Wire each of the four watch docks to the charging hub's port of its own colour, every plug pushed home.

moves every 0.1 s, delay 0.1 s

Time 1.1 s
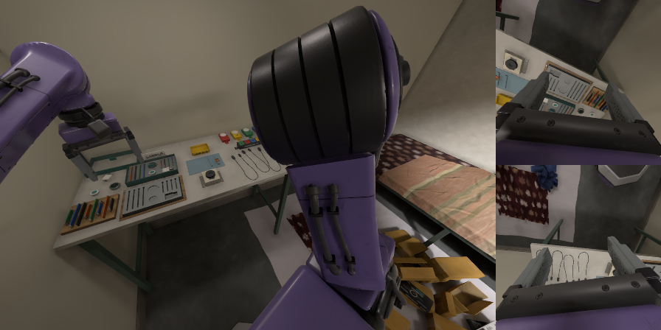C540 R542575362500600500425500434094e514511283 L417571331500600500425500434094e426544252 E459540

hold
E510505
E535517
E568532
E595545
E604549
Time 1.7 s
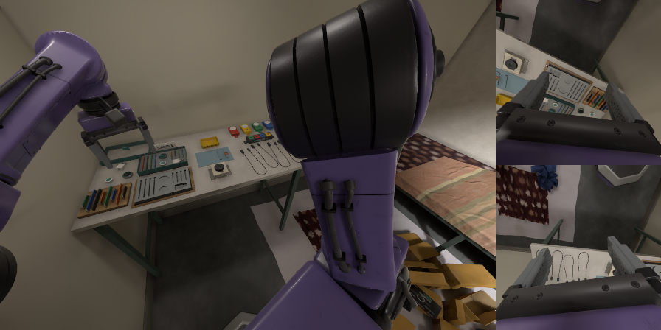C543 R555574358500600500418500442094e519510282 L427570339500600500419500442094e428543260 E464543

E590542
E559528
hold
hold
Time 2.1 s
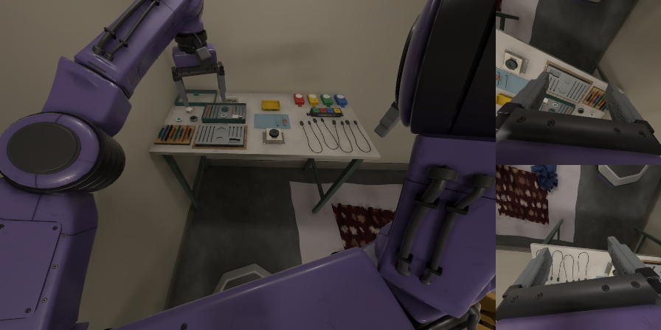C553 R599570330500600500403500477094e538506274 L473566361500600500403500476094e445540287 E486553

hold
hold
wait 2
R500499500 L500499500
R500495500e500495500 L500495500e500495500
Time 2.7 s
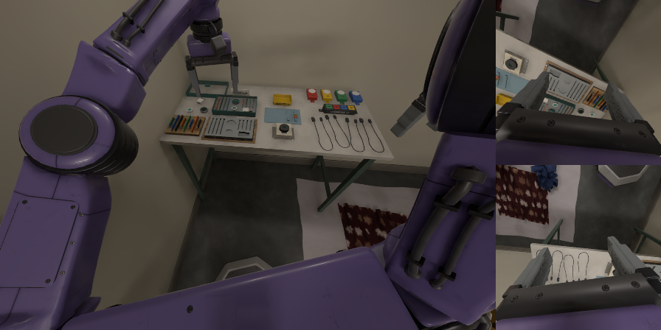C555 R603570327500600500402500481094e539506273 L478566362500600500402500480094e447539289 E488554

R500488500e500488500 L500488500e500488500
R500479500e500479500 L500479500e499479500
R500471499e500473499 L500471500e503474500
R500464499e501470498 L500464499e510472499
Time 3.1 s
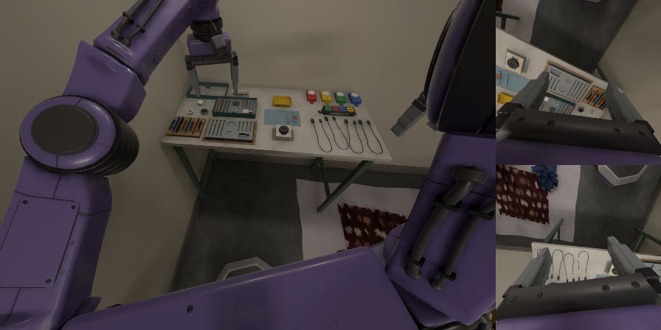C555 R603570327500600500402500481094e539507273 L478566362500600500402500480094e448541289 E488554

R500465499e501470498 L500465499e510472499
R500468500e501471499 L500468500e507472499
R500472500e500472500 L500472500e501472500
R500473500e500472501 L500474501e498472500
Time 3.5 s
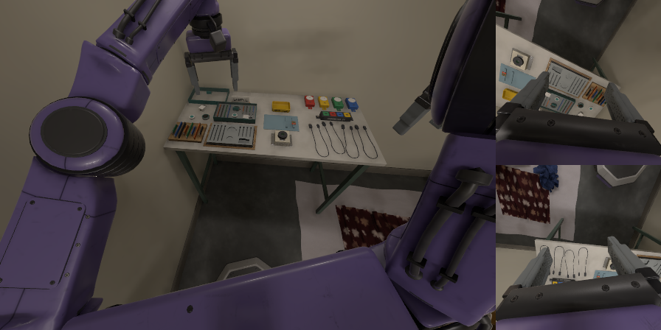C554 R603568327500600500402500481094e539507272 L478564362500600500402500480094e450541289 E488554

R499472500e500472500 L500472500e499471500
R499472500e500472500 L500472500e500472500
R500472500e500472500 L500471500e500472500
R500475500e499472501 L500475500e493471501
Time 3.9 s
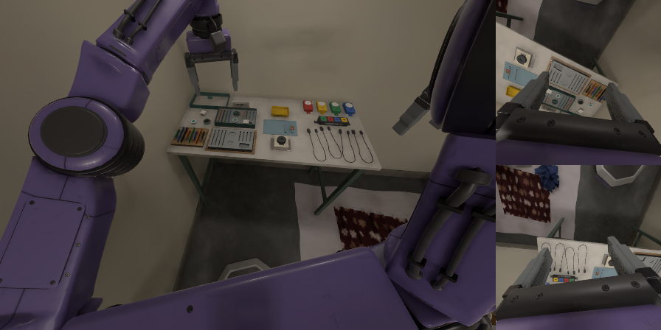C555 R603568327500600500402500481094e540507272 L479564362500600500402500480094e450541289 E489554

R500482500e499477502 L500482500e489475501
hold
hold
hold
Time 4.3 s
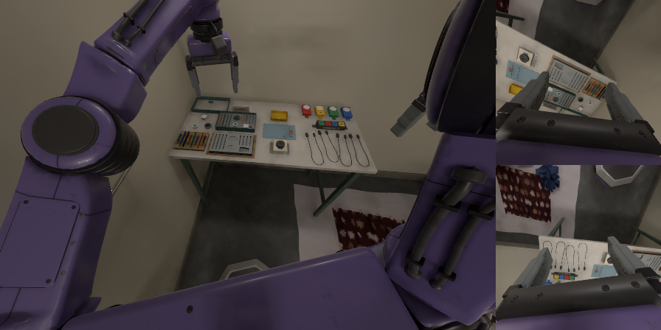C554 R603570327500600500402500480094e539506273 L479566362500600500402500480094e448540290 E488554

hold
hold
Re503498497
Re509494491
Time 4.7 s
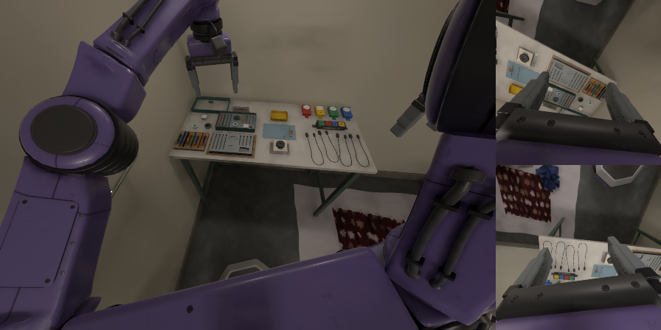C555 R603570327500600500402500480094e539506273 L478566362500600500402500480094e447540289 E488554

Re514491486
hold
hold
hold
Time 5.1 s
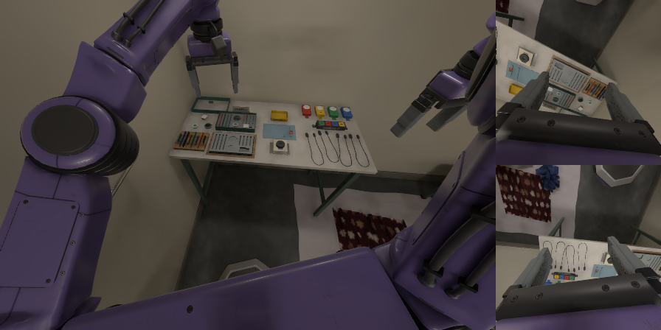C555 R603570327500600500402500481094e542504270 L479566362500600500402500480094e447540289 E489554

hold
hold
B500500498
B500500491
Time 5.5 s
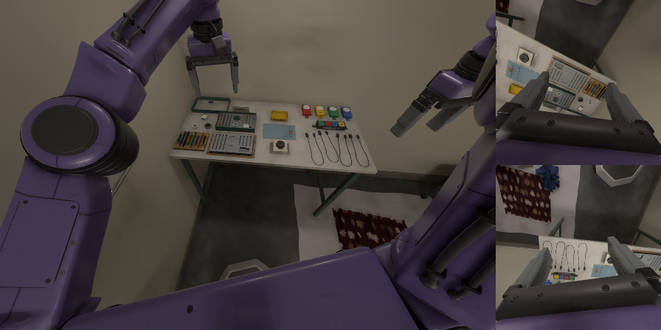C555 R603570327500600500402500481094e543504269 L479566362500600500402500480094e448540289 E489554

B500500481
R502500499 B500500469
L502500500 B500500460
B500500450
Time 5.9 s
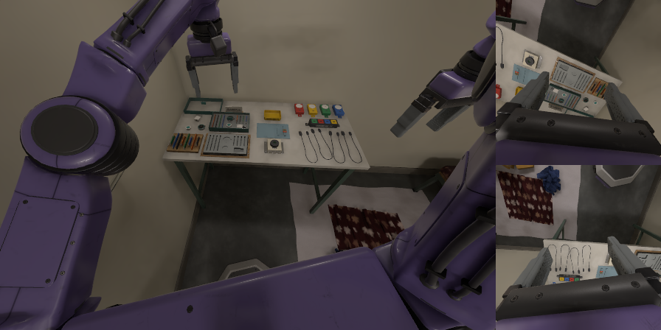C555 R603570327500600500402500481094e542504270 L479566362500600500402500480094e447540289 E489554

R502500499 L502500500 B500500442
B500500434
L501500499 B500500427
B500500422
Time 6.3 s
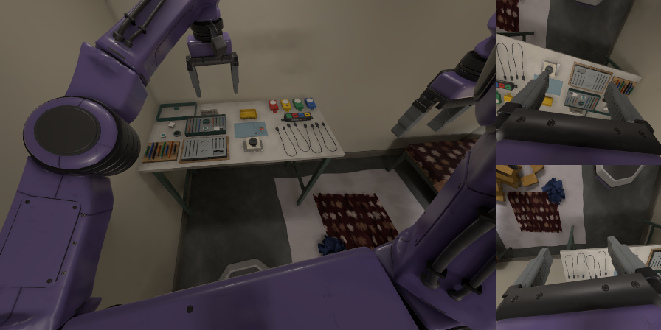C555 R603570326500600500402500481094e542504270 L479566362500600500402500480094e446540288 E489554

R501500499 L502499499 B500500417
B500500414
B500500412
B500500411
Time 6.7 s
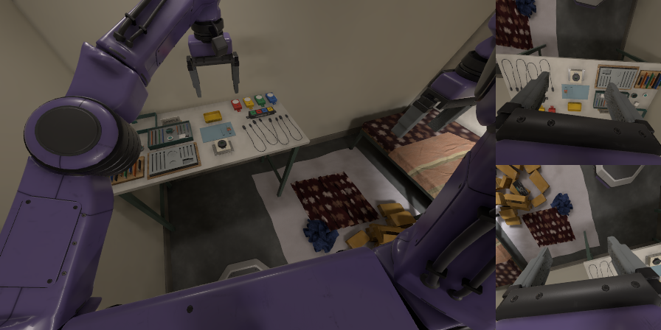C555 R604570326500600500402500481094e542504270 L479566362500600500402500480094e446540288 E489554

B500500412
B500500414
B500500418
B500500422
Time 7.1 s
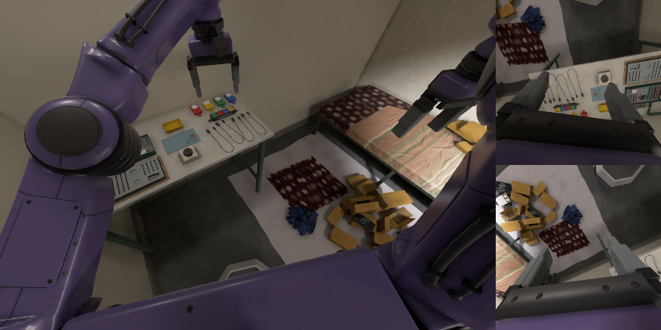C555 R604570326500600500402500481094e542504270 L479566362500600500402500480094e446540288 E488554

L499500500 B500500428
B500500435
B500500443
R498499500 B500500451
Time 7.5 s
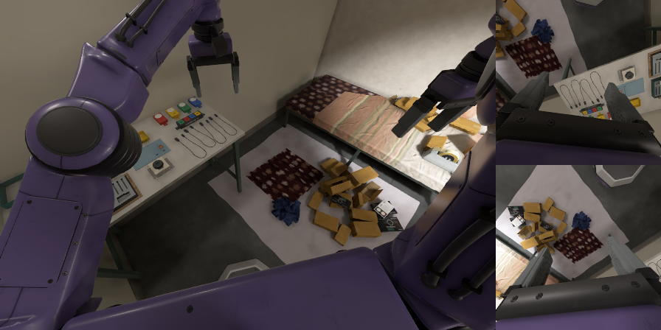C555 R603570326500600500402500481094e542504270 L479566362500600500402500480094e447540288 E488554

L498500500 B500500461
B500500471
B500500482
R498500501 L498500499
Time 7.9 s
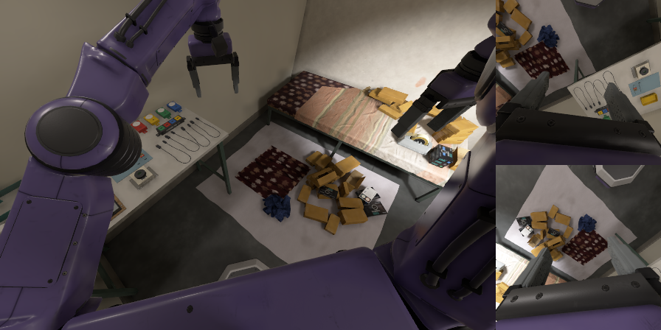C555 R603570326500600500402500481094e542504269 L479566362500600500402500480094e448540289 E488554

L497500499
hold
hold
hold
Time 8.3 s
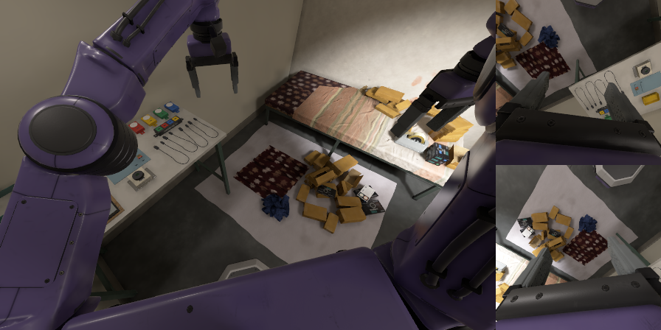C555 R603570327500600500402500481094e543504269 L478566362500600500402500480094e447539289 E488554

hold
L492503492
L481508482
L462516470
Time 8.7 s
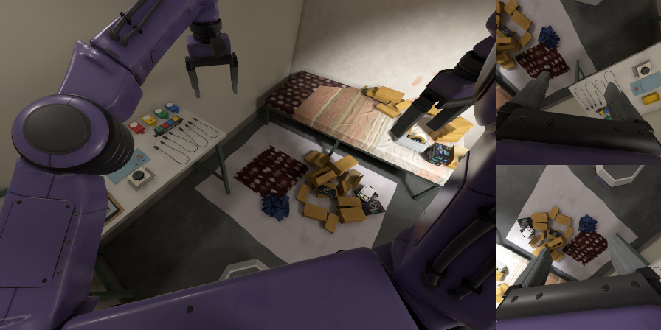C555 R603570327500600500402500481094e542504269 L477566361500600500402500480094e445539289 E489554

L447524461e404492479
L438528455e403500472
L435531451e409509467
L436531450e417513460
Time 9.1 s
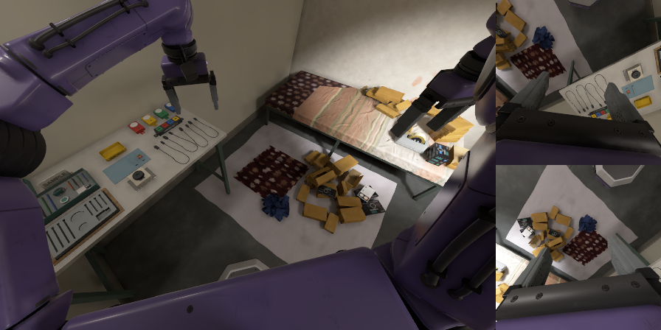C555 R603570327500600500402500481094e543504269 L462574350500600501402500480094e418535284 E489554

L437531449e426517456
L437530449e433520452
L436530449e439523448
L436530449e445527445
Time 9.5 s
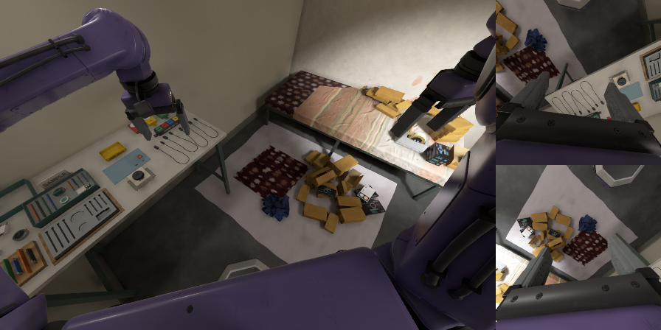C555 R603570327500600500402500481094e543504269 L442583334500600501402500480094e392540271 E488554

L438529451e452529443
L445526456e462528447
L454522463e472525454
L470515476
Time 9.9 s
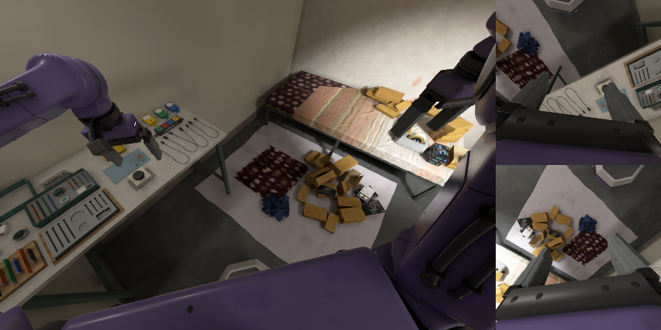C554 R603570327500600500402500481094e543504269 L423592319501600501402501480094e376549253 E489554

hold
L494503496
hold
hold
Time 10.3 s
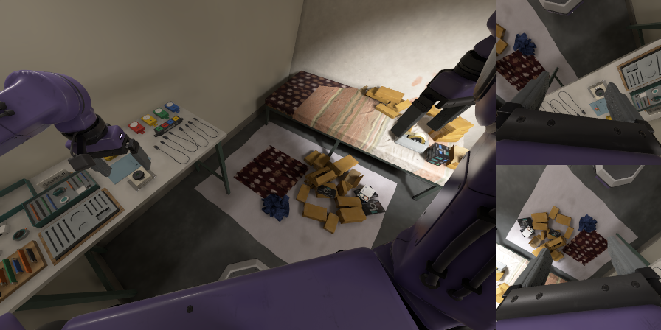C554 R603570327500600500402500481094e543504269 L418595315500600500402500480094e372553246 E489554

hold
B502500501
B507500504
B515500509
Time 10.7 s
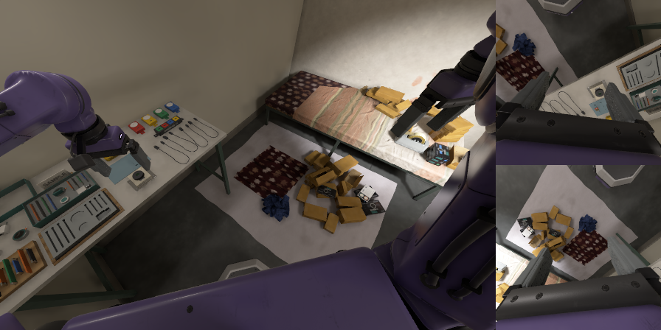C554 R603570327500600500402500481094e543504269 L417595315500600500402500480094e372553246 E488554

B524500515
B533501521
R498501505 B541501526
L498501502 B548501530
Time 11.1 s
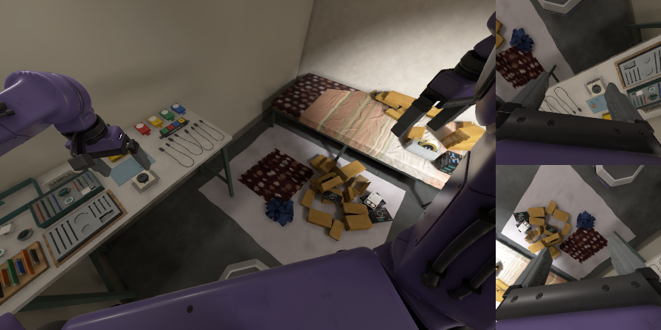C554 R603570327500600501402500481094e543504267 L417595315500600500402500480094e372553246 E488554

R498500502 B554502532
B560502538
B565502540
B570503542
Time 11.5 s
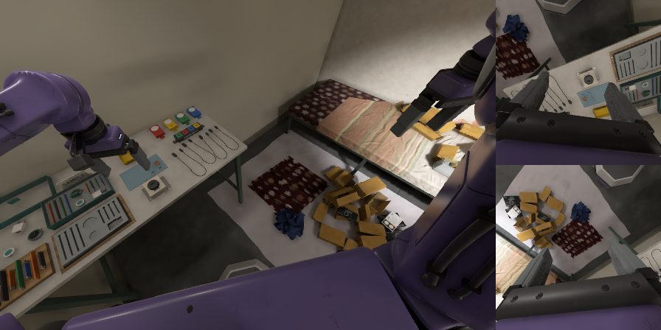C554 R603570327500600501402500480094e544504266 L417595315500600500402500480094e372553244 E488554

B573503546
B576503547
B577503546
B578504548
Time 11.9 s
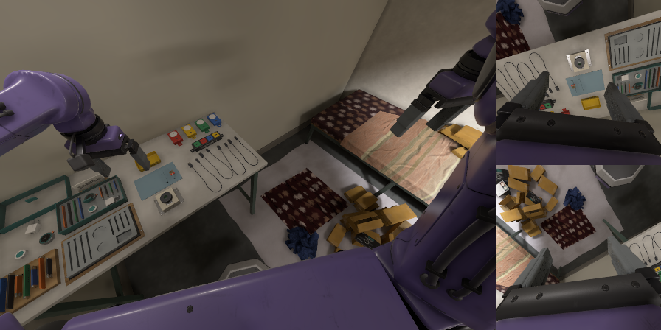C555 R603570327500600500402500480094e544504265 L417595315500600500402500480094e373553243 E488554

B578504548
B577504547
B575503545
B571503542
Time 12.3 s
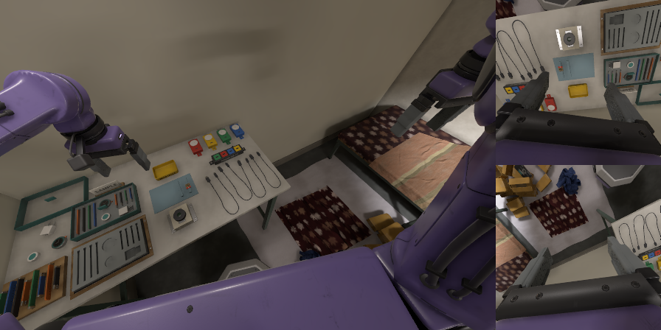C555 R603570327500600500402500480094e544504265 L417595315500600500402500480094e372553244 E488554

B566503539
B561503538
B555502533
B549502528
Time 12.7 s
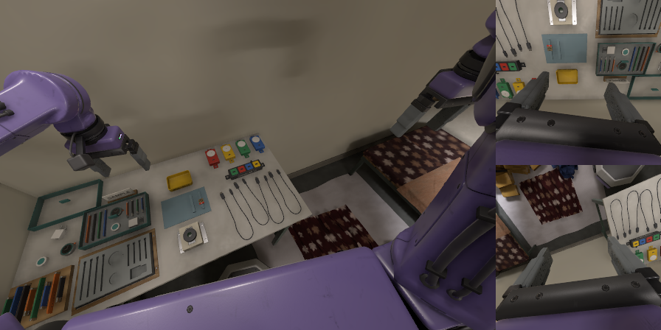C555 R603570327500600500402500480094e544504265 L417595314500600500402500480094e372553244 E488554

B541501524
B534501520
B526501515
R502499496 B518501511
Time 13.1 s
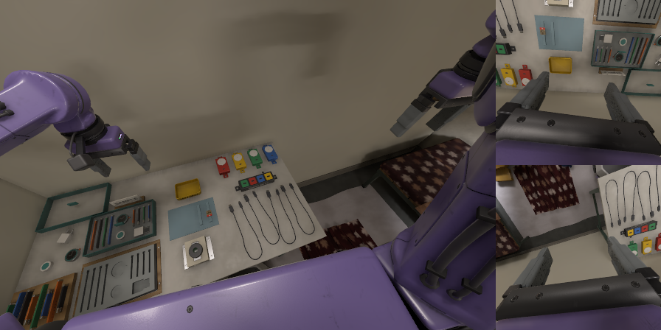C555 R603570327500600500402500481094e544504267 L417595314500600500402500480094e372553244 E489554

L501499498
hold
hold
hold
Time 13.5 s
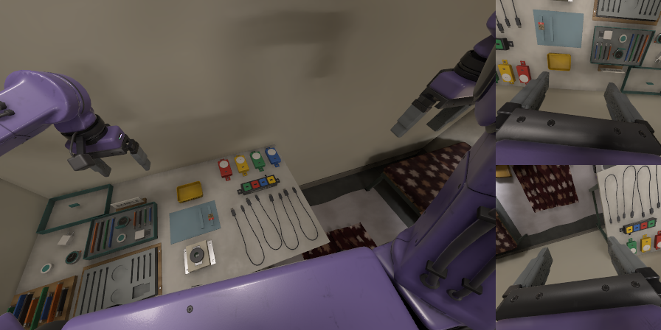C555 R603570327500600500402500481094e543504269 L417595315500600500402500480094e372553245 E489554

hold
hold
hold
R500500500
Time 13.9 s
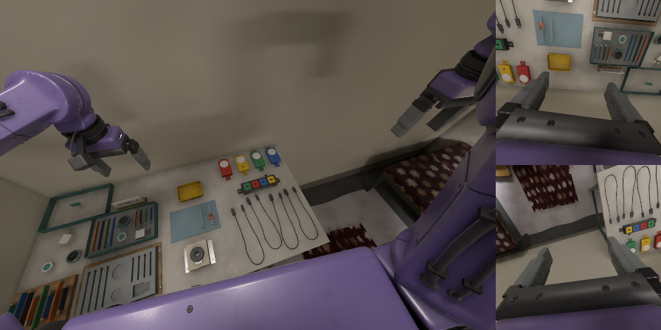C555 R603570327500600500402500481094e543504269 L417595315500600500402500480094e372553245 E489554

hold
hold
hold
hold
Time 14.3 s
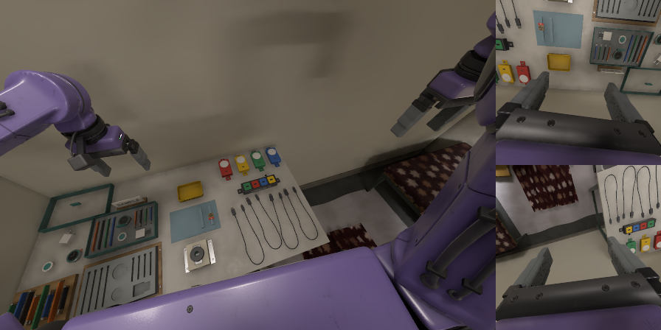C554 R603570327500600500402500481094e543504269 L417595315500600500402500480094e372553246 E488554

B500500500
Re507497494
Re513494488
R499501500498500499460e514494489
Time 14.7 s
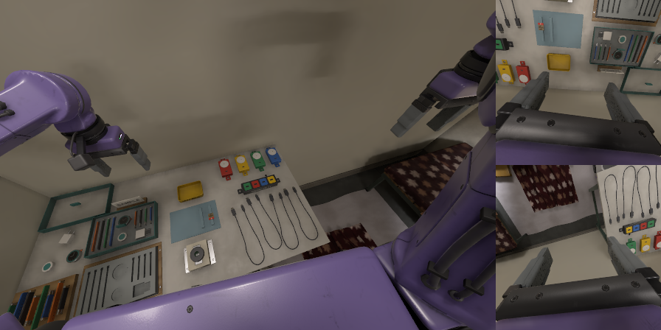C555 R603570327500600500402500480094e543504269 L417595315500600500402500480094e372553245 E488554

R496505500491501495460e503500503
R490513501485505491461
R480525502482513488500
R470537504485522487500e466519529
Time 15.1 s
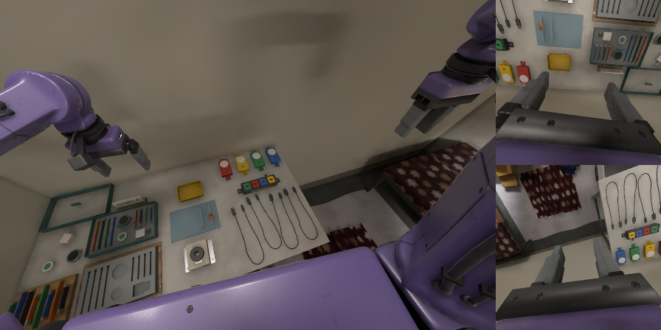C554 R601572327505599491402503483050e545503269 L417595315500600500402500480094e371553246 E488554

R461549504492532487500e471515517
R457556504501539489500e483507503
R457559503510544491500e496498491
R458558503517546495500e501495486
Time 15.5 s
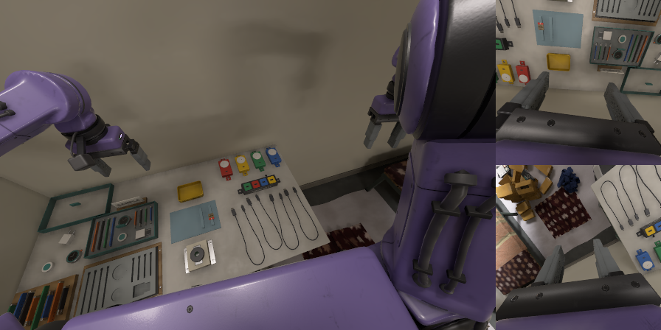C555 R590587328513597479403517516050e536508275 L417595315500600500402500480094e372553245 E489554

R461554504520545498500e504493485
R463551505522544502500e504494487
R464547507522544505500e507494489
R466545508523543508500e506495493
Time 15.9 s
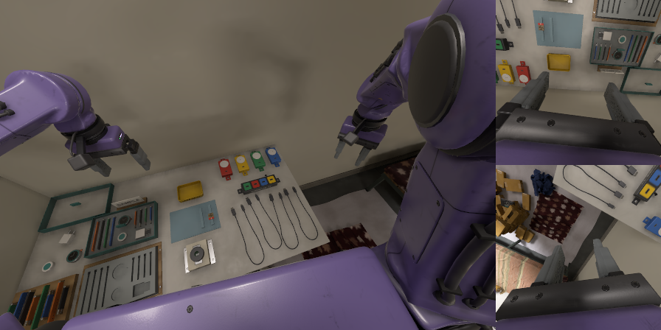C555 R577605330509599494423511563050e536507271 L417595315500600500402500480094e372553246 E488554

R468543509523543511500
R470541513523542513500
R472539518522542516500
R475536523521539518500
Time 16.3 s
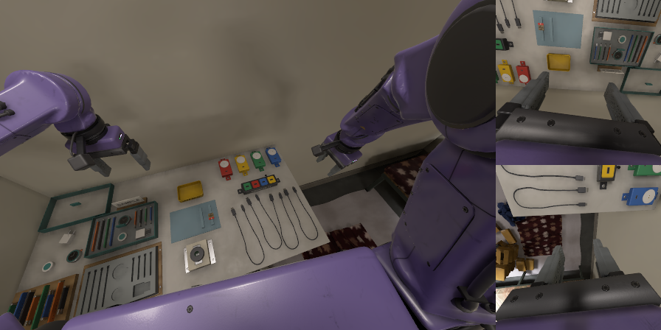C554 R567619333500599516460485591050e539505271 L417595315500600500402500480094e372553246 E488554

R479532524518535518500
R483528522515530517500
R486525520513526516500
R486523518512525517500e634541520
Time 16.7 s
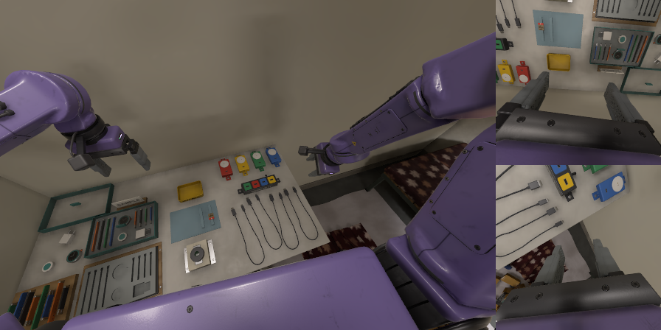C555 R560629340492593537501463593050e558505277 L417595315500600500402500480094e372553245 E488554

R486523517512525518500e626560518
R485524518513526521500e609577515
R482527517514528526500e598597511
R480530513515530530500
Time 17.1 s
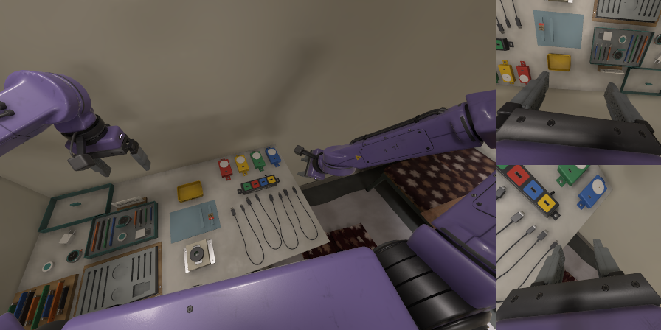C554 R555637345487585551533456583050e596519284 L417595315500600500402500480094e371553245 E488554

R480532506515531534500
R484533497515531536500e551612487
R489534487514530537500e528589490
R492534478513527537500e507560503
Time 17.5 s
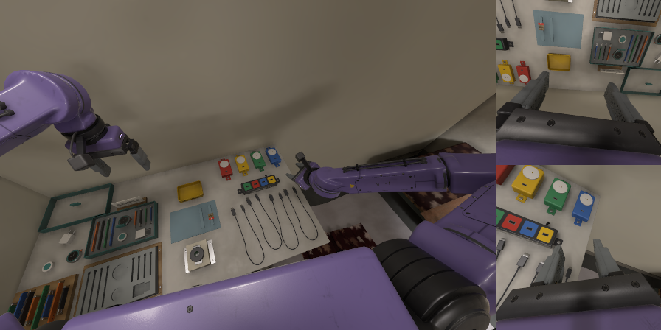C555 R548647347478569569572464559050e621555284 L417595315500600500402500480094e371553245 E489554

R492534471511523536500e496543512 Le500500500
R491532471509518533500
R492531478506512525500
R494527486503507517500
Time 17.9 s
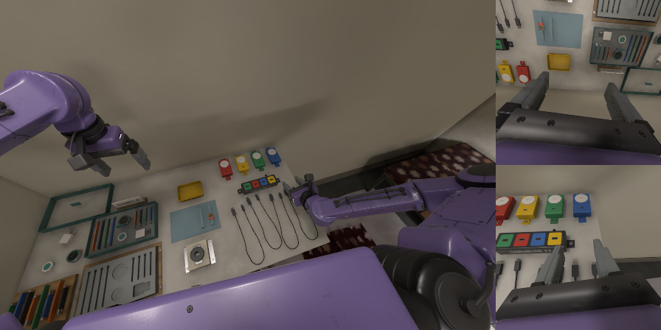C554 R546657339476551582593490534050e622571287 L417595315500600500402500480094e372553246 E489554

R497522493
R498515497500501504500
R499508499
hold
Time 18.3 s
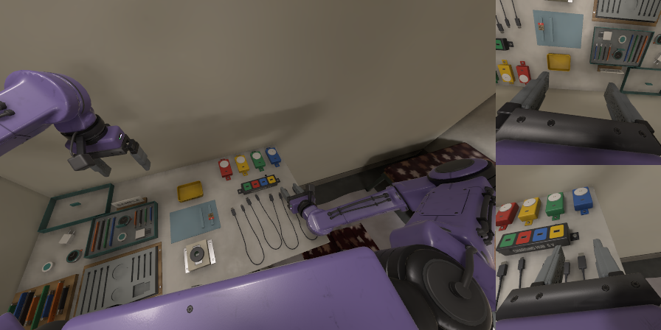C555 R545664337474547584595500530050e617577293 L417595315500600500402500480094e372553245 E488554

hold
hold
R501509500500500500475
R502517501
R502523501
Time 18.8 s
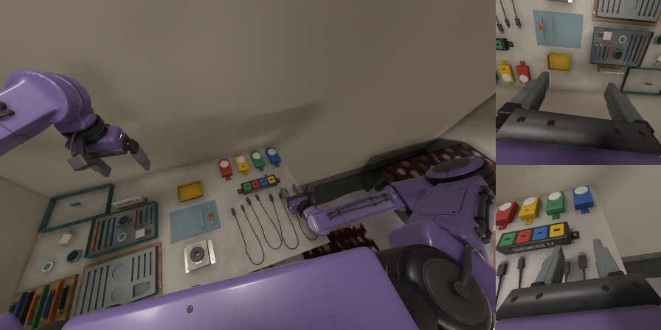C555 R545665337473547584595500530041e616578294 L417595315500600500402500480094e372553246 E488554

R501522500
R500517500
R500512499
hold
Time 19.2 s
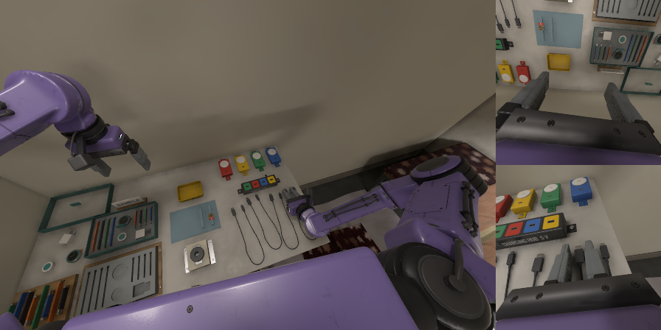C555 R545672337473547584595500530025e613581298 L417595315500600500402500480094e372553245 E489554

hold
hold
R500501500500500500475
hold
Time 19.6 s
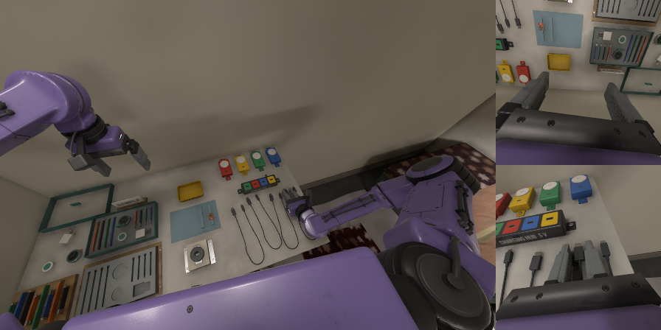C554 R545673337473546585595500530024e612582299 L417595315500600500402500480094e372553246 E488554

hold
hold
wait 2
R500490501497500499500
R498480503493500497500
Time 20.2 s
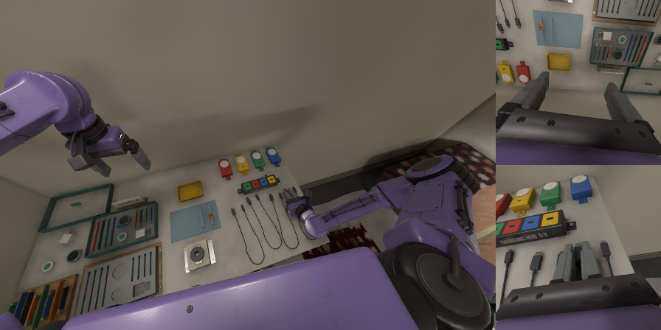C554 R545673337473546585595500530015e612582299 L417595315500600500402500480094e372553246 E488554

R494472506484500494500
R490471508475500492500
R487474509469500490500
R485478509466500490500
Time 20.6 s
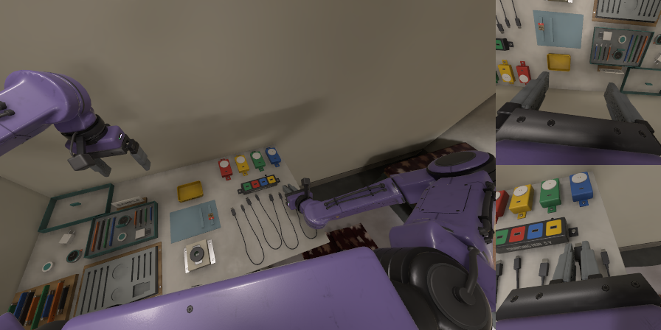C554 R543665339477562575595499530015e615574296 L417595315500600500402500480094e371553246 E488554

R485482508465500489500
R486485508465500489500e459443525
R486487509466501489500e457453524
R486488511465501489500e460472522
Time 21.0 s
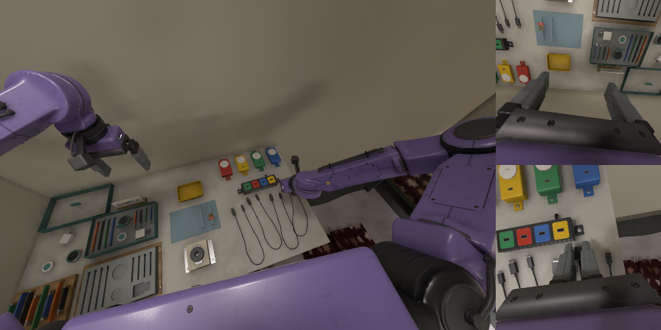C555 R539660342486587547595499530015e608557301 L417595315500600500402500480094e372553245 E488554

R484490511463501488500e459489525
R483492511460501488500
R481494510457500488500
R481497510456500489500
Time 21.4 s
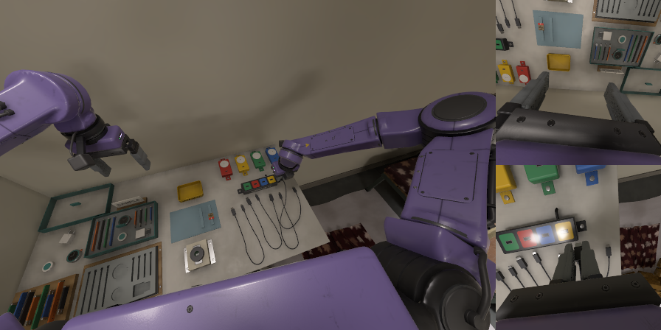C554 R535657346500600509596497529015e595550309 L417595315500600500402500480094e372553246 E488554

R481501510457500489500
R482505511464500491500
R485510513473500494500
R490512511484500497500
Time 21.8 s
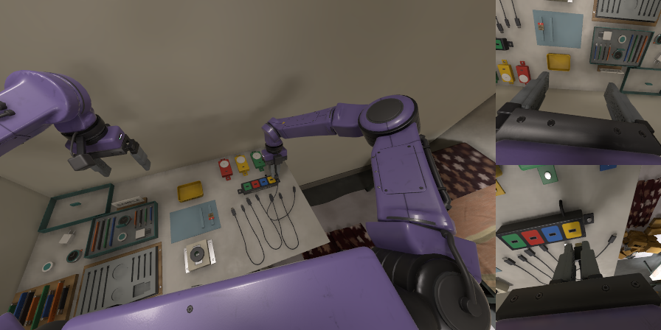C555 R530658349512593465595499530015e575558319 L417595315500600500402500480094e372553245 E488554

R496512507
R499509503
hold
hold
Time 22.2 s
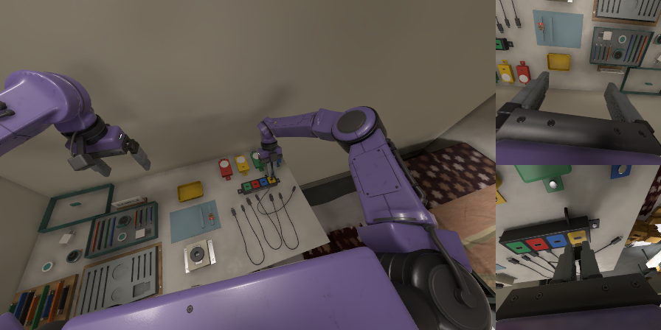C555 R528661352514589456595501530015e564566321 L417595315500600500402500480094e372553245 E489554

hold
hold
hold
R501500500
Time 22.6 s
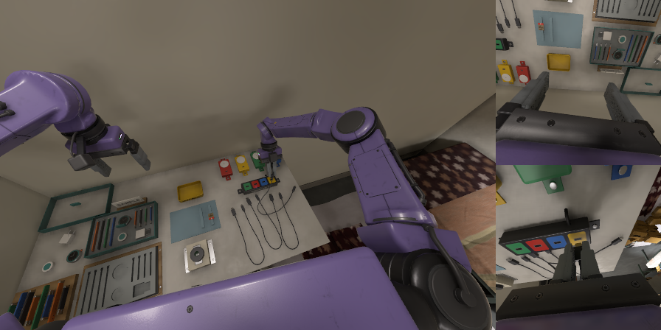C555 R528661352514589456595500530015e564566321 L417595315500600500402500480094e372553245 E489554

hold
R501503500499500499500
R500505499
R500507499
R499507499
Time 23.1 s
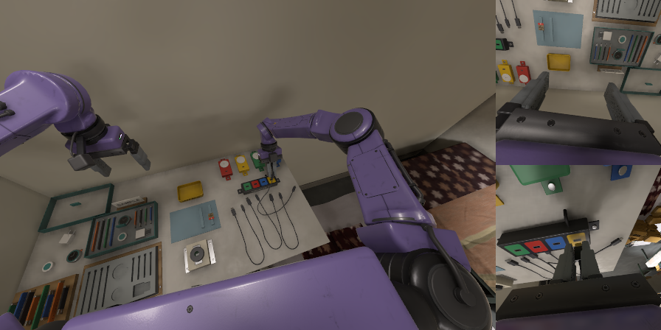C555 R528662352514588455595500530015e564567321 L417595315500600500402500480094e372553246 E488554

R500506500
R500505500
R500504500
hold
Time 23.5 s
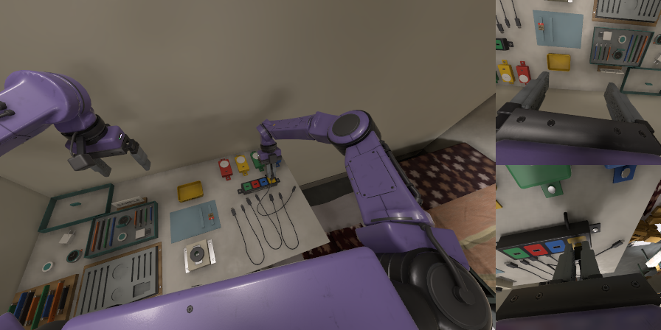C555 R528664352514588455595500530015e563568322 L417595315500600500402500480094e372553245 E488554

R500503499
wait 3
R500506499
R500510499
R500513498
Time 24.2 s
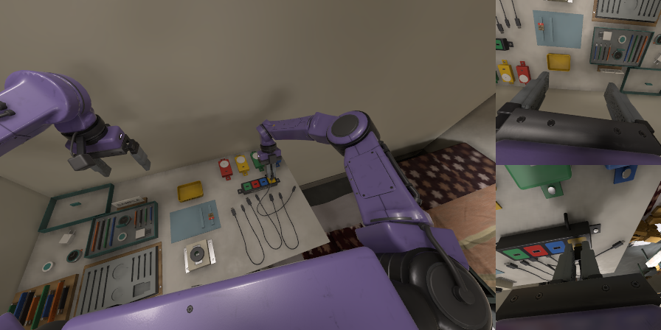C554 R528665352514588455595500530015e563569322 L417595315500600500402500480094e372553246 E488554

R501515498
R501515498
R501514498
hold
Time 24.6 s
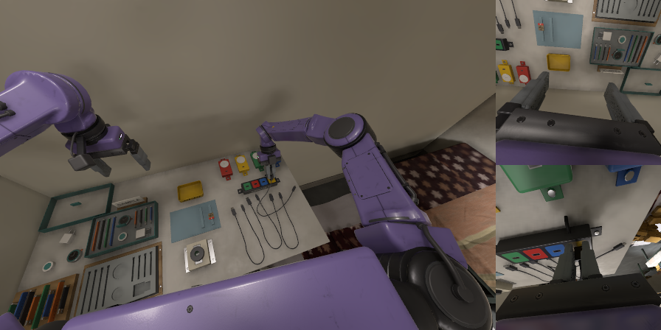C554 R528666352515588455595500530015e562571322 L417595315500600500402500480094e372553246 E489554

hold
hold
hold
R501506498
R501500499
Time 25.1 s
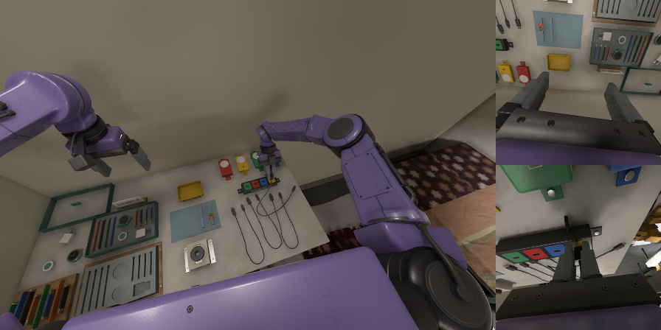C554 R528666353515588455595500530015e561571323 L417595315500600500402500480094e372553246 E488554

R501499499
hold
hold
hold
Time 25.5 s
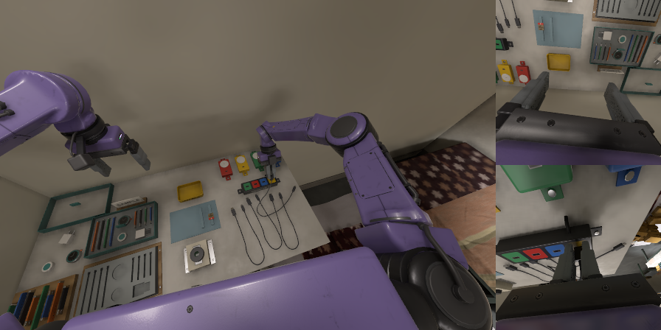C555 R528666351514588455595500530015e563570321 L417595315500600500402500480094e372553245 E488554

hold
hold
R500499499500500499512
R500500499
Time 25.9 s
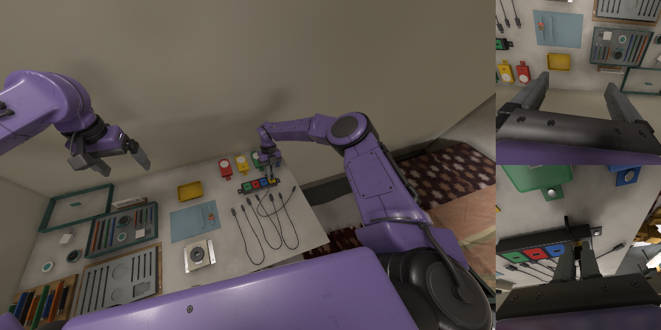C555 R528666352514588456595500530015e563570321 L417595315500600500402500480094e372553245 E488554

hold
R500500500
R500495502
R500488503
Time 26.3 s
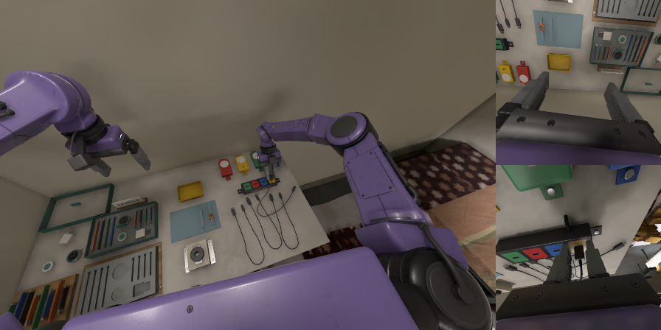C554 R528666352515588456595499530027e562570322 L417595315500600500402500480094e372553246 E488554

R499477505
R499468505501500501500
R499462502507500502500
R499459499516500504523
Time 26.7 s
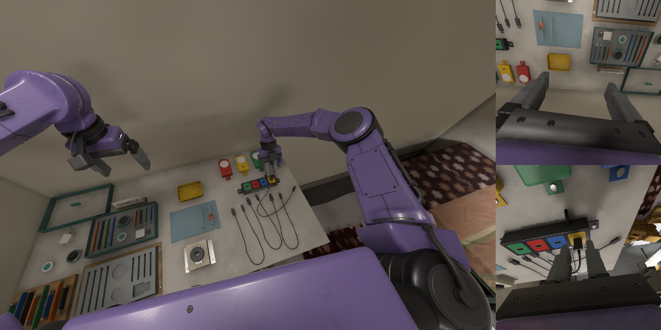C555 R528659353514589456595499530027e563567321 L417595315500600500402500480094e372553245 E488554

R500462492527501507500
R500466485536501511500
R499475479542501516500
R498482476543501520500
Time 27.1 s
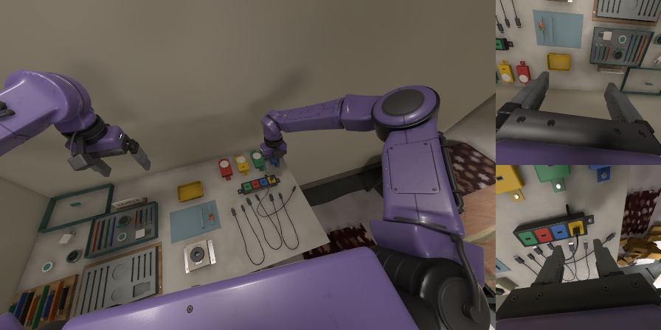C555 R528648351508598484596497529050e577552316 L417595315500600500402500480094e372553245 E489554

R496490475540500522500e560481461
R496495475535499523500e550491465
R495500479532498522500e542505472
R494505485530498522500e541524478
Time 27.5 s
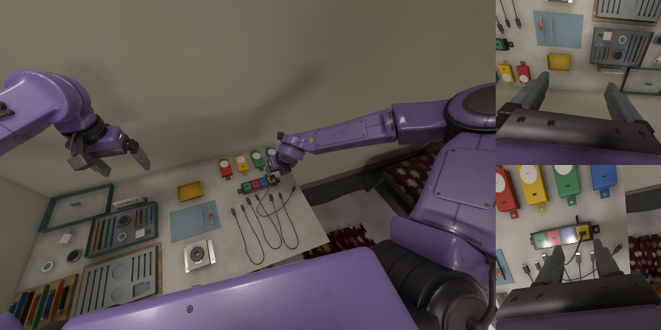C554 R528644344486595528595505529050e597543304 L417595315500600500402500480094e372553246 E488554

R493508492530498521500
R493514496531501516500
R494518497533504510500
R496523492533508505500
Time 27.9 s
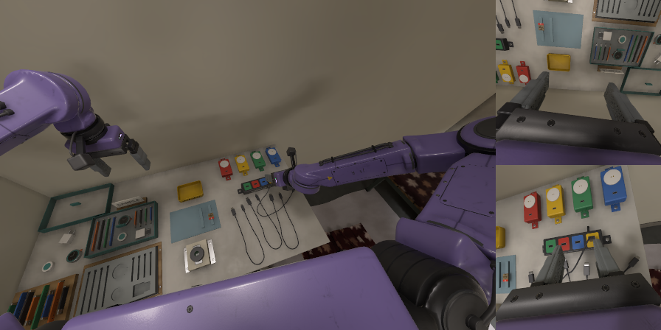C554 R526647341468576556593514534050e610553298 L417595315500600500402500480094e372553246 E489554

R498527480531510500500
R502530468527512497500
R503531468520510497500
R504530475513507498500
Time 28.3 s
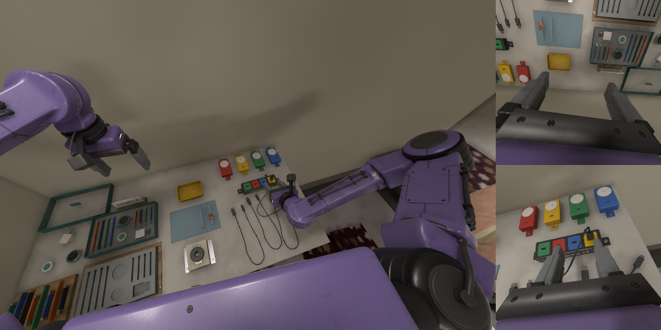C555 R526656335476554581596503527050e604570307 L417595315500600500402500480094e372553245 E489554

R502525486507504499500
R502518494
R500510498
hold
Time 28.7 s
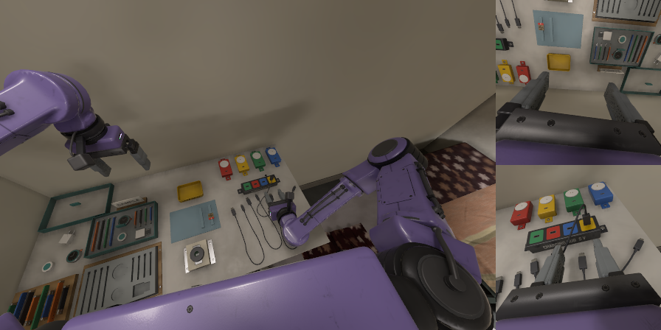C555 R527664330480547586597500522050e593582313 L417595315500600500402500480094e372553245 E488554

hold
hold
R501502500500500500479
R501509500
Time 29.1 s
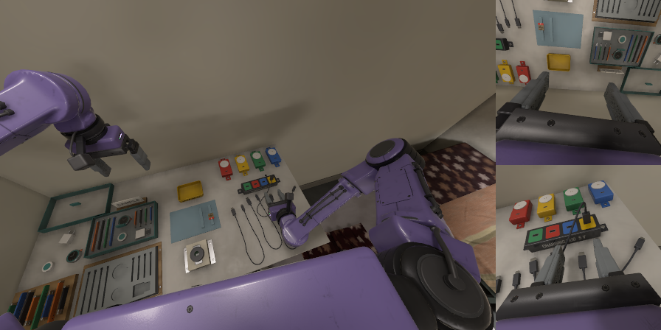C555 R527664330481547586598500522050e592582313 L417595315500600500402500480094e372553246 E489554

R502517500500501500500
R501521500
R501521500
R500517500
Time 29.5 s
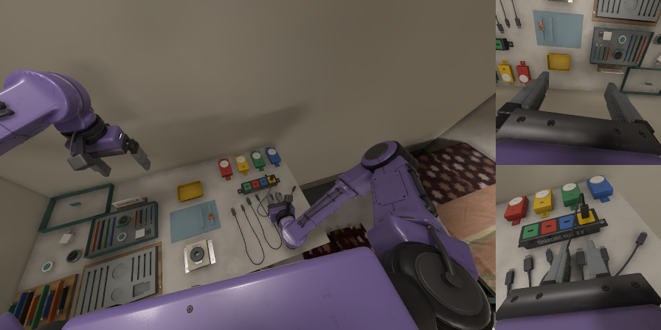C555 R527669330481547586598500521029e591585313 L417595315500600500402500480094e372553246 E488554

R500512500
hold
hold
hold
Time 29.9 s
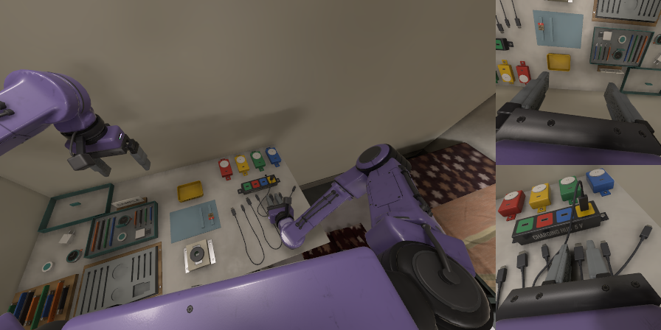C554 R527673330481547586598500521029e589588313 L417595315500600500402500480094e372553246 E488554

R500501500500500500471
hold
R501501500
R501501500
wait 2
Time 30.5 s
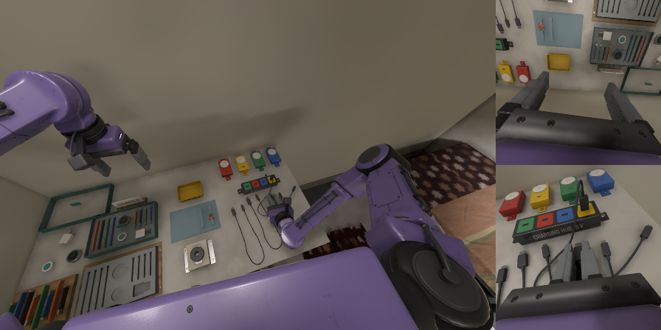C554 R527673330481546586598500521015e589588313 L417595315500600500402500480094e372553246 E488554

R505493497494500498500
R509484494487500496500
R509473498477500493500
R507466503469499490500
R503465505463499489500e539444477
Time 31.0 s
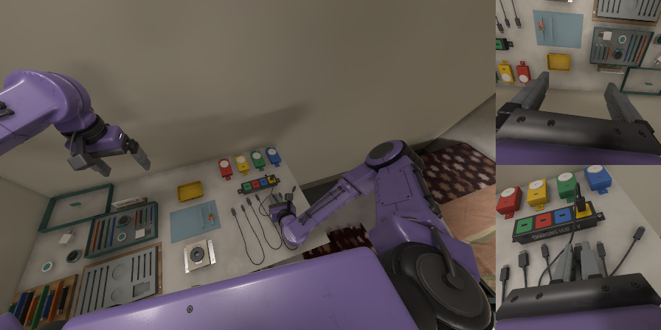C555 R529669329483556581598499521015e594582312 L417595315500600500402500480094e372553245 E489554

R501466503460499489500e535457475
R499469500458499490500e522467481
R499471498457498490500e506472491
R497474502456498490500e489474504
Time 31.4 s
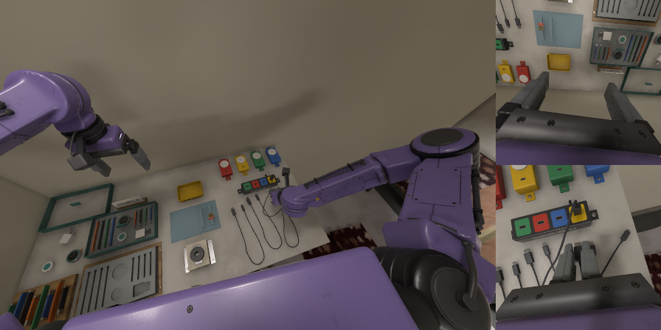C554 R531659331492585552597495523015e605566305 L417595315500600500402500480094e372553246 E489554

R494477507455498489500e473479516
R489480513454498489500
R486482518454498490500
R482485523455498491500
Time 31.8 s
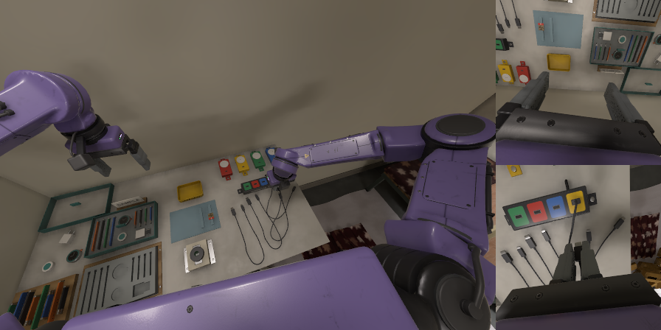C554 R530652332504600506596495527015e600559308 L417595315500600500402500480094e372553246 E488554

R478489528458499492500
R474501533469499495500
R472516537
R478529531
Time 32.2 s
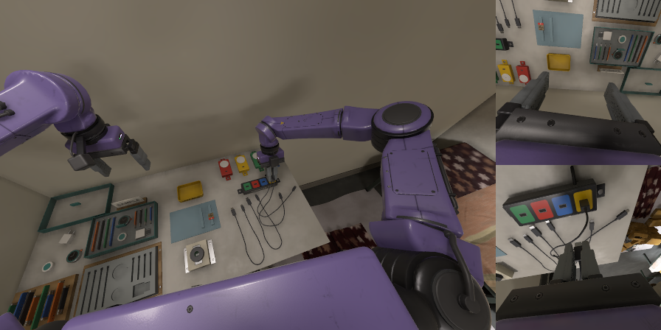C555 R524649340514591461595499530015e578561318 L417595315500600500402500480094e372553245 E488554

R487535521
R495532510
R500524504
R501514502
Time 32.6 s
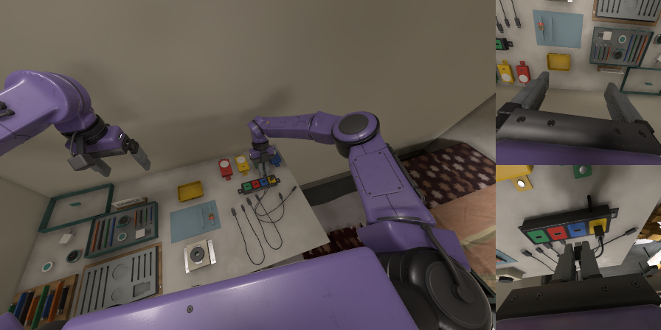C555 R518658348514588455595500530015e565570321 L417595315500600500402500480094e372553245 E489554

hold
hold
hold
hold
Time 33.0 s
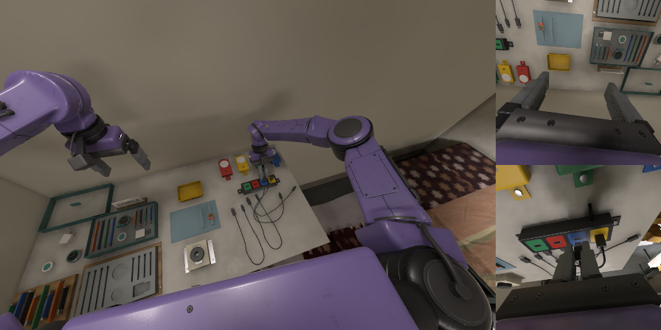C555 R518661349514589456595500530015e564572322 L417595315500600500402500480094e372553245 E488554

R501502500
R501505500501500500500
R500507500
R500506500
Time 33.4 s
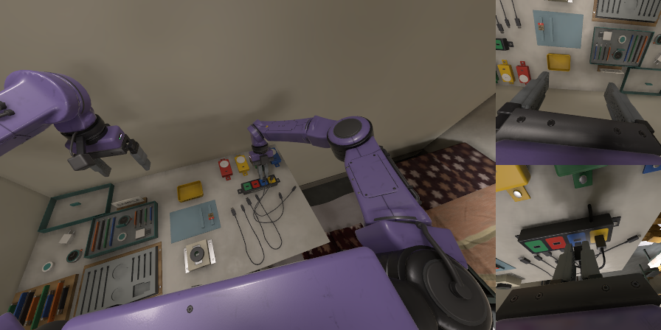C555 R518662349514589456595500530015e564573322 L417595315500600500402500480094e372553246 E488554

R500505500501500500500
R500504500
R500504499
R500504499
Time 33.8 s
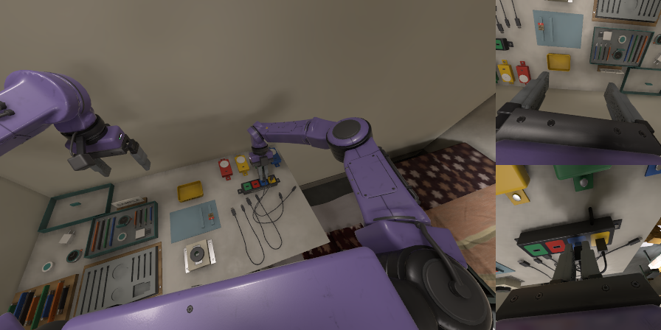C555 R518664349514589457595500530015e564574322 L417595315500600500402500480094e372553246 E489554

hold
hold
hold
R501500498497500499500
R501498497495500499500
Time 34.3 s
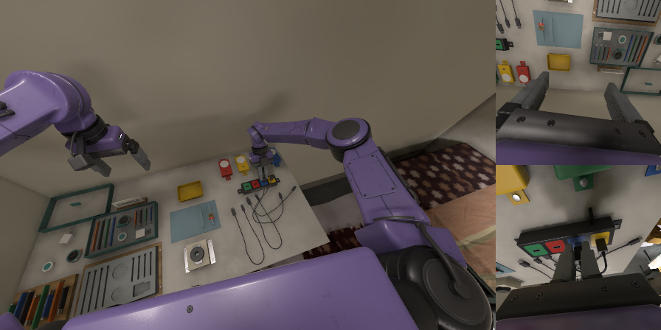C554 R518664349514589457595500530015e563574322 L417595315500600500402500480094e372553246 E489554

R500496497
R500495498
R500497499
R500500500
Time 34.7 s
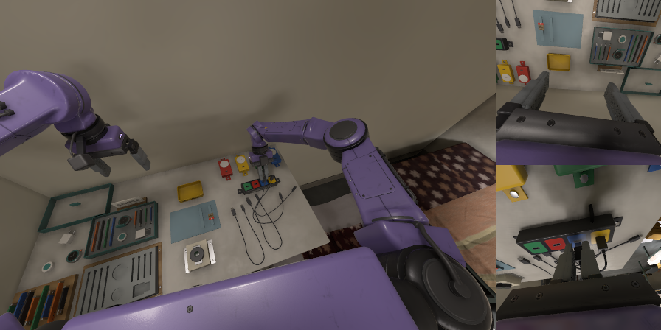C555 R519663348515587453595500530015e562574321 L417595315500600500402500480094e372553245 E489554

R500503500
R500505500
R500505500
R500504500
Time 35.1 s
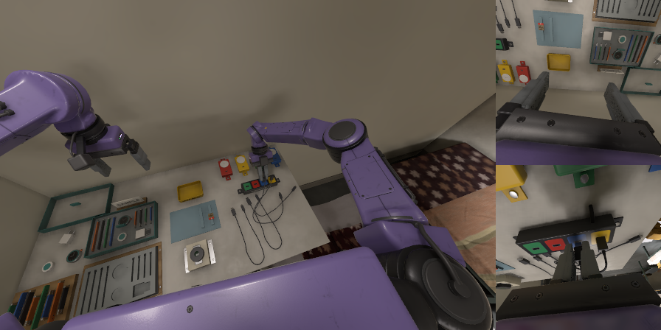C555 R519664348515587453595500530015e562575321 L417595315500600500402500480094e372553245 E488554

hold
hold
hold
R500506500498500499500
R500510500497500499500
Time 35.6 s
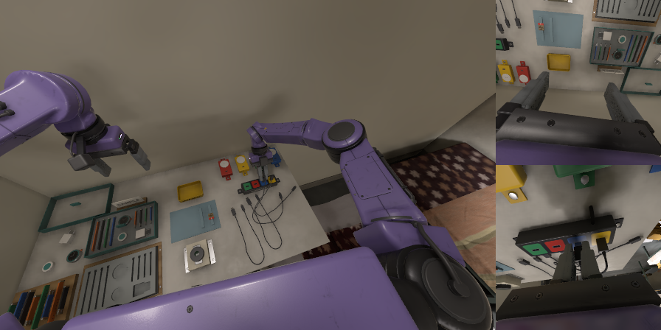C554 R518664348515587453595500530015e561575322 L417595315500600500402500480094e372553246 E488554

R500513499
R501516499
R501517498
R501518498
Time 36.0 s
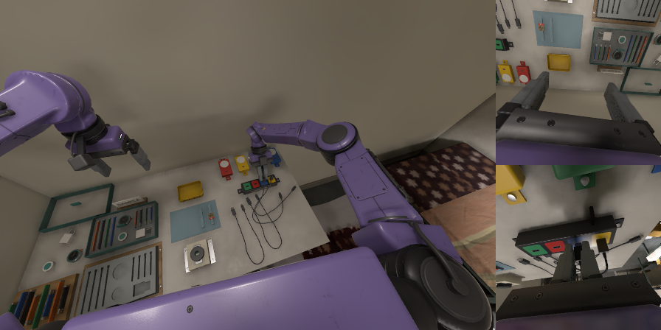C554 R518665349516585450595500530015e558577322 L417595315500600500402500480094e372553246 E489554

hold
R501513498
hold
hold
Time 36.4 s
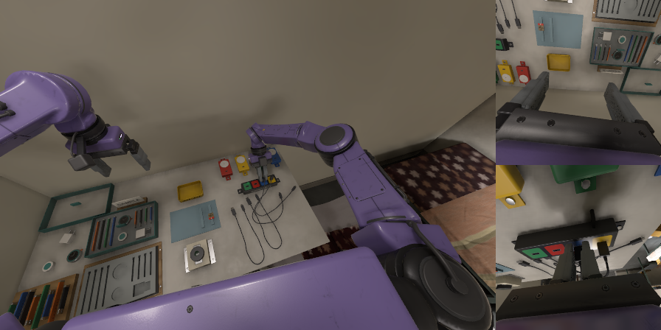C554 R518666349516585450595500530015e558578322 L417595315500600500402500480094e372553246 E488554

hold
R501506499
R501500499
R501499499
hold
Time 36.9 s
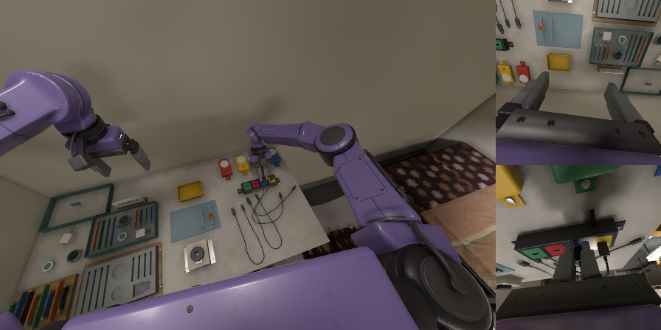C554 R518666349516585450595500530015e558578322 L417595315500600500402500480094e372553246 E488554

hold
hold
R500499499500500500512
R500499499500500500500
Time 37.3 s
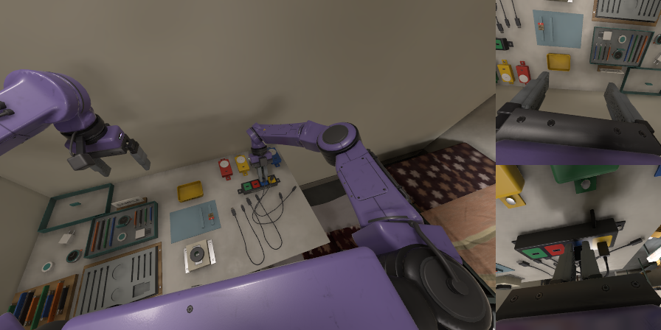C555 R518666348516586451595500530015e559577321 L417595315500600500402500480094e372553245 E488554

hold
hold
hold
hold
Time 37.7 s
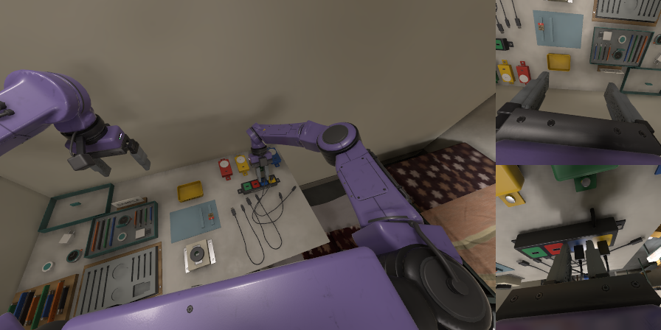C555 R518666348516586451595500530027e559577321 L417595315500600500402500480094e372553246 E488554

hold
R500494501
R500488503
R499477505
R498469505501500500500
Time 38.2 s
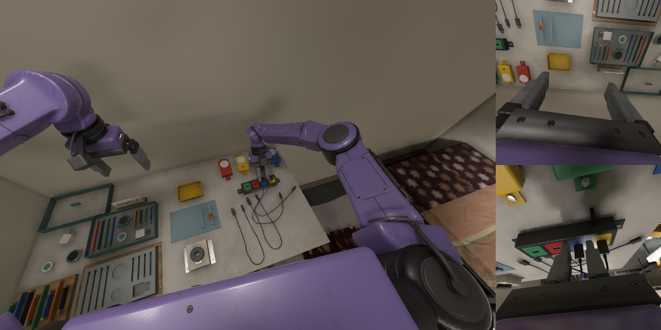C555 R518665348516586451595500530027e559576322 L417595315500600500402500480094e372553246 E488554

R497463503507499503500
R495460498515499507523
R492463491525498513500
R488467484533499518500
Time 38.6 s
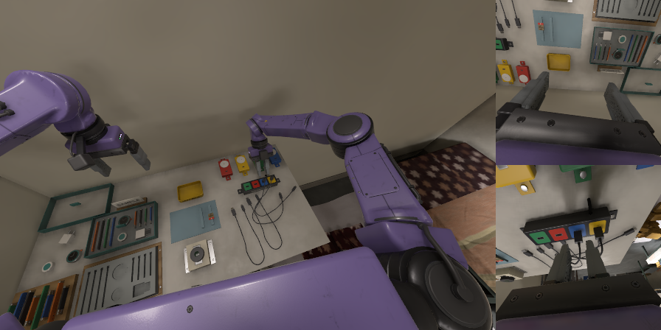C555 R518654349514589456595500531038e564568321 L417595315500600500402500480094e372553245 E488554

R484475478539500523500
R480482474540501527500
R478491470538502530500
R477497469535502532500
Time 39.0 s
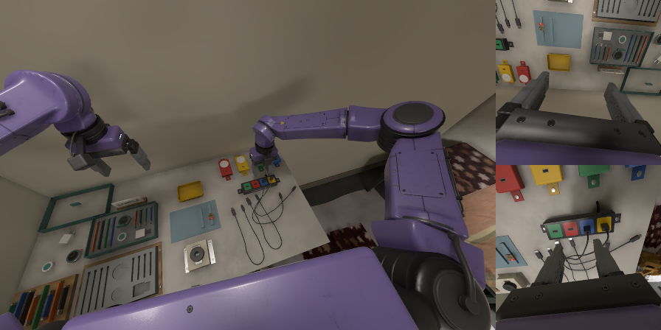C554 R514646345494600494594507533050e587559315 L417595315500600500402500480094e372553246 E488554

R479504470532502531500
R482509472530501528500e534527480
R484513474529501522500
R486517477531500514500
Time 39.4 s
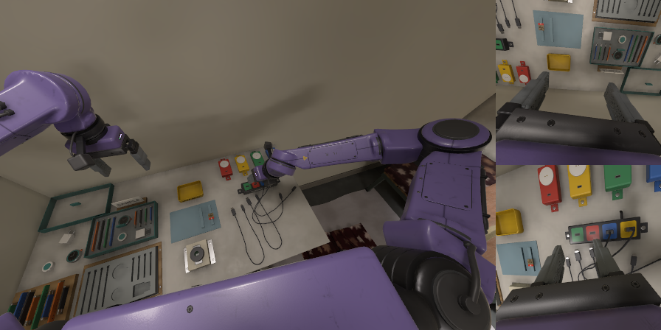C554 R508646336464588531590524537050e603564307 L417595315500600500402500480094e372553246 E489554

R486519480534501507500
R487522484537502501500
R488524485538503496500
R491527487533503495500
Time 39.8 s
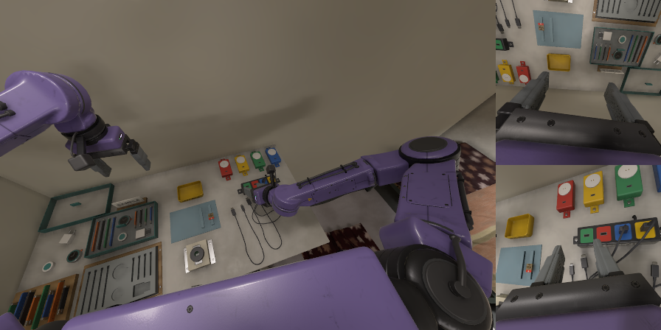C554 R504653329455568559588519544050e602576308 L417595315500600500402500480094e372553246 E488554

R494528490525503496500
R497525494515502498500
R499520497
R500513499
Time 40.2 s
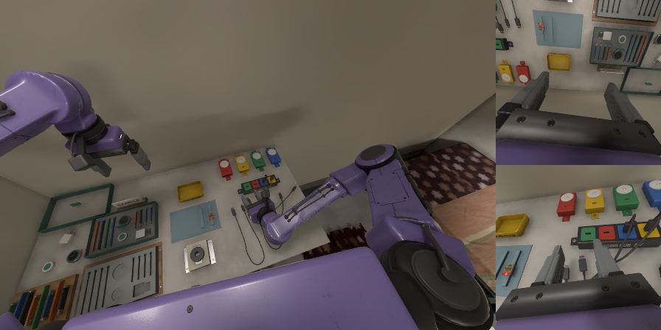C555 R502661326460549578589501545050e587590314 L417595315500600500402500480094e372553245 E489554

hold
hold
hold
R500502500500500500479
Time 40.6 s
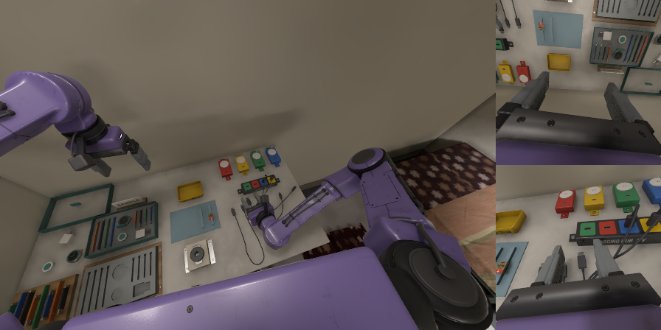C555 R501665325461547579590500544050e585592314 L417595315500600500402500480094e372553245 E488554

R500509500
R500517500
R500521500
R500521500
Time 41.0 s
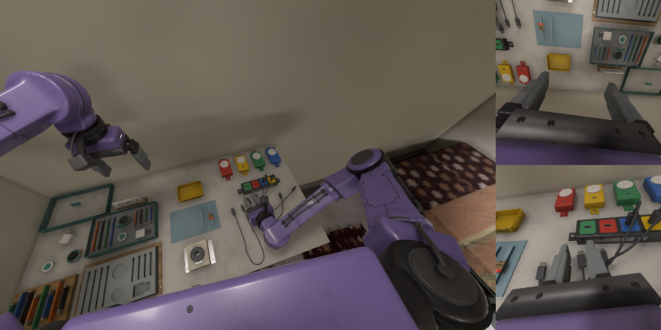C554 R501667326461547579590500544029e584593314 L417595315500600500402500480094e372553246 E488554

R500517499
R500512500
hold
R501503500
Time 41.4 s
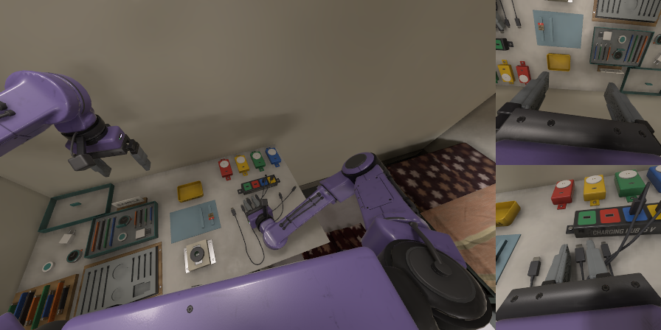C555 R501673325461547579590500544029e582597313 L417595315500600500402500480094e372553245 E489554

hold
R500501500500500500471
hold
hold
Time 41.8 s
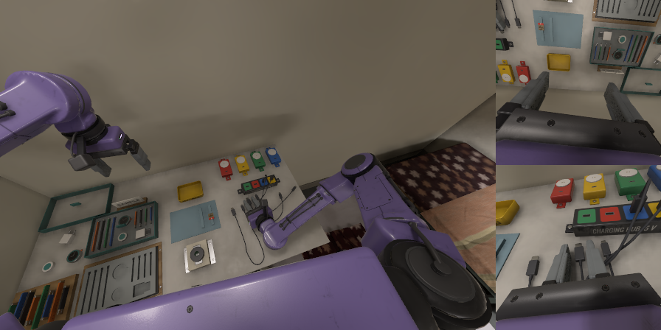C554 R501673326461547579590500545015e582597313 L417595315500600500402500480094e372553246 E488554

R501501500
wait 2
R502490502498500499500
R503479504494500497500
R504470509484501494500
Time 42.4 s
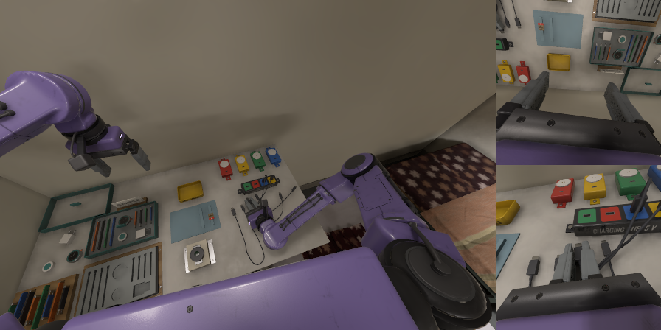C554 R501673325461547579590500544015e583597313 L417595315500600500402500480094e372553246 E488554

R506469513473501490500
R507473516465502487500e529451498
R508477516461502486500e524456496
R508481515459502485500e513462498
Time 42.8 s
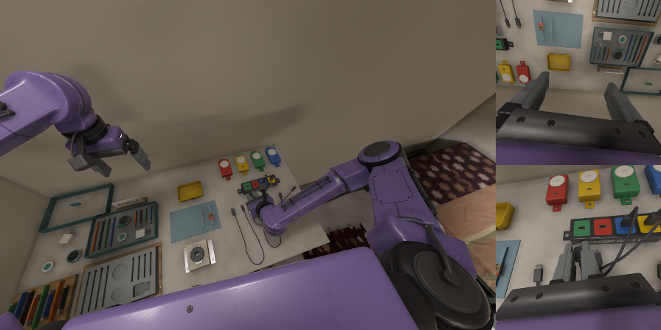C554 R503664329467567567590501543015e590584314 L417595315500600500402500480094e372553246 E488554

R508483516458503485500
R508485517457503484500
R507487518457503484500
R507490517457503483500
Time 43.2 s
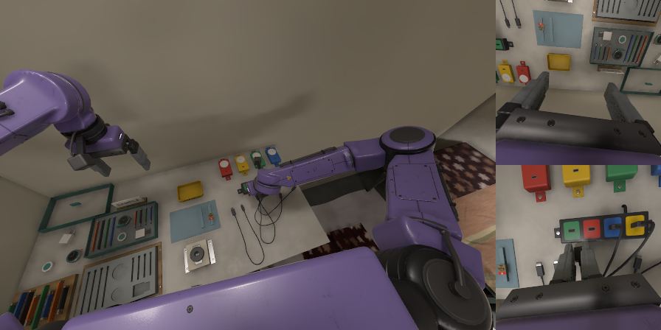C554 R506659334483593531592504539015e592572314 L417595315500600500402500480094e372553246 E488554

R506493517457504483500
R506498516458504483500
R504501516461503484500
R501506516469502487500
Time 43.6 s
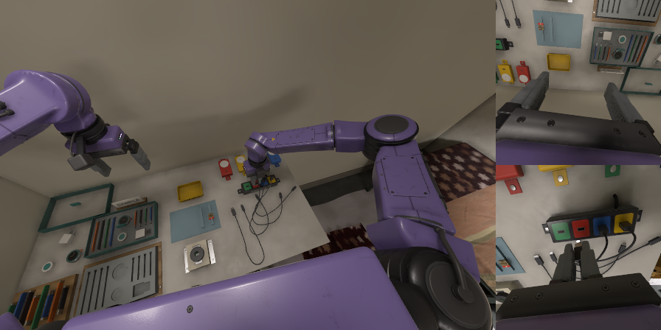C555 R509657340502599486594503533015e579569319 L417595315500600500402500480094e372553246 E488554

R498510516478501490500
R498512512488501494500
R499512507
hold
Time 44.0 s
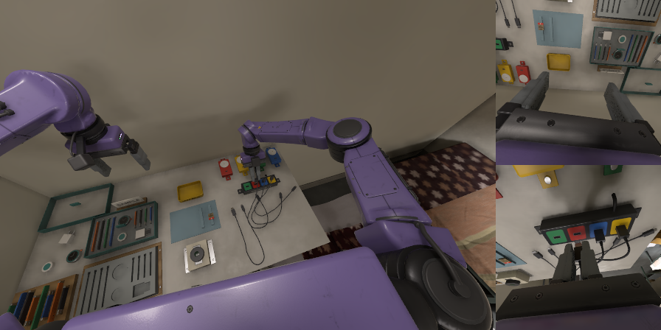C555 R509659345514589457595500531015e561574321 L417595315500600500402500480094e372553245 E488554

R501505501
R501502500500500500500
hold
R500500500
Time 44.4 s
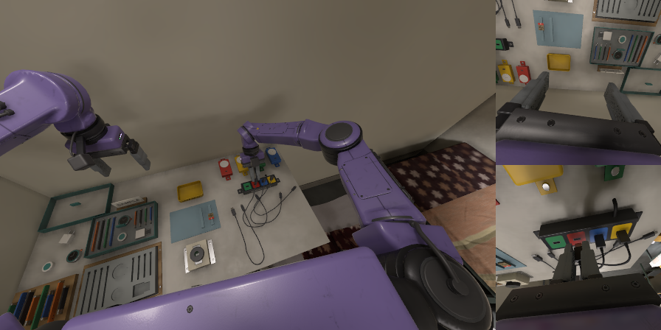C555 R509661346514589456595500530015e559576322 L417595315500600500402500480094e372553246 E488554

hold
R500501500
R499504500
R499506500499500500500
R499507500
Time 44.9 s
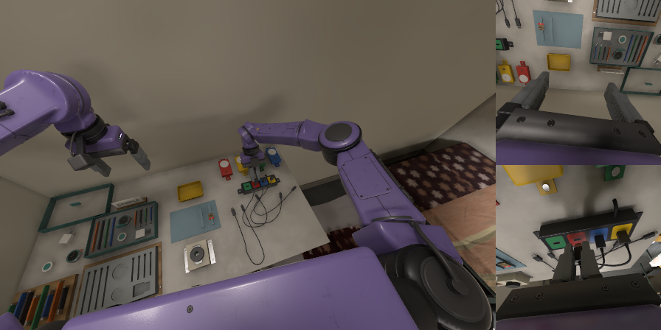C555 R509662346514588456595500530015e559576322 L417595315500600500402500480094e372553246 E489554

R500506500
R500505499
R500504499
R500503500
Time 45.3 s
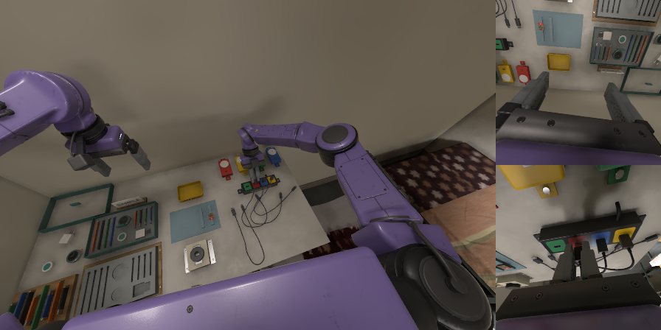C555 R509664346514588455595500530015e558578321 L417595315500600500402500480094e372553245 E489554

R500503500
hold
hold
hold
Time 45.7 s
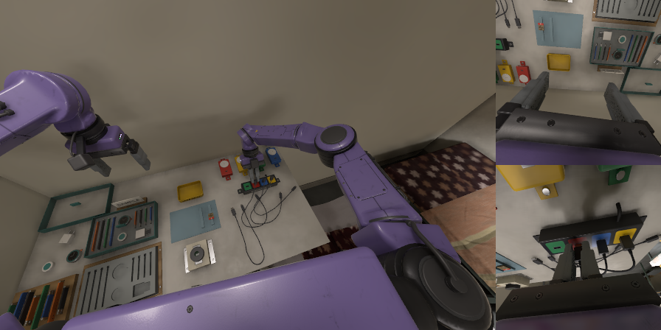C554 R509664346514588455595500530015e557578321 L417595315500600500402500480094e372553246 E488554

R501505500501500500500
R501509499
R501512499
R501514499
R501514498
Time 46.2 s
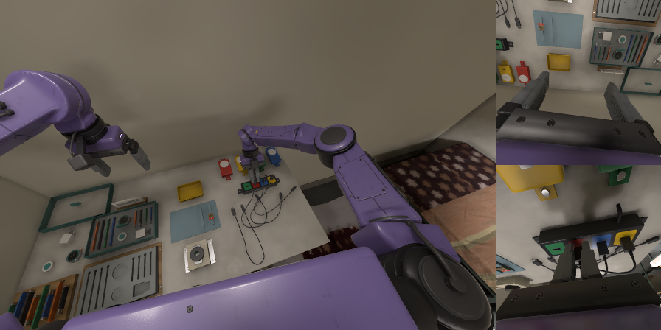C554 R509665346514588455595500530015e557579322 L417595315500600500402500480094e372553246 E488554

R501512498
R501512498501500501500
hold
hold
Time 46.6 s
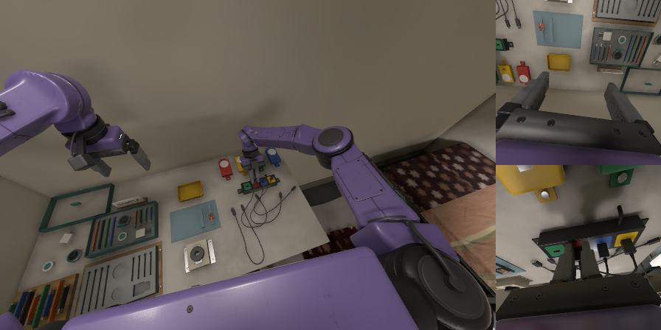C554 R509666346514588455595500530015e556580322 L417595315500600500402500480094e372553246 E488554

hold
R501506499
R501500500
R501499500
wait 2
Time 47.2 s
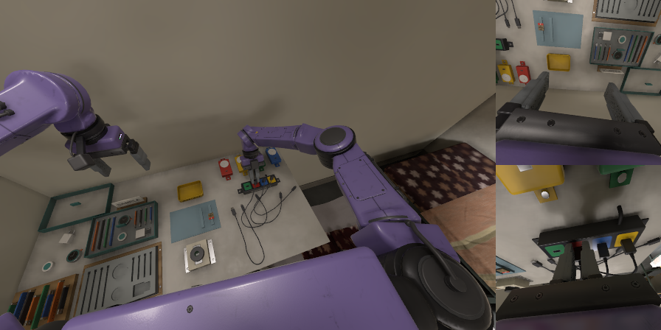C554 R509666346514588455595500530015e558579321 L417595315500600500402500480094e372553246 E489554

hold
R500499500500500500512
hold
hold
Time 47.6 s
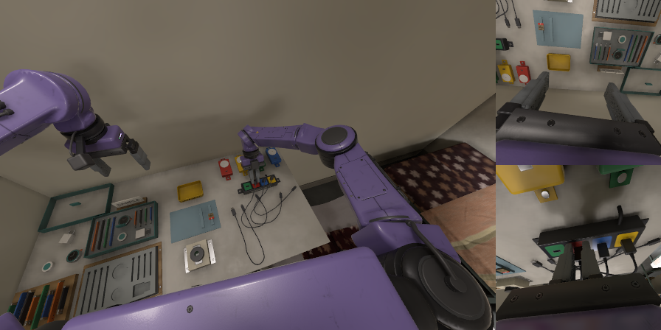C555 R509666346514589456595500530026e558579321 L417595315500600500402500480094e372553246 E489554

hold
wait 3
R500495501
R500488502
R499477504
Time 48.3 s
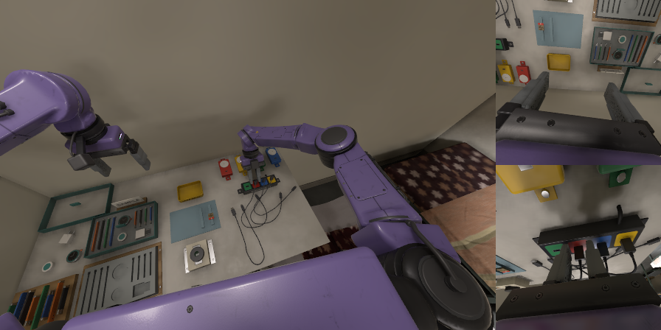C555 R509665346514588455595500530027e558579321 L417595315500600500402500480094e372553245 E488554

R498469505501500501500
R496464502504497507500
R494463498508495514523
R490466490517492521500
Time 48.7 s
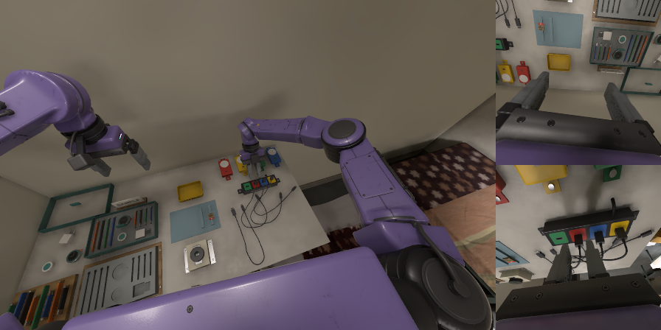C555 R508656347512590458595503531029e560574322 L417595315500600500402500480094e372553245 E488554

R486469482525492525500
R481474474533493525500e570486483
R476478468538495522500e558490482
R472486463541499519500e541494485
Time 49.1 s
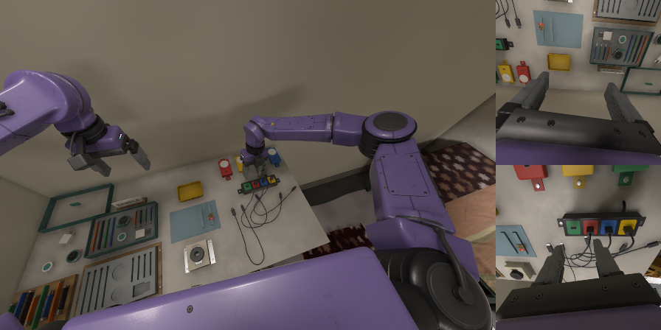C555 R504647342491598484589515542050e579567319 L417595315500600500402500480094e371553245 E488554

R470493459543502516500e520496492
R469501456544505515500e492495502
R470507455544506514500e463494513
R471515457544507514500
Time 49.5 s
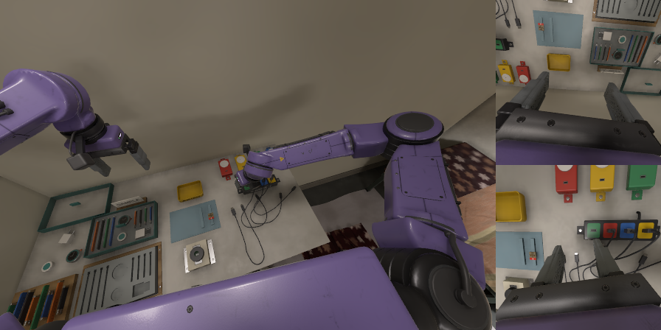C554 R495645330476592531588508546050e588565316 L417594315500600500402500480094e372553246 E489554

R472522460543507515500
R476529466539506515500
R480533472534504514500
R487534480525503511500
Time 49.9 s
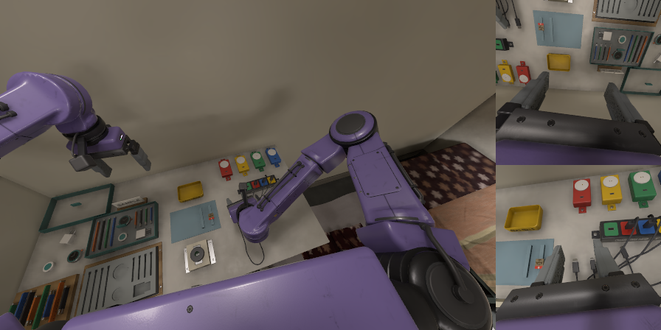C554 R487653318468564570591500541050e564569322 L417595315500600500402500480094e372553246 E488554

R492532487517501508500
R496525493
R499518497
R500510500
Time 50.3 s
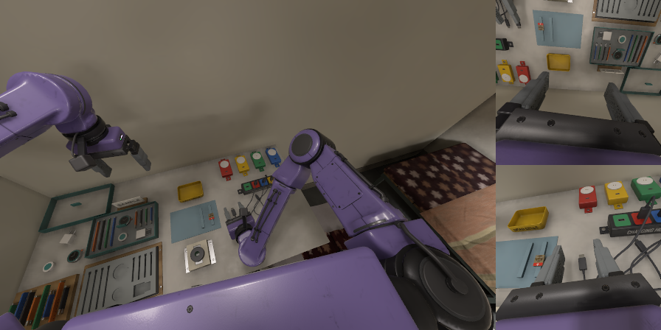C554 R485663314465547581592500540050e541579319 L417595315500600500402500480094e372553246 E489554

hold
hold
hold
hold
R501509499500500500479
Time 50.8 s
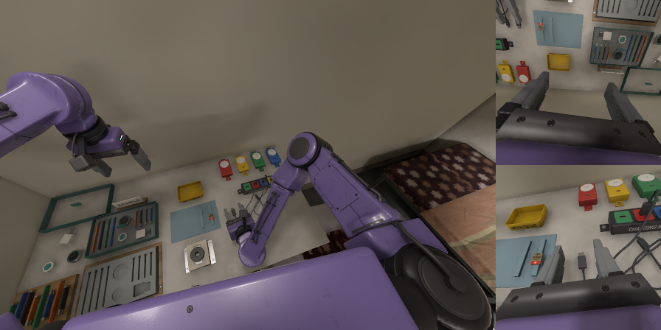C555 R485665314465547581592500540050e540582318 L417595315500600500402500480094e372553246 E489554

R501517499
R501523499
R500522500
R500517499
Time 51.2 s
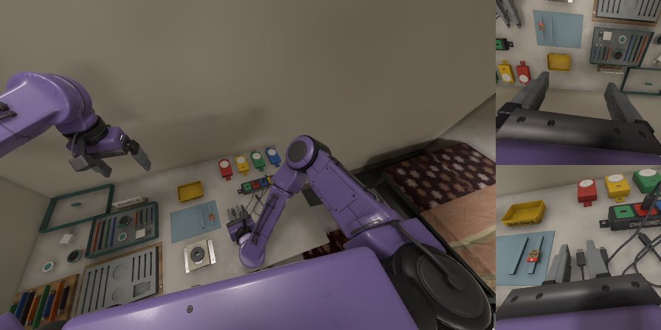C555 R485669314465547581592500540029e540585318 L417595315500600500402500480094e372553246 E488554

R500512500
hold
R500503500
hold
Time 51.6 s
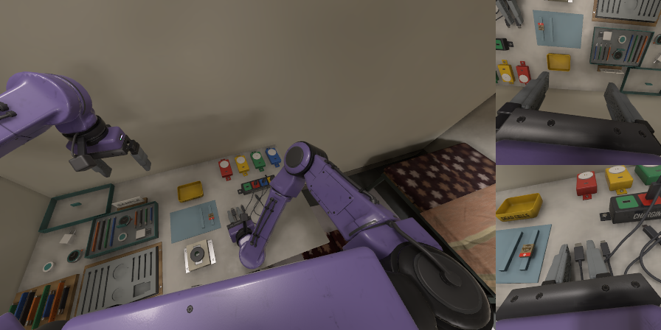C555 R485674314465547581592500540029e539588317 L417595315500600500402500480094e372553246 E488554

R500501500500500500471
hold
R500501500
hold
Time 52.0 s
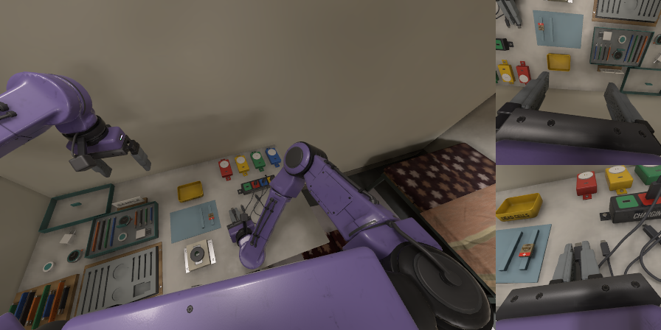C554 R485674314465546581592500540015e539588317 L417595315500600500402500480094e372553246 E488554

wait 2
R502490502497500499500
R503480505494500497500
R507471512484501494500
R510470518474501490500
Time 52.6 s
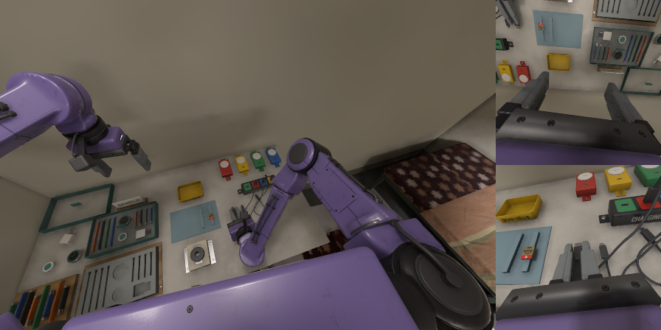C555 R485670314465550579592500540015e541586318 L417595315500600500402500480094e372553245 E489554

R514472524465502487500
R516475526460501486500
R516479527457501486500
R516482527457502486500
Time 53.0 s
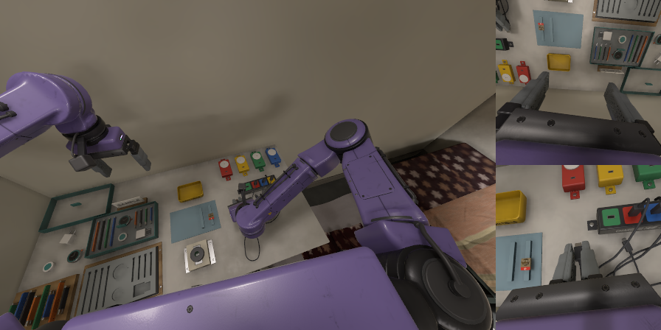C555 R490662322477579556593500538015e563575322 L417595315500600500402500480094e371553245 E488554

R515485528456503486500
R515488528456503485500
R515491527456503485500
R514494526457502485500
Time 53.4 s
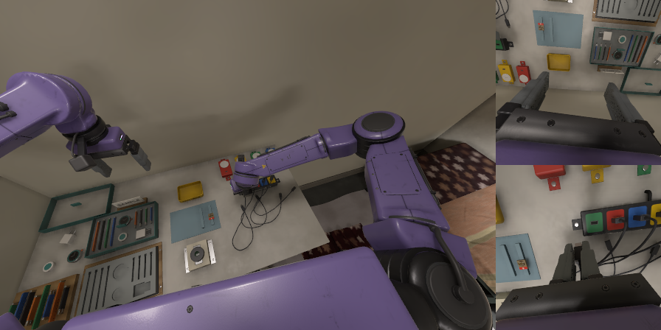C554 R495658331493599514594501534015e575568320 L417595315500600500402500480094e372553246 E489554

R512498524458502485500
R509503523461502486500
R505507520469501488500
R501511518479501492500
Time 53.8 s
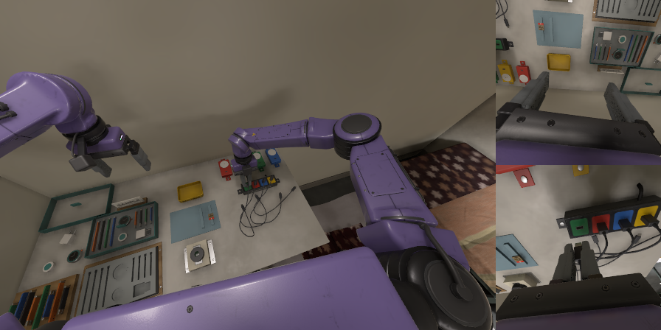C555 R499658339509595469595501531015e565570321 L417595315500600500402500480094e372553245 E488554

R500512513489500496500
R500512507495500498500
hold
hold
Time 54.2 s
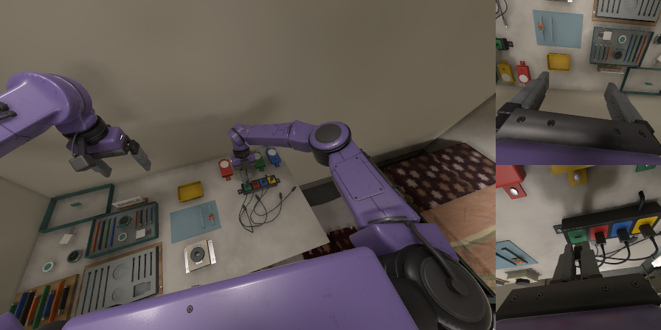C555 R499661342514589456595500531015e553576321 L417595315500600500402500480094e372553245 E489554

hold
hold
hold
hold
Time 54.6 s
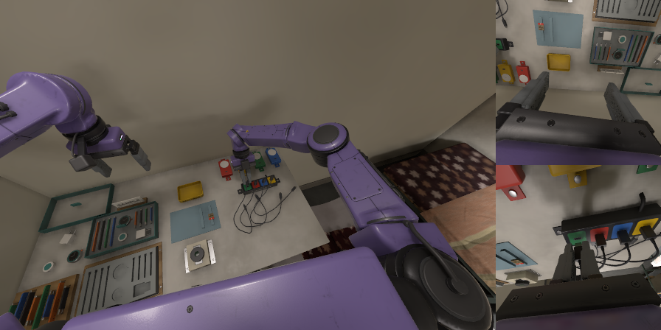C555 R499662342514589456595500531015e552577321 L417595315500600500402500480094e372553245 E488554

hold
hold
R500501500
R500503500499501500500
R500506500
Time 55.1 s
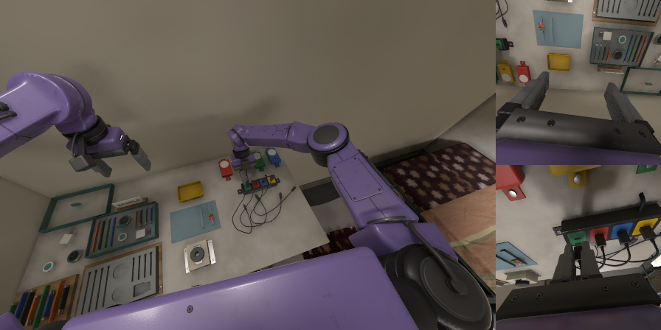C555 R499662343514589456595500531015e552577321 L417595315500600500402500480094e372553245 E488554

R500507500
R500506500
R500505500
R500504500
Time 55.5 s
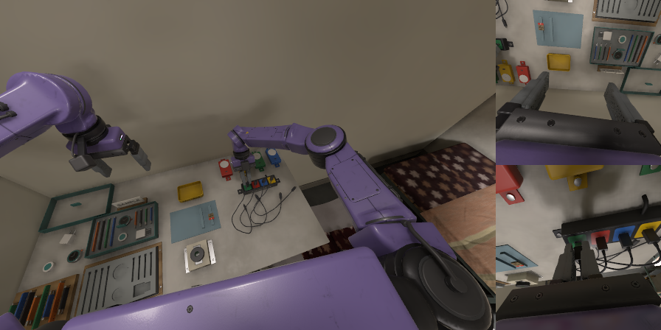C555 R499664343514588455595500530015e551579321 L417595315500600500402500480094e372553245 E488554

R500504500
hold
R501503500
hold
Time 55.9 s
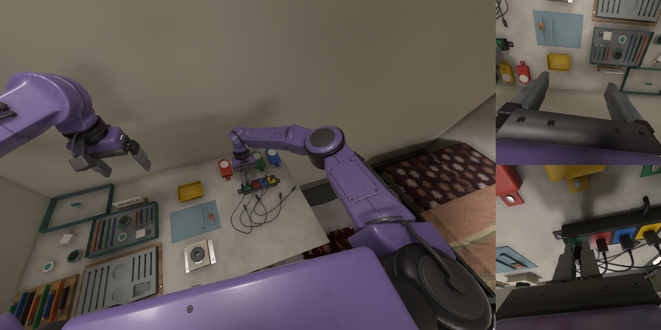C554 R499665343514588455595500530015e551579321 L417595315500600500402500480094e372553246 E488554

hold
R501506499
R501510499501500500500
R501513499
R501515498
R501516498
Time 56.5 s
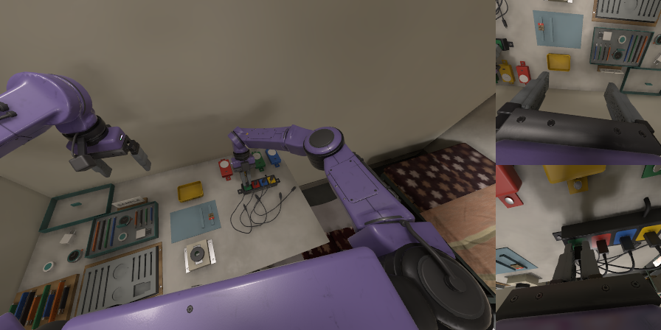C554 R499666343514588455596500530015e550580321 L417595315500600500402500480094e372553246 E489554

R501514498
hold
hold
R501513498
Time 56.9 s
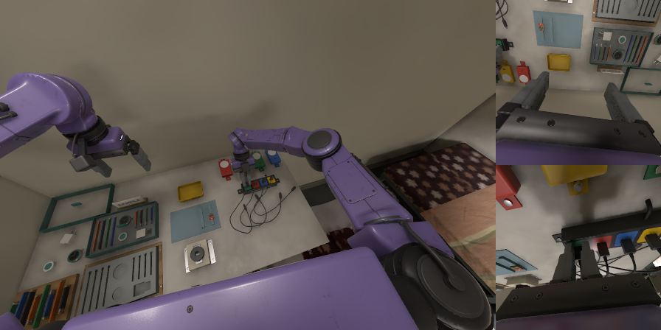C554 R499667343514588455595500530015e549581321 L417595315500600500402500480094e371553246 E488554

hold
hold
hold
hold
R501506499
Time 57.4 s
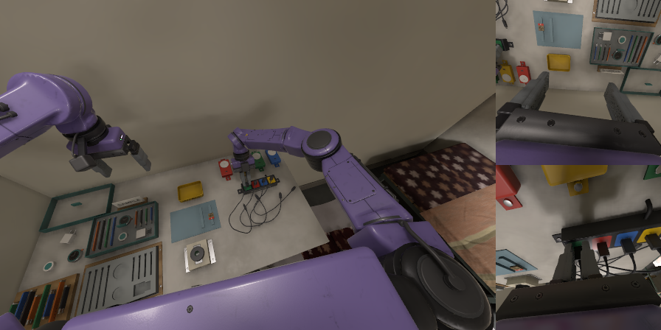C554 R499667344514588455595500530015e549581321 L417595315500600500402500480094e371553246 E488554

R501500499
R500499500
hold
hold
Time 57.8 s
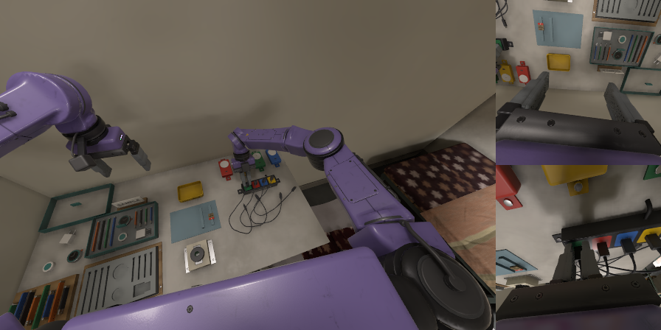C555 R499666342514588455595500530015e551580320 L417595315500600500402500480094e372553245 E489554

hold
hold
hold
R500499500500500500512
hold
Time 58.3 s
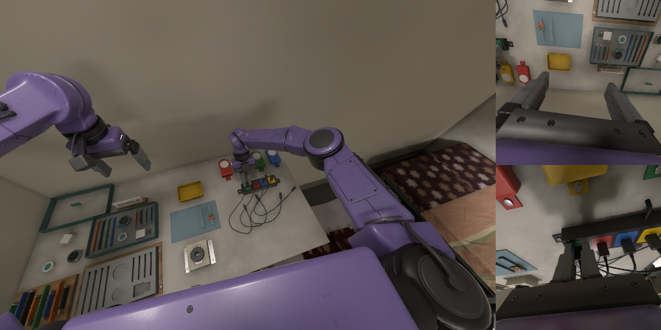C555 R499667343514588455595500530015e550580320 L417595315500600500402500480094e372553245 E488554

R500500500
R500500500
R500495500
R500488502
R499477504
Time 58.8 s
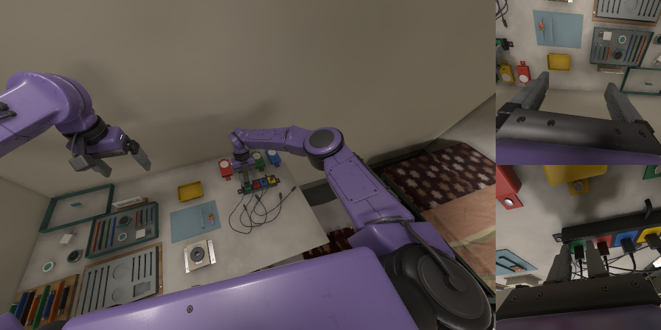C555 R499666343514588455595500530027e550580321 L417595315500600500402500480094e372553245 E488554

R499468505501500500500
R502458505504502498500
R507450503509504496523
R516442502516508496500
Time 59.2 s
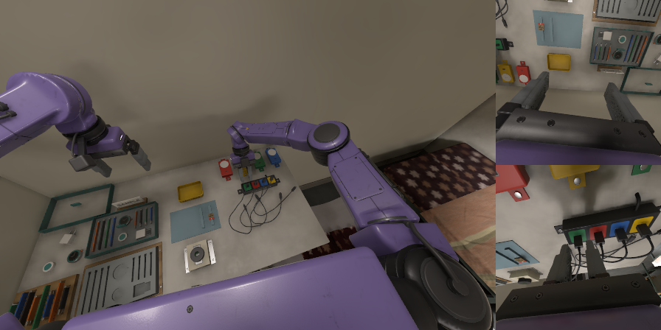C555 R499658344514589457596499530027e552575321 L417595315500600500402500480094e372553245 E488554

R525436501523511499500
R536435501530513504500
R544437500534514510500
R551447499537515515500e606474458
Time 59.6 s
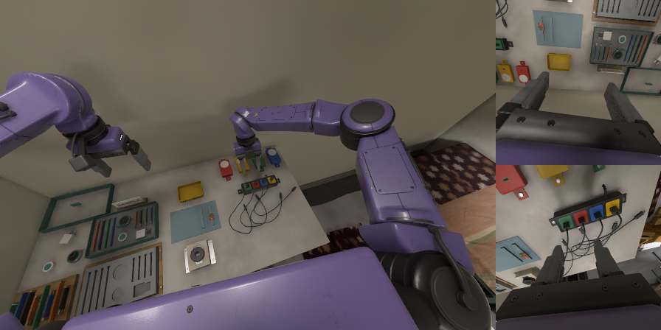C555 R506639345513596475598492519050e568559320 L417596315500600500402500480094e372553245 E489554

R556460498538516519500
R561478497539518517500
R564495497539521512500
R561514497536526502500
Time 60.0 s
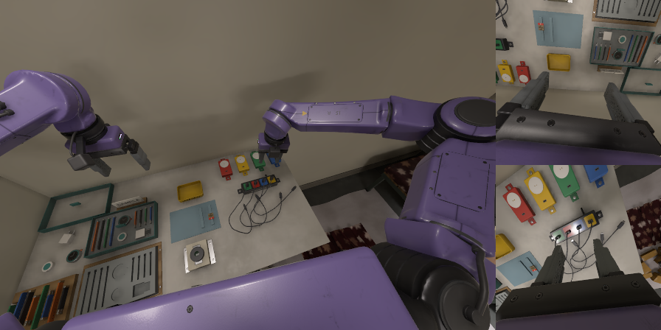C555 R523623345495599516600505501050e601552305 L417595315500600500402500480094e372553246 E489554

R556528498532530492500
R548540498528534484500
R543548497526535479500
R537555495526534477500
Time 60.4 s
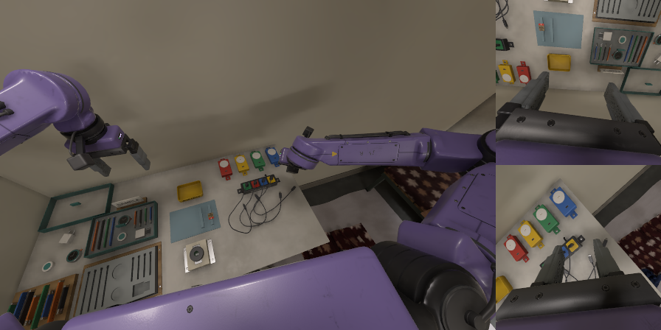C554 R541630344508586551596507473050e613557296 L417594315500600500402500480094e371553246 E488554

R532558494526532477500
R525558495526527479500
R518555495524521483500
R511549496518514488500
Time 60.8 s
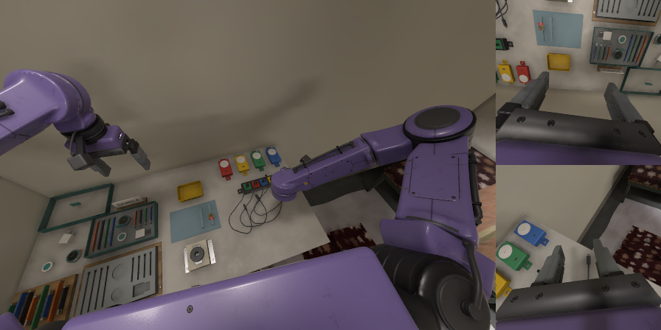C555 R552647342547563561581497441050e591559313 L417595315500600500402500480094e372553245 E489554

R506542497511507493500
R503531498505503497500
R502521499502501499500
R501511499
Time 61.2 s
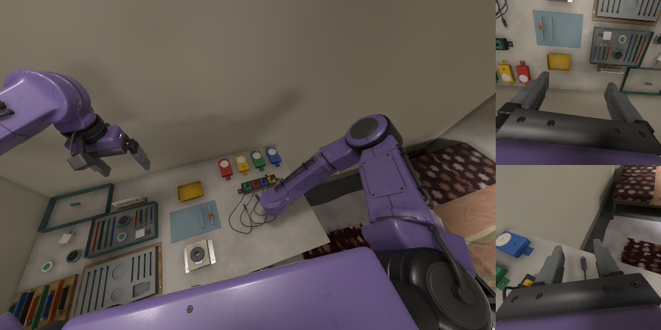C555 R555661342561547564573499431050e574571320 L417595315500600500402500480094e372553245 E489554

hold
R500502500
hold
hold
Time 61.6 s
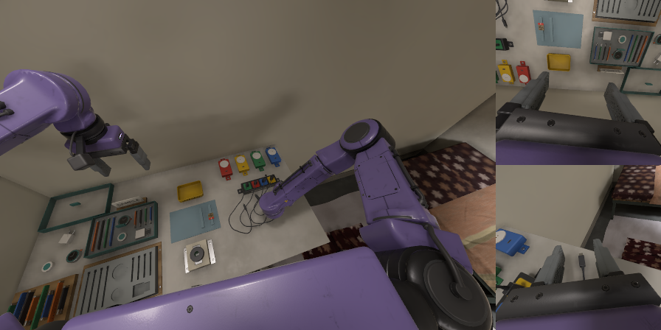C555 R555664341561547564572500431050e573574320 L417595315500600500402500480094e372553245 E488554

hold
R501508500500499500475
R501516500500498501500
R501522500
R501522500
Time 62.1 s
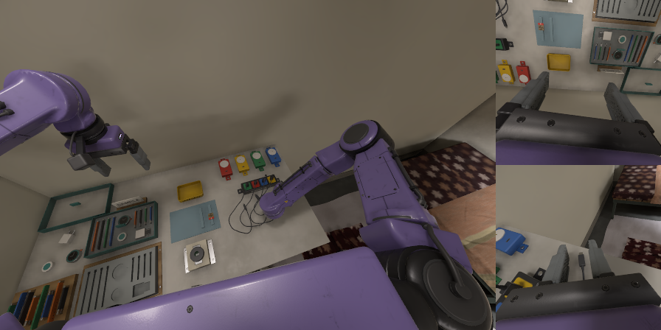C554 R555666342561547564573500432025e573575320 L417595315500600500402500480094e372553246 E488554

R500517500
R500512500
hold
hold
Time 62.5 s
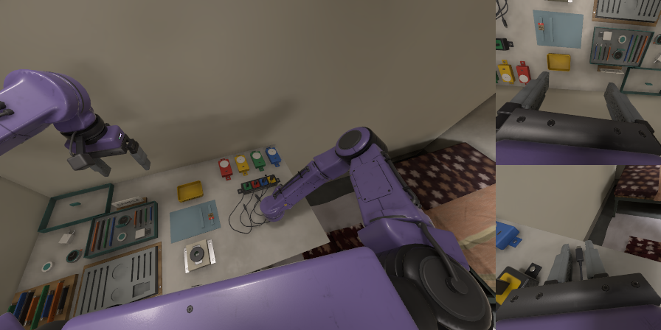C555 R556672342560547565574500432025e572580320 L417595315500600500402500480094e372553245 E488554

R500501500
R500501500500500500475
hold
hold
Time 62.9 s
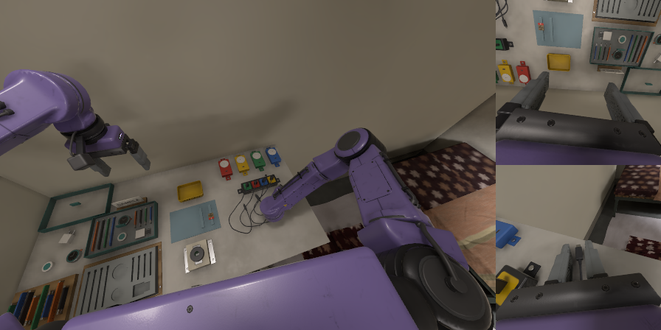C554 R556673342560547565573500432011e572581320 L417595315500600500402500480094e372553246 E489554

hold
hold
hold
hold
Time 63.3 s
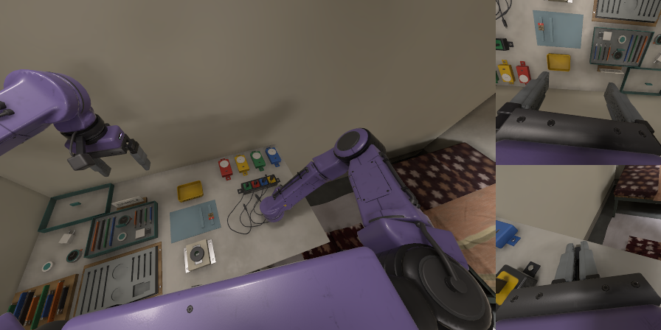C554 R556673342560547565573500432011e572581320 L417595315500600500402500480094e372553246 E489554

hold
hold
R497486502
R494471503498498499500
R489457507491492494500
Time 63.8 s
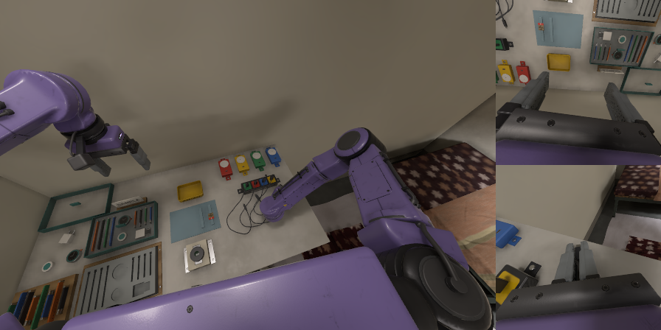C555 R555671342559547565574500432011e572580320 L417595315500600500402500480094e372553246 E489554

R484452509481485487500
R478453512474478481500
R475457513470474478500
R472462514469471477500
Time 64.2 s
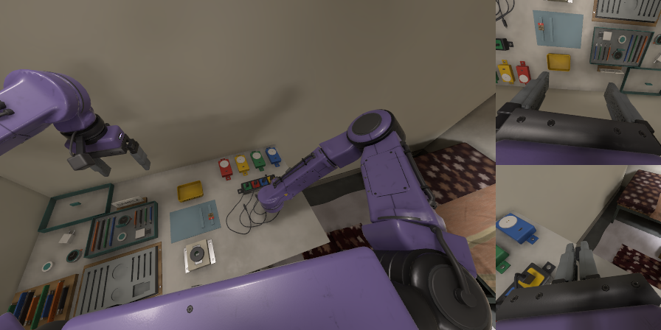C554 R550657345556552565582478447011e574567320 L417595315500600500402500480094e372553246 E488554

R470467515469469477500
R469472514470467478500
R470476513472466478500
R469480513473465479500
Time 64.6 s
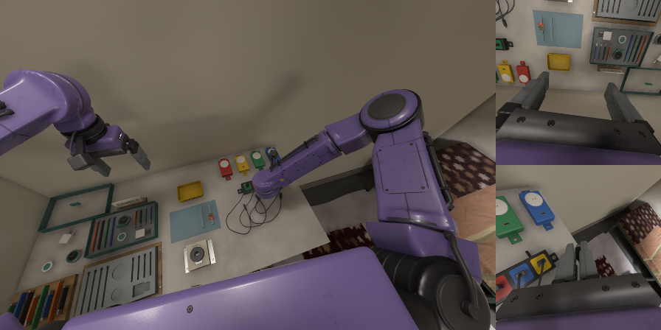C555 R541646349548561563583446489011e574554318 L417595315500600500402500480094e372553245 E488554

R469483513474464478500
R468486512475463479500
R468489511476462479500
R469491510477462479500
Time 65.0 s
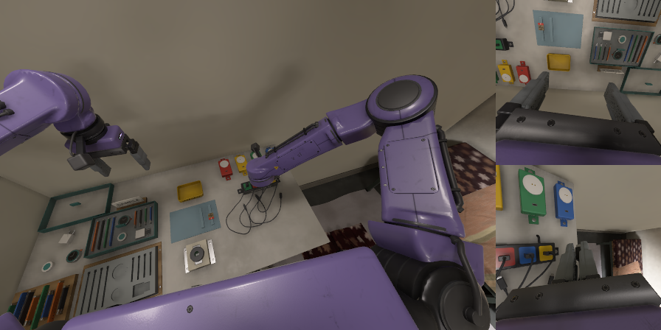C555 R531641353539569561563432537011e571547316 L417595315500600500402500480094e372553246 E488554

R470494509479461479500
R471496509480461480500
R472498508482460481500
R473501508483460482500
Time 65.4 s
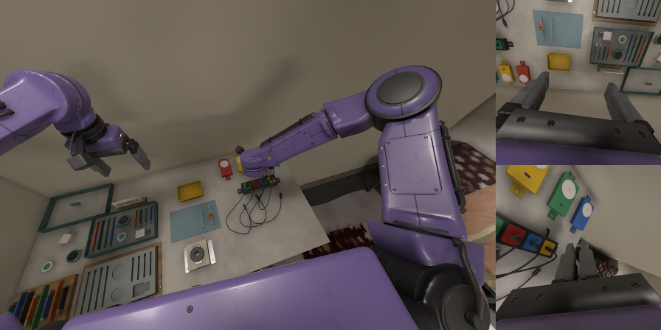C555 R521639356530575559524435572011e568543315 L417595315500600500402500480094e372553246 E488554

R473503508484458482500
R474505508485457482500
R474506508486456482500
R475509508487455482500
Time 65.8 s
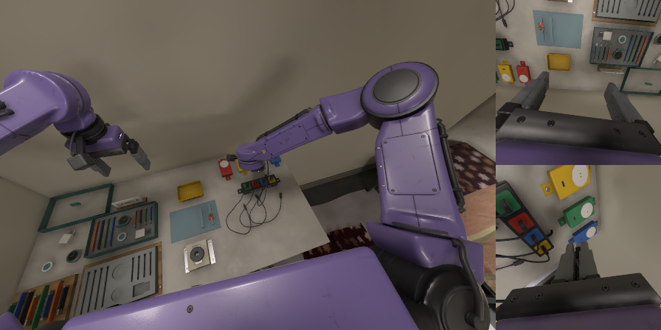C555 R513640359519581556475449582011e565541315 L417595315500600500402500480094e372553246 E488554

R476511508489454482500
R478513508490454483500
R480515508492454484500
R481517508494454484500
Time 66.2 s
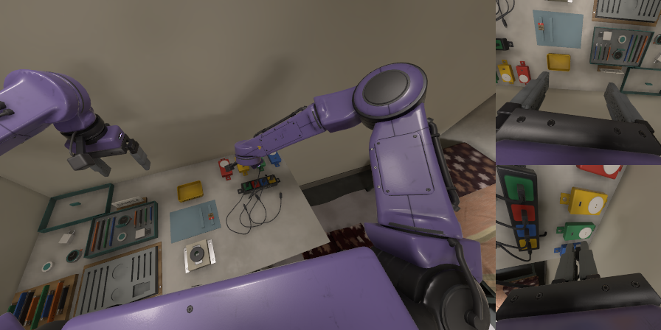C555 R505644361508585552430468563011e561541315 L417595315500600500402500480094e372553246 E488554

R483520508495454485500
R484522509496454485500
R485524510498454486500
R487526509499455487500
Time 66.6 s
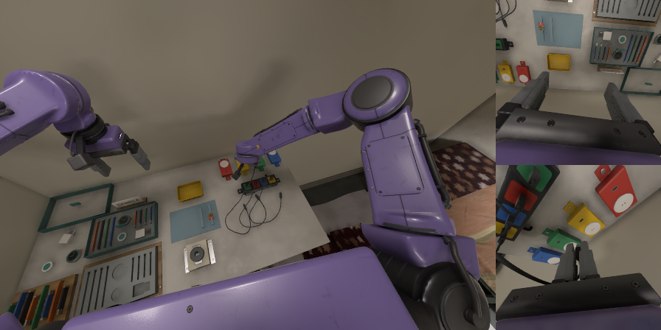C555 R499650364497587549404485522011e559544316 L417595315500600500402500480094e372553246 E488554

R489527509500457488500
R492527508501466490500
R494526507501475493500
R497522505
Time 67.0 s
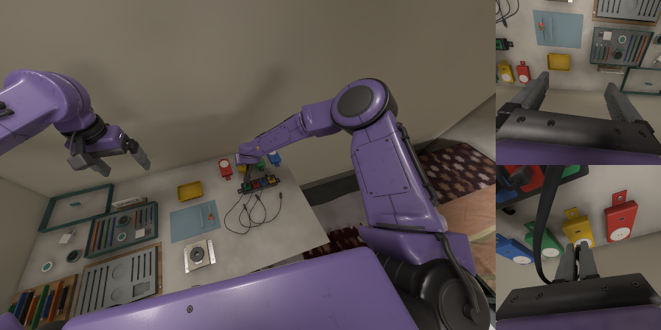C555 R496658367488588545403498478011e556549318 L417595315500600500402500480094e372553246 E488554

R498516502
R500509501500498500500
hold
hold
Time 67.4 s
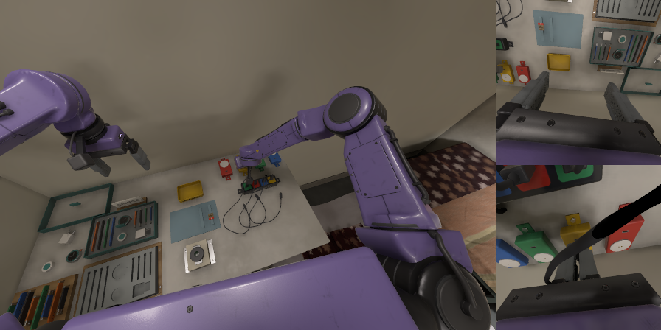C555 R495664368486589544405500470011e554553319 L417595315500600500402500480094e372553245 E489554

hold
R500500500
hold
hold
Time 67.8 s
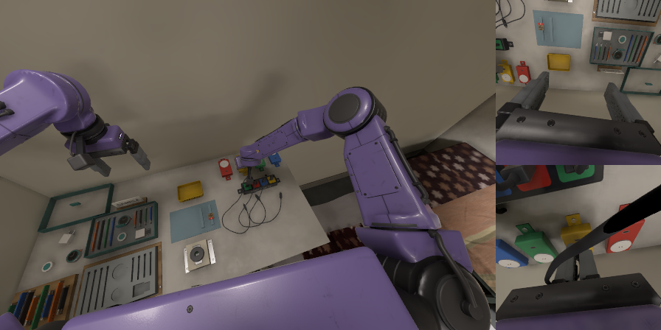C555 R495664368486589544405500470011e554553319 L417595315500600500402500480094e372553245 E488554

hold
R501503499
R501505499
R501507499
R501506500
R500506500
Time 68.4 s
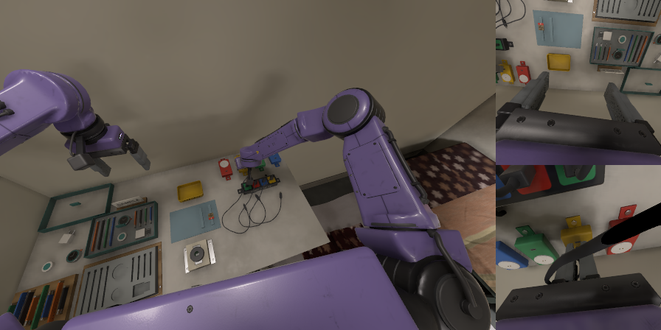C555 R495665368486589544405500470011e554554319 L417595315500600500402500480094e372553246 E488554

R500505500
R500505499
R500504500
hold
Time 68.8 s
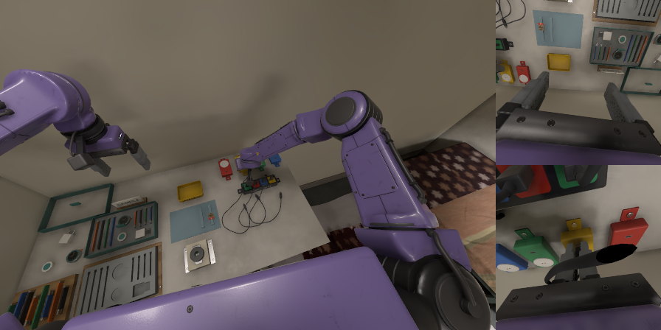C554 R495667368486589544405500470011e554555320 L417595315500600500402500480094e372553246 E488554

hold
hold
R500506500
R500509500
R500511500
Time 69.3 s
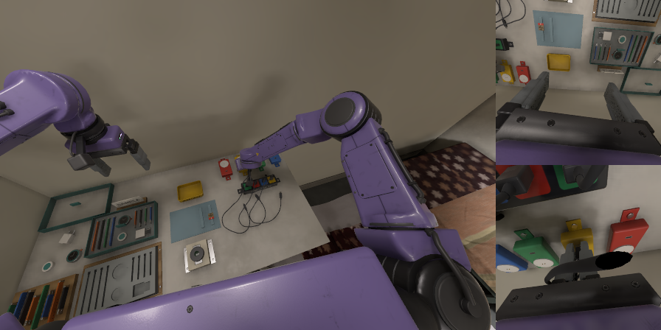C554 R495667368486588545405500470011e554556320 L417595315500600500402500480094e372553246 E489554

R500513501
R500512501
R500512501
hold
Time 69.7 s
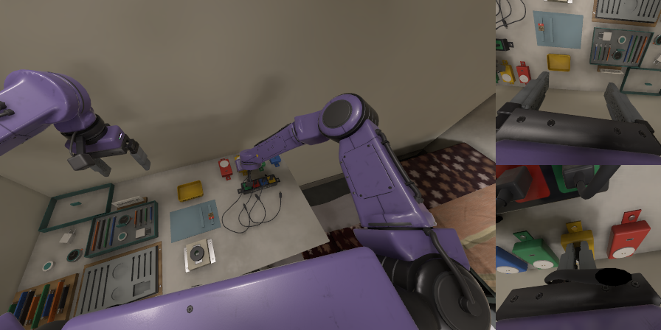C554 R495668369486588546405500470011e553557321 L417594315500600500402500480094e371553247 E488554

hold
hold
R500506500498500499500e502504501
R501500500
R501499500
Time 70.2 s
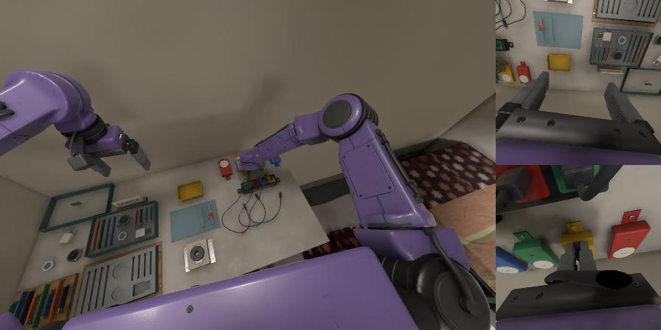C554 R495668369486588546405500470011e553557321 L417594315500600500402500480094e371553247 E488554

hold
hold
hold
hold
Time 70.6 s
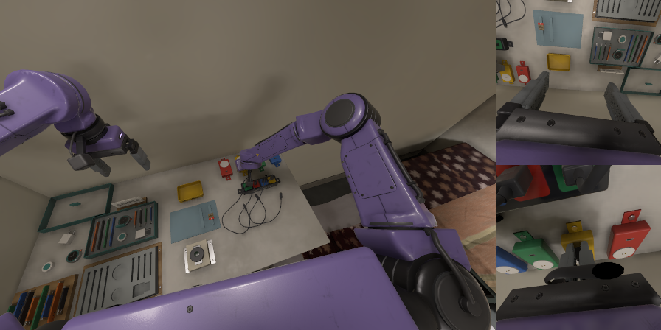C555 R496668368486589544405500470011e554557320 L417595315500600500402500480094e372553245 E489554

R500499499
R500499499500500500512
hold
hold
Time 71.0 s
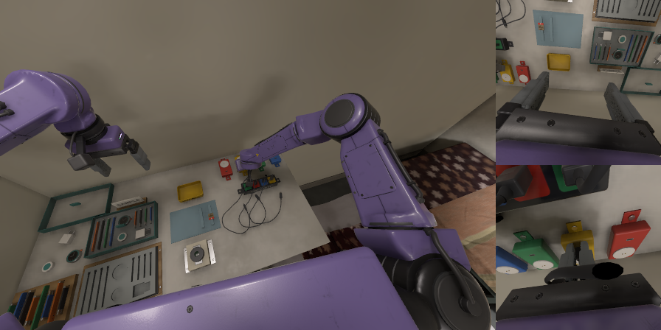C555 R496668368486589544405500470016e554557320 L417595315500600500402500480094e372553245 E488554

hold
hold
hold
R501497499
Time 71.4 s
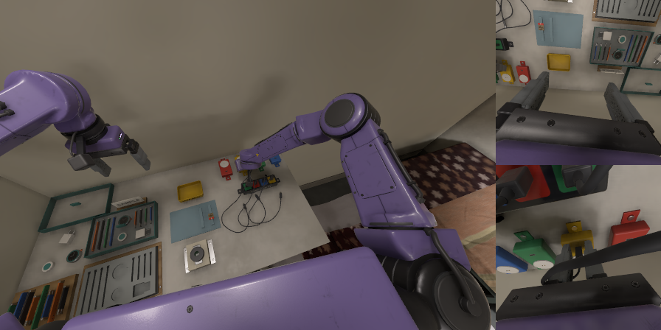C555 R495668368486589544405500470023e554557320 L417595315500600500402500480094e372553246 E488554

R502492496
R503484492
R504476488
R505471486499501505500
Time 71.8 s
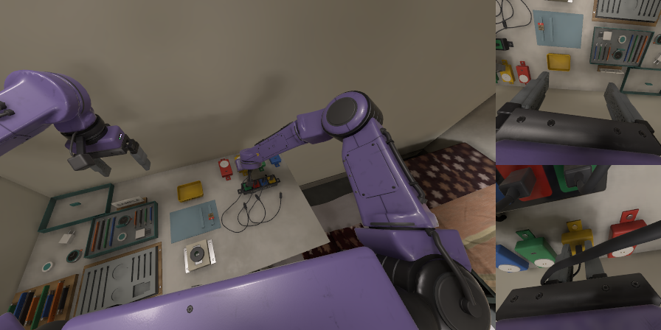C555 R496666367486589544405500470022e555555319 L417595315500600500402500480094e372553245 E488554

R504470487498502513500
R505471488495505524527
R504473489492510534500
R506474489488515539500
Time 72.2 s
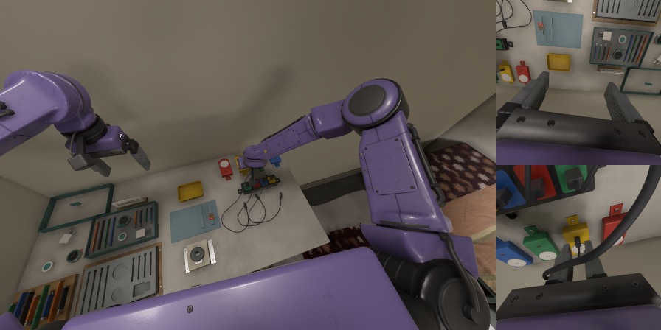C554 R497657363478587543405490472023e564549318 L417595315500600500402500480094e372553246 E489554

R507473488485519541500
R509472487483523540500
R511472486481525538500
R513473486480528534500
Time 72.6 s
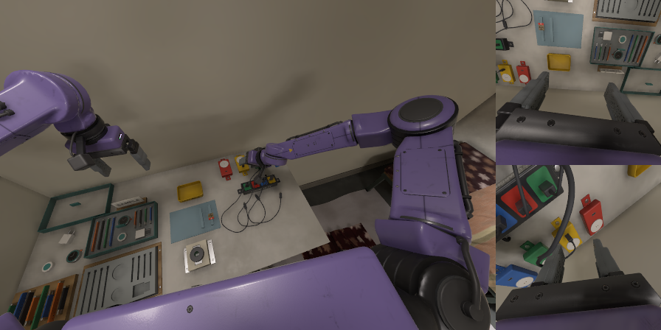C555 R499648359450577538415448493050e590556313 L417595315500600500402500480094e371553245 E488554

R516475486478530531500
R517477485477532527500
R519480485476534524500
R520483485476536521500
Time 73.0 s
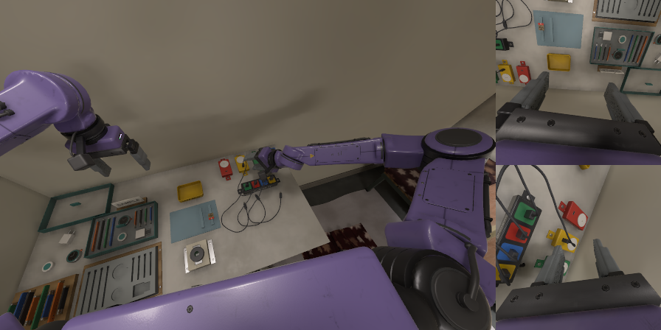C555 R503640354436566541442425532050e608567303 L417595315500600500402500480094e372553245 E489554

R521487485477537519500
R522490486479539517500
R523494487480541516500
R523497490482543515500
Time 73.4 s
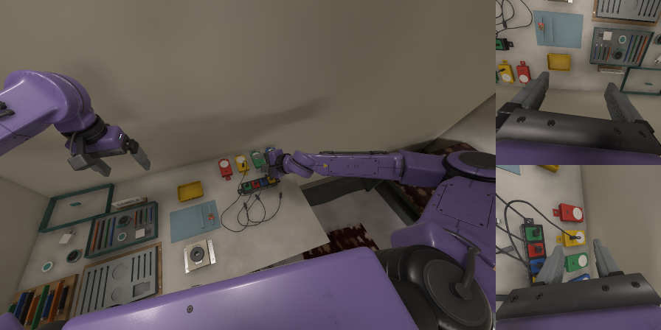C555 R510635349440563549479429567050e617574294 L417595315500600500402500480094e372553246 E489554

R522501495484545515500
R521505500487545515500e497513502
R519509504490544516500
R519513504494544517500
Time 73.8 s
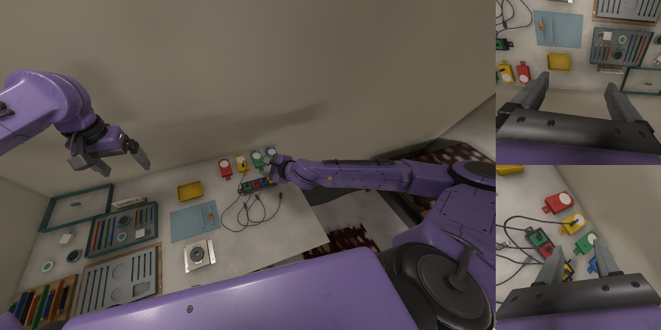C554 R517635347456565562526443578050e619577291 L417595315500600500402500480094e372553246 E488554

R519516502497544519500
R520520496500544520500
R522524489502543522500
R526529480505541524500
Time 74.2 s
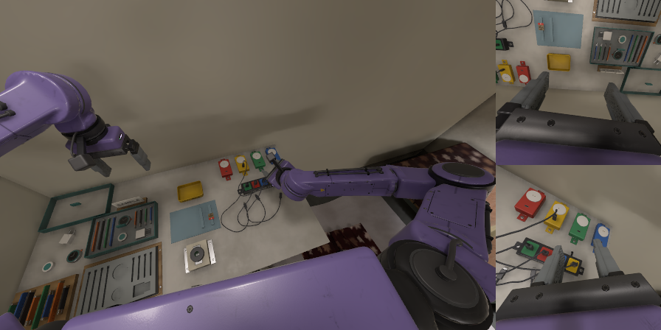C555 R523640348477562575569457558050e615582294 L417595315500600500402500480094e372553245 E488554

R530534471507540526500
R531537466509536527500
R529537466509531527500
R523536473509524523500
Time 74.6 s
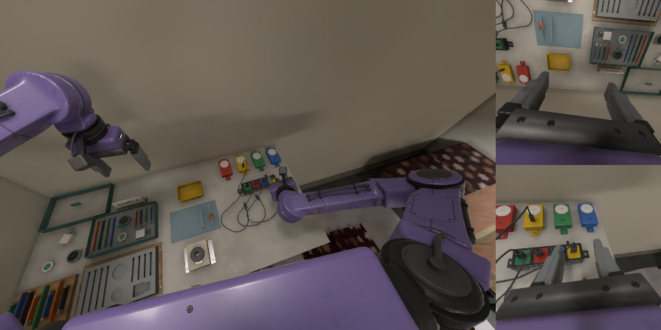C555 R532650340497554584596478518050e612591295 L417595315500600500402500480094e372553245 E489554

R516534482507516517500e494524494
R509529491504509510500e494520495
R504522496e496513497
R501514499
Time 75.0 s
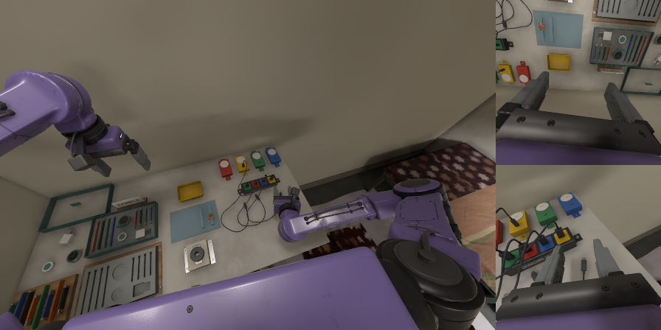C554 R538661333505547588600499495050e611599293 L417595315500600500402500480094e372553246 E488554

hold
R501503500
hold
hold
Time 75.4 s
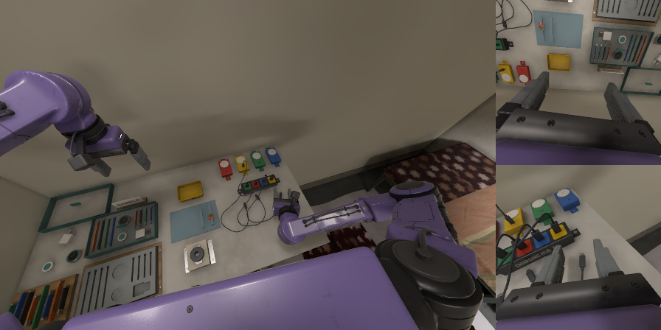C555 R538664333505547588600500494050e610600293 L417595315500600500402500480094e372553246 E488554

R500500500
R500501500500501500475
R500508501500507500500
R501516501500511500500
R500521500500511500500
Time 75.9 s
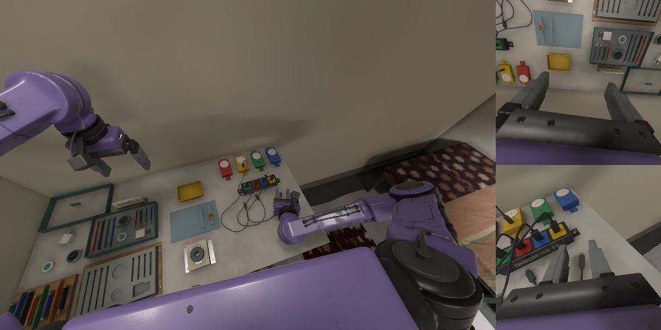C554 R538665333506547588600500493025e609601293 L417595315500600500402500480094e372553246 E489554

R500522500
R500517499
R501512499
hold
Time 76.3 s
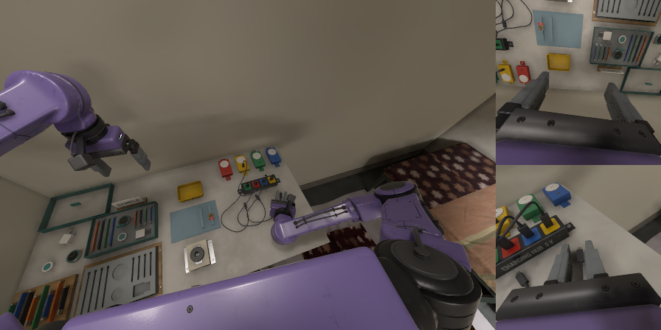C555 R539671333515547587599500483025e604606296 L417595315500600500402500480094e372553245 E489554

R500503500
hold
R500501500500500500475
hold
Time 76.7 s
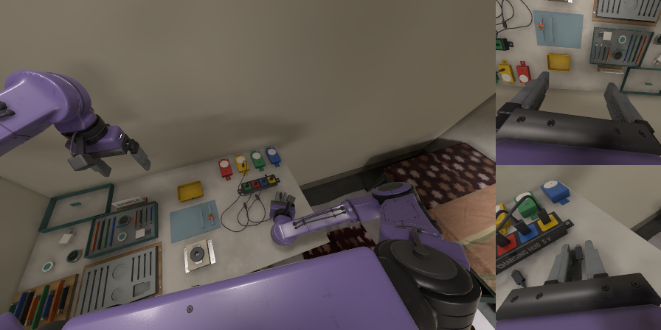C554 R539673333515547587599500483024e603606296 L417595315500600500402500480094e372553246 E488554

hold
hold
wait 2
R500487502
R500472505499499498500
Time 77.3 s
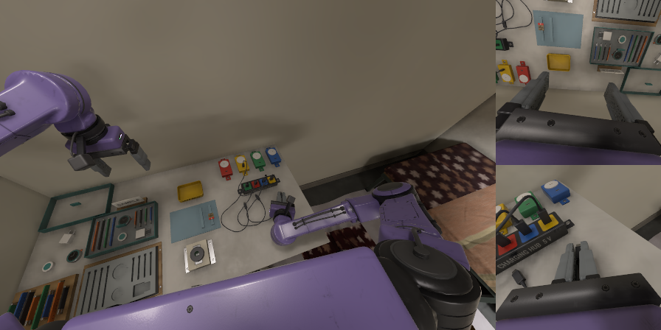C554 R539673333515547587599500483011e603607296 L417595315500600500402500480094e372553246 E488554

R498456510496494491500
R497449513493489482500e515473503
R496448517490482474500e515468503
R495450520489478469500e513467504
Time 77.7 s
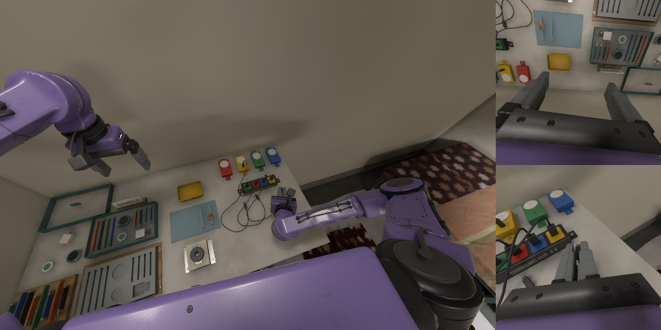C555 R538662335514549586599492488011e606601297 L417595315500600500402500480094e372553246 E488554

R494455523488475466500e512466505
R494460524487473465500
R494466524487472465500
R495471523488471466500
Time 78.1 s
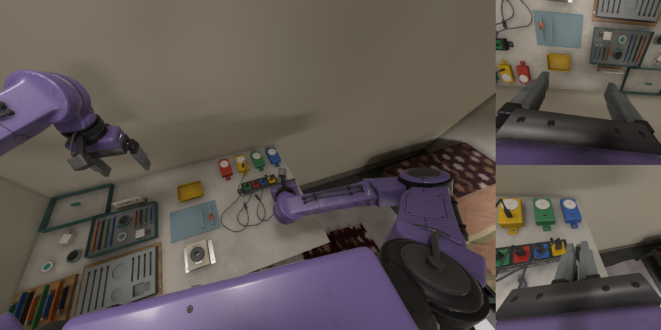C555 R537648342511555583590459516011e610590298 L417595315500600500402500480094e372553246 E488554

R495476523488469466500
R496480522488468466500
R497484523489467467500
R498488522489467468500
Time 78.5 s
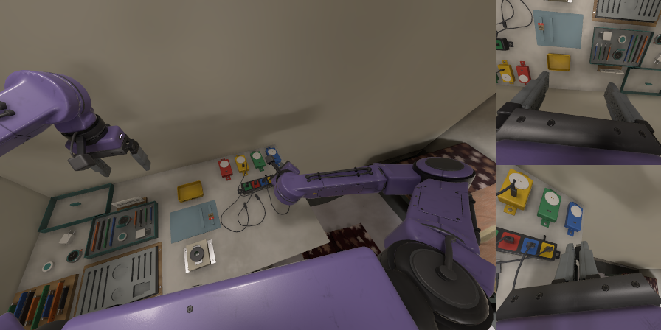C555 R535639349507563577558434548011e611582299 L417595315500600500402500480094e372553246 E489554

R498492522490466469500
R498495522491465470500e499489501
R499498521491465471500e499492501
R500501521492465472500e498491502
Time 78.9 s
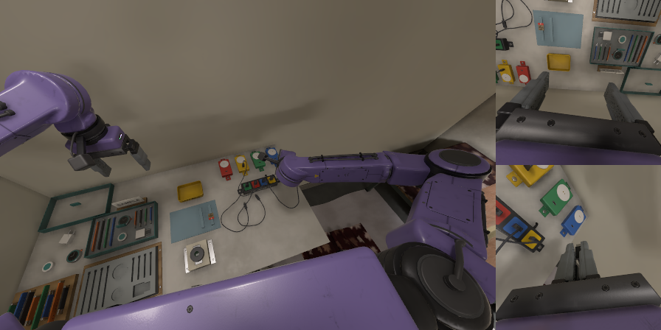C555 R534636356503570572511429569011e612576299 L417595315500600500402500480094e372553246 E488554

R501504520492465473500e497491503
R501507520493463473500e496491504
R502509520493463474500e496493504
R502512520494462474500
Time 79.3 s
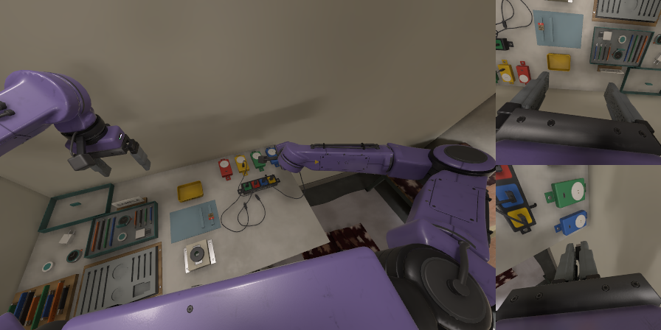C555 R534637363499576565463439570011e611574300 L417595315500600500402500480094e372553246 E488554

R503514520494461475500
R503518520495460476500
R504520520495460477500
R505523520496459478500
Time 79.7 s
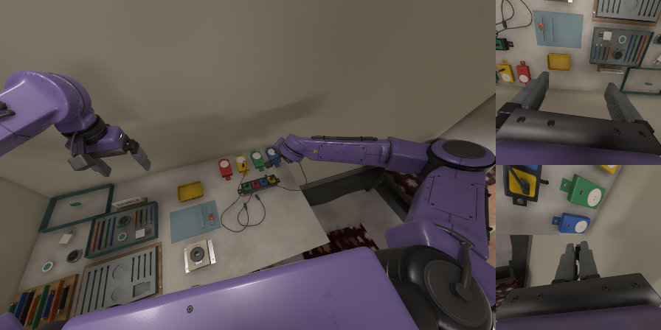C555 R535641370495581558423460549011e610571302 L417595315500600500402500480094e372553246 E488554

R504526520497459479500e490501509
R505529519497459480500
R505532517497460481500
R504532516498462483500
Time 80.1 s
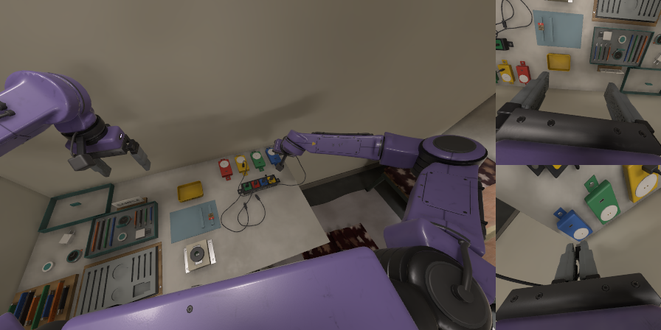C555 R536649376490585551402482510011e607571305 L417595315500600500402500480094e372553246 E489554

R503531513499469487500
R502528511500478491500
R501523507500488495500
R500517503
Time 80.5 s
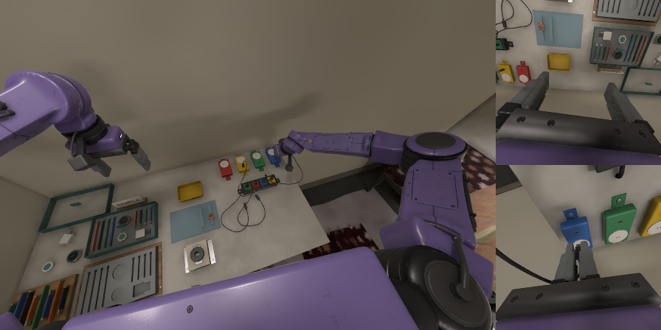C555 R537659381486588545403498474011e602572308 L417595315500600500402500480094e372553245 E488554

R500510501500498499500
hold
hold
R500500499
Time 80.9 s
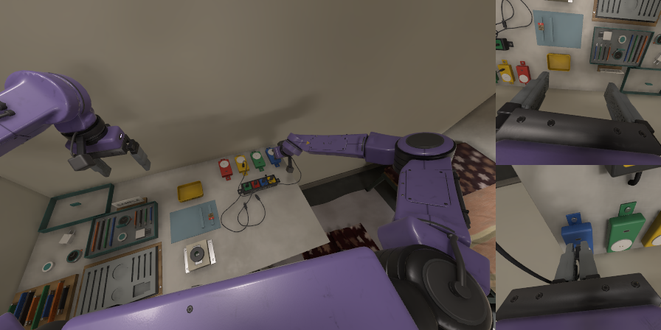C555 R537664382486589544405500470011e600574309 L417595315500600500402500480094e372553245 E488554

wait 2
R500502499
R500505499
R500507499
R500507500
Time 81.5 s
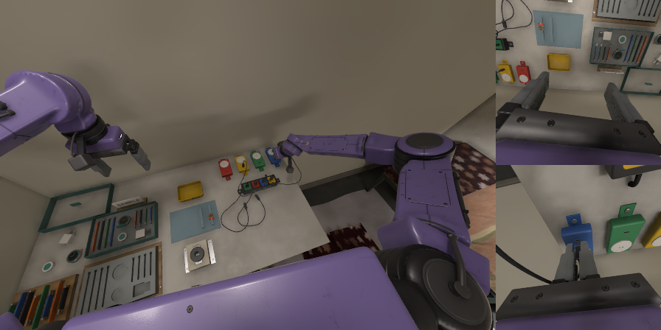C555 R537664381486589544405500470011e600574309 L417595315500600500402500480094e372553246 E488554

R500505500
R501504500
R501504500
R501504500
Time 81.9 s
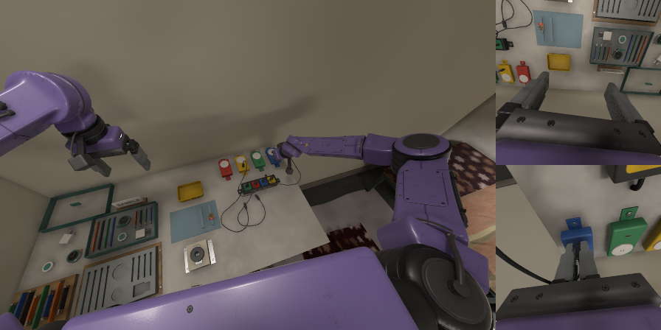C555 R537666381486589544405500469011e600575310 L417595315500600500402500480094e372553245 E488554

R501504500
hold
hold
R500506500
R500509500
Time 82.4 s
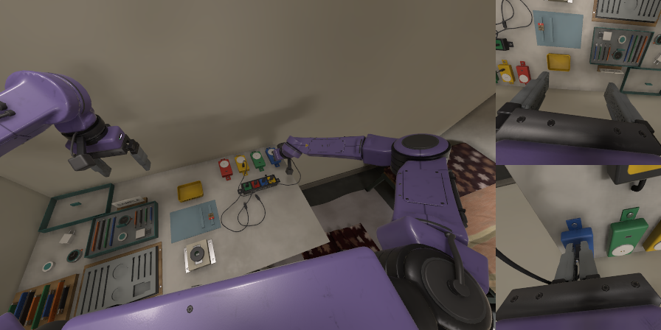C554 R537667382486588545405500469011e600575310 L417595315500600500402500480094e372553246 E488554

R500512500
R500513501e495509503
R500514501e496509502
R500512501
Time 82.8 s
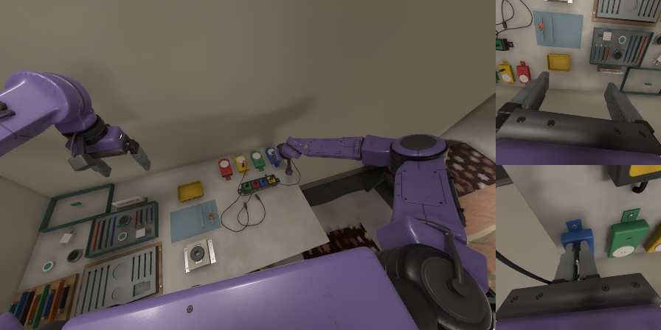C554 R537668382486588545405500470011e599576311 L417595315500600500402500480094e372553246 E488554

hold
hold
hold
R501506500
R501500500
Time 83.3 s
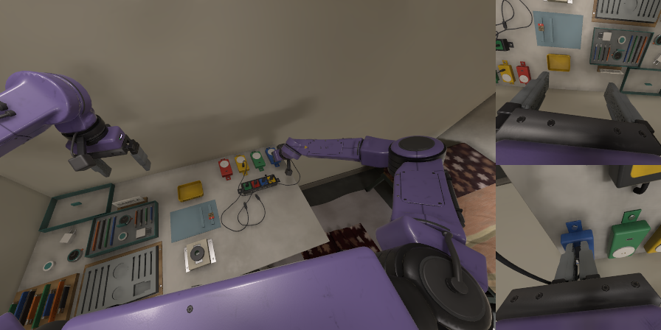C554 R537668383486588546405500470011e599577311 L417595315500600500402500480094e372553247 E488554

R501499499
hold
R500499499499500500500
hold
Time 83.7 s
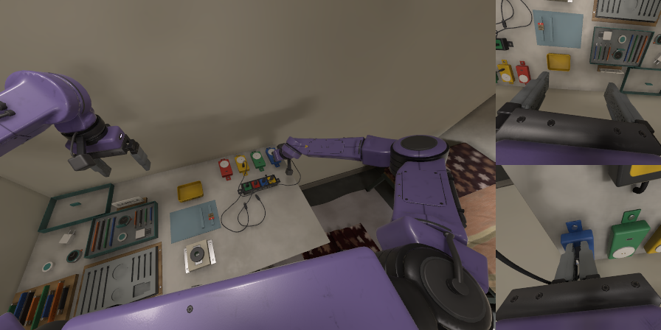C555 R537668381486589544405500469011e600576309 L417595315500600500402500480094e372553245 E489554

hold
hold
R500499499500500500512
hold
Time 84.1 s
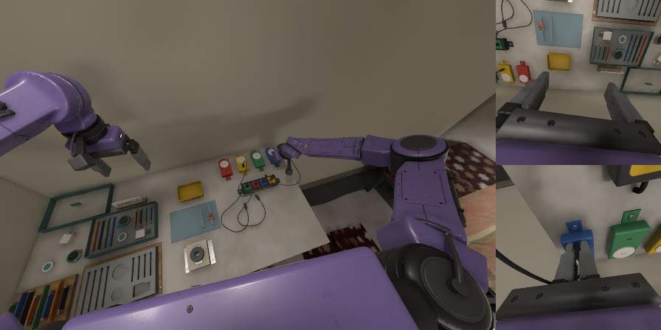C555 R537668381486589544405500470011e599576310 L417595315500600500402500480094e372553245 E488554

hold
R501500500
hold
hold
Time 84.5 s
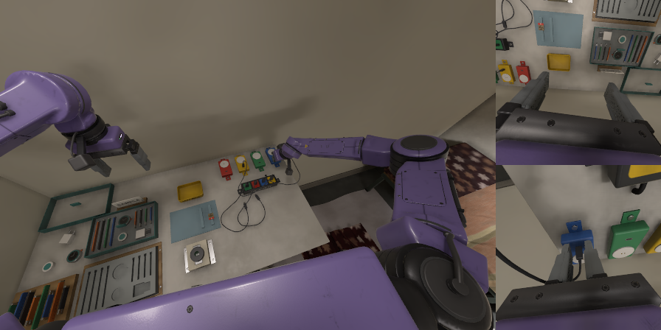C554 R537668381486589544405500470023e599576310 L417595315500600500402500480094e372553246 E488554

R501497499
R501492496
R502484492
R504476488
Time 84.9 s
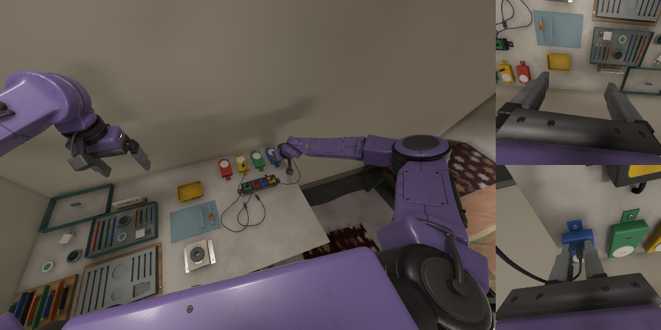C555 R538667381486589544405500470023e600575309 L417595315500600500402500480094e372553245 E488554

R503468484499504502500
R501462483499510506500
R497459481499518513517
R493458479499527519500e524497479
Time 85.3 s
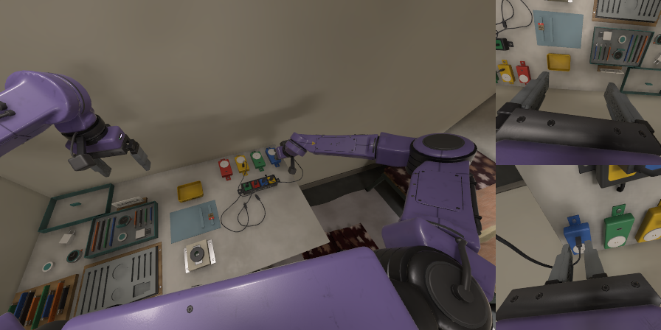C555 R538657376486588544403497475023e605571306 L417595315500600500402500480094e372553245 E488554

R489459475498533525500
R486462472497537528500
R485466471496538530500
R484470470495537530500
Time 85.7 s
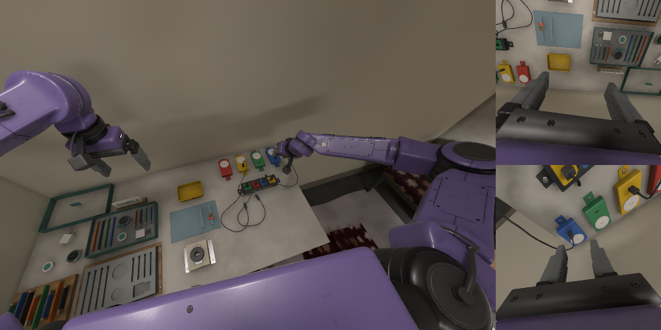C555 R535644368479585549405471510040e612570299 L417595315500600500402500480094e372553246 E489554

R484475470494537531500
R483479469494536531500
R483484468493536532500
R482488468493536533500
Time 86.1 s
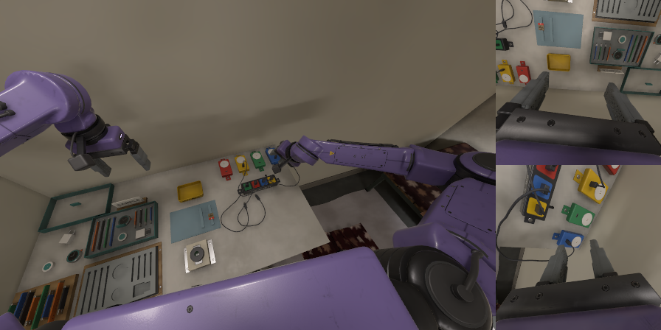C555 R530636358473579554431445546040e618572293 L417595315500600500402500480094e372553246 E489554

R481493471493535535500
R480497477492534535500
R479502484492533536500
R478506490491532536500e496518504
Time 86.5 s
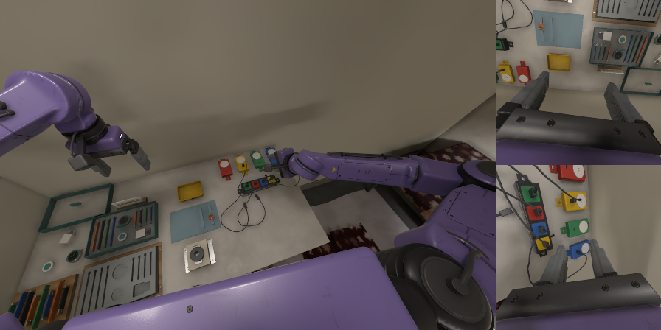C554 R524633350466572560477432569040e620574290 L417595315500600500402500480094e372553246 E489554

R478513491491531537500
R478518489490530537500
R481524484490529538500
R483529477490528538500
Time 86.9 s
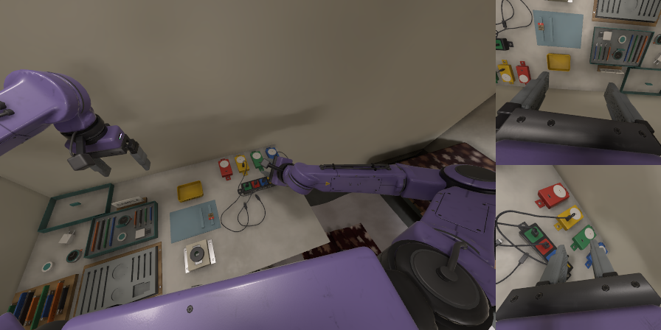C555 R517637346460564566529440575040e618580291 L417595315500600500402500480094e372553245 E489554

R489537467489527539500
R495543457488526539500
R502546451489523537500
R507545451490519533500
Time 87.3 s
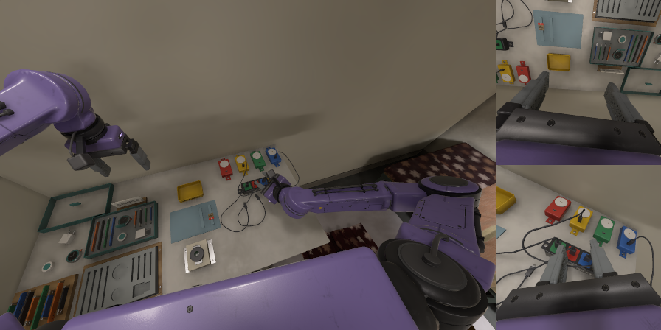C555 R514649336456555571569470566040e617590290 L417595315500600500402500480094e372553245 E489554

R508541459493514526500
R506537472495509518500e500522485
R503531484497505511500
R501523493
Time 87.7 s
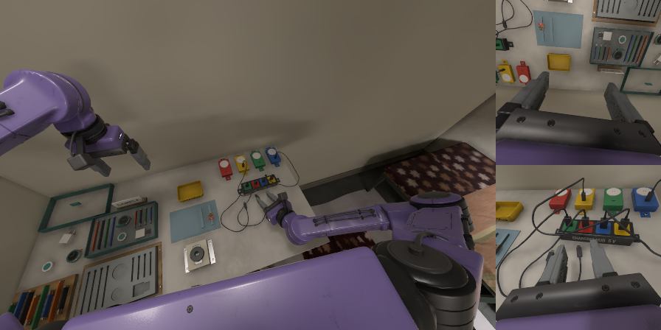C554 R516662324453548574584497555040e617598285 L417595315500600500402500480094e372553246 E488554

R501515498499501502500
hold
R500503500
hold
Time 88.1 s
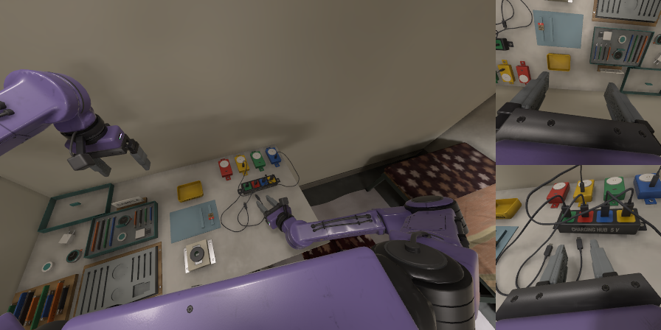C555 R516667323453547575584500554040e616602283 L417595315500600500402500480094e372553245 E489554

hold
hold
R496501507500499500485
R491502515
R487504521500498500500
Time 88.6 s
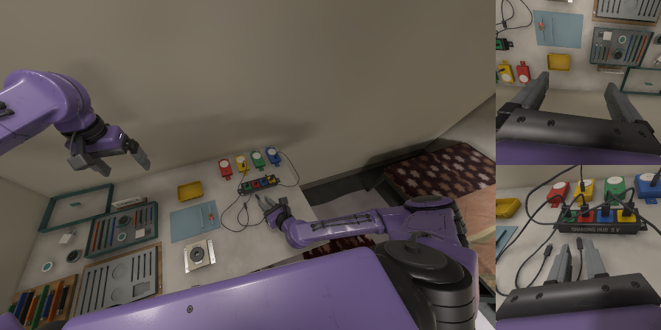C554 R515667324452547574584500554025e616602284 L417595315500600500402500480094e372553246 E489554

R486505522
R490508516500498500500
R494511509
R498511503
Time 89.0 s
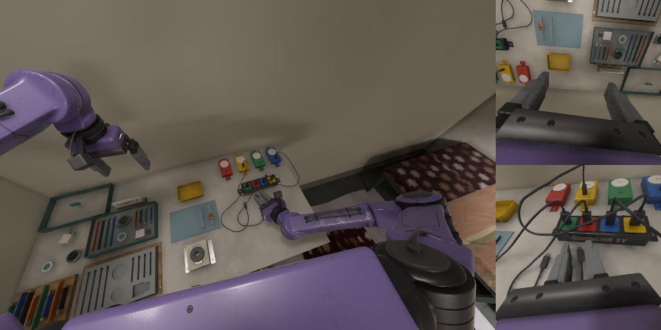C555 R512669330451547573583500555025e613603287 L417595315500600500402500480094e372553245 E489554

R500510500
R500507500
R500506500
hold
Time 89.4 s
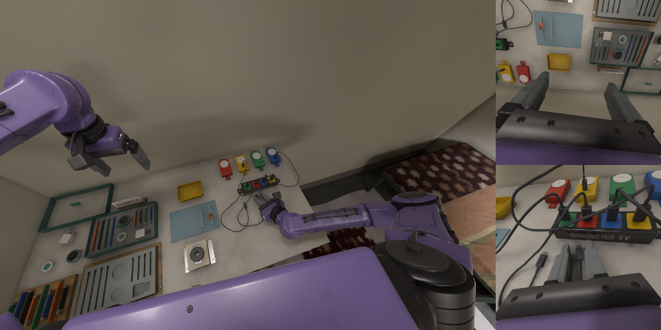C554 R511672331451547573583500556025e611605288 L417595315500600500402500480094e372553246 E488554

hold
hold
R500501500500500500475
hold
hold
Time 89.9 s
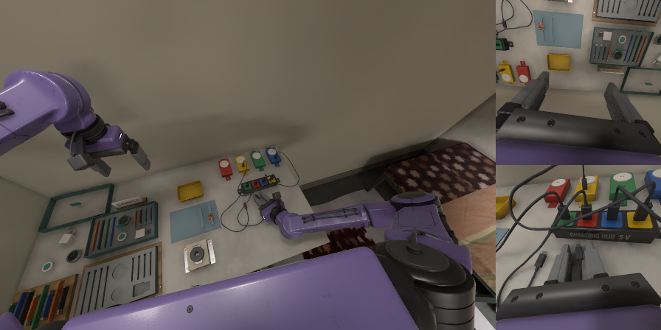C554 R511673331451547573583500556024e611605288 L417595315500600500402500480094e372553246 E488554

hold
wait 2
R503495493496501498500
R505489487492500494500
R505484484485498486500
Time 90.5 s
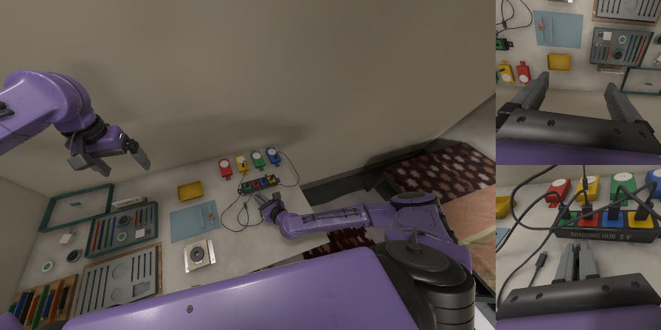C554 R511673330451547573583500556011e611605288 L417595315500600500402500480094e372553246 E488554

R502482484479495477500
R498475485479489469500
R493467484481481464500e483470535
R488461487489473464500
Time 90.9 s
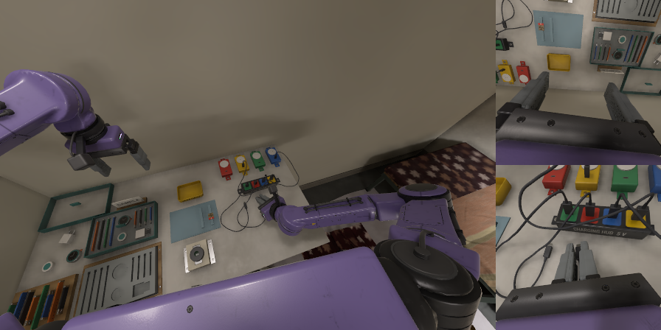C554 R512667326460568561581494559011e612598292 L417595315500600500402500480094e371553246 E488554

R485459492495467466500
R482460499502463470500
R480463505506460473500
R477469511510459475500
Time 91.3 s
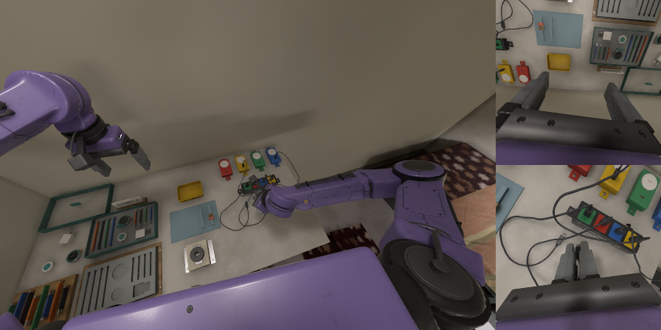C555 R508655323473586544552475582011e605588303 L417595315500600500402500480094e372553246 E489554

R475474517511459477500
R473479522512459478500e469474522
R473483525513459478500
R473488526513460479500
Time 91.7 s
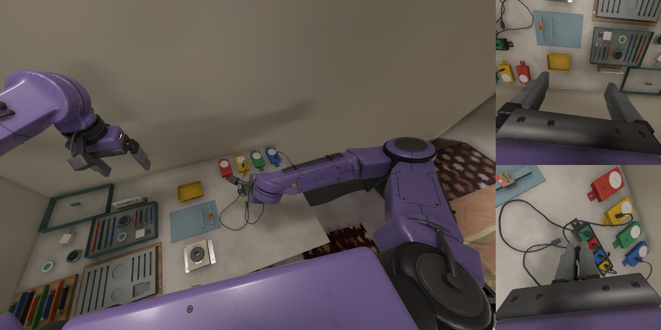C555 R501646327477588542503457590011e595578312 L417595315500600500402500480094e372553246 E488554

R474491527513461479500
R474496529512461479500
R474499530511460478500
R474504532511459477500e465484509
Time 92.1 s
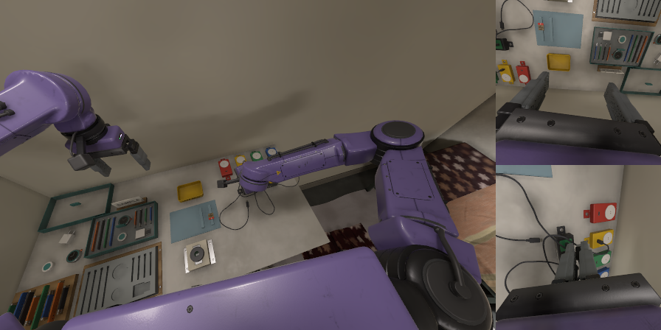C555 R492643336478587545455451574011e584571317 L417595315500600500402500480094e372553246 E488554

R475507533511459477500e464489508
R476512533510459477500
R477514532510459477500
R479520531508460476500
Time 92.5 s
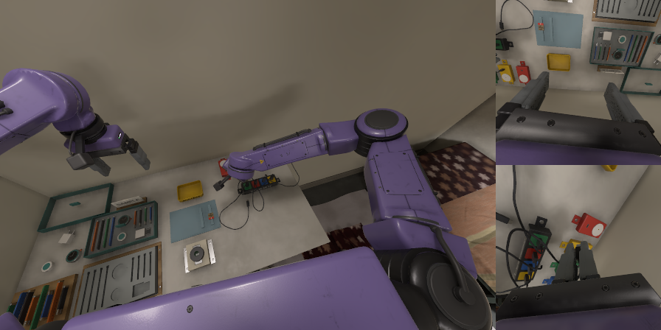C555 R484645346480587545417460540011e573566320 L417594315500600500402500480094e372553246 E489554

R481523530508460476500
R483527528506461477500
R486530525505464478500
R490531520503472483500
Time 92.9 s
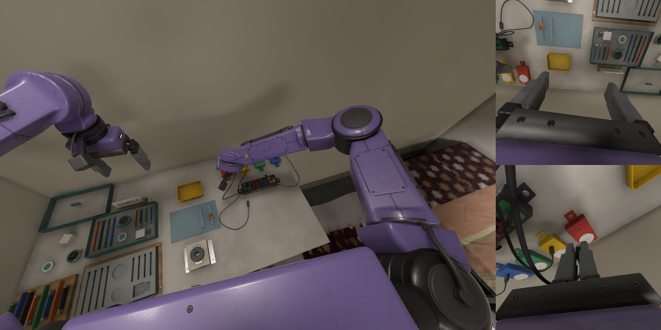C555 R478652356484588545401483497011e561565321 L417595315500600500402500480094e372553246 E488554

R494529514502481488500
R497523508501489494500
R499517503
hold
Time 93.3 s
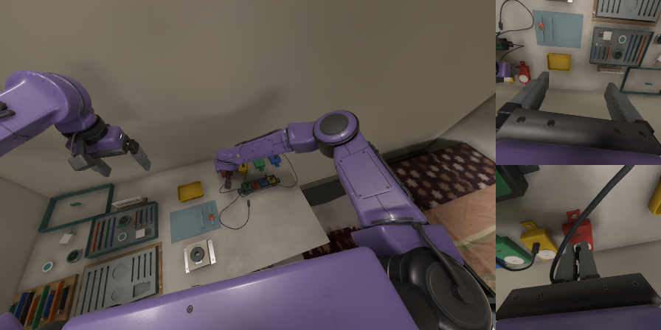C555 R475661361486589543404500471011e553569321 L417595315500600500402500480094e372553245 E488554

R500505500
hold
hold
hold
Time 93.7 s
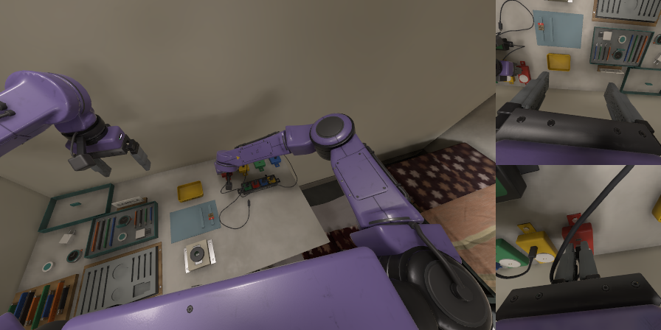C555 R475664362486589543405500469011e552571321 L417595315500600500402500480094e372553246 E488554

hold
hold
hold
R500502499
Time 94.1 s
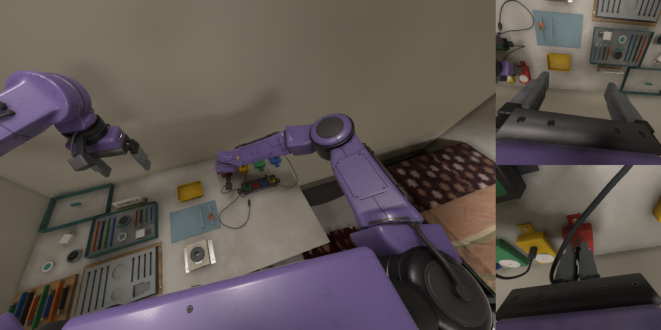C555 R475664361486589543405500469011e552571321 L417595315500600500402500480094e372553245 E488554

R500504499500501500500
R500506499e499506500
R500506500e499508500
R500506500
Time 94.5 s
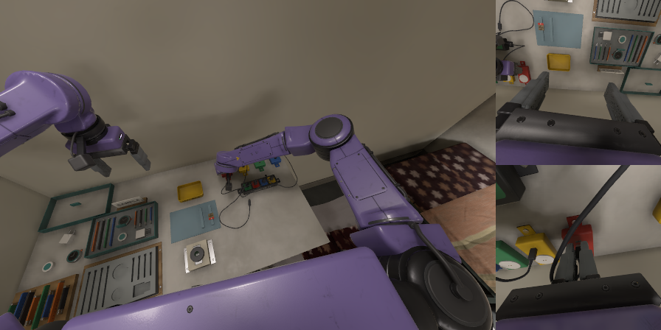C555 R475665361486589543405500470011e551571321 L417595315500600500402500480094e372553246 E488554

R500505500
R500504500
R500504500
R500504500500500500500
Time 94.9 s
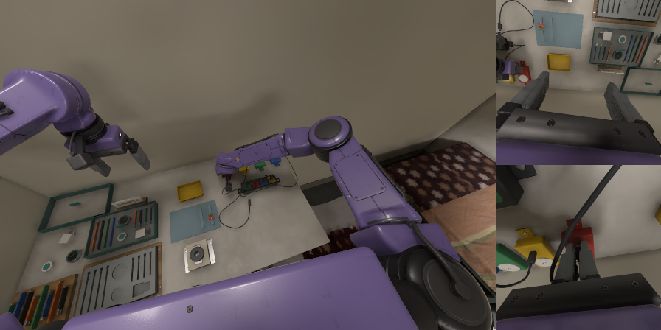C554 R475666361486589543405500470011e551573321 L417594315500600500402500480094e372553246 E488554

hold
hold
hold
R500506500
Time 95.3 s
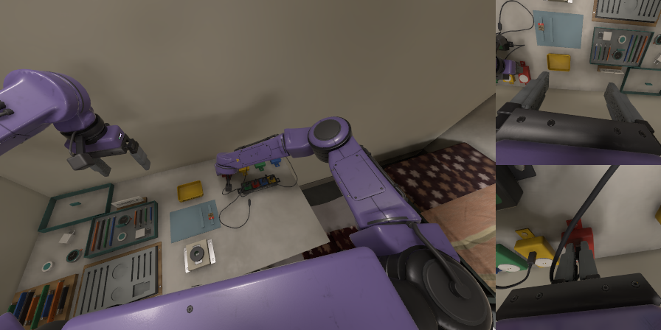C554 R475666362486589544405500470011e551573321 L417594315500600500402500480094e372553246 E488554

R500509501498500500500
R500512501
R500514501
R500514502
R500515502
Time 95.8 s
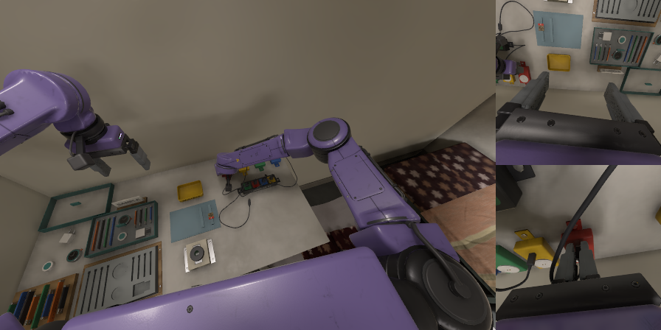C554 R474667362486589544405499470011e551574322 L417594315500600500402500480094e371553247 E489554

hold
hold
R500511502498500499500
hold
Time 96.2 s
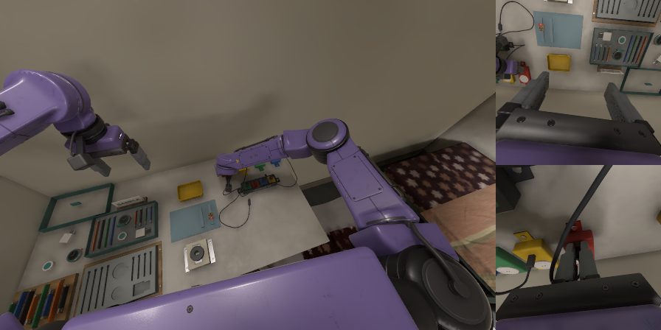C554 R474668363486589544405500470011e550574322 L417594315500600500402500480094e371553247 E488554

hold
hold
R501505501
R501500500
R501499500
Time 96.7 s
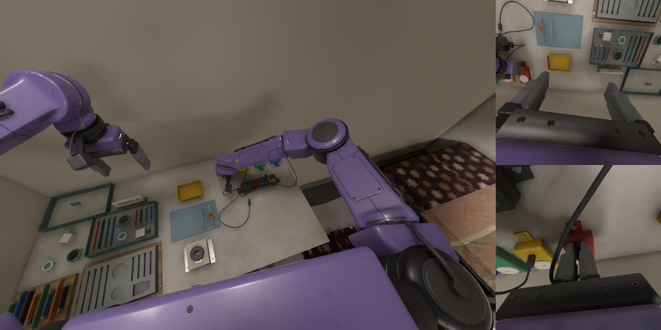C554 R474668362486589544405500470011e550574322 L417594315500600500402500480094e371553247 E488554

hold
hold
hold
R500499500500500500512
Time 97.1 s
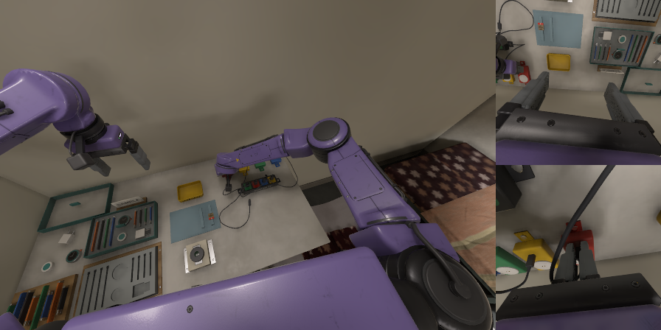C555 R475668361487590542405500470011e551573321 L417594315500600500402500480094e372553245 E489554

hold
hold
hold
hold
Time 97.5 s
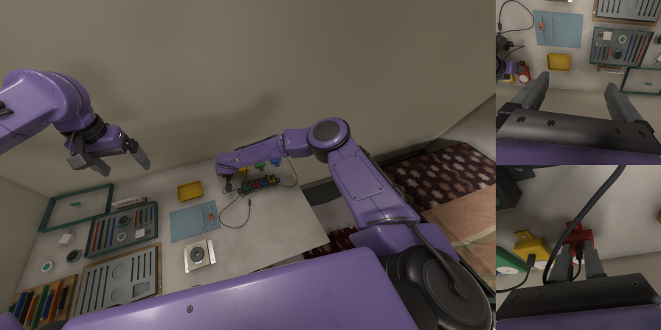C555 R475667361487590542405500470023e551573321 L417594315500600500402500480094e372553246 E488554

hold
R501497498
R502492496
R503484492
R504475488
R504471487500502505500
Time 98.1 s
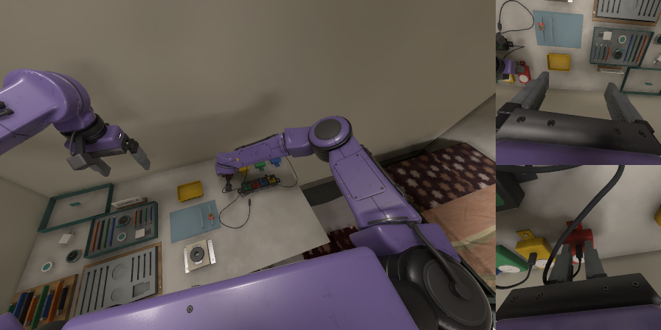C555 R475666360487590542405500470023e552572321 L417594315500600500402500480094e372553245 E488554

R503473488498507514500
R502478490496513524517
R500482492494520533500e554518499
R500485491492524537500
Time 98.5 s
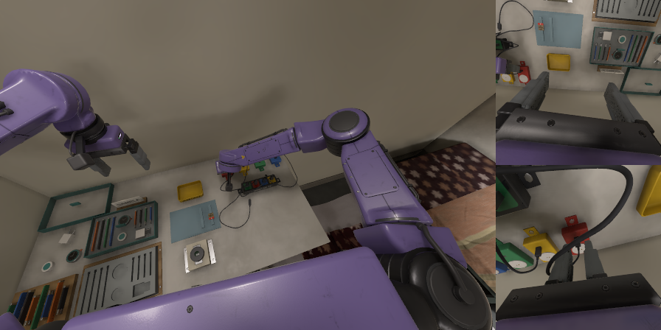C554 R476657357479588542404489476024e560567322 L417594315500600500402500480094e372553246 E489554

R500486491490527538500
R501485490488528537500
R503485489486529535500
R504485487485531533500
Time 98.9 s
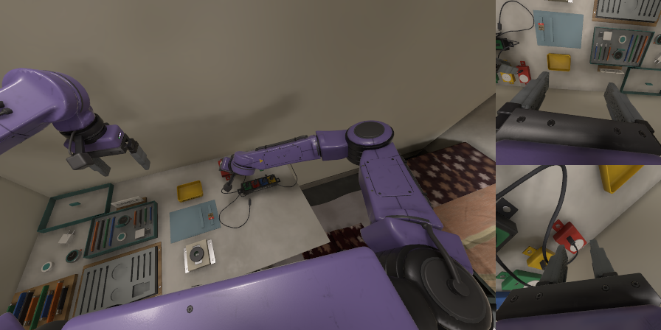C555 R475652354457579543413450505040e576576320 L417594315500600500402500480094e372553245 E488554

R506485485484532531500e533535482
R508486483483535530500
R511487481482537528500
R513489479481539526500
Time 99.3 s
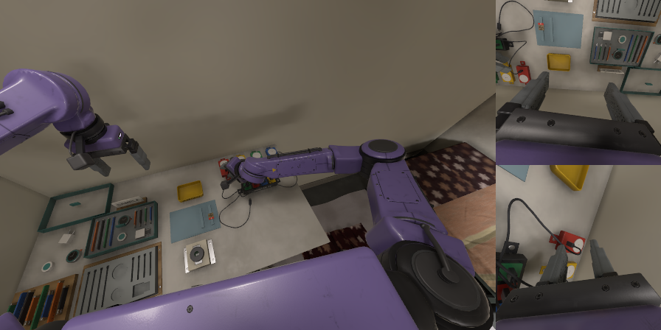C555 R477648349446570548443428541040e587587314 L417595315500600500402500480094e372553245 E489554

R514491478482540524500
R515493476484541523500e505526488
R517496475485542521500e500525490
R519499474487543521500e495526491
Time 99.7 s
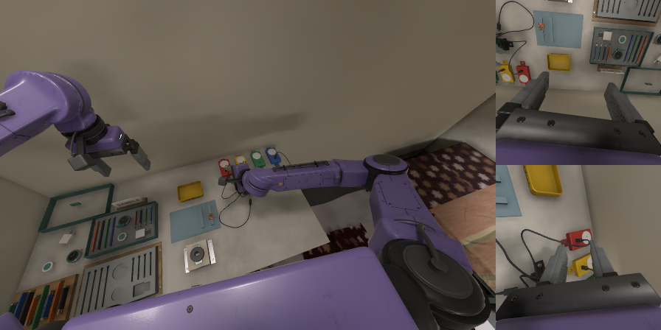C555 R481645342450565557488430570040e592595310 L417595315500600500402500480094e372553246 E488554

R520502473489543520500e490525493
R521506473492543521500
R521509472495543522500
R522513472497543523500
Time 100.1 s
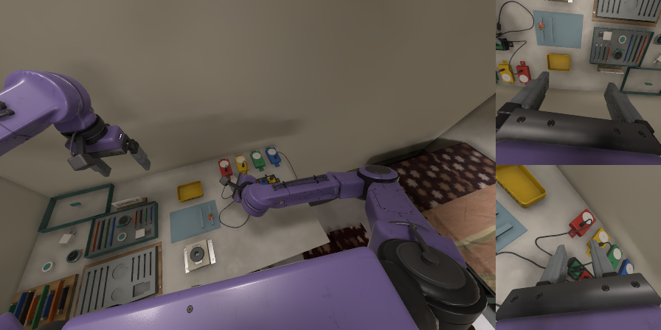C555 R488644334465564568537442573040e590603307 L417595315500600500402500480094e372553246 E488554

R522517472499542525500
R522521473502541527500e483530487
R522526474504539529500
R520530476506536531500
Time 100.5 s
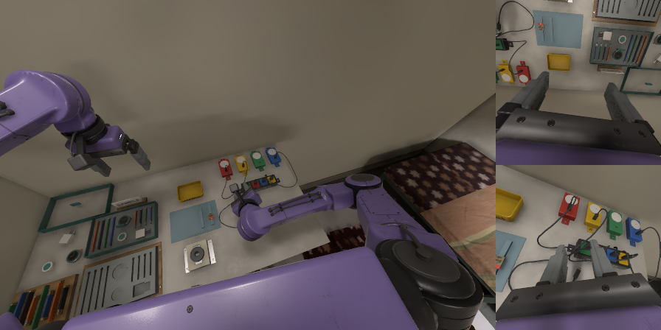C555 R495649326483559579579460547040e585611305 L417595315500600500402500480094e372553246 E489554

R518533479507532531500
R514533484506526527500
R510532489505517520500
R506527494503510513500
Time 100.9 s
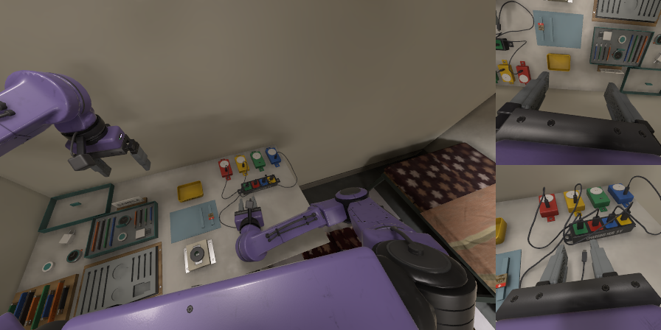C554 R501659319496550587599489511040e582621298 L417595315500600500402500480094e372553246 E488554

R503521497
R501513499
R500507500
hold
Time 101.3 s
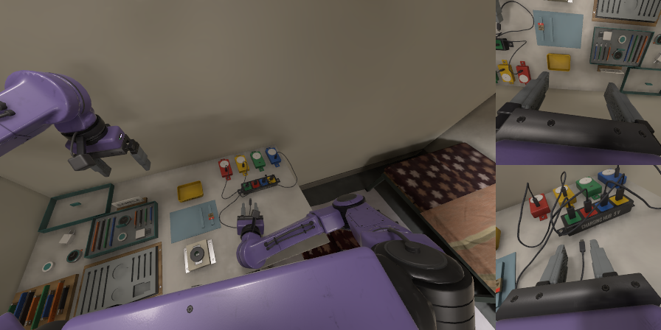C555 R502666317498547588600500502040e581624295 L417595315500600500402500480094e372553246 E488554

R500501500
hold
hold
R501501507500501500485
R502503515500502500500
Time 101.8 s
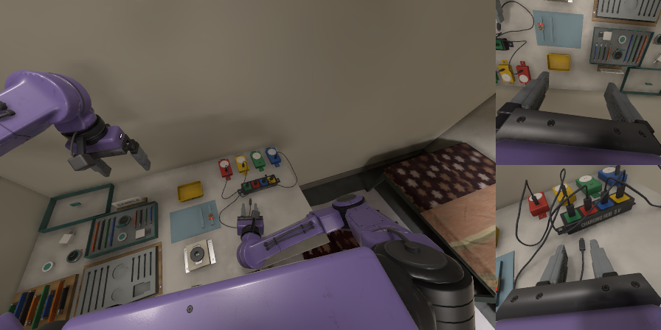C555 R502667317498547588600500502040e581624295 L417595315500600500402500480094e372553246 E488554

R503504522500504500500e502498502
R504505523500504500500
R503508517
R502512509
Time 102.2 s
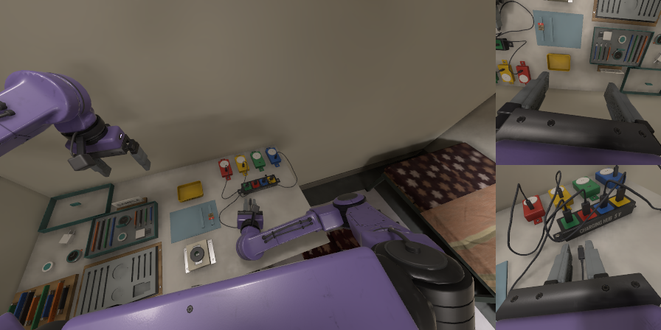C555 R503669323501547588600500498025e581623296 L417595315500600500402500480094e372553245 E488554

R501512503
R500510500
R500507500
R500505500
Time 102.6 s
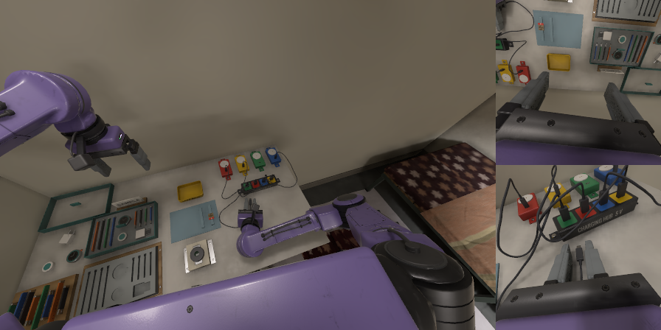C555 R503672325502547588600500498025e581624295 L417595315500600500402500480094e372553246 E488554

R500504500
hold
hold
R500501500500500500475
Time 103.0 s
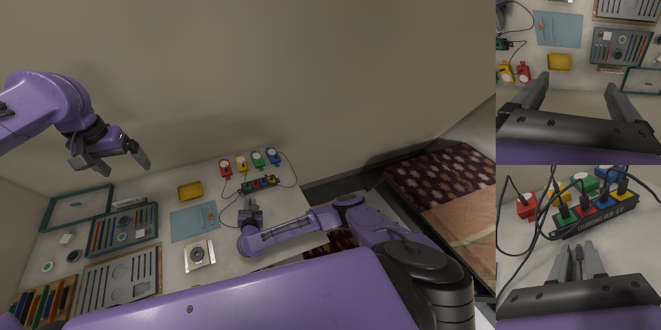C554 R503673325502547588600500498024e580624295 L417595315500600500402500480094e372553246 E488554

hold
hold
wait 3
R502493494498497494500
R504484489497493488500
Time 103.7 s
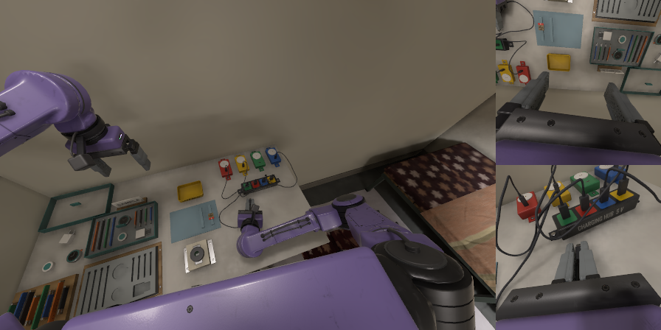C554 R503673325502546589600500498011e580624295 L417595315500600500402500480094e372553246 E488554

R505471486495487479500
R505462488494482472500
R504457494492478466500e507476519
R504457502492475463500e507472521
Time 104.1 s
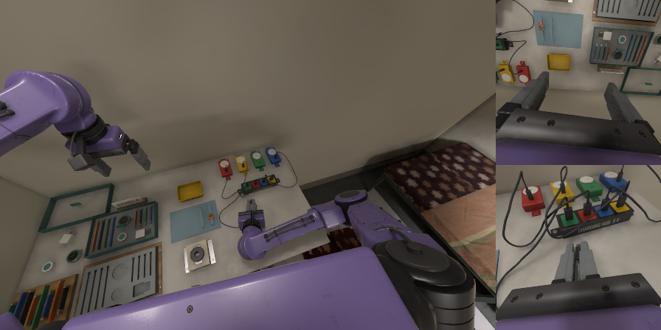C555 R504666321501550586598483509011e582620298 L417595315500600500402500480094e372553246 E489554

R503460509492473462500e508469522
R503464514492472463500e508466521
R502468518493471464500e510466518
R503472521493471465500e511466515
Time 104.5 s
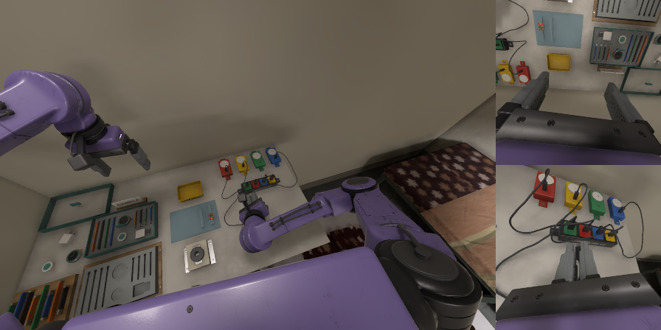C555 R505653323499558581577448538011e585611305 L417595315500600500402500480094e372553246 E489554

R503475523493469465500e513468511
R503479525493468466500e515469508
R504482527493467467500e516471505
R505486529493467468500e516473503
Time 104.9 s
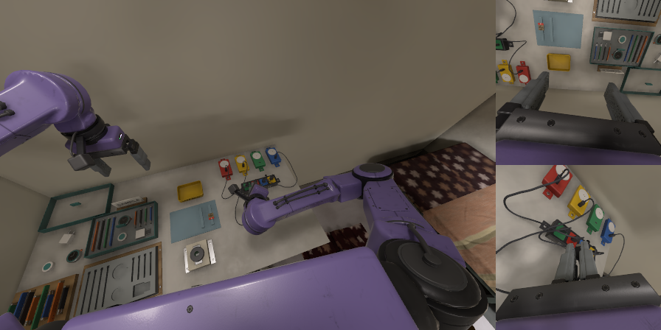C555 R506645330497565576536430562011e589601309 L417595315500600500402500480094e372553246 E488554

R506489530494466468500e516475501
R506492532494465468500
R506495532494464469500
R507498533494463471500
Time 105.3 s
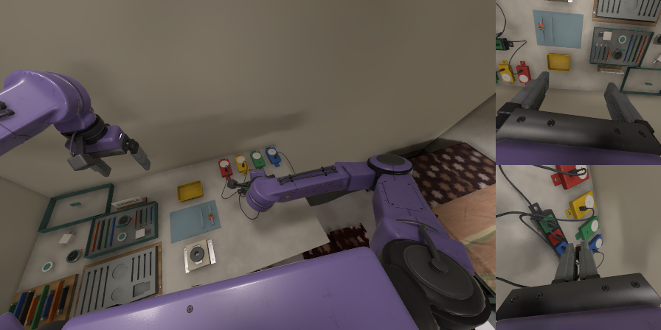C555 R508641339495572569485431571011e594592310 L417595315500600500402500480094e372553246 E488554

R508501533495463472500
R509504533495462473500e509484498
R509507533496462474500e508488498
R509510533496462475500e505490499
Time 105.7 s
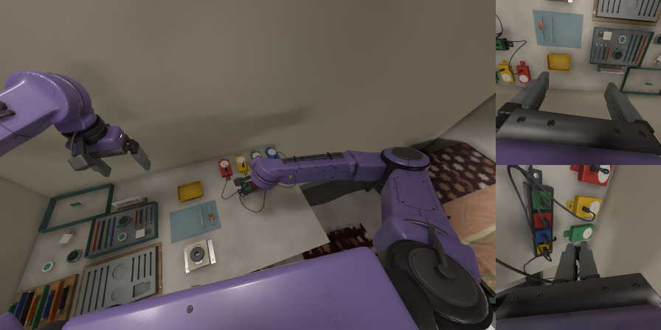C555 R510641350492578562438447558011e597585310 L417595315500600500402500480094e372553246 E489554

R509513533496461476500e503491500
R509517533496460476500
R510521534497459477500
R509525533497458478500
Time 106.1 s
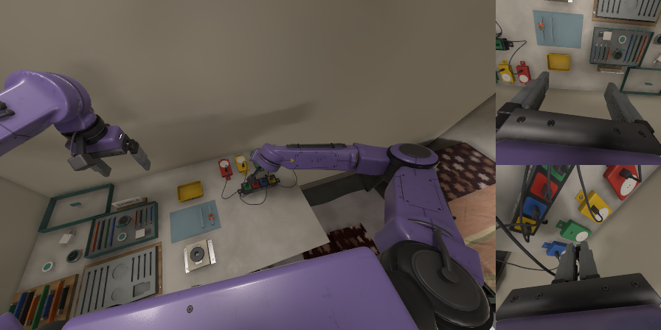C555 R513645360490584554408471527011e598582310 L417595315500600500402500480094e372553246 E488554

R509529531498459480500
R508532528498462482500e489503506
R506533523499472488500e489509505
R503532517499483492500e489512504
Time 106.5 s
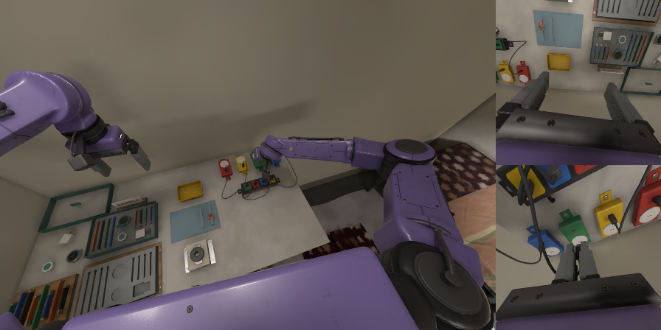C555 R516654370487588546401494484011e596581311 L417595315500600500402500480094e372553245 E488554

R501527509
R500519504
R500511501
hold
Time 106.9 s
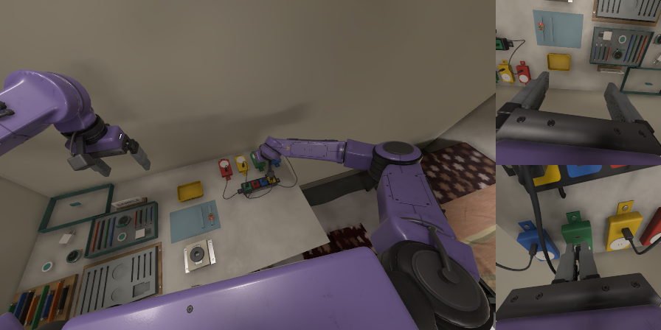C555 R516663375486589543405500470011e593584312 L417595315500600500402500480094e372553245 E488554

hold
hold
R500502500501500501500
R500504500
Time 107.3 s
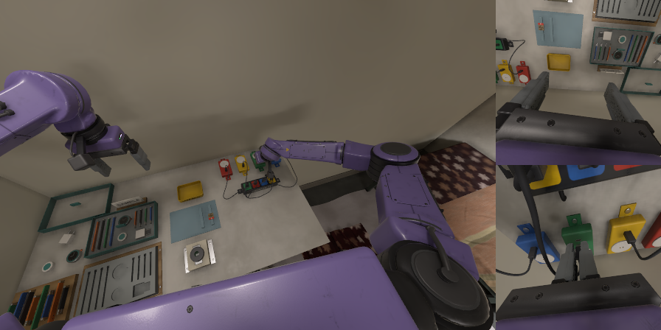C555 R516664375487589543405500470011e592585313 L417595315500600500402500480094e372553246 E488554

R500506499
R500506499
R500506499
R500505500
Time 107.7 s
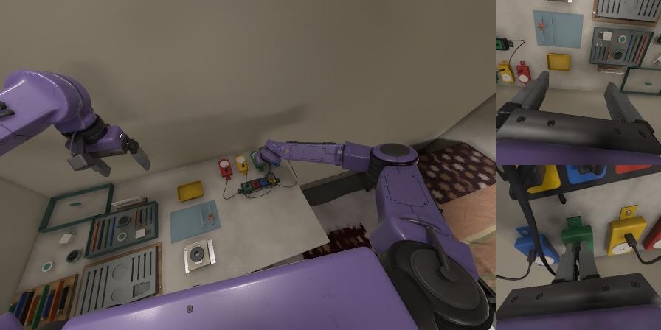C555 R516666375486589544405500470011e592586312 L417595315500600500402500480094e372553246 E488554

R500504500
R500504500
R500504500
hold
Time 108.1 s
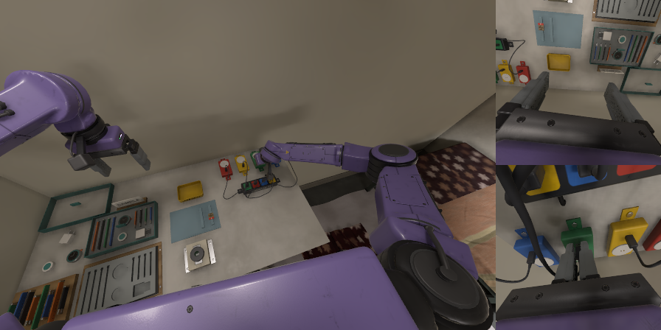C554 R516666375486588544405500470011e592586313 L417595315500600500402500480094e372553246 E488554

hold
R501506501
R501509501
R501512501
R500514501498500499500
R500515502498500499500
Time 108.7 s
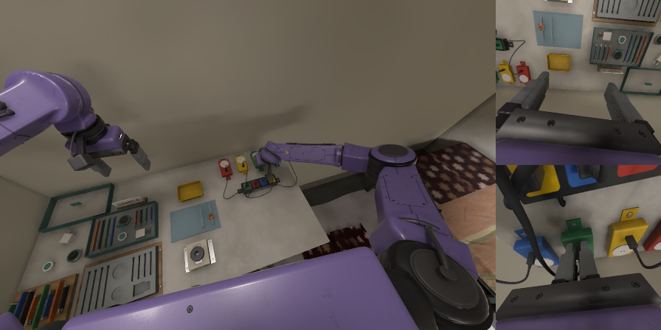C554 R516667375485588545405500470011e592587313 L417595315500600500402500480094e372553246 E488554

R500516502
hold
hold
hold
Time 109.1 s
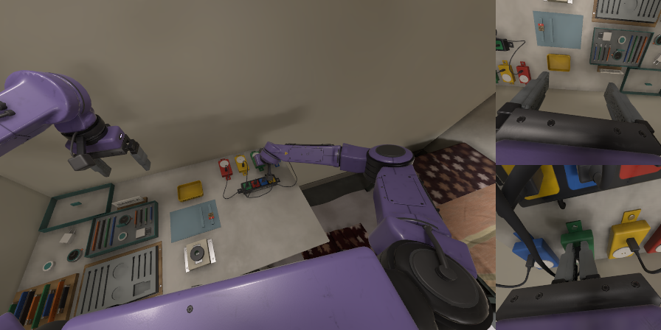C554 R516668376486588545405500470011e591587314 L417595315500600500402500480094e372553247 E488554

hold
R501505501
R501500500
R501499500
hold
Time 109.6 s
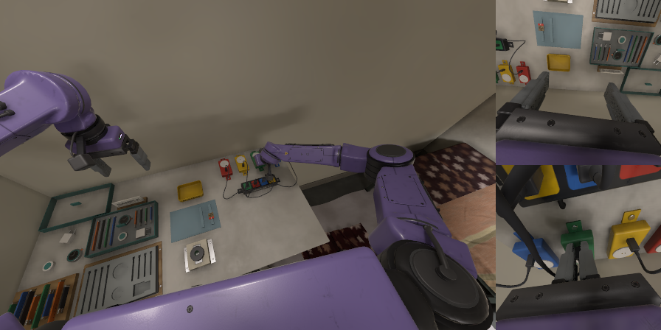C554 R516668375486588545405500470011e591587313 L417595315500600500402500480094e372553246 E488554

hold
hold
R501499500500500500512
hold
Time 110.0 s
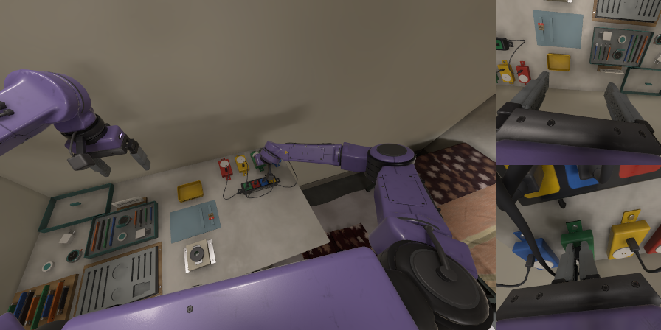C554 R516668375486589543405500469011e591586313 L417595315500600500402500480094e372553246 E488554

hold
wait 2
R500500500
R500497499
R501492496
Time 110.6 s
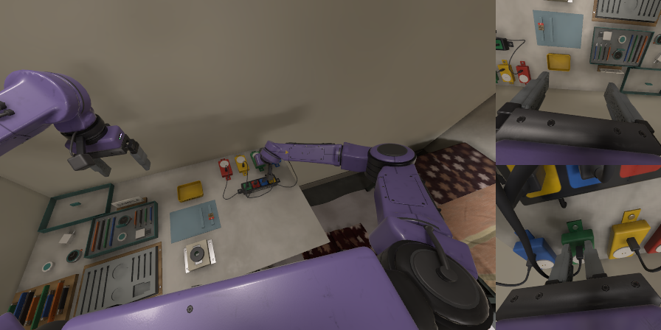C555 R517668375486589543405500469022e592586313 L417595315500600500402500480094e372553246 E488554

R503484492
R505475488e515490494
R508466484500500500537
R512458481499500500500
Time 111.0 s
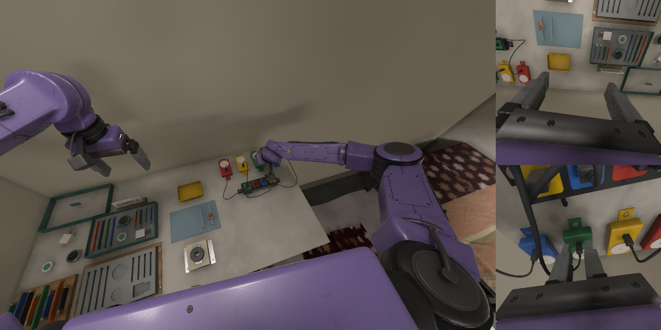C555 R517663372486589543405500469023e594584312 L417595315500600500402500480094e372553245 E489554

R521453478498500500500
R532450474497500499500
R542451471497500499500
R549453468496500498500
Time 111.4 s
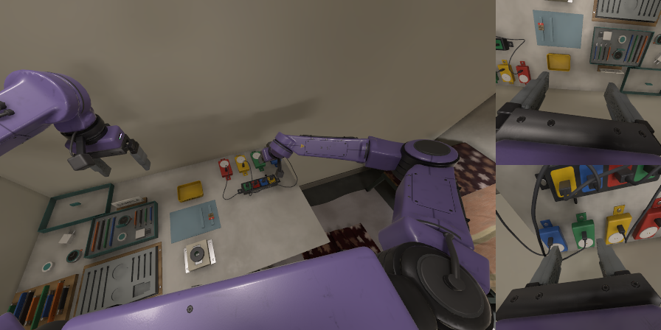C555 R524648365486590542405500469059e603577307 L417595315500600500402500480094e372553245 E489554

R553455467496500499500
R555457467495500498500
R555459467
R554461468495500498500
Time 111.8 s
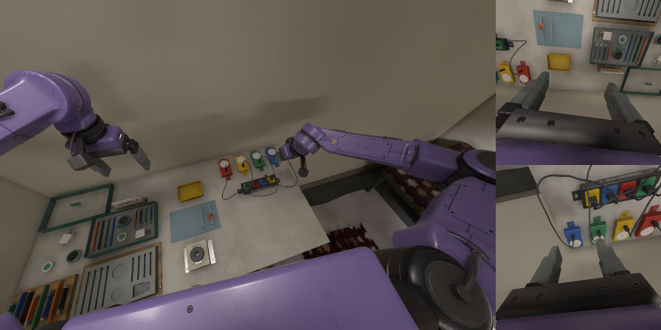C555 R541633355487591538405500469059e617571293 L417595315500600500402500480094e372553246 E488554

R549465471495500498500
R543470475495500498500
R531478482496500499500
R518487490
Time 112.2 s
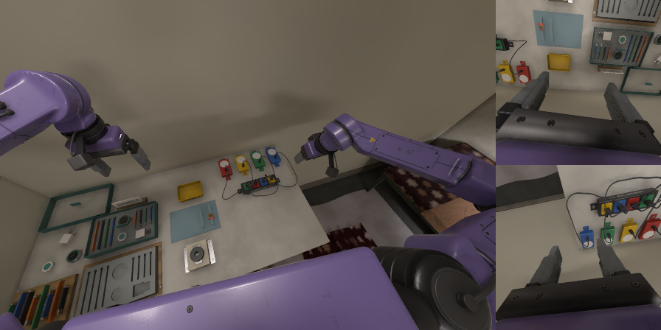C554 R556622346489593534405500469059e627570277 L417595315500600500402500480094e372553246 E488554

hold
hold
hold
hold
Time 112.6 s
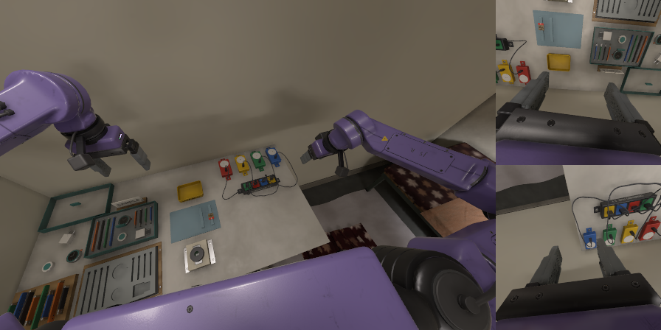C555 R559620344489594533405500469059e629571272 L417595315500600500402500480094e372553245 E488554

hold
hold
hold
hold
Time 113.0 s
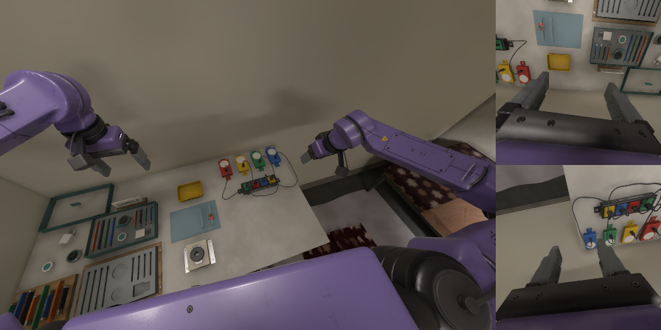C554 R559620344489594533405500469059e629571272 L417595315500600500402500480094e372553246 E488554

hold
hold
hold
hold
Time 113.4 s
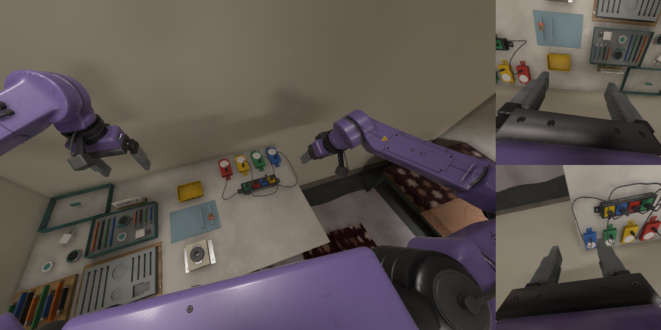C555 R559620344489594533405500469059e629571272 L417595315500600500402500480094e372553245 E489554

done
